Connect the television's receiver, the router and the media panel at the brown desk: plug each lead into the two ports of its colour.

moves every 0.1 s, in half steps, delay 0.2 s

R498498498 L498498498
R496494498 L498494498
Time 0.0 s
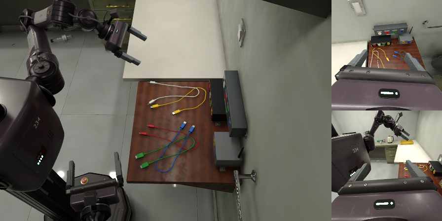C555 R447660327479511597598502521110e397689229 L475663437580559493484511402110e363656475

R496482500e502484500 L496482500e502482500
R496466500e502468502 L496466500e502468500
R496454498e502458502 L498454500e504456502
R498450498e504456502 L498448498e508454503
R498454500e504458500 L498452498e506456503
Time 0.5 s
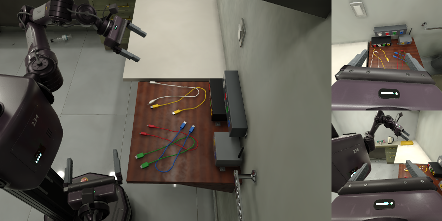C555 R447655327479511597598502521110e397685229 L475658437580560493484511402110e363653475

R498464500e500462500 L498464498e502462502
R498462498e500462500 L496462500e502462500
R496464498e500462500 L496462500e500462500
R496462498e500462500 L496462500e502460500
R496466500e500462500 L498466498e500462500
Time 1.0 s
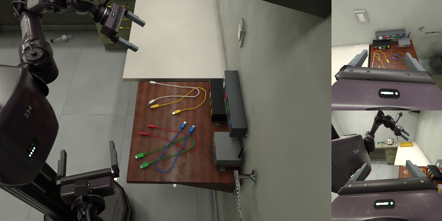C555 R447643327479511597598502521110e398674229 L475646437580560493484511402110e364641475

R498478500e496468500 L498478498e496470498
hold
hold
hold
hold
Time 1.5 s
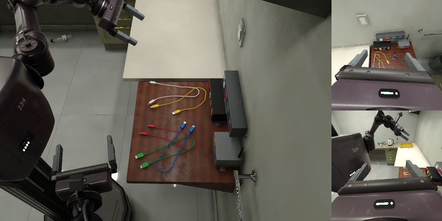C555 R447638327479511597598502521110e397665229 L475640437580559493484511402110e363633475

R496498498
B500502499
B502508498
B504517495
B506527492
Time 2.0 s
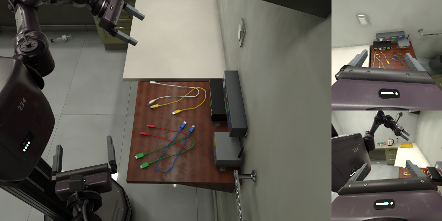C555 R447637327479511597598502521110e397666229 L475640437580560493484511402110e363633475

B507536489
B509543487
B510549485
B512553483
B512556482
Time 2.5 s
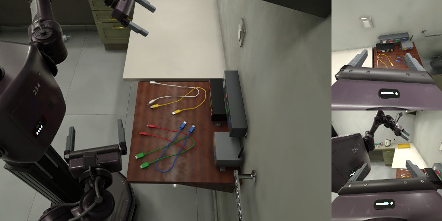C555 R453637342483511598599502517110e399666243 L486640450580560490480511403110e373633490

B513557482
B513557482
B512555483
B511552484
B510547485
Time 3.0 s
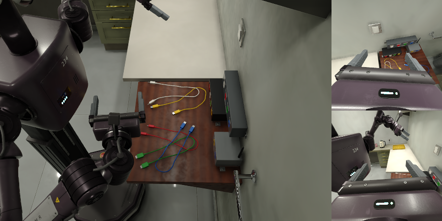C555 R465638366490511599599502510110e404666270 L505640471579560485473511404110e396633519

B508540487
B507533490
L493496493 B505525492
B503516495
hold
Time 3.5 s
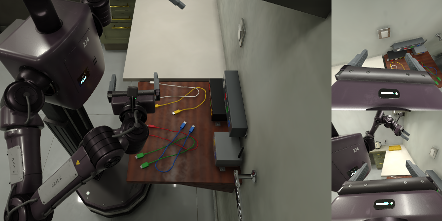C555 R475637383495511599600502505110e409666292 L520640486578560481468511406110e414633540

hold
hold
hold
hold
hold
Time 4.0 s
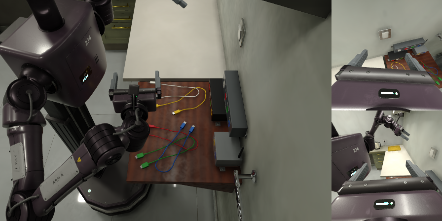C555 R475637383495511599600502504110e410666295 L521640486578559480468511406110e417633543

hold
hold
hold
hold
hold
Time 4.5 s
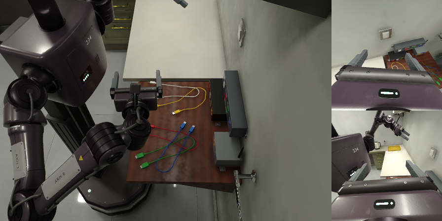C555 R476637384495511599600502504110e410666295 L521640487578560480468511406110e417633543

L498500498
L502500496502502500500
L503500490504506500500
L506502483506510501500
L509502477510512501500e527482505
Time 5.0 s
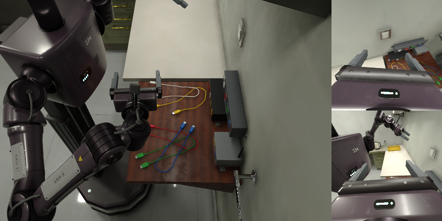C555 R476637384495511599600502504110e410666295 L522640486578560480467512407110e418633544

L511504471510514499500e528480501
L514508464512518501500e539480504
L515510458512522501500e549484503
L517514452512524501500e553486502
L516518446512526501500e558488500
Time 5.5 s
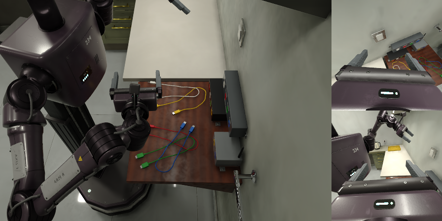C555 R476637384495511599600502504110e410666295 L526642478574563475453521414110e425628544

L515524440510528501500e562492497
L515526436508528501500e566498497
L513530432506530501500e570506494
L508536429504532502500e571516490
L508538429502530500500e569524488
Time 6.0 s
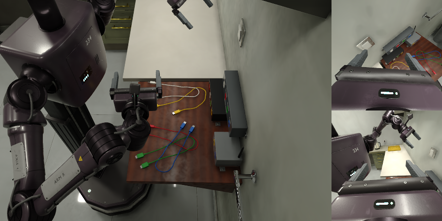C555 R476637384495511599600502504110e410666295 L531649462565567463433528432110e441626544

L504540431498530500500e565538487
L503544433496528502500e559548487
L501546437494526503500
L500548444490524503500e547560485
Re504502502 L498548450488520503500e532566484
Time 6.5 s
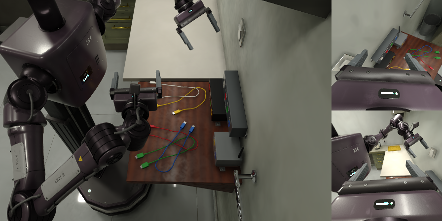C555 R476637384495511599600502504110e410666295 L533661443550568446415526453110e459634541

L497550458486514504500e524576483
L498552468486510504500e510582485
L500554478486508504500e500578484
L500556486487504506500e492572485
L502558496487500506500e480572486
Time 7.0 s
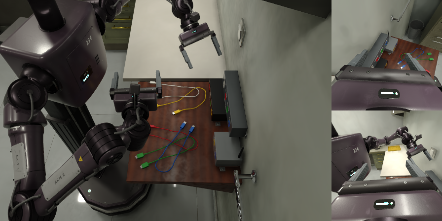C555 R476637384495511599600502504110e410666295 L534675430539562431408518465110e467653537

L502558504489496505500e472570487
L501562512491492507500e466562488
L500562518493492507500e462554488
L499560524494490505500e456548489
L497558528494488505500e455540491
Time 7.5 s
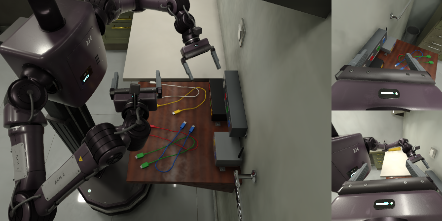C555 R476637384495511599600502504110e410666295 L536692431537556426408508461110e460672533

L495556531497488506500e459532493
L496552533499490506500e463526492
L493546531500490504500e465520492
L491542527500492504500e469516493
L491534523500492504500e475512495
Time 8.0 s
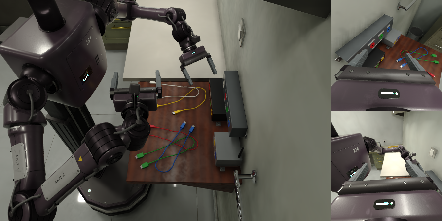C555 R476637384495511599600502504110e410666295 L535708439541556428413502451110e447683531

L492526519500494504500e481508496
L494518515500496502500e490504497
L497508508e496502498
hold
hold
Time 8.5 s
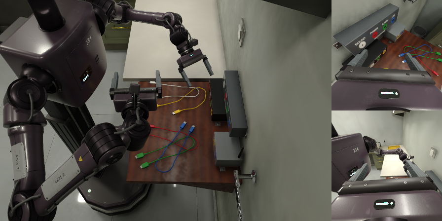C555 R476637384495511599600502504110e410666295 L534716445544557431415500447110e439686530

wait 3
L494496501
hold
hold
L498498498
hold
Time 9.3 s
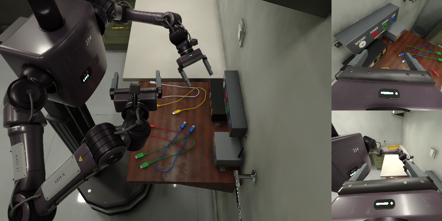C555 R476637384495511599600502504110e410666295 L534716445544557431416500446110e439686530

R498502500500500500460
R502516504498502500460
R511534509496506498460
R522558514492508499500
R532580517488512499460
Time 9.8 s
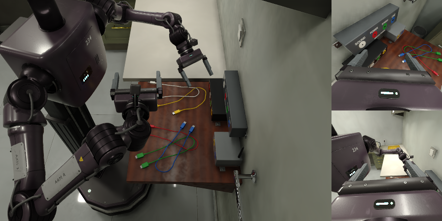C555 R476639384496511599600503504110e410666295 L534716444544557431416500446110e439686530

R536592520486514500465
R537596522486514500500
R538598520486514500500
R538598520486514502500
R536598520484514502500
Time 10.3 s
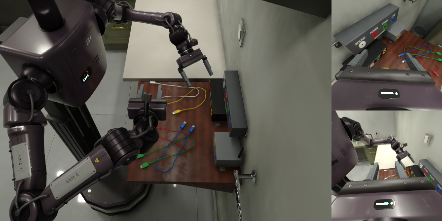C555 R486661389507522597600502493046e411668296 L534716444544557431416500446110e439686530

R536598518484516502500
R538596520486516502500
R538596520486514502500
R536596518486514502500
R538596518486516502500
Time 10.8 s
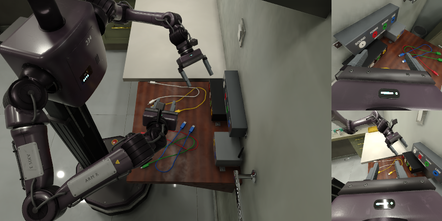C555 R497689395519535592598502479046e415675300 L534716445544557431416500446110e439686530

R538596518486516504500
R536596518486514504500
R536594518486514504500
R534592516486514504500
R534588514486514504500
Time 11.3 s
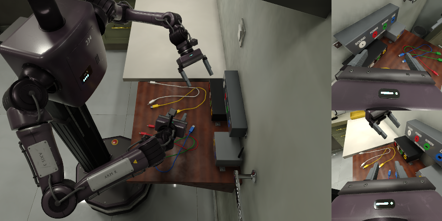C555 R509717400530547583594501466046e421682308 L534716445544557431416500446110e439686530

R532584515488514503500
R530578515490512503500
R526570513491512505500
R517550508492508503500
R510530503496506500500
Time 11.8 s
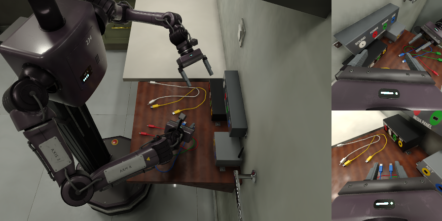C555 R519742405537557573589500455046e428689318 L534716445544557431416500446110e439686530

R504512500498504500500
R500502500
hold
hold
hold
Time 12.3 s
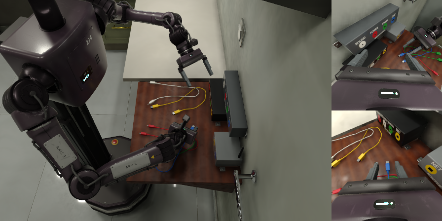C555 R522750407539561569587500450046e431691322 L534716445544557431416500446110e439686530

hold
R496498498
R494496497
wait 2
R498498500500500500482
R500502502498500502500
R502508504494500503500
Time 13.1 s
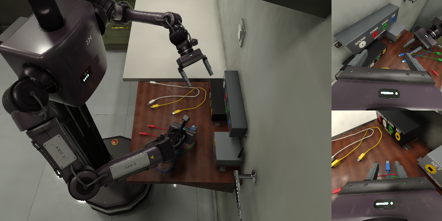C555 R522750406539561569587500450046e430691322 L534716445544557431416500446110e439686530

R505512506491500505500
R505516509489500507500
R505520509489500507500
R503520506489500505500
R500522502
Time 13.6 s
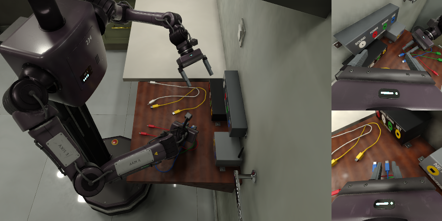C555 R523752408537567565587500450028e435691324 L534716445544557431416500446110e439686530

R498524500e504510516
R498522498
R498516500500500500500
R498512500
R498508500
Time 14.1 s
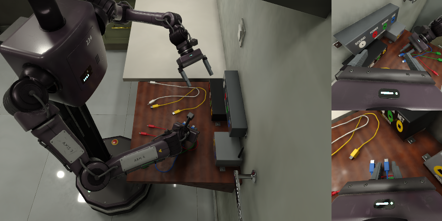C555 R524759409535571561587500450028e437692328 L534716445544557431416500446110e439686530

hold
hold
R496498498500500500472
hold
hold
hold
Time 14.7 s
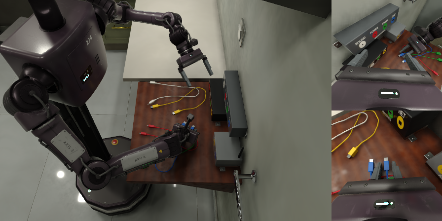C555 R524761409535571561587500451028e437692329 L534716445544557431416500446110e439686530

hold
hold
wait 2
R498484498
R500470496500502500500
R501462488500510500500
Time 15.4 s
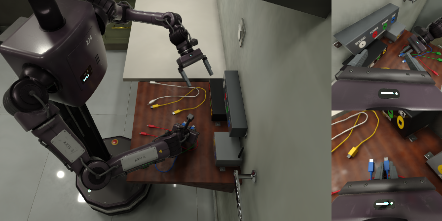C555 R524761409535571561587500451014e437692329 L534716445544557431416500446110e439686530

R500460480502518498500
R503466470504526498500
R506476463504534498500
R507480459504538496500
R507480457504538496500
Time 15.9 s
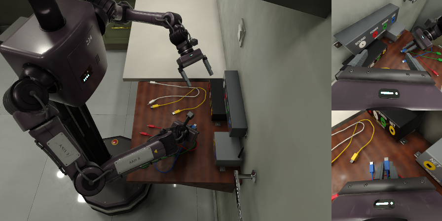C555 R525752405543570557580500440014e433692324 L534716445544557431416500447110e439686530

R507480457504536496500
R507480457504536496500
R505486455502536496500
R505490453501538494500e468514500
R505494453501538494500
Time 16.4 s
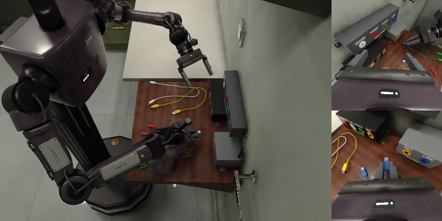C555 R527747393563567540553501415014e422694319 L534716445544557431416500446110e439686530

R503500451502536496500
R505502451502536496500
R505502451501536494500
R505502455499534494500
R508504461500530496500
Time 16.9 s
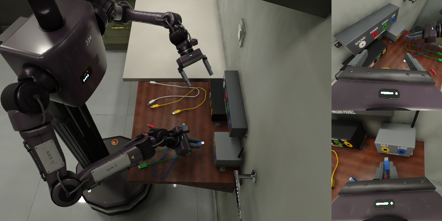C555 R529746380576563516520500402014e415697319 L534716445544557431416500447110e439686530

R515514474500520498500
R523522487500510498500
R520518496
R512512499
R506506497
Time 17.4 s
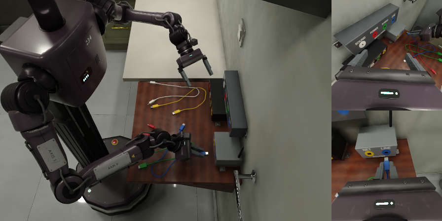C555 R533750372579561498497500400014e416699322 L534716445544557431416500446110e439686530

hold
hold
hold
hold
R506498499500502500500
R514498498
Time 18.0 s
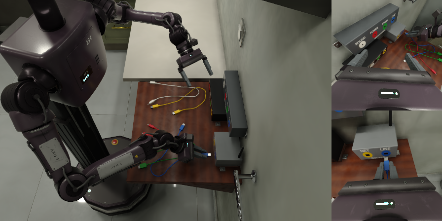C555 R535751371579561498497500400014e418699323 L534716445544557431416500446110e439686530

R518498498500502500500
R518498500
R518498500
R520498498
R526494497
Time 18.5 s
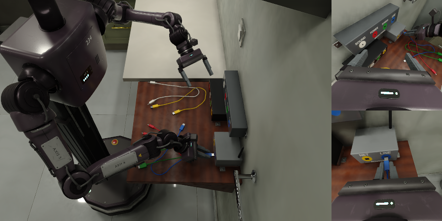C555 R540752371579561497496500400014e421699326 L534716445544557431416500446110e439686530

R530494497
R530494497
hold
hold
hold
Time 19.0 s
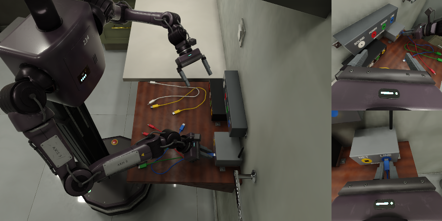C555 R541752371578563497496500400014e424699328 L532715444544557431415500447110e439686530

R524494497499500490500
R522496498501500488500
R520496498500500486500
R518496496500502486500
R518496498501502492500
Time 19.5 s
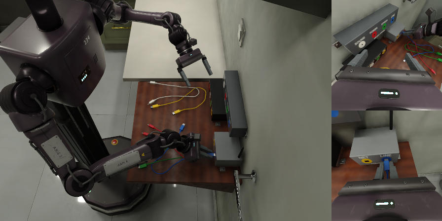C555 R541752371578562497497500400014e423699327 L533716445544557431416500446110e439686530

R518496498500500500500
R518494498500500504500
R518494498501500506500
R516494498500502504500
hold
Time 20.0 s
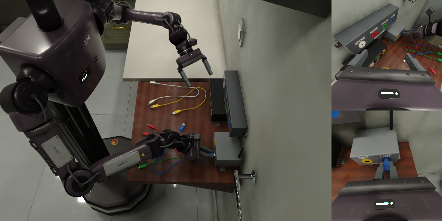C555 R542752371578563497497500400014e424699327 L533716445544557431416500446110e440686530

R516496496501500494500
R514496496501500490500
R514496496501500490500
R514496496501500492500
hold
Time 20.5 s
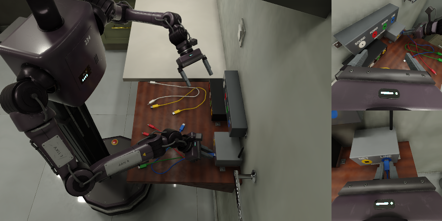C555 R542752371577564497496500400014e424699327 L533716445544557431416500446110e439686530

hold
R516498498501500488500
R520498498500500482500
R522500498500500482500
R524500497500500482500
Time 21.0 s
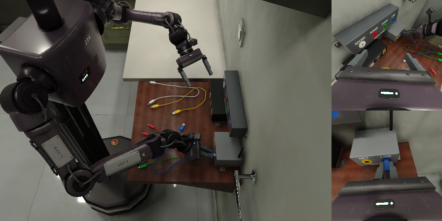C555 R542752371579561497496500400014e423699327 L533716445544557431416500447110e439686530

R524500497501500494500
R524498497501500508500
R524498497502502516500
R520496498502502516500
R518498498502500514500
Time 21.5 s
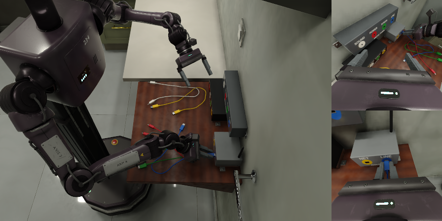C555 R542751371580560497497500400014e424699327 L533715445544557431416500447110e439686530

R518498498501500508500
R518498498500502498500
R516500496501502488500e498502504
R516500496500500484500
R516500496499500488500
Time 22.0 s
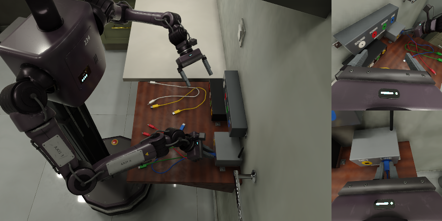C555 R543751371574567497496500400014e426699328 L533716445544557431416500446110e439686530

R516498496499502492500
hold
hold
R520498498
R524498497
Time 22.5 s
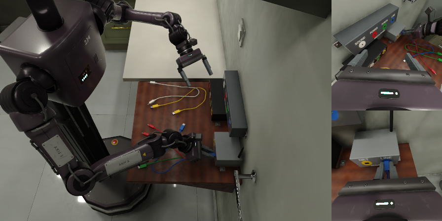C555 R543751371578562497497499400014e424699328 L533716445544557431416500446110e439686530

R526498497
hold
R516498496
R506498497
R500498498
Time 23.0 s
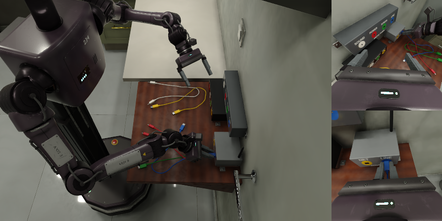C555 R543751371578562497496499400014e425699328 L533715444544557431416500447110e439686530

R496498498
hold
hold
hold
hold
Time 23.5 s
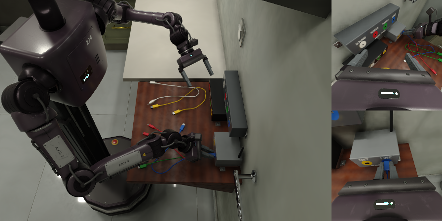C555 R543752371579561497496500400014e423699327 L534716445544557431416500446110e439686530

R496498498
hold
hold
R494498497
hold
hold
R496498496
R498498496500500500514
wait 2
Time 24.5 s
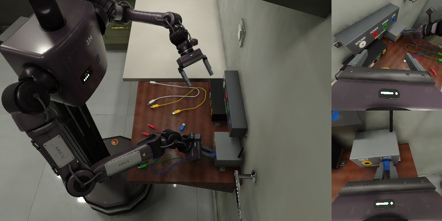C555 R543752371579561497496500400014e423699327 L534716445544557431416500446110e439686530

hold
hold
R498498500
R496498500
R488490499
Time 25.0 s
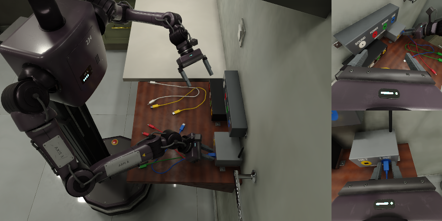C555 R543751371579561497496500400028e423699327 L534716445544557431416500447110e439686530

R476482501500500500518
R465476508500494500500
R460474519500484500500
R465482528500474500500
R470490538502466500500
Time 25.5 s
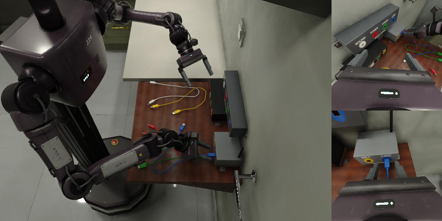C555 R538748372579561498498500400046e420698324 L534716445544557431416500447110e439686530

R472494541502464500500
R472494541500462500500
R470494542500462500500
R470494542500462500500
R470498542500462500500
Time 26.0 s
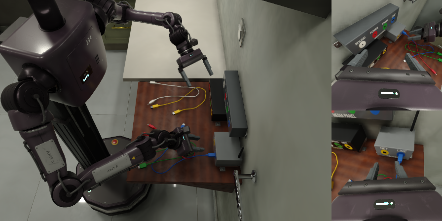C555 R530745382576561523529500404046e416695318 L534716445544557431416500446110e439686530

R470502540500462500500
R470508538500464500500
R470510538502464500500
R468510540502462500500
R468512540500462500500
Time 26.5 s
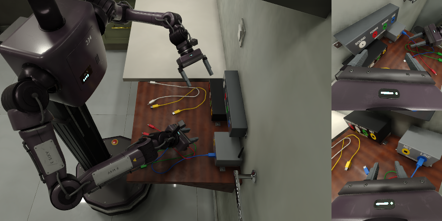C555 R523746394563561548561499420046e418692315 L534716445544557431416500446110e439686530

R470510538500462500500
R470510536500464500500
R475506527500474500500
R482504518500482500500
R489502507500490500500
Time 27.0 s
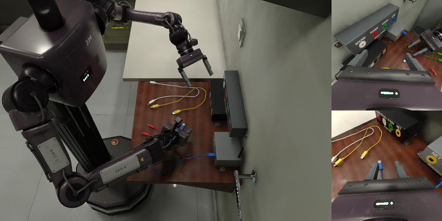C555 R515749405542561567585500447046e425690316 L534716445544557431416500446110e439686530

R494500503
hold
R498498498500500500500
hold
hold
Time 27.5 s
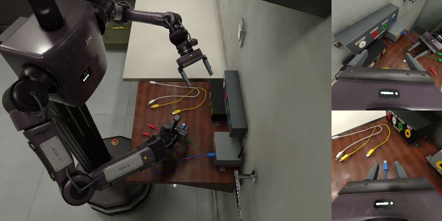C555 R512750408536561571589500455046e427689317 L534716445544557431416500446110e439686530

hold
hold
R500500500
hold
R500498500
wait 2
R497506506498498502488
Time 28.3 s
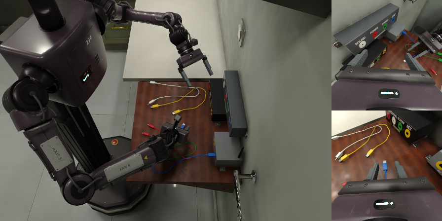C555 R513750408536561571589500455046e427689317 L534716445544557431416500446110e439686530

R496516517494496503500e516508520
R496524523490496503500e521510526
R498530520491496505500
R499528512
R496524504498498500500
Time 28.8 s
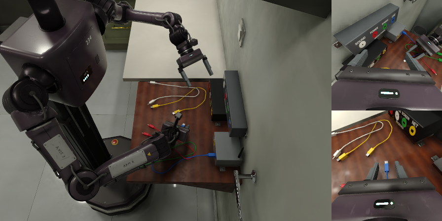C555 R513754412533565568590500457043e430691321 L534716445544557431416500446110e439686530

R494520499
R496516498
R498512498
R500506500
hold
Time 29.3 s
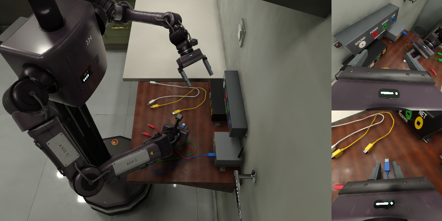C555 R513761413531567568591500458034e432692324 L534716445544557431416500446110e439686530

R498500498
R496498498500500500466
hold
hold
hold
hold
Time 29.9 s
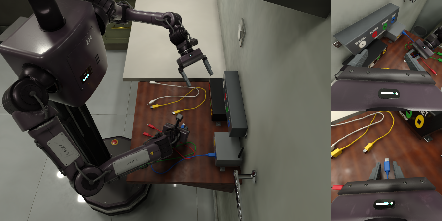C555 R513761413531567568591500458034e432692324 L534716445544557431416500446110e439686530

hold
hold
hold
R498490498
R500478498500502500500
R504462496500506500500
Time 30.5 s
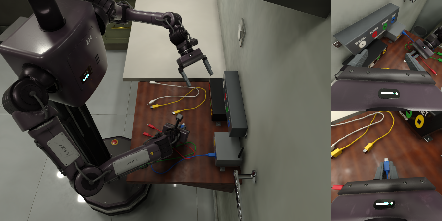C555 R513761413531567568591500458014e432692324 L534716445544557431416500446110e439686530

R509452493502512500500
R517452490502522500500
R525458487502530498500
R528460485502534498500
R528460483502536498500
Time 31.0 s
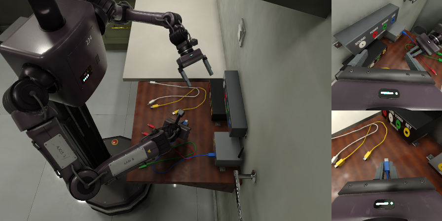C555 R516750411540566564585500447014e430691321 L534716445544557431416500447110e439686530

R528462483502536498500
R528462483502536498500
R528460481502536498500
R528462481502534496500
R530464481502534496500
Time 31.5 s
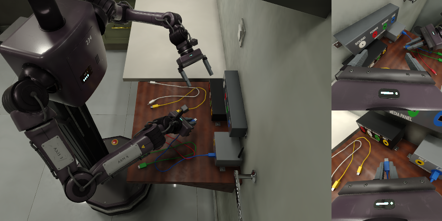C555 R525740407560564547562500421014e427693320 L534716445544557431416500446110e439686530

R530466479502536498500e504512520
R532468478502536498500
R534472476500536496500
R536472476500536496500
R533472474500536498500
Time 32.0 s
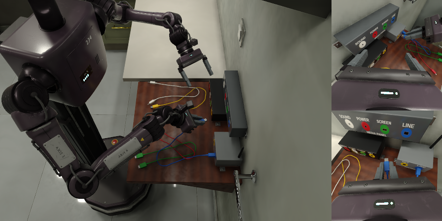C555 R534731401574562525531501405014e428695324 L534716445544557431416500447110e439686530

R534474476500532498500
R532478480500528498500
R532484484500522498500
R533490490500512498500
R526496495500504498500
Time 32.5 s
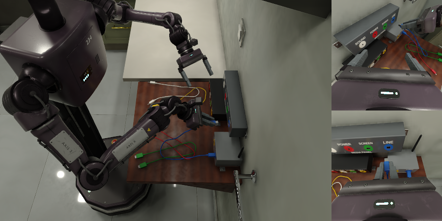C555 R544724395579561501501500400014e435694330 L534716445544557431416500446110e439686530

R514500496
hold
hold
R498498498
hold
hold
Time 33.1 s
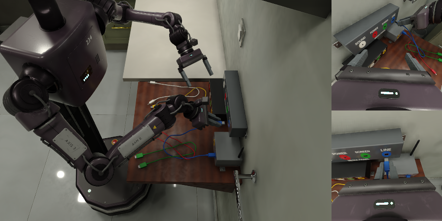C555 R549724394580560498498500400014e439693333 L534716445544557431416500446110e439686530

hold
R506496497500502500500
R514496496500504500500
R518496498
R518498500
R520498498
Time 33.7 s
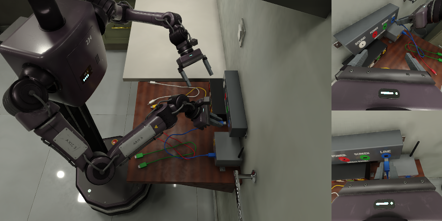C555 R551724393580560497496500400014e440692334 L534716445544557431416500446110e439686530

R522498498502500498500
R528494497e512498517
R528494497
R528494497
hold
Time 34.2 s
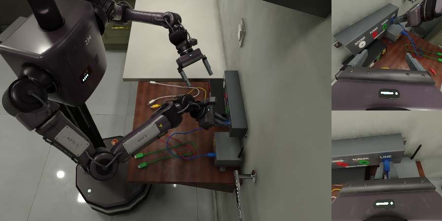C555 R556724393579561497496500400014e443692338 L533716444544557431415500447110e439686530

hold
L502502500
R518494496
R512494497
R504494498
R498494498
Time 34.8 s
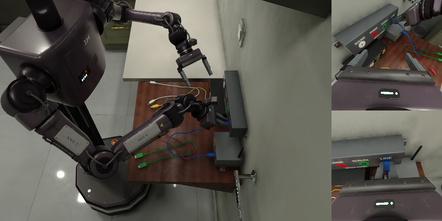C555 R557724393578562497496500400014e443692339 L533716445544557431416500447110e439686530

R496494498
hold
R496494498
hold
hold
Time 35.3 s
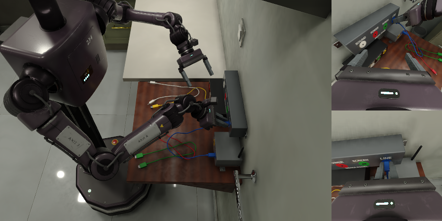C555 R557724393579561497496500400014e443692337 L534716445544557431416500446110e439686530

R500494498
R502494498500500496514
hold
R502494498
hold
hold
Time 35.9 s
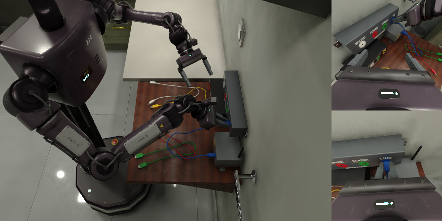C555 R557724393579561497497500400015e443692337 L533716445544557431416500446110e439686530

hold
R494496499 L496498500502500500460
R486488500 L491502505504496504460
R474480499500500500518 L483508510509494505460
R456470489 L474516517515488510500
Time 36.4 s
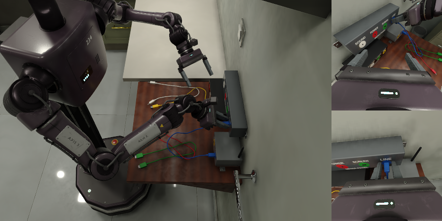C555 R557724393580560497496500400028e443692337 L534716445544557431416500446110e439686530

R443464478500498500500 L462524524522484516500
R439468459500494500500 L457526529524482517460
R441474440500492500500e433518457 L455528531524482519462
R442480428500490500500e425518456 L455528533525482521500
R441484424500488498500e422510454 L457528533523480524500
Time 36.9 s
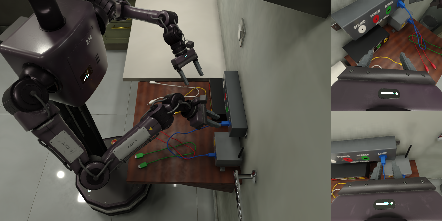C555 R545716389580560499499500400035e434694329 L526721451544572446423500436070e437682533

R441482422500490498500e423500456 L455528531523480524500
R439482424500490500500 L455526531523482524500e549452521
R437482424500488500500 L453526531521482524500e563426523
R437486424500488500500 L451526532519480526500e571412522
R437496423502490500500 L449526532517480526500e569420506
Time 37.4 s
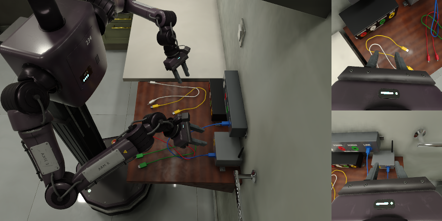C555 R529711368581559507509500400046e412695316 L515729460534590472436500423046e445673537

R435506421502490500500 L451526534517480526500e556448498
R433510421500490498500 L452524536517480528500e541490489
R435514423500490498500 L449522534515480528500e528516485
R435516427500490498500 L449522530513482529500e526512485
R438514428500490500500 L451524528513484529500e531496489
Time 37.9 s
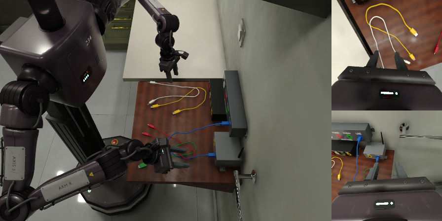C555 R511711347580558516519500402046e387680301 L502737469513599493452500413046e460657539

R445512436500490500500 L455522527511484527500e529484491
R452512445500492498500 L460518525509484523500e525486489
R459510454500492498500e523358487 L460518525509484523500e521488492
R468504463e516416500 L455520527509484527500e521490492
R479500472500498498500e506456503 L451520528507482529500e515492492
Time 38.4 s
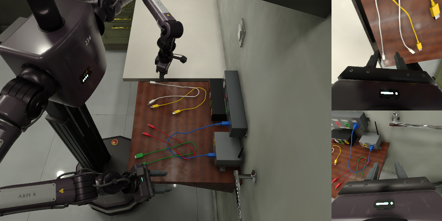C555 R495715328579557523528500404046e375641292 L490743476488599504467500406046e467655536

R485502490e504484502 L451518526507482529500e513498492
L456516523505484526500e511502493
R498498498 L470512515502488518500e506504495
L483506510501494512500e508502495
L490502503501498506500
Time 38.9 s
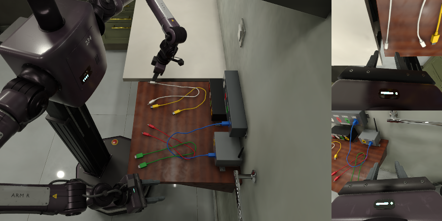C555 R490716323578557526531500405046e378628293 L478749483462592507483500401046e471653535

hold
hold
L498500500
hold
hold
hold
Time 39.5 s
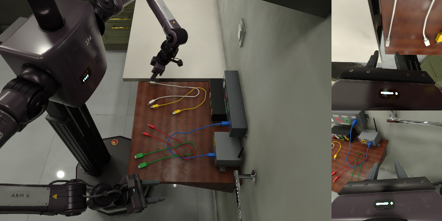C555 R490716322578557526531500405046e378628292 L475750484456590506486500401046e472653534

hold
R496498502 L500500502
hold
R498498502
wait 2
L496504500500502500482
L494508499
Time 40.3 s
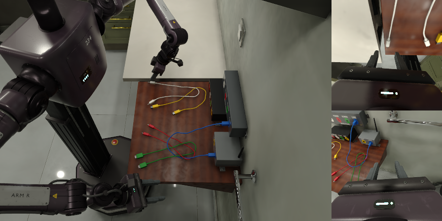C555 R491716323578557526531500405046e378628292 L476750485456590506486500401046e472653534

L494514499500504500500
L494518499500506500500
L492522499
L492524499500504498500
L496524500
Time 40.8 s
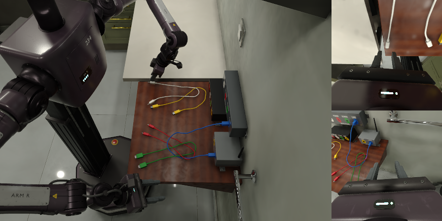C555 R491716323578557526531500405046e378628292 L475753484456590508483500401028e473655533

L498524500500502500500
L498520500
L498516500
L498514500
L498510500
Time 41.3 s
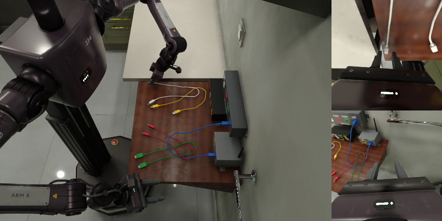C555 R491716323578557526531500405046e378628292 L474759484457590509481500402028e474658531

hold
hold
L498498500500500500472
hold
hold
hold
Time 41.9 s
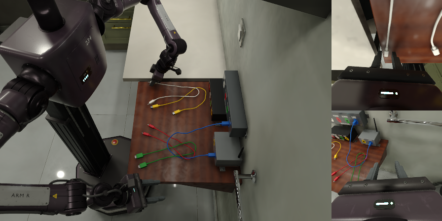C555 R491716323578557526531500405046e378628292 L474762484457590509481500402028e474659531

hold
hold
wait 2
L498490502
L500478500500498500500
L502470498500492500500
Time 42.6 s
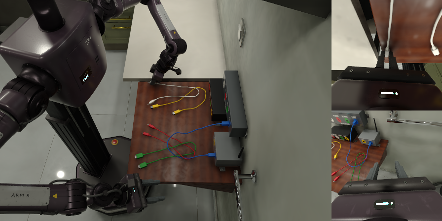C555 R491716323578557526531500405046e378628292 L474762484457590509481500402011e474659531

L506466495500486500500
L511472491500478500500
L515484486500470500500
L517490486500464500500
L517492486500462500500
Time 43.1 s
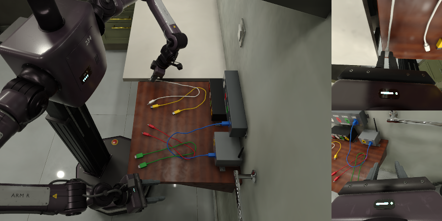C555 R491716323578557526531500405046e378628292 L475754482456590504491500400011e473655533

L519494486498464500500
L519492486498464500500
L519492486500464500500
L519492486500464498500
L521492486500462498500
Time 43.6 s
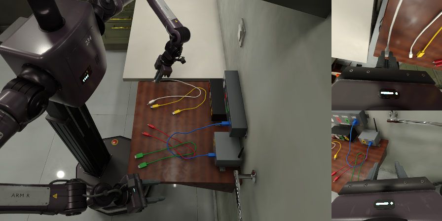C555 R491716323578557526531500405046e378628292 L481752478457590488526500404011e470652535

L519492486500462500500
L519492486500464500500
L521492486500464500500
L521492486500464500500
L519492486498464500500
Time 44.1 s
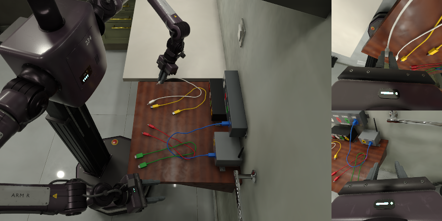C555 R491716323578557526531500405046e378628292 L487750474464590474558500419011e467649537

L519492486498464500500
L521492488500464498500
L523492487500464498500
L521492488500462500500
L521492488500462500500
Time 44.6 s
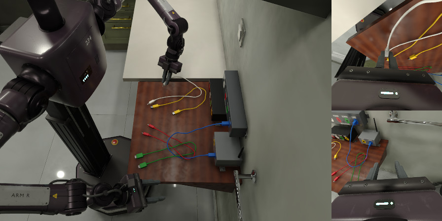C555 R491716323578557526531500405046e378628292 L493748470475590463583500444011e464645539

L521492490500464500500
L521492488500464500500
L523494487500464500500
L523494489500464498500
L521496490500464498500
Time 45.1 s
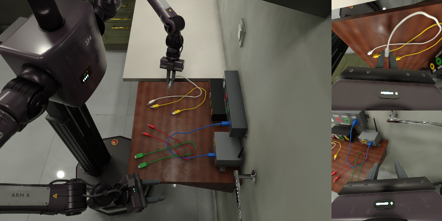C555 R491716323578557526531500405046e378628292 L499746467490590457597500477011e462642540

L521498490498464500500
L521498490498464500500
L523500489500462500500
L523500489500462500500
L521500490500464498500
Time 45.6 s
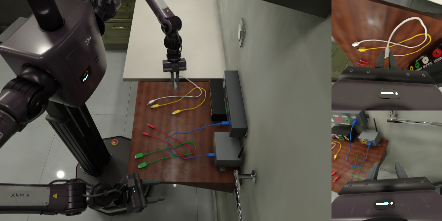C555 R491716323578557526531500405046e378628292 L506746463505589456599500512011e461641541

L521500490500464498500
L521498490500464500500
L523498491500464500500
L523500491500464500500
L521500492500464500500
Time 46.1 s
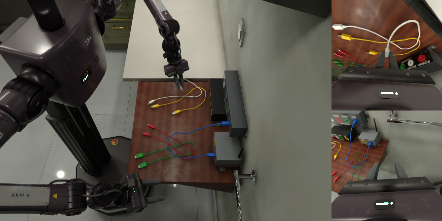C555 R491716323578557526531500405046e378628292 L513746460521589460588500547011e462643540

L521498492500464500500
L521498492500464500500
L521500494500464498500
L521500494500464498500
L519500492500464500500e524526483
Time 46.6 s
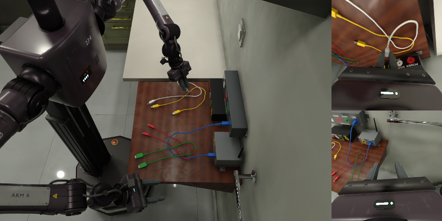C555 R491716323578557526531500405046e378628292 L519746458533590470567500574011e466648538

L521500492502462500500e532526480
L521500494502462500500
L519500494500464500500
L519498494500464500500
L519500494500464500500
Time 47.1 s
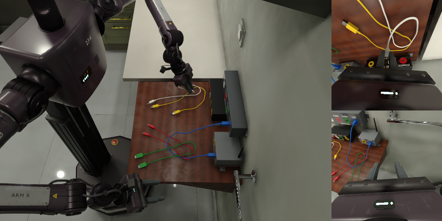C555 R491716323578557526531500405046e378628292 L526747455542589484536500593011e472655533

L519504494500468500500
L522508496500476500500
L524514497500486500500
L524520499500492500500
L518516502
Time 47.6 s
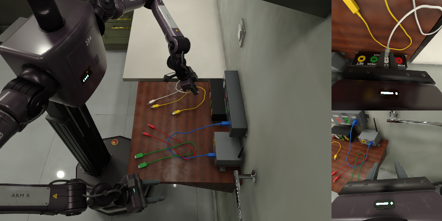C555 R491716322578557526531500405046e378628292 L532748454545589497506500600011e479663526

L512510503
hold
L500502500
L498500500
hold
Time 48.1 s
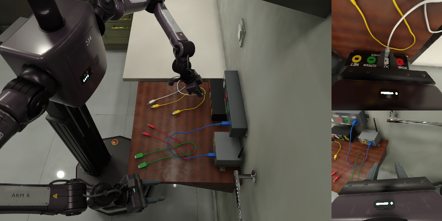C555 R491716323578557526531500405046e378628292 L537752453545590499503500600011e481665523

hold
L508498501
L516498500498502498500
L520498500
L520498502
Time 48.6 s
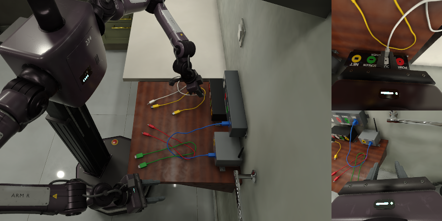C555 R491716322578557526531500405046e378628292 L538752453545589499503500600011e481665523

L522498500
L522498500
L524498499
L526496499
L520496500
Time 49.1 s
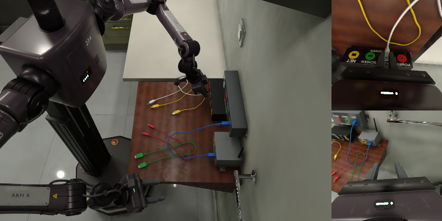C555 R490716323578557526531500405046e378628292 L544752453544590498504500600011e482666522

hold
L518498500
hold
hold
L512498499
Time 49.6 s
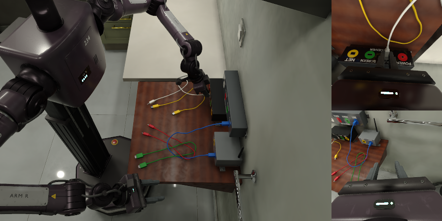C555 R490716322578557526531500405046e378629292 L546752453544590498504500600011e483667520

L516498498
L520498498
L524498499
L526498499
L530498499
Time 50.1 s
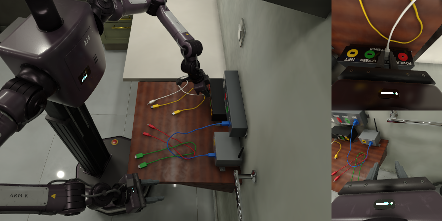C555 R490715323578557526531500405046e378629292 L546752453544590498504500600011e484667520

hold
hold
hold
L522498500
L514498500
L506498499
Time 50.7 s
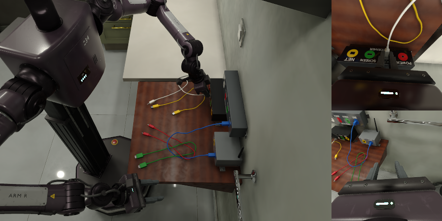C555 R490715322578557526531500405046e378629292 L546752453543590499504500600011e484667519

L498498498
L498498498
hold
hold
hold
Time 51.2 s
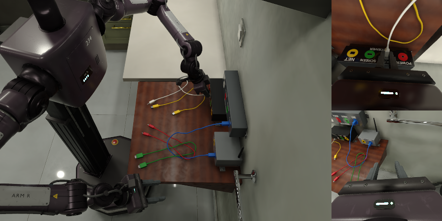C555 R491716322578557526531500405046e378629292 L546752453545590498504500600011e483667521

L500498498
L504498500500500500514
hold
hold
hold
L502498502500500498500
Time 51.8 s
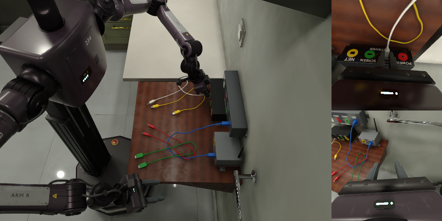C555 R490716322578557526531500405046e378628292 L546752453544590499503500600011e483667520

hold
L500498504
L492492505
L485484506500500498521
L472480501500506500500
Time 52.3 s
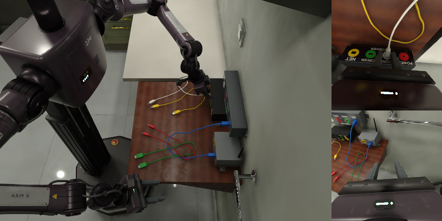C555 R490716322578557526531500405046e378628292 L546751452545589498504500600025e483667520

L464478500500512500500
L469482495500520500500
L477490493500528500500
L483496490500534500500
L485498490500536500500
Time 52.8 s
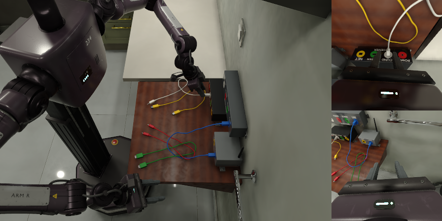C555 R490716323578557526531500405046e378628293 L539746452544589493515500599039e480663525

L485498490500538500500e493482511
L483498488500538500500
L483496488500536500500
L483498490500536500500
L485498490500536500500
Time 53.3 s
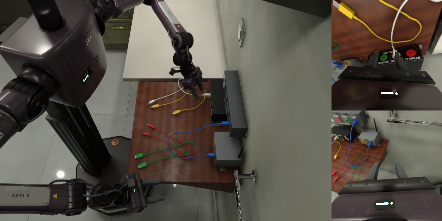C555 R491716323578557526531500405046e378628292 L535746449539589478549500587046e477659529

L483498492500536500500
L483498492500536500500
L483498490500536500500
L483498490500536500500
L483496492500536500500
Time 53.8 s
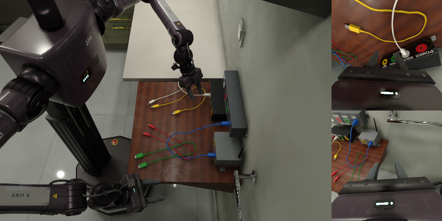C555 R491716323578557526531500405046e378628292 L530746446529589466576500565046e475657531

L483496492500536500500
L481498490500536500500
L481500490500536500500
L483500492500536500500
L481500494500536500500
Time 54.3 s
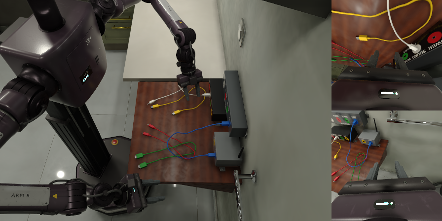C555 R491716323578557526531500405046e378628292 L526746443515590458594500534046e476656530

L481500494500536500500
L481502492500536500500
L481504492500536500500
L483504494500536500500e522502481
L483502494500538500500
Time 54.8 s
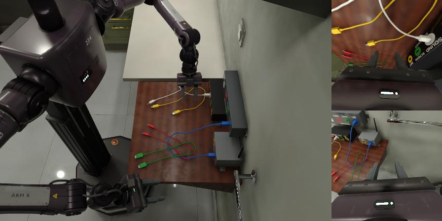C555 R491716323578557526531500405046e378628292 L521746441500590455600500500046e479658528

L483502494500536500500
L481504494502536500500
L481504496502536500500
L481504496500536500500
L481504496500536500500
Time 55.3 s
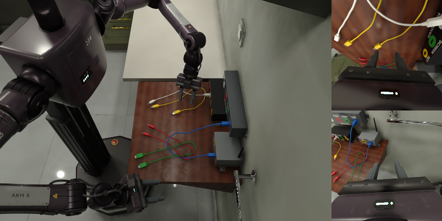C555 R491716322578557526531500405046e378628292 L517747439485590459593500464046e484659523

L483502496500536500500
L483502496500536500500
L483502496500536500500
L481504496500536500500
L481504496500536498500
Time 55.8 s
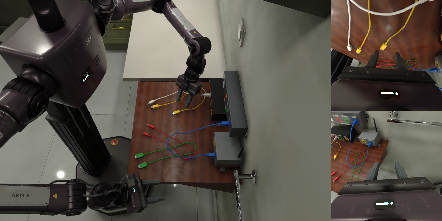C555 R491716322578557526531500405046e378628292 L512748437471590467575500434046e489661516

L484502498500536498500e526492467
L486504500502532500500e526484467
L490502499502522500500e521484473
L492500499500514500500e514490482
L496500500500508500500e509496487
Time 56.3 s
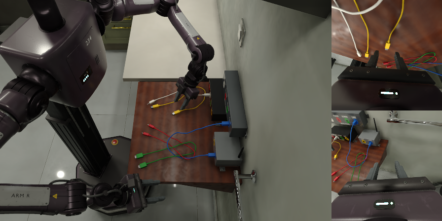C555 R491716322578557526531500405046e378628292 L508750436462590478550500413046e495660509

Le505496491
L498498502
hold
hold
L496510498500502500487
L494522497
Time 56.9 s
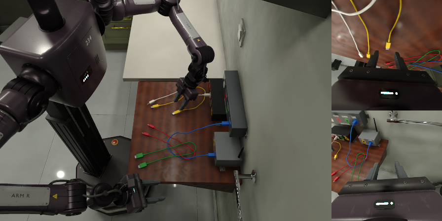C555 R491716322578557526531500405046e378628292 L508750436461590480546500411046e497658506

L491534493500504500500
L489542491498506500500
L491538495
L496530498
R496498502 L496522500
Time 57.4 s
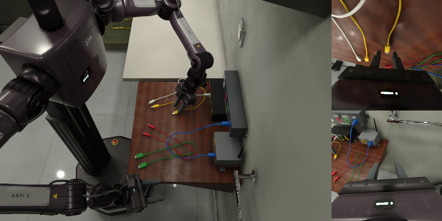C555 R491716322578557526531500405046e378628292 L506757434460590481543500410033e498661503

L498516500
L498512500
L498510502
L498510502500500500467
hold
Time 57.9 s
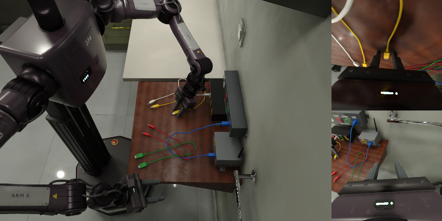C555 R490716323578557526531500405046e378628292 L506763434460590481543500409033e498664501

hold
L498510502500500498500
hold
hold
hold
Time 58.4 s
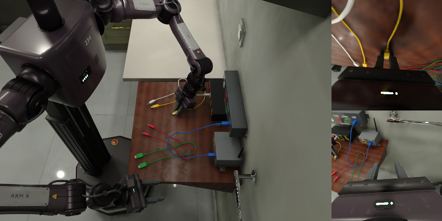C555 R490716322578557526531500405046e378628292 L506763434460590481542500409014e498664501

hold
L496498500
L496484500
L500464496500492500500
L501452494500482500500
L503456490500474500500
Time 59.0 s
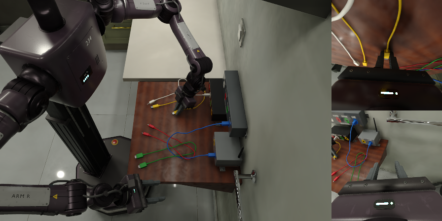C555 R491716322578557526531500405046e378628292 L506760433461590481543500410014e498663502

L504466485500466500500e492488521
L506472483498462500500
L508472481498462500500
L506474479500464500500
L502478478500464500500
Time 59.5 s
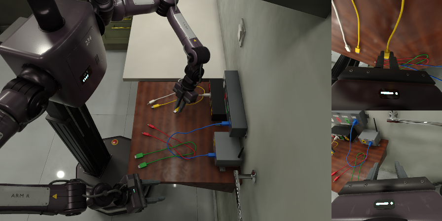C555 R490716322578557526531500405046e378628292 L508750429468590470568500427014e495660509

L497484474498462500500
L493488471498462500500
L492490469500464500500
L493492471500464500500
L493492471498464500500
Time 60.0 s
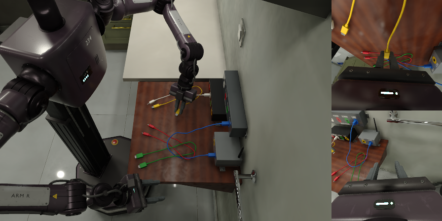C555 R490716322578557526531500405046e378628292 L508745422481590460590500455014e492660514

L493490471498462500500
L493490471500462500500
L493492471500464500500
L497492470500464500500e508508485
L497492470498464500500e510506483
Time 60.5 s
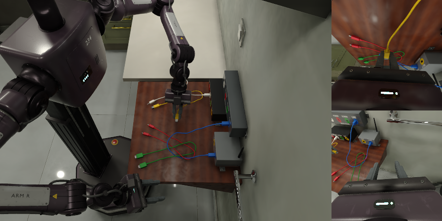C555 R490716322578557526531500405046e378628292 L506743413496590456600500490014e490663514

L503496470498464500500
L509500473500462500500
L511500473500462500500
L513502472500462500500
L515502472500464500500
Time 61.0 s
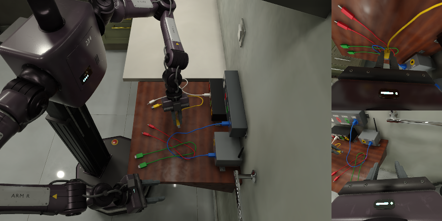C555 R490716322578557526531500405046e378628292 L507742404511589457597500526014e493666509

L513502474500464500500
L513502474500462498500
L513502474500462498500
L511502475500464500500
L513502476500464500500
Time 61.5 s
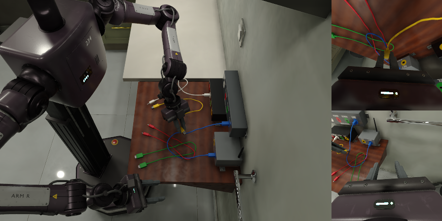C555 R490716322578557526531500405046e378628292 L511743396526589464581500558014e496672499

L518502480500462500500e508514447
L523504485500462500500e506512449
L527506491500464500500e503512453
L528506495500464500500e501514456
L530506497500462500500e499514452
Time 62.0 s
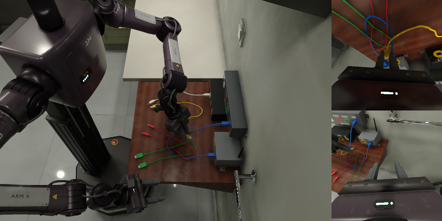C555 R490716322578557526531500405046e378628292 L517745390537589475555500583014e498677485

L530506497500462498500e499512452
L530506495500462498500
L530506495500464500500
L528508495498466500500
L528512497498472500500
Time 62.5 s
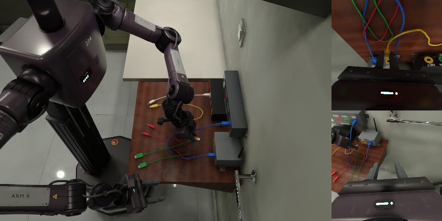C555 R490716322578557526531500405046e378628293 L526747388544589490522500598014e497681472

L530516501500482500500
L530520501500492498500
L522518502
L512512503
L506504503500500500500
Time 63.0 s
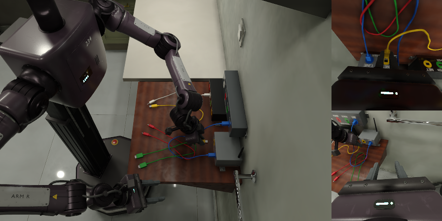C555 R490716322578557526531500405046e378628293 L534752387545589498503500600014e496682464

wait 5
L498498504
hold
hold
hold
L508500503500498500500
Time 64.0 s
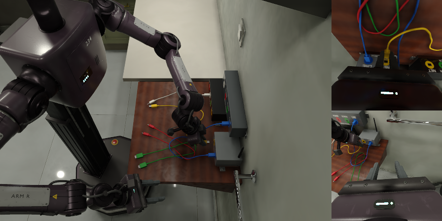C555 R490716322578557526531500405046e378628293 L536753387545589498504500600014e496681464

L517500504
L520498502
L522498502
L522498502
L524498501
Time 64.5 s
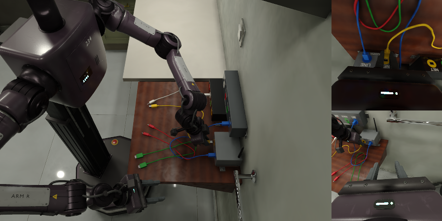C555 R490716322578557526531500405046e378628293 L540753387545589499503500600014e497680464

L530500503
L532500502e507484491
L533500504498498498500
hold
hold
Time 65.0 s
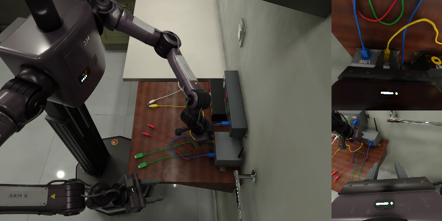C555 R490715323578557526531500405046e378628292 L543753387544590499503500600014e498678462

hold
L517500504
L511500505
L502500504
L498500504
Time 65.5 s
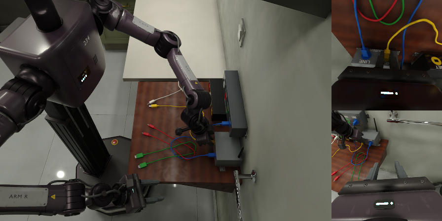C555 R490716322578557526531500405046e378629292 L543753387543590498503500600014e498678462

L496500504
hold
hold
L500500504
L504500504500498500514
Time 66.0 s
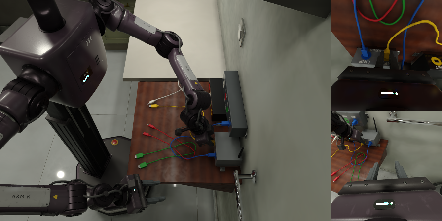C555 R491716322578557526531500405046e378628292 L543753387545589498503501600014e498679463

hold
hold
hold
L502500504500500500500
hold
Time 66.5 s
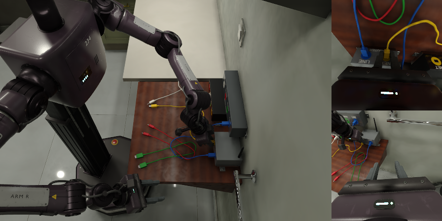C555 R490716322578557526531500405046e378628292 L544753387545589499502500600027e498678463

L498498502
L492492503
L482484502
L464476504500500504500
L448468504501500510500
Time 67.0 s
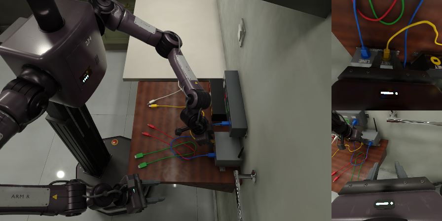C555 R491716322578557526531500405046e378628292 L543752387545589498502501600028e498679463

L436466501500500520500e508484483
L430468500499500528518e536430480
L429472510502500532500e545404487
L428480524502498536500e532420500
L428490538502498538500e519452522
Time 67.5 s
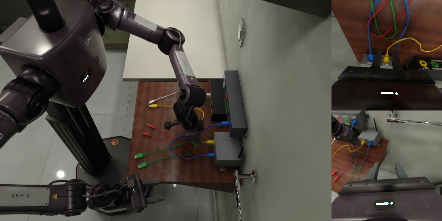C555 R490716322578557526531500405046e378628293 L527744387529596498503501600028e501673462

L450496536501500528500e508480521
L478498521e503492508
hold
L498500500500500502500
hold
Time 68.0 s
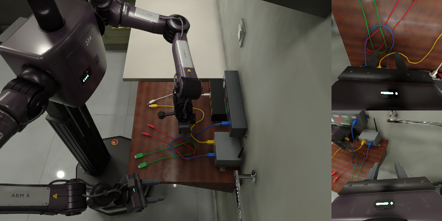C555 R490716323578557526531500405046e378628292 L515742393508600499502501600046e506661466

hold
hold
L490498517499500506500
L480500534499500512500e503496526
L464500556500500522500e505488544
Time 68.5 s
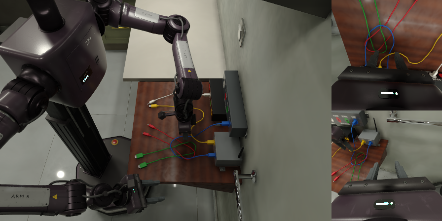C555 R490716322578557526531500405046e378628292 L515742393506600499502500600046e506661465

L450498574501500530500e505476560
L443498585500498534500e503466566
L440498589500498538500e500460568
L440500589500500538500e497460561
L440504589500500538500e494466553
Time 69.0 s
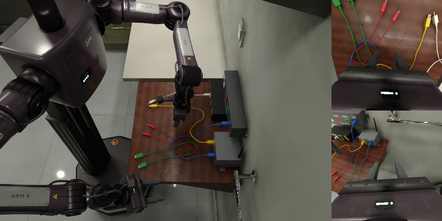C555 R490716322578557526531500405046e378628293 L503742412481598500501500600046e506656480

L440506589500500538500e486482556
L441508587500500538500e487490546
L445518583500500538500e489500531
L454524572500498534500
L466524552501498524500
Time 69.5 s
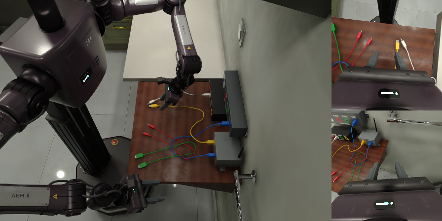C555 R490716322578557526531500405046e378628293 L486744436447585500501501600046e504649496

L479520530502500516500
L489512513
L496504504500500502500
hold
hold
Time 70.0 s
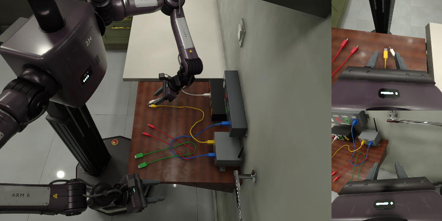C555 R491716322578557526531500405046e378628293 L480749445433574500500500600046e502653500

L496504500500500500478
L492510499500498500500
L490514499500496500500
L490518499500494498500
L490522499500494498500
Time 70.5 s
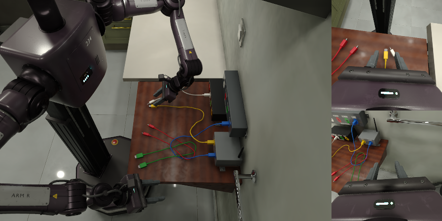C555 R490716322578557526531500405046e378628293 L479751445433574499499500600046e502654500

L490524497500494500500
L494524499
L496524500
L498522502
L498518502
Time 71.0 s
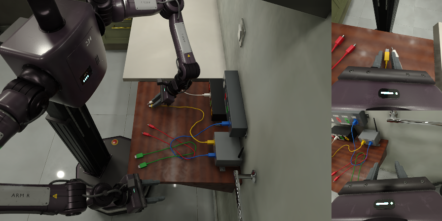C555 R490716322578557526531500405046e378628293 L477758444433574496495500600024e501657500

L498512502
L498508502
hold
L498502500
L498500500500500500476
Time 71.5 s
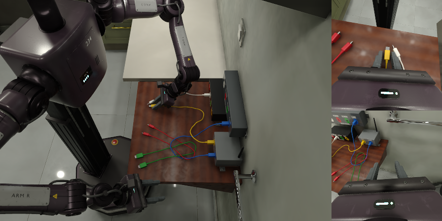C555 R490716322578557526531500405046e378628293 L477762444433574497495500600024e501660498

hold
hold
hold
hold
hold
hold
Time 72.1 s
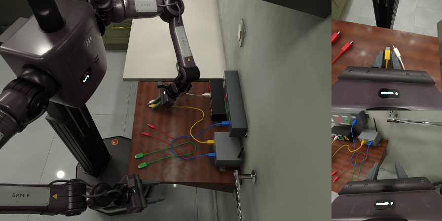C555 R490716322578557526531500405046e378628293 L477762444433574497495500600015e501660498

hold
L498488502
L498476502
L502468502500508500500
L506464501500516500500e514478478
L510474501500526500500e520478460
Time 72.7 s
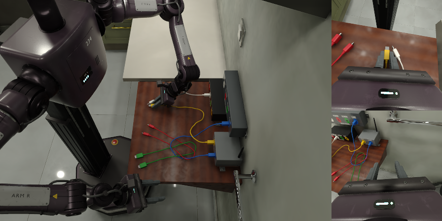C555 R491716322578557526531500405046e378628293 L477759444433574497495500600014e501659499

L514486500500534500500e522484443
L516490500500536500500e524480431
L518492502500536500500e524474423
L518494502500538500500e517474422
L518494502500538500500e512476424
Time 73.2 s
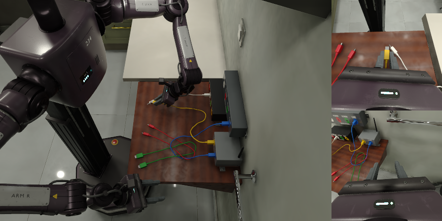C555 R491716322578557526531500405046e378628293 L481753444435574513520500598014e506653488

L518492502500536500500e508478429
L518492502500536498500e505482435
L518492502500538498500
L518492500500538500500e497484434
L520492500500538500500e494474428
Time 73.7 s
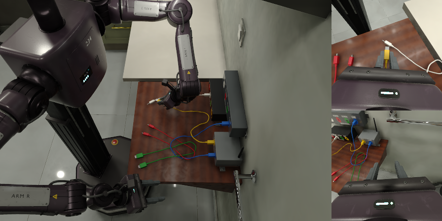C555 R490716322578557526531500405046e378628293 L486752444443574536553500585014e509646469

L522494500500538500500e489480435
L520494502500536500500e492486445
L520494502500536500500
L522492500500538498500
L522490500500538498500
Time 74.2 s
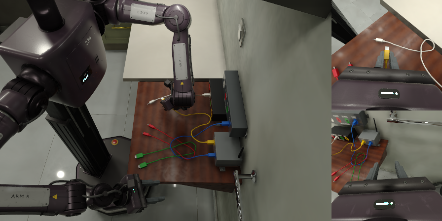C555 R490716322578557526531500405046e378628292 L492750443460574554580500560014e507641453

L522492500500538500500
L520494498500536500500
L522494498500536500500
L524492497500538500500
L522492498500538500500
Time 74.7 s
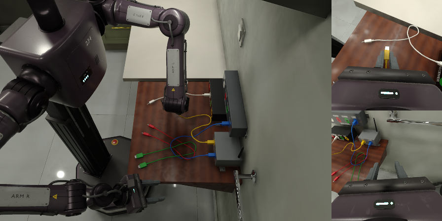C555 R490716322578557526531500405046e378628292 L499748442482574564596500528014e503637443

L522494496500536500500
L524496495500536498500e485486472
L524498495500538498500
L521500494500538500500
L522500496500536500500e493496489
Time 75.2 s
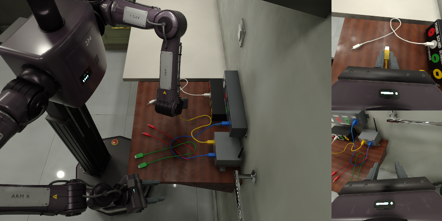C555 R490716322578557526531500405046e378628292 L506746441506574567600500492014e500633435

L524498495500536500500e498500496
L523500493500538500500
L523500491500538500500e500500500
L521500492500538500500e502504504
L521500492498536500500e505500509
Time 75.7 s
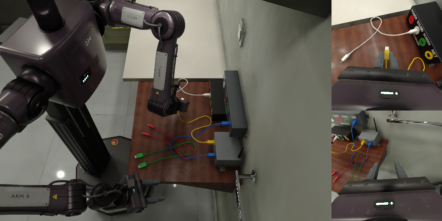C555 R491716322578557526531500405046e378628292 L513747438529574561590500457014e498632433

L523500491498536498500e505498509
L523500491500536498500e505498509
L521500492500538500500e508502513
L521500492500538500500e510498521
L521500492500536500500e513500527
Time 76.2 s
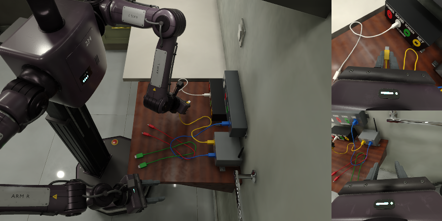C555 R490716322578557526531500405046e378628293 L519747435549574547569500428014e499631435

L521500490500536500500e513500529
L519500490498538500500e516502538
L519498490498538498500e520506550
L519498488500538498500e521508560
L519500490500536500500e519506566
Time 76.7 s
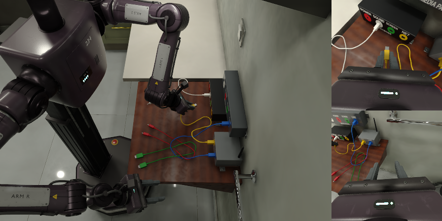C555 R490716322578557526531500405046e378628292 L525747432562574526539500408014e503631443

L519502490500536500500e515502567
L519504490500534500500e511500565
L521506492500528500500e506494552
L524514495498518500500e504502538
L524520499498508500500e503514530
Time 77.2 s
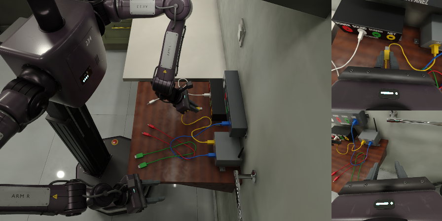C555 R490716322578557526531500405046e378628292 L531748428568574504505500400014e508632460

L520518502500504500500e504518518
L512510501e503514510
L504506502e501512512
Le503512512
hold
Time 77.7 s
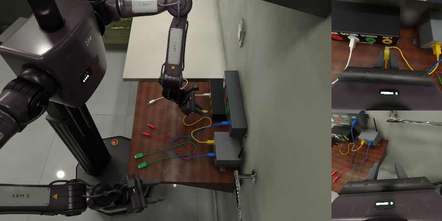C555 R491716322578557526531500405046e378628293 L537752427568574498496500400014e509635468

L500498502
hold
hold
L506498503e503506510
L514498502500498500500e500508514
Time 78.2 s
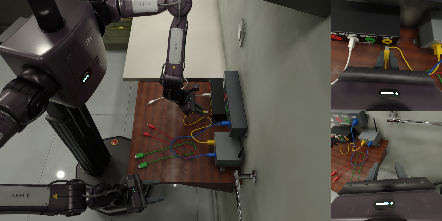C555 R490716322578557526531500405046e378628293 L537752427568574498496500400014e509636469

L521500504e500508514
L522500502e500508514
L522498502498500500500e500504516
L522500502e501504512
L532500502e501506510
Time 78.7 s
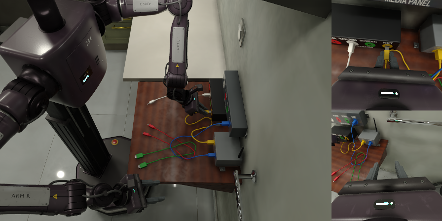C555 R490716322578557526531500405046e378628293 L542752427568574498497500400014e509638473

L534500502e501508510
L536500502e501508508
Le500504500
hold
hold
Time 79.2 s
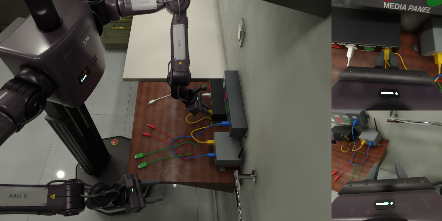C555 R489715322578557526531500405046e378629292 L544752427566575498497500400014e508639477

L518500502
L510500503e501512510
L504500502e500518516
L498500502e499514510
L496500502e500508502
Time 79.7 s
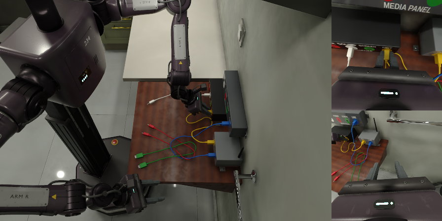C555 R490716322578557526531500405046e378629292 L544752427567575498497500400014e508640478

Le498506498
hold
hold
L500500502
L502500502500500500514e499510508
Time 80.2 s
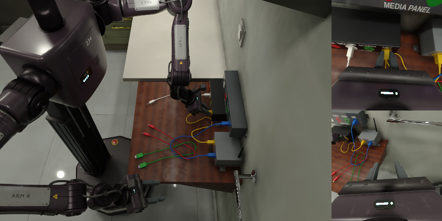C555 R491716322578557526531500405046e378628293 L544752427567574498497500400014e508641480

hold
hold
hold
L498498502
L490492503
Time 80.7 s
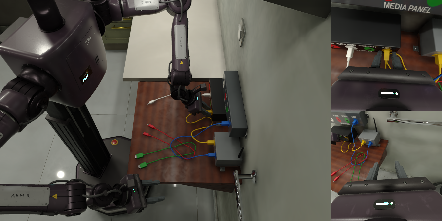C555 R490716322578557526531500405046e378628292 L545752427567574498497500400028e508643481

L480482502e498506518
L468474502500506500500e492506533
L458472503500514500500e489498542
L460474500500522500500e489486544
L464480498500530500500e489478547
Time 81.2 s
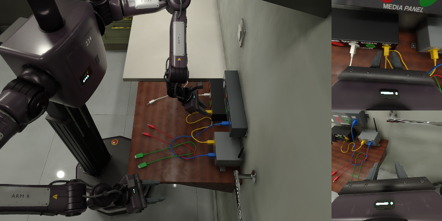C555 R490716322578557526531500405046e378628292 L540748427567574496494500400028e507643486

L463482496500536500500e484476552
L463482496498538500500e478478557
L463482496498538500500e474488559
L463484496500538500518e472498557
L465486490500538498500e472510553
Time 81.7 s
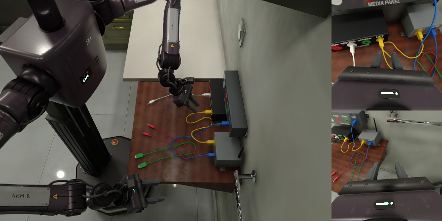C555 R490716322578557526531500405046e378628292 L529743426562574475464500407028e503638500

L464490482500538498500e473516545
L461496474500538500500e478520537
L462498470500538500500e479524529
L464498466500538500500e486520522
L466500464500538500500e491522511
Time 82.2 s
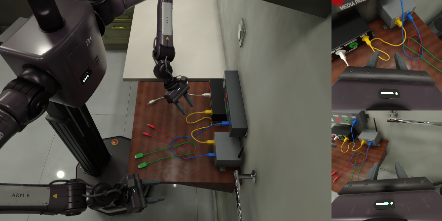C555 R490716322578557526531500405046e379628293 L519740421550574455433500426046e495640514

L468500463498538500500e494522503
L470500463498538500500e496524500
L470500461500538500500e502522496
L470500463500538500500e508514485
L470498461500536500500e517504476
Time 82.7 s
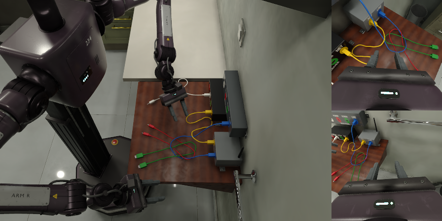C555 R490716322578557526531500405046e379628292 L510740410530574440411500455046e492647517

L470498461500536500500e523498469
L470498463500538500500
L470498463500538500500
L468498463500538500500
L470498465500536500500
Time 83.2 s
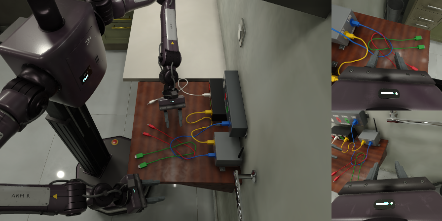C555 R491716322578557526531500405046e378628292 L502740399507574433401500490046e497648511

L470500465500536500500
L466502468500538500500
L466502470500538500500
L468502467500536500500
L468504469500536500500
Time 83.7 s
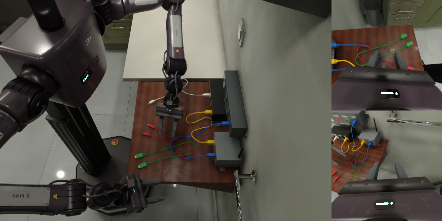C555 R490716322578557526531500405046e378628292 L494741389483574435403500526046e503647499

L466504470500536500500
L466502470500538500500e515494432
L469502471500538500500e512492428
L469504473500536500500e508490427
L469502471500536500500e504494425
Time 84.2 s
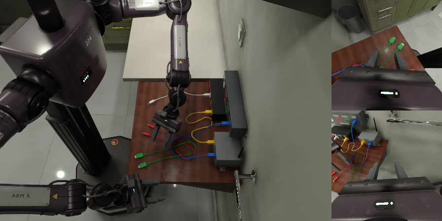C555 R490716322578557526531500405046e379628292 L485742379461574446419500558046e508646482

L469502471498538500500
L469506473500536500500
L471510475500536498500
L473516477500536498500
L475520479500536500500
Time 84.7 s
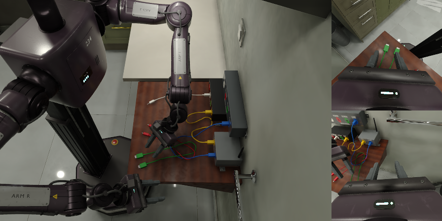C555 R490716322578557526531500405046e379627293 L476744371444574463444500583046e508645462

L478522482500534500500
L482516486500526500500
L489508493500516500500
L494502499
L496500502498502500500
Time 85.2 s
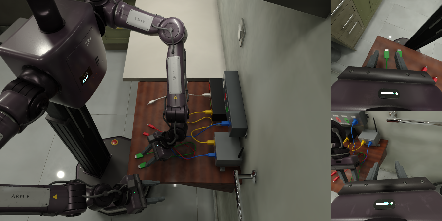C555 R490716322578557526531500405046e379627293 L471749365435574481472500596046e503646441

hold
hold
hold
hold
hold
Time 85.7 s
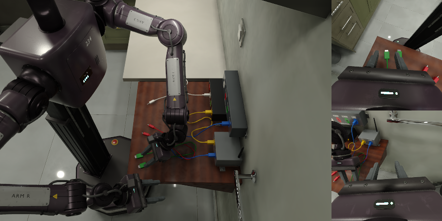C555 R490716322578557526531500405046e379627293 L470749365435574482474500596046e502647439

L494508503500494498492
L490520503502488498500
L486530504500484500500
L488536501500484500500
L492534503500490498500
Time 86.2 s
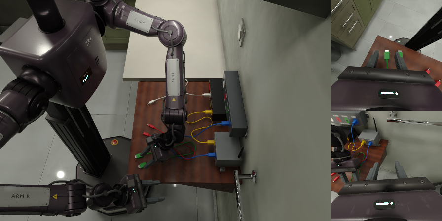C555 R490716322578557526531500405046e379627293 L469752365437574479468500595046e502648441

L496526502
L498518502
L498514502500500500500
L498512502
L500508502
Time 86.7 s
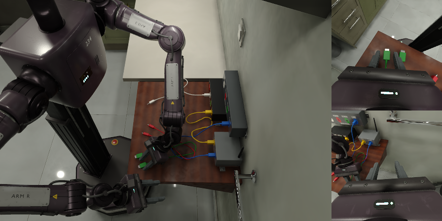C555 R490716322578557526531500405046e379627293 L468760365439575475462500593038e502655442

hold
hold
L498498502500500500462
hold
hold
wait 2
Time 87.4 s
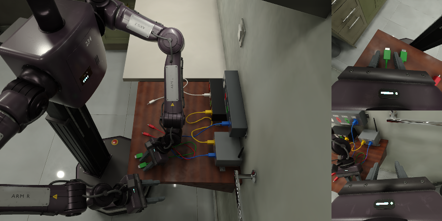C555 R490716322578557526531500405046e379627293 L468762365438575475462500593038e501656441

hold
hold
hold
L498486504
L498472504500498500500
L504460504500492500500
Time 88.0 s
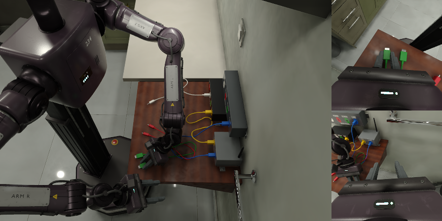C555 R490716322578557526531500405046e379627293 L468762365438575475462500593019e501656441

L509452505500484500500
L515452508498474500500
L519460512498466500500
L521462512500464500500
L521462510500464500500
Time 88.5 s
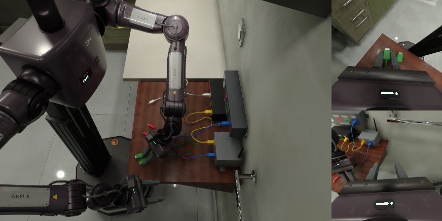C555 R490716322578557526531500405046e379627293 L471750366443575465448500585019e505650450

L523466511500462500500
L528470513500462500500
L532476517498464500500
L537484522498464500500
L537488524500462500500
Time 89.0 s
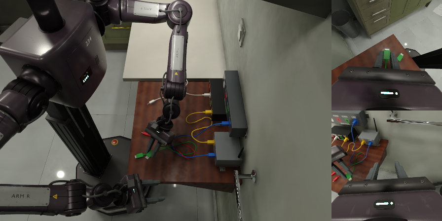C555 R490716322578557526531500405046e379627293 L478741369460575447421500561019e508648468

L539488524500462500500
L539490524500464500500
L539490524500464500500
L539490524498462500500
L539490526498462500500
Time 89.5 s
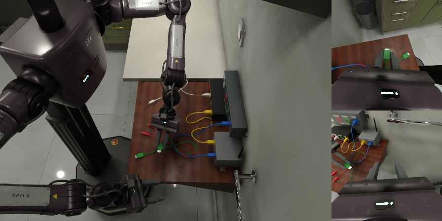C555 R490716322578557526531500405046e379627293 L489738375481575436404500529019e507648483

L539490528500464498500
L539488528500464498500
L539488526500462500500
L539490526500462500500e494494519
L537490528500464500500
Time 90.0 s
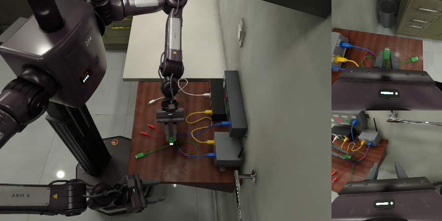C555 R490716322578557526531500405046e379627293 L501735381505574433400501493019e504649495

L538486530500464500500
L536486534500462500500
L534486532500462498500
L536488534500464498500
L536486534500464500500
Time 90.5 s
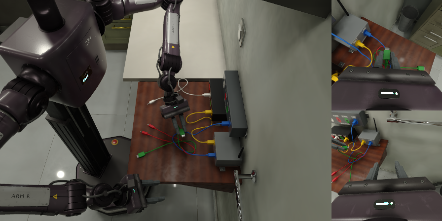C555 R490716322578557526531500405046e378628292 L511732389528574439409500458019e502648501

L534486532500462500500
L534486534500462500500
L534486534500464500500
L534486534500464500500
L534486532500462498500
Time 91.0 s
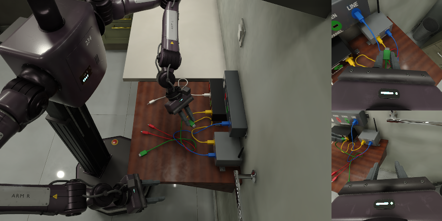C555 R490716322578557526531500405046e378628292 L522729398548574453430500429019e501649503

L536488530500462498500e511502475
L537490528500462500500
L541490524500462500500
L543492521500462500500
L541494522500462500500
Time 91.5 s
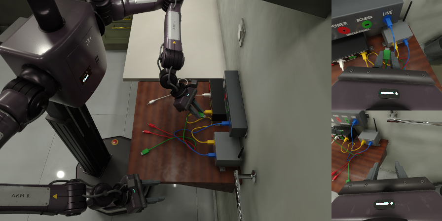C555 R490716322578557526531500405046e379628292 L532725406562574473459500409019e502650499

L541494522500464500500
L540494520500466500500
L540496516500474500500
L537498510500484500500
L529498507500492500500
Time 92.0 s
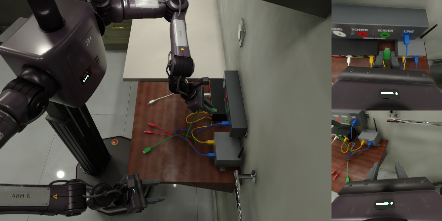C555 R490716322578557526531500405046e379627292 L544724411567574494492500400019e505654488

L519498504
L508500501
hold
hold
hold
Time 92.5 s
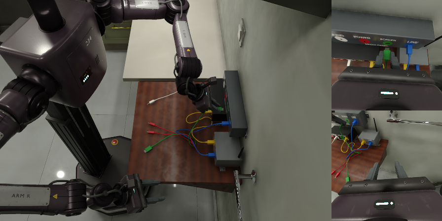C555 R490716322578557526531500405046e379627292 L551724411567574498497500400019e506654486

L506500503
L514502502
L518502502
L518500502
L520498502
L522496502500500500500
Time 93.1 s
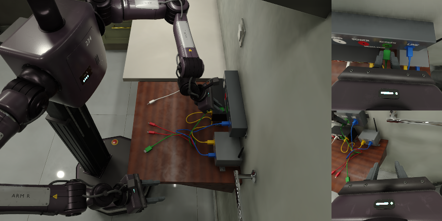C555 R490716322578557526531500405046e379627292 L553725411567574498497500400019e506654486

L530498501
L536500500
L534500500
hold
hold
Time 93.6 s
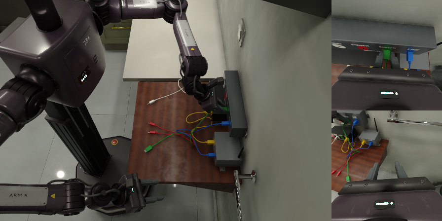C555 R489716323578557526531500405046e378628292 L556725411566575498497501400019e506653485

hold
L518500502
L510500501
L502500502
L496500500
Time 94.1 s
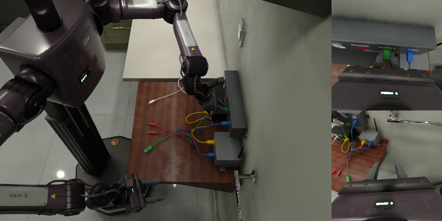C555 R490716322578557526531500405046e378628292 L556725411566575499497501400019e506653485

hold
hold
hold
hold
L500500502
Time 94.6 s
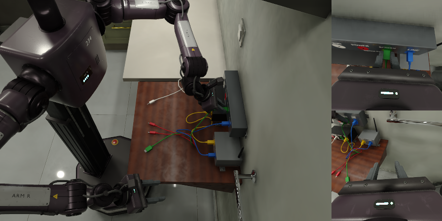C555 R491716322578557526531500405046e379628292 L556725411567574499497501400019e506653486

L502500502500500500514
hold
hold
hold
hold
hold
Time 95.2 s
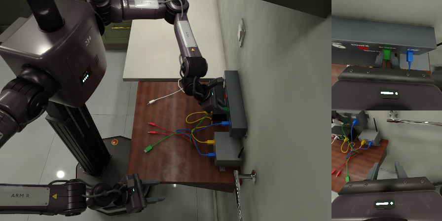C555 R490716322578557526531500405046e378628292 L556725411567574499497501400019e506653485

L496496502
L486488504
L474480503498502500513e500490502
L458472501500508500500e501486506
L448472500500514500500
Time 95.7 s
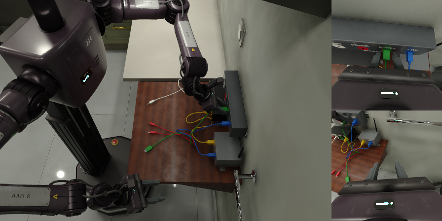C555 R490716322578557526531500405046e379627292 L556724411567574499497501400033e506653486

L447484498500522500500
L451494495500532498500
L453502493500536498500
L455506493500536498500
L459508493498538498500
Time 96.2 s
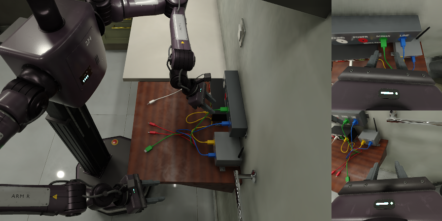C555 R490716322578557526531500405046e379627292 L543719410566574486479500402046e505650493

L459508491498538498500
L459510491498538500500
L461512490498538500500
L462516488498538498500
L466522484498538498500
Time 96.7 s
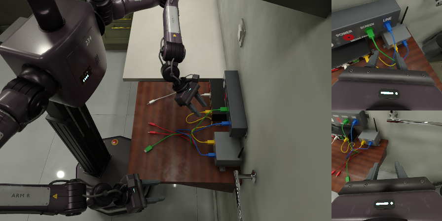C555 R490716322578557526531500405046e379628292 L531722407558573463447500416046e498649508

L468526479500538498500
L467528477500538498500
L465526478498538500500e502500498
L466526480498538500500
L466524480498538498500
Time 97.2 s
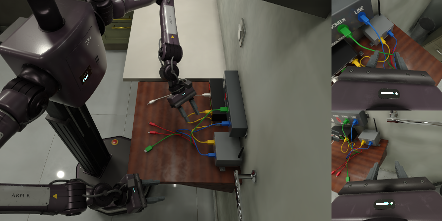C555 R490716322578557526531500405046e378628292 L522728402542572444420501440046e495650513

L464524482498536500500
L460516484498536500500
L456512485498538500500
L452510487498538500500
L452508487498536500500
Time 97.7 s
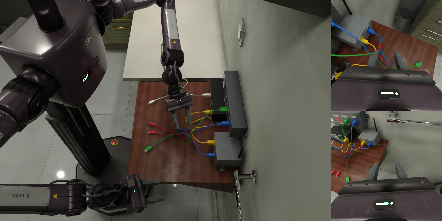C555 R490716322578557526531500405046e378628292 L512735396520570432404500472046e496651511

L453506489498536500500
L451506489498538500500
L453506489498538500500
L453506491498538500500
L451506491498536500500e518494466
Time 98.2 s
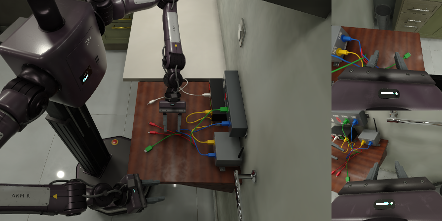C555 R490716322578557526531500405046e378628292 L499737392494569428400500508046e498652508

L453508491498536500500
L455510491498538500500
L457514493498538500500
L461522496498536502500
L466530500500536502500
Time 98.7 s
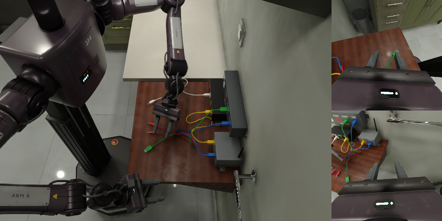C555 R490716322578557526531500405046e378628292 L486740389468568434410500543046e502651499

L468530500498536500500
L470530499498534500500
L478522500500526500500
L486514502500518500500
L492508503
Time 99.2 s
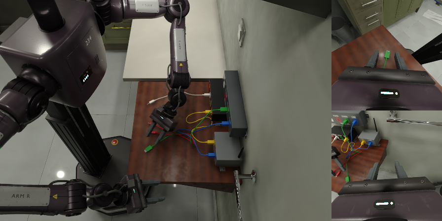C555 R490716322578557526531500405046e378628292 L477748388447566448430500572046e506653485

L496502502500502500500
hold
hold
hold
hold
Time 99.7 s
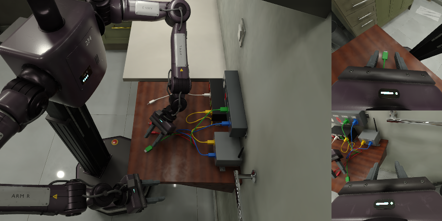C555 R490716322578557526531500405046e378628292 L475750387442566453436500577046e507654480

hold
L494508497500504498492
L491518493502506498500
L489526489504506496500
L491532489504506496500
L493530495502504496500
L496524500500502498500
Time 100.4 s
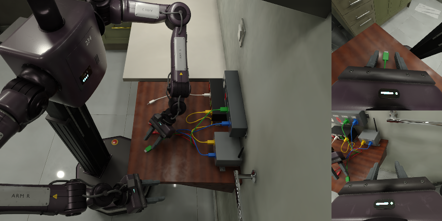C555 R490716322578557526531500405046e378628292 L474753385442568456439500579046e507655475

L498518504
L498516504
L498512502
L498506502
L500502502
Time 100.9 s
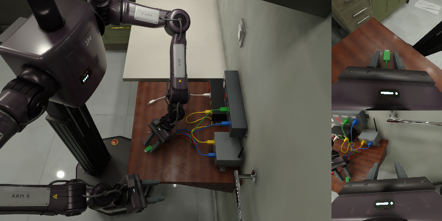C555 R490716322578557526531500405046e378628292 L473760385442569457441500581038e506659471

hold
hold
L498500502500500500462
hold
hold
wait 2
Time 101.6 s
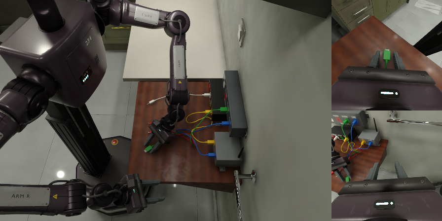C555 R490716322578557526531500405046e378628292 L473762384442569457441500581038e506660471

hold
hold
hold
L498488502
L500474504
L505462506500494500500
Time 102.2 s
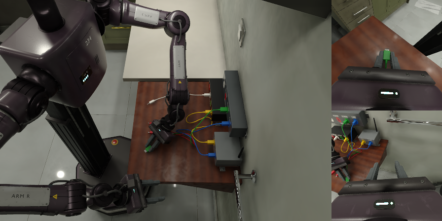C555 R490716322578557526531500405046e378628292 L473761384442569457441500581019e506660471

L507456507500486500500
L513456513498476500500
L520460516498468502500
L522466518498464502500
L524470517498464500500
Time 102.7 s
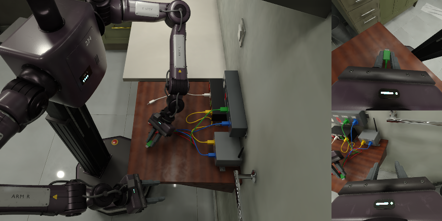C555 R490716322578557526531500405046e378628292 L476751386449569449430500571019e507655480

L527476521500464500500
L529482525500462500500
L531486527498462500500
L533492528498464500500
L534494530498464500500e477494547
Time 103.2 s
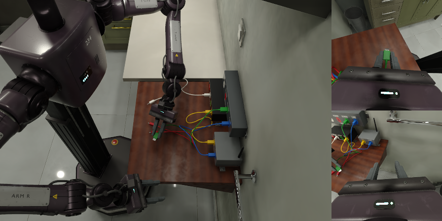C555 R490716322578557526531500405046e378628292 L484744392470569434409500542019e502653499

L534492530498462500500
L536490530500462500500
L534492530500464500500
L536492530498464500500
L534494532498464500500
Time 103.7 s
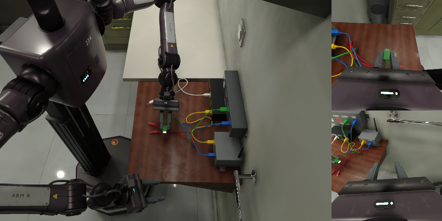C555 R490716322578557526531500405046e378628292 L494742400495568427400500507019e495653513

L534492532500462500500
L534494534500462500500
L530496535498464500500
L528498537498464498500
L525500540500462498500
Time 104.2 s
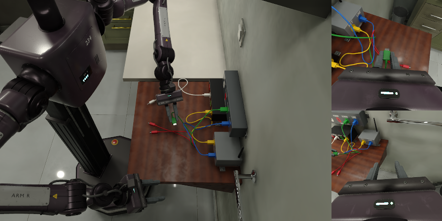C555 R490716322578557526531500405046e378628292 L504740408520568429404499472019e487653522

L523504544500462500500
L523504544500464500500
L523504544500464498500
L521502544500462498500
L521502544500462498500
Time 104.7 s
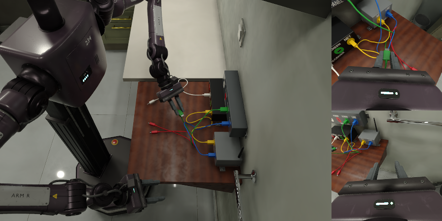C555 R490716322578557526531500405046e378628292 L511741420544567441420500440019e481654527

L523504542500464500500e502504498
L523506542498464500500e507504493
L528506535500462498500e511516487
L534508530500462498500e514520482
L537510524500462498500e520518478
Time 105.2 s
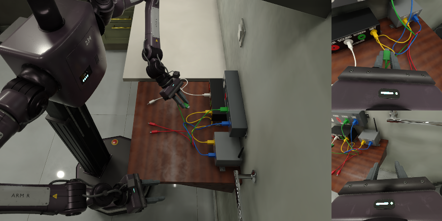C555 R490716322578557526531500405046e378628292 L518743431563567460446499416019e480655528

L539510522500464498500e521516475
L539510522500464500500
L539510522500464500500
L536512518500468500500
L534516514500474500500
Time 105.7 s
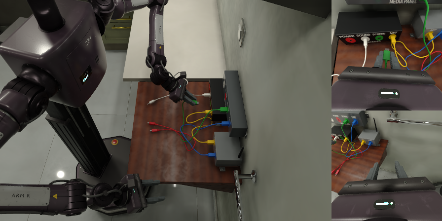C555 R491716322578557526531500405046e378628292 L529746438574566484480499402019e485660522

L531520511500484500500
L527522505500494500500
L518516502500498500500
L510510503
L504504502
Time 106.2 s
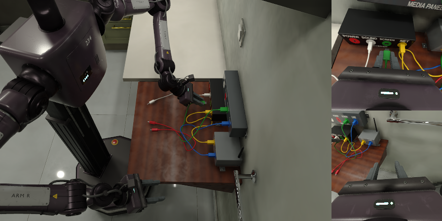C555 R490716322578557526531500405046e379628292 L538751440575566497497500400019e486666517

L500502502
hold
hold
hold
hold
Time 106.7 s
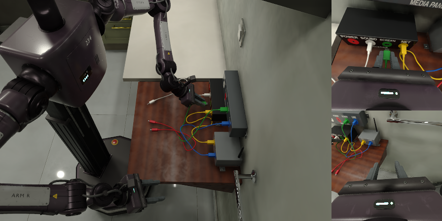C555 R490716322578557526531500405046e379628292 L540752440575566497497500400019e486667517

hold
L498500500
hold
hold
L498498500
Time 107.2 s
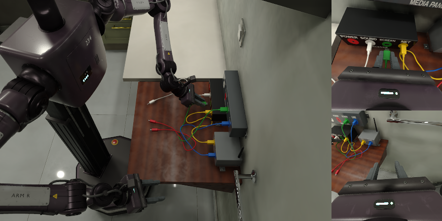C555 R490716322578557526531500405046e379628292 L540752440575566497497500400019e487667517

hold
L498498500500500498500
L504498502
L513498505502498498500
L517498504
L516498502
L518498500
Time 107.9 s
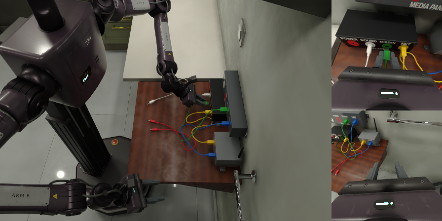C555 R490716322578557526531500405046e379628292 L541752440576565498498500400019e487667516

L520500502
L530500501
L536500500
hold
L532500500
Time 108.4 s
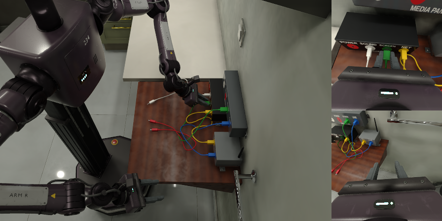C555 R489715323578557526531500405046e378628292 L544752440575566499497501400019e486668516

hold
hold
L528502501497500492500
L524502499497500490500
L520502500499500490500
L518502500499500492500
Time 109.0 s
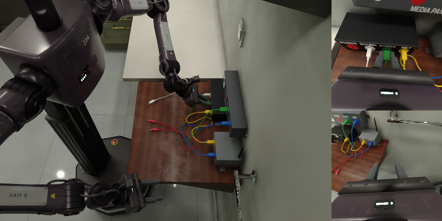C555 R489715323578557526531500405046e378628292 L544752440576565498497501400019e487668516

L518500498498500498500
L518500498498500504500
L518500498499500508500
L518500500499500508500
L518500500499500506500
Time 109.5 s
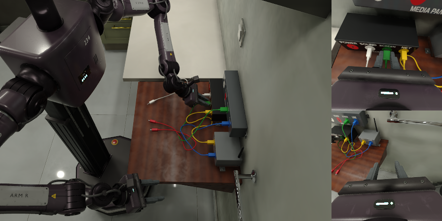C555 R490716323578557526531500405046e378628292 L544752440576565499498501400019e487668515

L518500500498500502500
L518502500498502496500
L516502500497502492500
L516502500499500492500
L516502500499500494500
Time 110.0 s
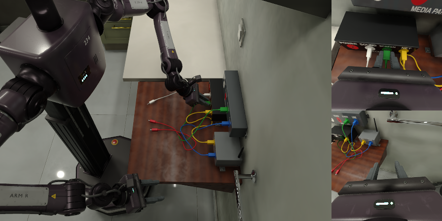C555 R490716322578557526531500405046e378628292 L544752440574568498497501400019e486669517

hold
hold
L524500499497500494500
L530500501497500492500
L536500500499500492500
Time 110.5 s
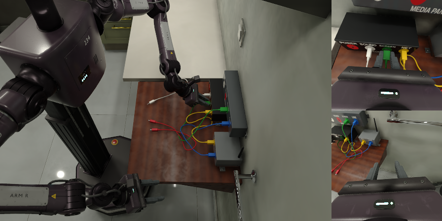C555 R490716322578557526531500405046e378628292 L544752440575566499497501400019e486668516

L542500499
L542500497498498500500
L540500500497498506500
hold
L534500500497498494500
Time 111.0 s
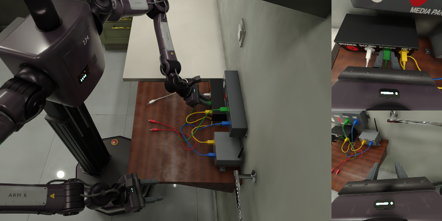C555 R489715323578557526531500405046e378628292 L545752440575566499497502400019e487669515

hold
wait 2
L538500500
L542500499
hold
hold
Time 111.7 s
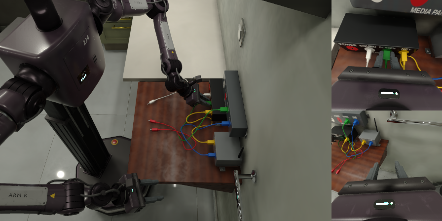C555 R489715323578557526531500405046e378628292 L545752440574567499497501400019e486669516

L530500501
L516500500
L504500502
L496500500498500496500
L496500500
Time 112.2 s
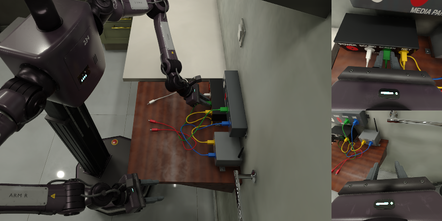C555 R490716322578557525531500405046e378628292 L545752440575566499497501400019e486669516

L496500500
hold
hold
L498500500
L502500500500500500514
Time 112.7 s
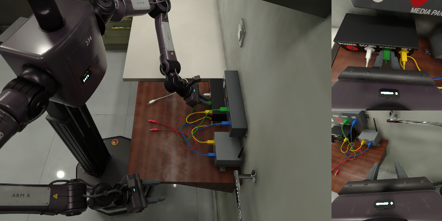C555 R491716322578557525531500405046e379628292 L545752440576565498497500400019e487668516

hold
hold
hold
hold
hold
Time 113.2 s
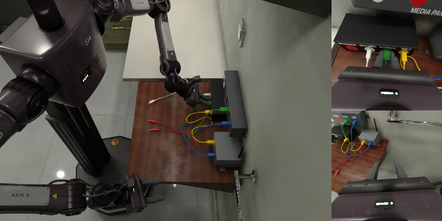C555 R490716323578557526531500405046e378628292 L545752440576565498497500400026e487668516

L496498502
L488492503
L480484502
L472478501500504500500
L466476500500512500500
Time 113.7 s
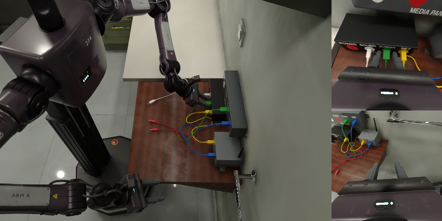C555 R490716322578557526531500405046e378628292 L544751440576565498497500400033e486668516

L466478500500522500500
L472482497500528500500
L475488495500534502500
L475490495500536502500
L475490497500538502500
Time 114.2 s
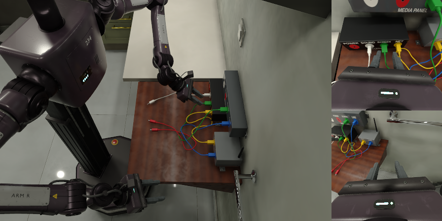C555 R490716322578557526531500405046e379628292 L536745439574566484479500402033e484662522

L475490497500538502500
L473490495502536500500
L473490495502536500500
L473490497500536502500
L475490497500536502513
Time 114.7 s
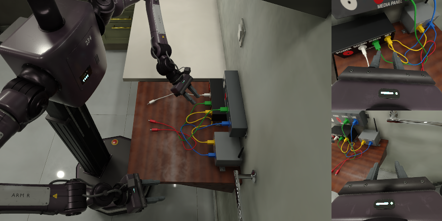C555 R490716323578557526531500405046e378628292 L529743437563567460446501416033e477654530

L475490495500538502500
L473492493500538502500
L473496489502536500500
L474500483502536500500
L474502481502536502500
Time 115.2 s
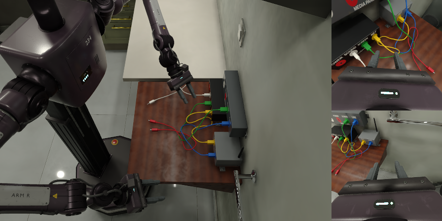C555 R490716323578557526531500405046e378628292 L522741436544568441420501440046e471649535

L471502479502536502500
L471502479500536500500
L472502481500536500500
L472500481502538502500
L472502483502538502500
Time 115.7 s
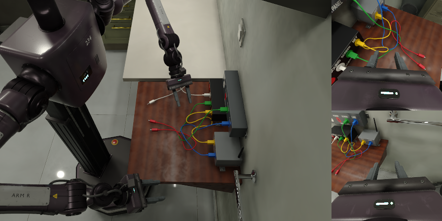C555 R491716322578557526531500405046e378628292 L515741430521569431404501471046e473649534

L474502483502536500500
L472502483502536500500e532502476
L472502483502536500500e533502474
L474502483502536500500e537502470
L472502483502536500500e537504468
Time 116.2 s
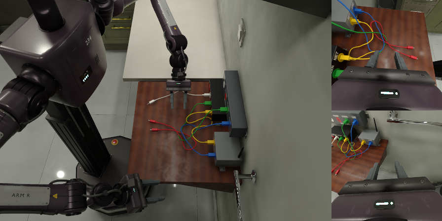C555 R491716323578557526531500405046e378628292 L508742425495570429400501507046e479650530

L472502485502536500500
L472502485502536500500
L472502485502538500500
L472502487502538500500
L472504487502536500500
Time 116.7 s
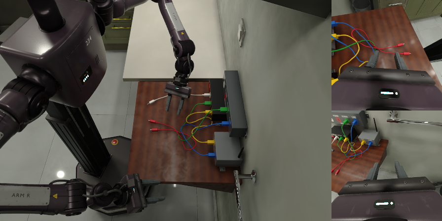C555 R490716323578557526531500405046e379628292 L500743420472572436409500541046e488651522

L472504487502536498500
L472502487502536498500
L474502487500536500500
L475504489500538500500
L477502489502536498500
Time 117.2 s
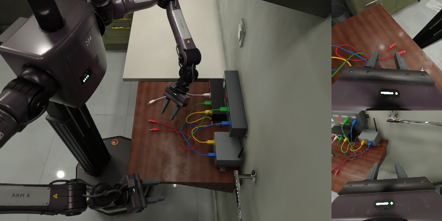C555 R490716322578557526531500405046e379628292 L493744416452573451429500571046e497651509

L477502489502536498500
L475504491502536498500
L477506491502536500500
L479510490500536500500e521482419
L481512490500536498500e522464407
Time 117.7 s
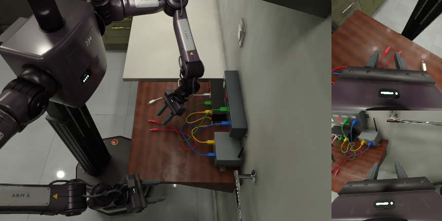C555 R490716322578557526531500405046e379627292 L487745413439574472458500591046e505649493

L483514494500536498500e515458402
L483514496500532498500e504462409
L488510499500524498500e498474432
L494506503500514498500e497484456
L498502502500506500500
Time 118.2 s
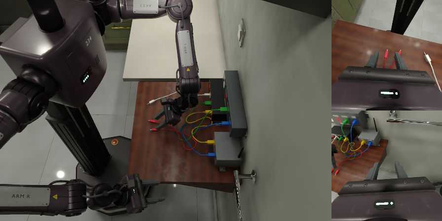C555 R490716322578557526531500405046e379627292 L482749410434574493490500599046e509640469

L496502502500502500500
hold
hold
hold
L494512503500502500484e498502482
L488528501
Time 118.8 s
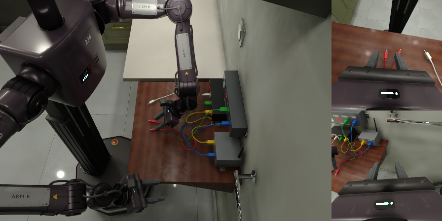C555 R491716322578557526531500405046e378628292 L482750410434575496495500600046e508638463

L486536502500502500500
L488538501500504500500
L494532503
L496522502
L498514502
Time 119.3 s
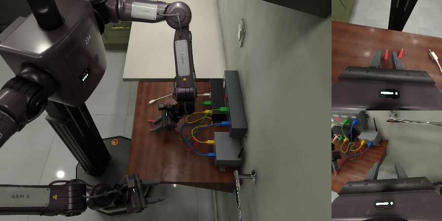C555 R490716322578557526531500405046e378628292 L479757410433575498497500600030e508643458

L498510502
L500506502
hold
hold
L498498502498500500470
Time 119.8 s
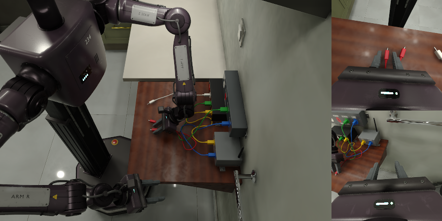C555 R490716322578557526531500405046e378628292 L479762410433575499497500600030e507646457

hold
hold
hold
hold
hold
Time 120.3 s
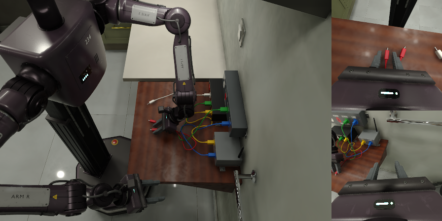C555 R490716322578557526531500405046e378628292 L479762410433575498497500600028e507646457

hold
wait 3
L498488502
L498476502500498500500
L502464502500492500500
L502458502500486502500
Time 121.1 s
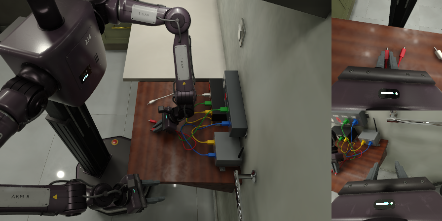C555 R490716322578557526531500405046e378628292 L479761410433574498497500600011e507645457

L506460501500478502500
L510466501500470500500
L512470501500464500500
L512472501500462500500
L512474501498464500500
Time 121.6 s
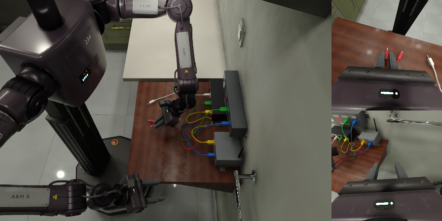C555 R490716322578557526531500405046e378628292 L481751409435574487480500598011e509639469

L514472500498464500500
L516472500500464500500
L516476502500464500500
L521480504500462500500
L525484505500462500500e478512559
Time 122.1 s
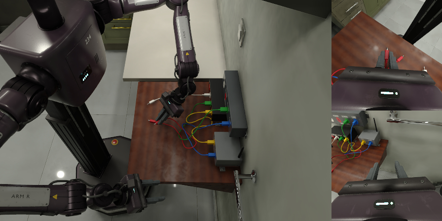C555 R490716322578557526531500405046e378628292 L485743409443574465447500585011e507639489

L529488507498464500500e478516555
L529490509498464500500e477510549
L531490507500464500500e477510543
L531490507500464500500e478510539
L531492509500464500500e478504535
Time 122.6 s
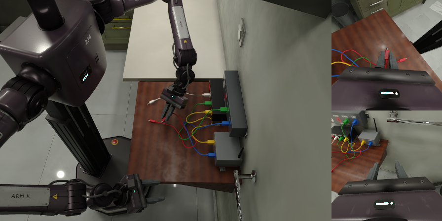C555 R490716322578557526531500405046e378628292 L493740410459574447421500561011e500641505

L533492508500462498500
L531492509500462500500
L531490509500464500500
L531490509500464498500
L531490511500462500500
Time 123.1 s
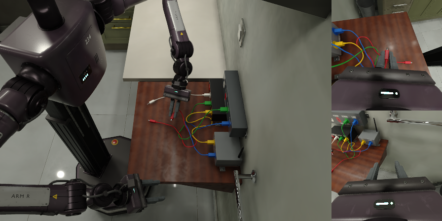C555 R490716322578557526531500405046e378628292 L502737412481574436404500529011e494642516

L531490511500462500500
L531490511500464500500
L532490513500464498500
L530488515500464498500
L528484515498464500500
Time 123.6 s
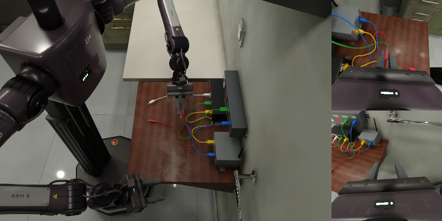C555 R490716322578557526531500405046e378628292 L511735414504574433400500493011e488643522

L526484517500464500500
L526486517500464500500
L526486517500462500500
L526484519500462498500e500494500
L524484519500464498500
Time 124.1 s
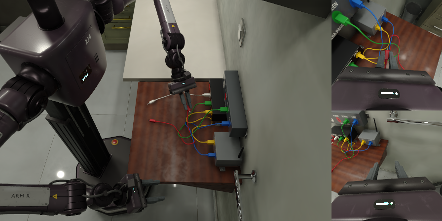C555 R490716323578557526531500405046e378628292 L520731418527574439409500459011e484644526

L526484519500464500500
L526486517500464500500
L526488515500464500500
L528490515500464500500
L530492513502462500500
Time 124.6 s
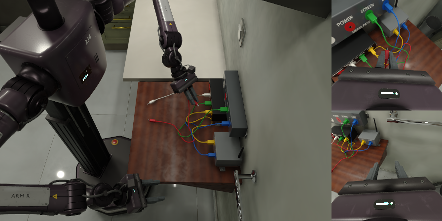C555 R490716323578557526531500405046e378628292 L527727423547574452429500430011e484643526

L531494511502462500500
L531494511500464500500
L529494511500464500500
L529494511500462500500
L529496511500462500500
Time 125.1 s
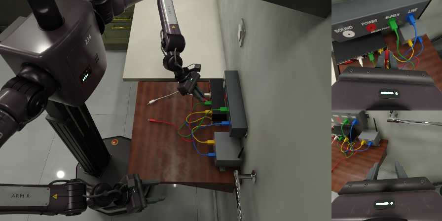C555 R491716322578557526531500405046e378628292 L536725426561574472458500409011e491644519

L529496511500464500500e536506444
L531496511500468500500
L533496508500478500500
L529500507500486500500
L523500504
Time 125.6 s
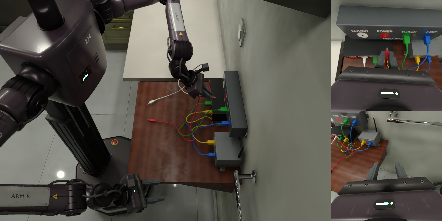C555 R491716322578557526531500405046e378628292 L545724428567574494491500400011e500646505

L514500502
L506500503
L502500504
hold
hold
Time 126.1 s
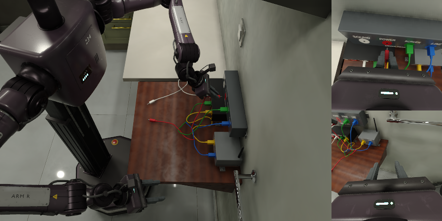C555 R490716322578557526531500405046e378628292 L551725429567574498497500400011e501646503

hold
L506498501500498500500
L514498502
L518498502
L520498502
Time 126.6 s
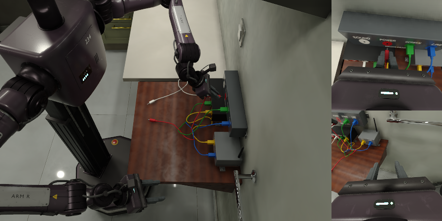C555 R490716322578557526531500405046e378628292 L552725429567574498497500400011e501646502

L520498502
L526496501
L534498500
L538498500
L532498500
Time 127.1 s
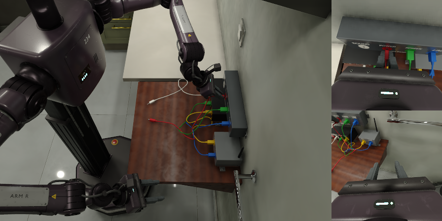C555 R490716323578557526531500405046e378628292 L556725429566575499497500400011e502646502

hold
hold
hold
L522498502
L514498500
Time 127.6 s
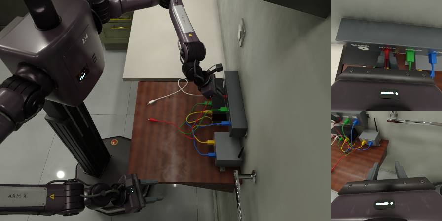C555 R489715323578557526531500405046e378629292 L557725429566576499497501400011e502646501

L504498502
L496498500
L496498500
L496498500
hold
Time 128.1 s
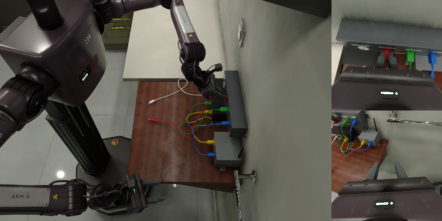C555 R491716322578557526531500405046e378629292 L557725429567575499498500400011e502646502

hold
L500498500
L502498500500500500514
hold
hold
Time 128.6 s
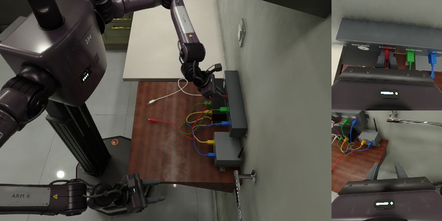C555 R491716322578557526531500405046e378628292 L557725429567574499498500400011e502646502

hold
L498498502
L490488503
L478478504500500500521
L462474502500500504500
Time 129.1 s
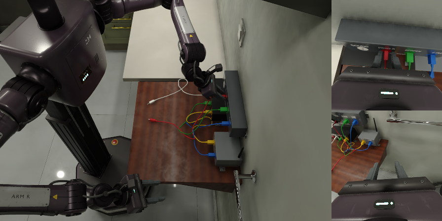C555 R491716322578557526531500405046e378628292 L557725428567574499498500400025e502646502

L448478502499502510500e500488500
L436496499500502520500e503492494
L429518498501502530500e505502489
L425532494502504534500e507500487
L423536495502506536500e508484485
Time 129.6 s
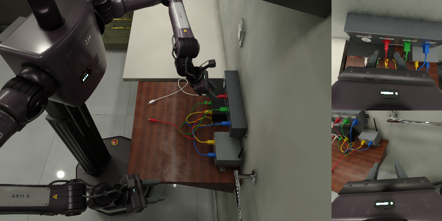C555 R490716322578557526531500405046e378628292 L546720429561579498497500400046e502644502

L421538497502506538500e508478481
L421538497502504536500e508490483
L421538497502504536500e506500481
L421538497502504538500e507496475
L421536497504504538500e509502477
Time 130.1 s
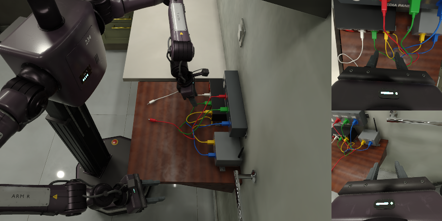C555 R490716322578557526531500405046e378628292 L525730427531595498492500400046e503641499

L423534496504506536500e507514477
L421532497504506536500
L421530499504504536500
L421528499504504536500e505524475
L423526498504504536500e508510467
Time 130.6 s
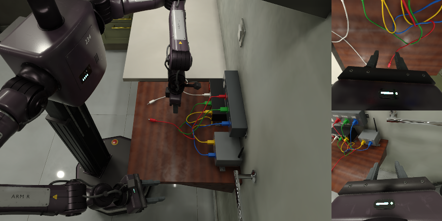C555 R490716322578557526531500405046e378628292 L503740425496600501487500401046e505644493

L427524498504504534500e508510465
L433522497504504532500
L448518500503504524500
L468510502502502514500
L484504502501500508500
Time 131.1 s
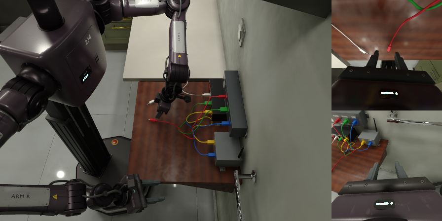C555 R490716322578557526531500405046e378628292 L483748424463593506483500401046e507649486

hold
L498500502
hold
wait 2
L496508502500508498484
L494520501500516496500
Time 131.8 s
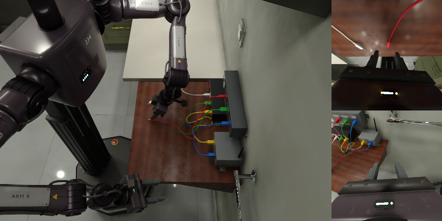C555 R490716322578557526531500405046e378628292 L478749424457590508483500402046e507651484

L492532497500520496500
L492536497500520496500
L494534501500512496500
L496526502
L498520504
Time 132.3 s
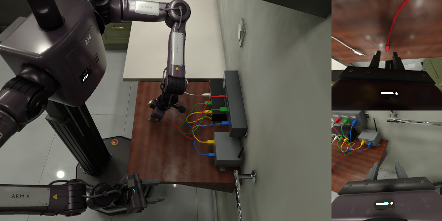C555 R490716322578557526531500405046e378628292 L477756423461591513469500405030e507654477

L498516502
L498512502
L500508502
hold
L498500502
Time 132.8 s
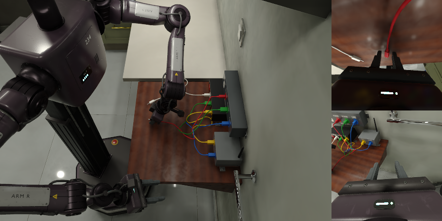C555 R490716322578557526531500405046e378628292 L477762423461591514468501405030e506657475

L498500502498500500470
hold
hold
L498498502
hold
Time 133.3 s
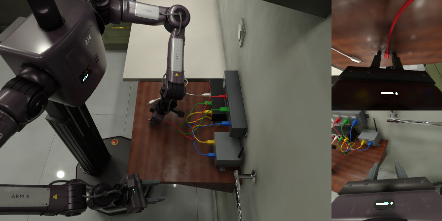C555 R490716322578557526531500405046e378628292 L477762423461591513468500405030e506657476

hold
hold
hold
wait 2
L500488502
L500476502
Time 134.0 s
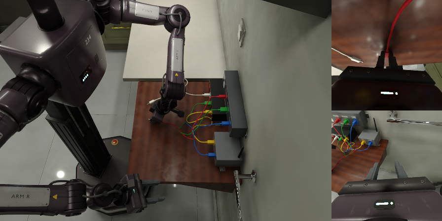C555 R490716322578557526531500405046e378628292 L477762423461591513468500405011e506657476

L500466504500494500500
L503460506500486500500
L505464508500476500500
L509472509500468500500
L511478511500466502500
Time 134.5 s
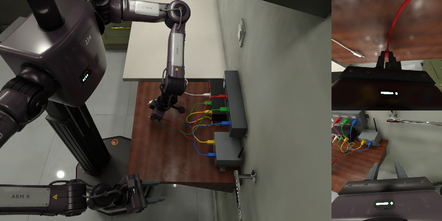C555 R490716322578557526531500405046e378628292 L477755424461591511473500404011e507654480

L513478511500464502500
L513480511500464500500
L513482511500464500500
L513484513500464500500
L516488514500464500500
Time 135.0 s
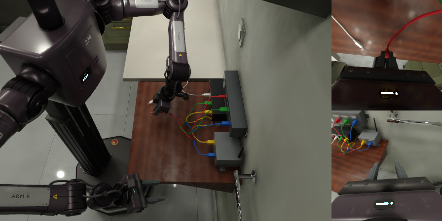C555 R491716322578557526531500405046e378628292 L481749426459591498506500400011e504652493

L518492516498462500500
L520494516498462500500
L520494516500464500500
L522494516500464500500e481492532
L522496516500464500500
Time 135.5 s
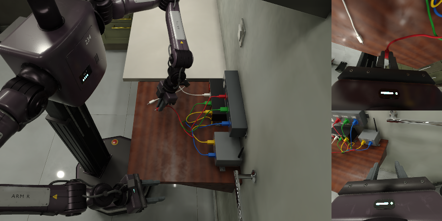C555 R490716322578557526531500405046e378628292 L486746429462591483541500409011e498651507

L520494518500464500500
L520494518500464500500
L522496518500464498500
L522496518500464500500
L522494516500462500500
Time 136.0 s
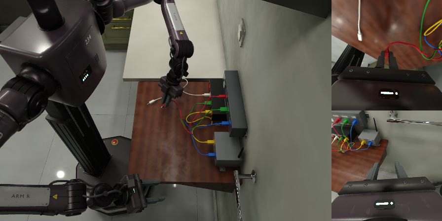C555 R490716322578557526531500405046e378628292 L492745433470591471570500428011e491650517

L522494518500462500500
L522494518500464500500
L522496518500464500500
L522496518500464498500
L520496518500464500500
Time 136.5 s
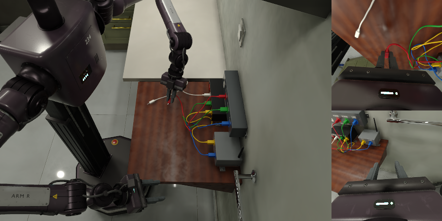C555 R490716322578557526531500405046e378628292 L499743438482591463590500457011e484649526

L520496520500464500500
L521498522500464500500
L517500524500464500500
L515500525500464500500
L515500526500462498500
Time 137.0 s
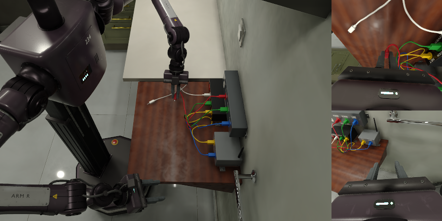C555 R490716322578557526531500405046e378628292 L505743443496591459600500491011e477647531

L515502526500462498500
L515502526500464500500
L515500526500464500500
L515502526500464500500
L515502528500464500500
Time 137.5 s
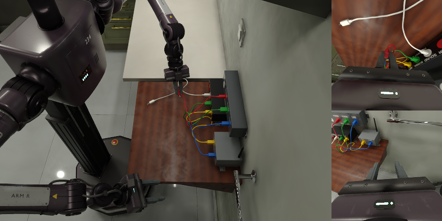C555 R490716323578557526531500405046e378628292 L510743450511591460596500527011e470645536

L515500526500464500500
L515500526500464500500
L515502526500464500500
L519502522500464498500
L520502520500462498500
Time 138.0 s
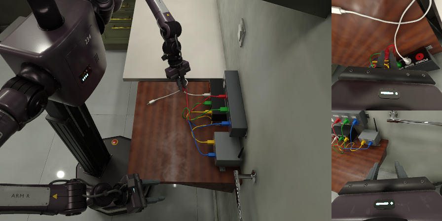C555 R490716323578557526531500405046e378628292 L515744457524591467581500559011e466644538

L524504515500462500500
L526506513500464500500
L526506513502464500500
L526504513502464500500
L525504511500464500500e528506485
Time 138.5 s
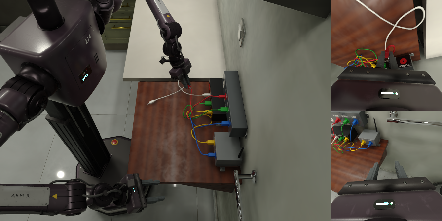C555 R490716323578557526531500405046e378628292 L521745462534591477555500583011e468644537

L525504511500464500500
L528502513500462498500
L523506511500464500500
L525508511500470500500
L527512509500476500500
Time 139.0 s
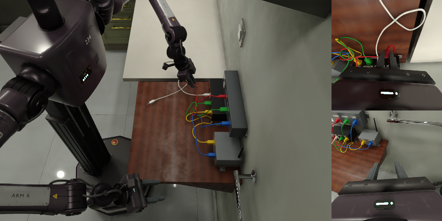C555 R491716323578557526531500405046e378628292 L529747465541591491522500597011e474647533

L527518505500484500500
L525520503
L518516502500498500500
L510510501
L504504500
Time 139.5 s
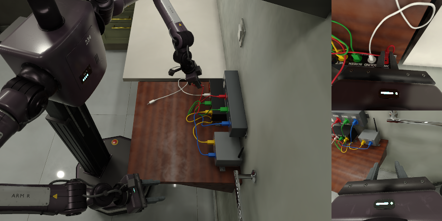C555 R491716322578557526531500405046e378628292 L537751466541591499503500600011e480650529

hold
hold
L506500501
L516500500
L520498500
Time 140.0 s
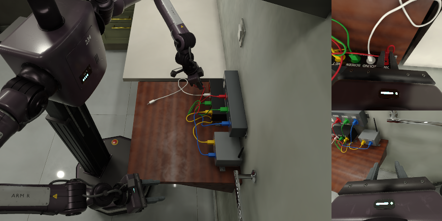C555 R490716323578557526531500405046e378628292 L539753466541591499503500600011e481651527

L522498500500502498500
L524498501
L522498502
L532498500
L540498500
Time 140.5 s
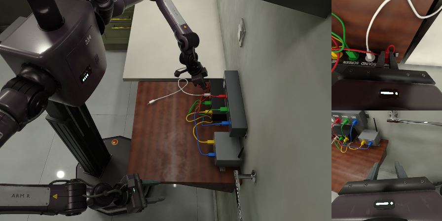C555 R490716322578557526531500405046e378628292 L543753466541591498504500600011e483651526

L542500501
L536502500
hold
hold
L522502500
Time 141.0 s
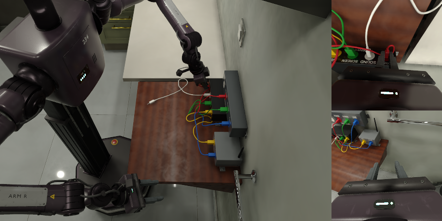C555 R489716322578557526531500405046e378629292 L545752466539592499505499600011e485652524

L514502500
L506502499499498494500
L498502500
hold
L498502500
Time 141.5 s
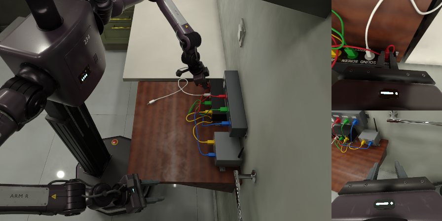C555 R490716322578557526531500405046e378629292 L545752466541591499504499600011e484652525

hold
hold
L502502500
L502502500500500500514
hold
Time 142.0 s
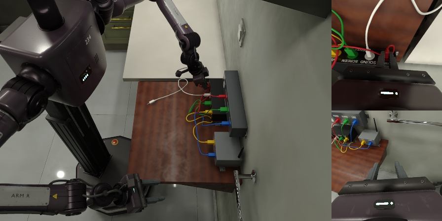C555 R490716323578557526531500405046e378628292 L545752466542591499504500600011e483652525

L502502500
hold
hold
L496498502
L496496502
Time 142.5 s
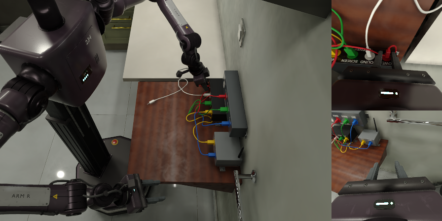C555 R491716322578557526531500405046e378628292 L546753466542591499503500600025e484652525

L492490503
L488482503500500502500
L476472505501496508500
L462466504500492514500
L452472501498490522500e508486495
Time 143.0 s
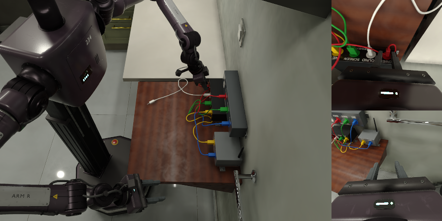C555 R491716322578557526531500405046e378628292 L544750466540591499503500600025e483651526

L446480502499486528500
L446484502500484532500
L444486500498484534521
L440488501496486535500
L439490499496486535500
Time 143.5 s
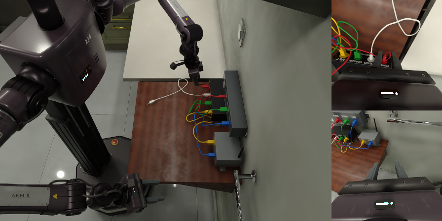C555 R490716322578557526531500405046e378628292 L530744467517599501491500600025e484648526

L437498493496484535500
L436504487494484533500
L434508483492484533500
L432510483492484533500
L434512483489486531500
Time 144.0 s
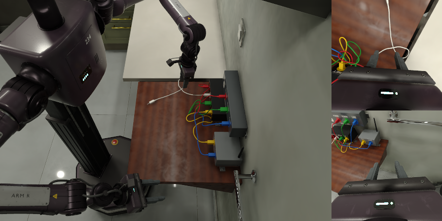C555 R490716323578557526531500405046e378628292 L513743464485599496476500597046e485649524

L434512483489486531500
L436510483487484532500e504508496
L436510481487484532500
L437512481487484530500
L437512481485484530500
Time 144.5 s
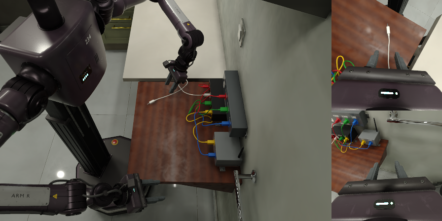C555 R490716323578557526531500405046e378628292 L495746459457589482462500593046e485652524

L440510483483486528500
L446510484485488526500
L460508488490490519500
L475504493493492513500
L486500498
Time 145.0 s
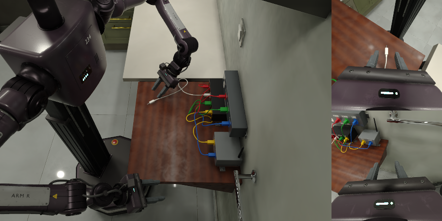C555 R490716323578557526531500405046e378628292 L479749454439571465450500587046e483656525

hold
L498498500498500500500
hold
L498500500
hold
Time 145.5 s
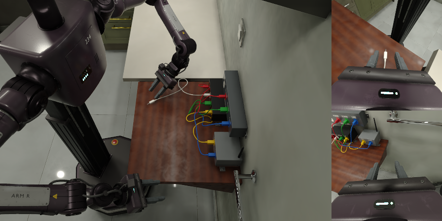C555 R490716323578557526531500405046e378628292 L477750454437567461448500585046e482657526

L498502500500500500484
L491514495
L487526491500498500500
L485534490
L487538491500498498500
L491530495
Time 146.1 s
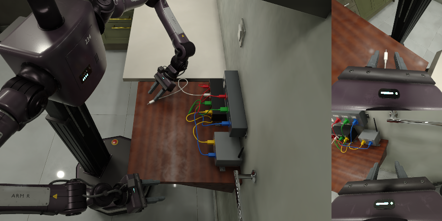C555 R490716323578557526531500405046e378628292 L475754452437567461447500585036e482658525

L498520498
L498516500
L498512502
L500506502
hold
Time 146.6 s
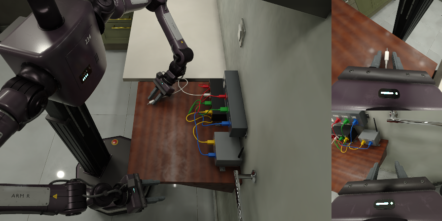C555 R490716323578557526531500405046e378628292 L474761451438567460447500585030e483662522

hold
L498498500500500500470
hold
hold
hold
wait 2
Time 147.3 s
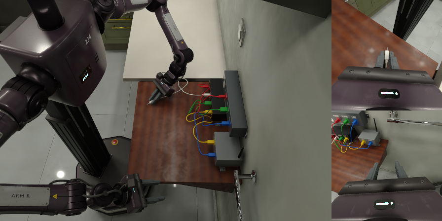C555 R490716323578557526531500405046e378628292 L474762451438567460447500585012e483663522

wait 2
L498486500
L498474500
L502466502500508500500
L504462504500518500500
L510470503500528502500e535492468
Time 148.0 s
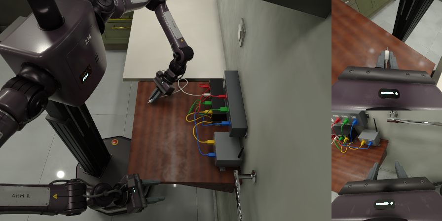C555 R491716323578557526531500405046e378628292 L474758451438568461447500585011e483661523

L515482504500534502500
L517486504500536500500
L515486504500538500500e548488440
L515486506502538500500e551474434
L517486506502538500500e550468428
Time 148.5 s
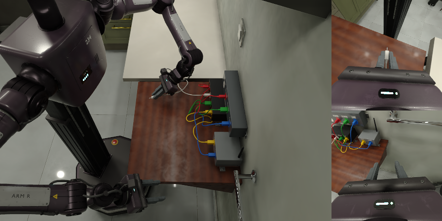C555 R491716322578557526531500405046e378628292 L478752452428567480474500596011e491660515

L517486506500538500500e544466427
L519486506500538500500e538464423
L519486506500536500500e534460422
L519486506500536500500e529458418
L519486506500538500500e521458415
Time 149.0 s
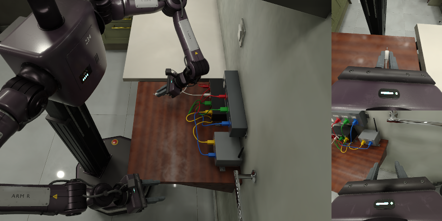C555 R491716322578557526531500405046e378628292 L484748453426567508510500599011e503651496

L519486506500538498500e517460418
L521486506500538498500e510470424
L521486506500538500500e504482429
L521486508502536500500e501486436
L521486506500536500500e497478434
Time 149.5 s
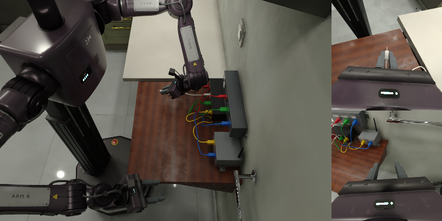C555 R490716322578557526531500405046e378628292 L490744454434567533545500589011e509640475

L521486506500538500500e494472432
L521486506500538500500e491476437
L523486506500538500500e490484447
L525486505500538500500e491490459
L523488506500536500500e492498469
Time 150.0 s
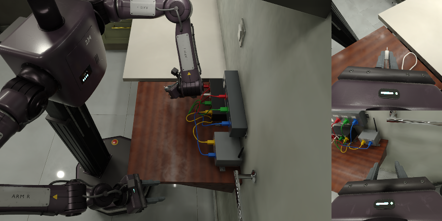C555 R490716322578557526531500405046e378628292 L496740455450567555574500568011e508634458

L523488504500536500500
L525486503500538500500
L527486503500538498500
L525486503500538498500e492488479
L524486501500538500500e494492487
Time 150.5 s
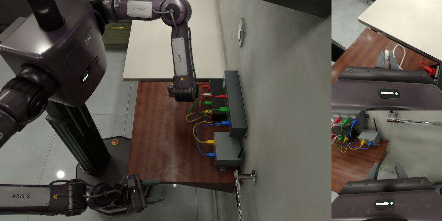C555 R491716322578557526531500405046e379628292 L504737456472567569593500537011e505631449

L524488501500536500500
L527490503500536500500
L528492501500538500500
L528492499500538500500e495492491
L528492499500536500500e498494496
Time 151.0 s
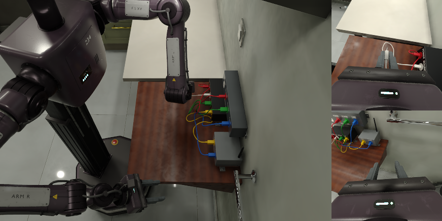C555 R490716322578557526531500405046e378628292 L511733455499567574600500502011e503627445

L528490499500536500500e498490498
L528490499500538500500e498490500
L528492499500538498500e498490502
L528492497500536498500e498490502
L528492497500536500500e501488510
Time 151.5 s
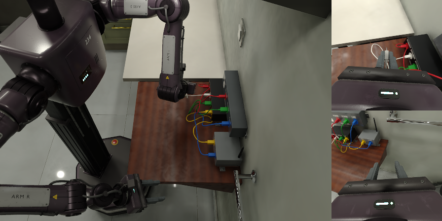C555 R490716322578557526531500405046e378628292 L520731454525567570594500466011e502623444

L528492497500538500500e501488512
L526492495500538500500e504490518
L526492495500536500500e507492525
L526492495500536500500e507492529
L526492495500538500500e506490532
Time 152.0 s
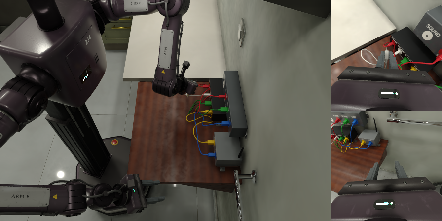C555 R490716322578557526531500405046e378628292 L528729452548567557576500435011e503620447

L526492495498538500500e506492540
L525490493498536500500e507494547
L525490493500536498500e508496555
L523492493500538498500e507498566
L523492493500538500500e505496578
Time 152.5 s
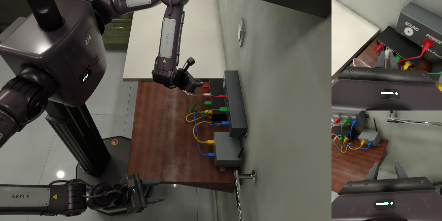C555 R490716322578557526531500405046e378628292 L535727450565567536548500413011e505617458

L523492493500538500500e500500593
L521494494498538500500e492504608
L521494494498536500500e480508625
L521492494500534500500e470518628
L528492495500528500500e469522604
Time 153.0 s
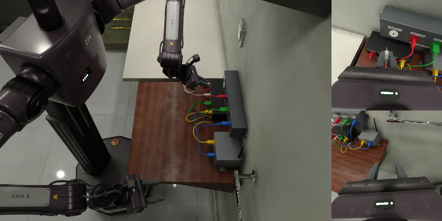C555 R490716322578557526531500405046e378628292 L542725447574567511514500401011e505617481

L532496494500518500500e475518567
L526500495e487514532
L518500498500504500500e496512515
L508500499e497510510
L502500502e499512508
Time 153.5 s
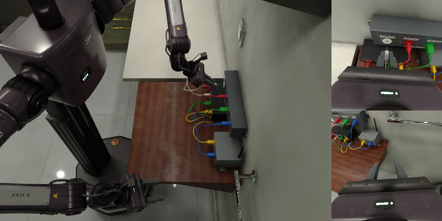C555 R490716323578557526531500405046e379628292 L550724446575567498497500400011e499622504

hold
hold
hold
L498498500
hold
hold
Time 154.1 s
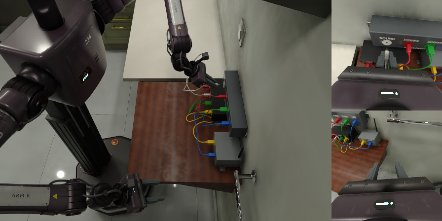C555 R490716323578557526531500405046e379628292 L551725446575567498496501400011e498624507

hold
L506498503498498500500
L517498504e499510506
L522498502e499516508
L522498502e501516506
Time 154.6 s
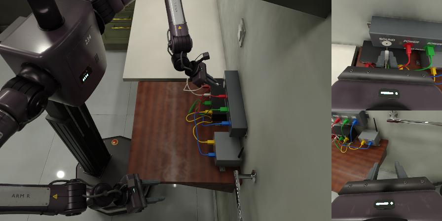C555 R490716322578557526531500405046e379628292 L552724446574567498497500400011e498624507

L524498501e500510502
L528498499e500508500
L534498500e502516502
L538498500e502522504
L538500500
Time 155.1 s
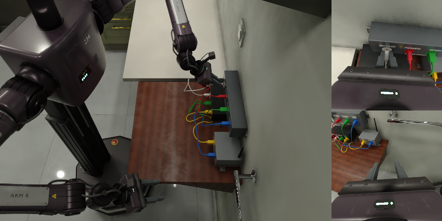C555 R490716323578557526531500405046e379628292 L557724446573568498497500400011e497628509

L530498501
hold
hold
L522498500
L514498500e497510506
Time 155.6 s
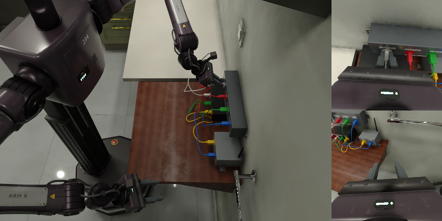C555 R489715322578557526531500405046e378628292 L558724446573568498496501400011e497630510

L504498500e497516510
L498498500e495514511
L496498498
hold
hold
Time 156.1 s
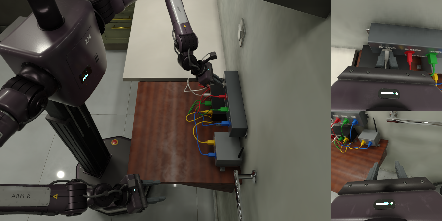C555 R491716322578557526531500405046e378628292 L558724446574567498497500400011e496633513

hold
L500498500
L502498500500500500514e498512502
Le498512502
L502498500
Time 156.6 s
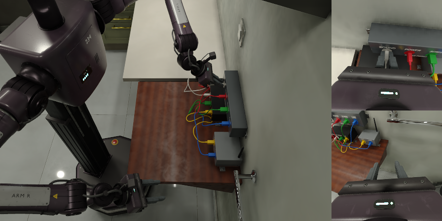C555 R491716323578557526531500405046e379628292 L558724446574567498497500400011e496633513

hold
hold
hold
L496498502
L490492503
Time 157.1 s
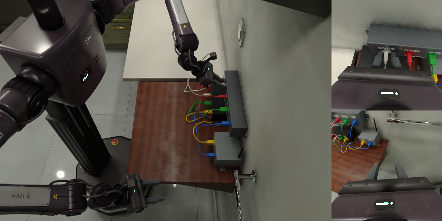C555 R491716322578557526531500405046e379628292 L558724446574567498497500400025e495634513

L482486502500500500521
L468474502
L454460503
L444446502
L436440503
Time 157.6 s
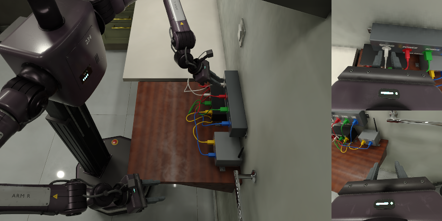C555 R491716322578557526531500405046e379628292 L553720446574567498497500400025e494634515

L436438503
L442442504
L458458503
L472474501
L486486502
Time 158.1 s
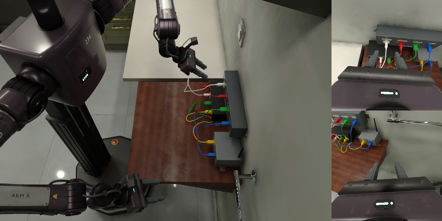C555 R490716322578557526531500405046e379628292 L537704447574567497497500400046e491631519

L494494503
hold
hold
L489510507
L477526515500500502500
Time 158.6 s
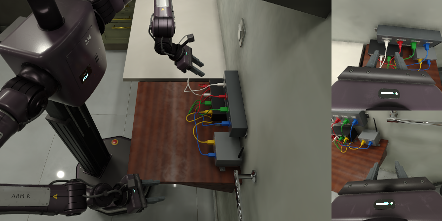C555 R491716322578557526531500405046e379628292 L535702447574567498497500400046e491629518

L463548528498500504500
L456566539498500504500
L464570542501502506500
L481564542501502506500
L507560544498500504500
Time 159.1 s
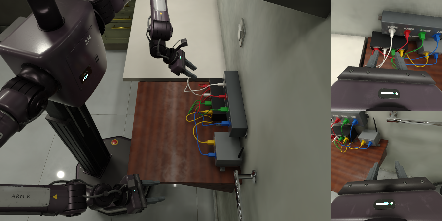C555 R490716322578557526531500405046e379628292 L527714453572569498497500400046e486635525

L537558546498500504500e441522535
L557562538498502504500e481520508
L565566525498502504500e519518486
L556556514500502504500
L535538506500500504500
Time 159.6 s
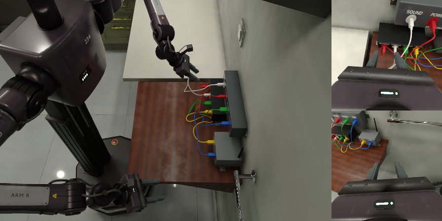C555 R490716323578557525531500405046e379628292 L534732465568573498497500400046e470642536

L516518502
L504506502
hold
hold
hold
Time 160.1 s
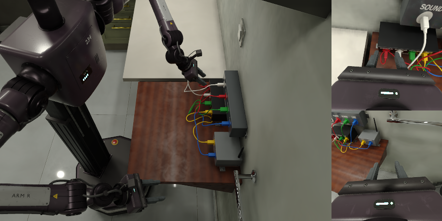C555 R490716323578557526531500405046e379628292 L542740466567574498497500400046e476644533

hold
hold
L498502500498502504471
L500504500499502512500
L502508502500500518500
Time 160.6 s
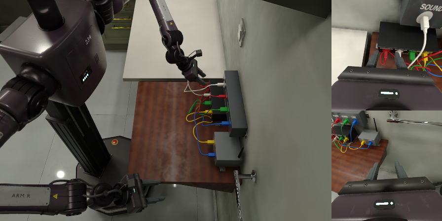C555 R491716323578557526531500405046e379628292 L542740466566575498497500400046e476644532

L504512502500498522500
L504512502501500524500
L502510500501500526500
L500510502501500524500
L502512502502500522500
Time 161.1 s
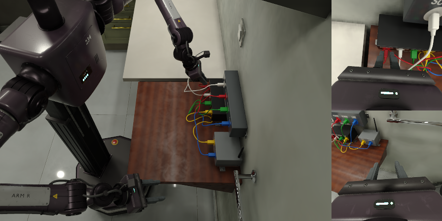C555 R491716322578557526531500405046e379628292 L543743466551586498497499400017e480644529

L504516502502500516500
L506518499
L504520500500500502500
L504522502
L502518502
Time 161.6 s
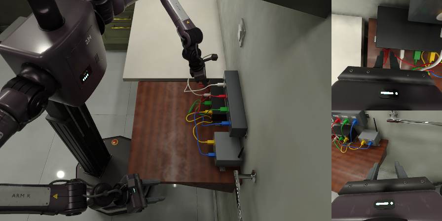C555 R491716323578557526531500405046e379628292 L545748466538593499497500400017e486644524

L500514502
L500514500
L498516500
L498514500
L498514502
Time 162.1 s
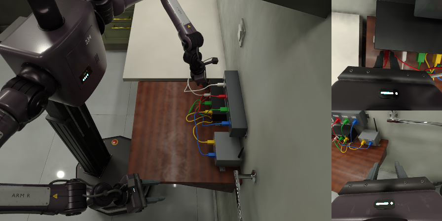C555 R490716323578557526531500405046e379628292 L545753466537593499497500400017e488646522

L498512502
L498510502
L498510502
L498508502
hold
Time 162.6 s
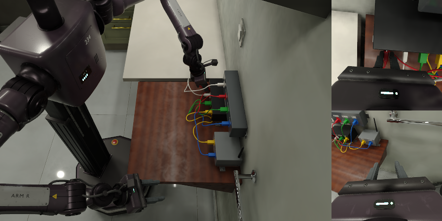C555 R490716322578557526531500405046e379628292 L545755466538593499497500400017e489647521

hold
hold
hold
hold
L500498500
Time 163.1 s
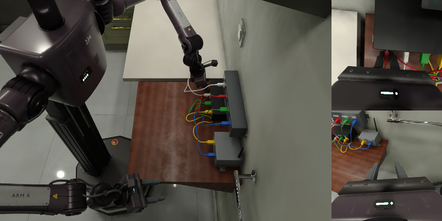C555 R491716323578557526531500405046e379628292 L545756466537593499497500400017e489647521

hold
hold
L498498500
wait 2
L494498501
L492498501500500500491
L494500501500500500491
L496500500500500500491
hold
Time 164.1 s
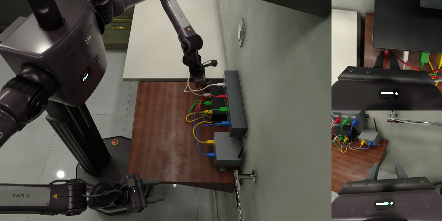C555 R491716323578557526531500405046e379628292 L545756466537593499497500400017e489647521

hold
L498498500498500500494
L498498500498500500494
L498498500500500500494
hold
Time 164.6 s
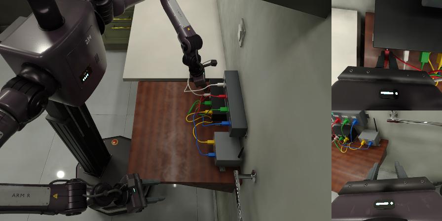C555 R491716323578557526531500405046e379628292 L545756466537593498497499400011e488647521

hold
L502500500500500496500
L508500499499500492500
L514500500499500492500
L522500500499500494500
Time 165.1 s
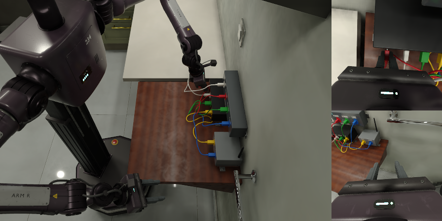C555 R490716323578557526531500405046e379628292 L545756466539592499497500400011e488647522

L530498499
L538498500
hold
L534500500499498492500
hold
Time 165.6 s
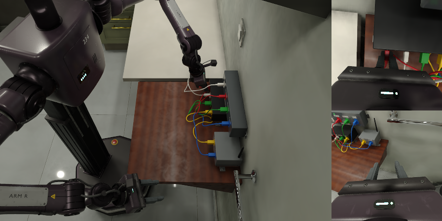C555 R489715322578557526531500405046e378628292 L545756466539592499496500400011e489648521

hold
L524500499
L516500498
L506500499
L498500498
L498500498e502494500
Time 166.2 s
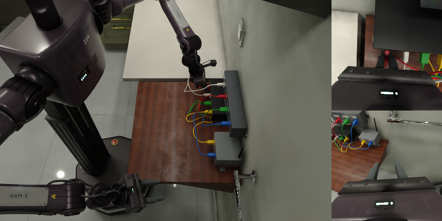C555 R490716322578557526531500405046e378628292 L545756466540591499497500400011e489648521

hold
L498498498500500498500
hold
hold
L500500498
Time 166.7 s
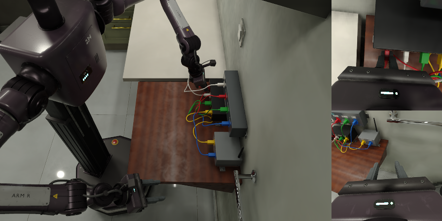C555 R491716323578557525531500405046e379628292 L545756466542591499497500400011e488647522

L504500500500500498514
hold
hold
hold
hold
hold
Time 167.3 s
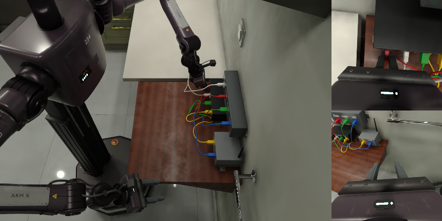C555 R490716323578557526531500405046e378628292 L545756466542591499497500400011e488647521

hold
hold
hold
L500500500
L498496500
L494490503
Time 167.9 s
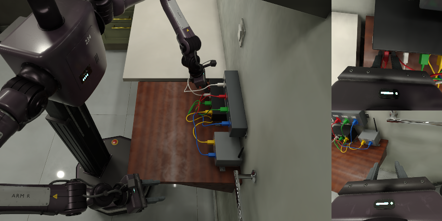C555 R491716322578557526531500405046e378628292 L546756466542591499497500400025e489647521

L490482503
L484468502
L478456502500500496521
L468444504499500490500
L460434506500500484500
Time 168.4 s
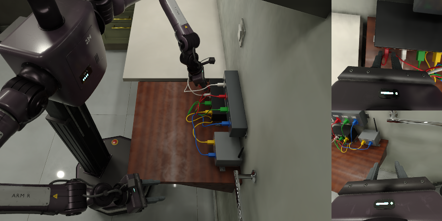C555 R491716323578557526531500405046e379628292 L544751466543590499497500400025e487646524

L455428507499500476500
L451424508499500470500
L449426508498500468500
L453432507499500470500
L464448506500500478500
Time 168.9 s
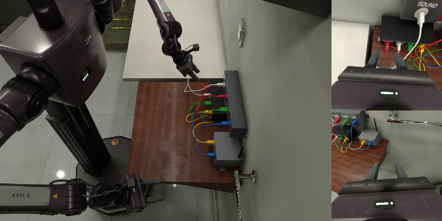C555 R490716323578557526531500405046e379628292 L532731467561579498497499400046e470642536

L478468504501500488500
L490484501501500494500
hold
hold
hold
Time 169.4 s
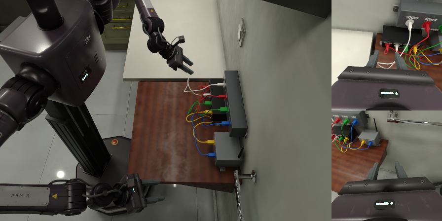C555 R490716322578557526531500405046e378628292 L525721468572570498497500400046e455641543

L496498502
hold
hold
hold
hold
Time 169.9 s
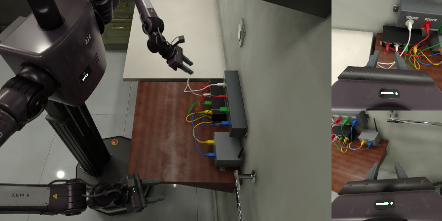C555 R490716323578557526531500405046e379628292 L525721468572570498497500400046e455641543

hold
hold
hold
hold
hold
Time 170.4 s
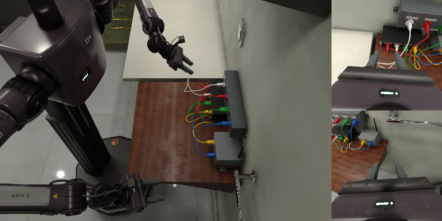C555 R490716323578557526531500405046e379628292 L525721468572570498497500400046e455641543

hold
hold
hold
hold
hold
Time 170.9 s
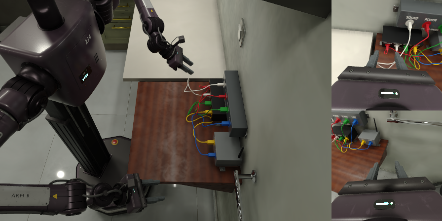C555 R490716323578557526531500405046e379628292 L525721468572570498497500400046e455641543

done
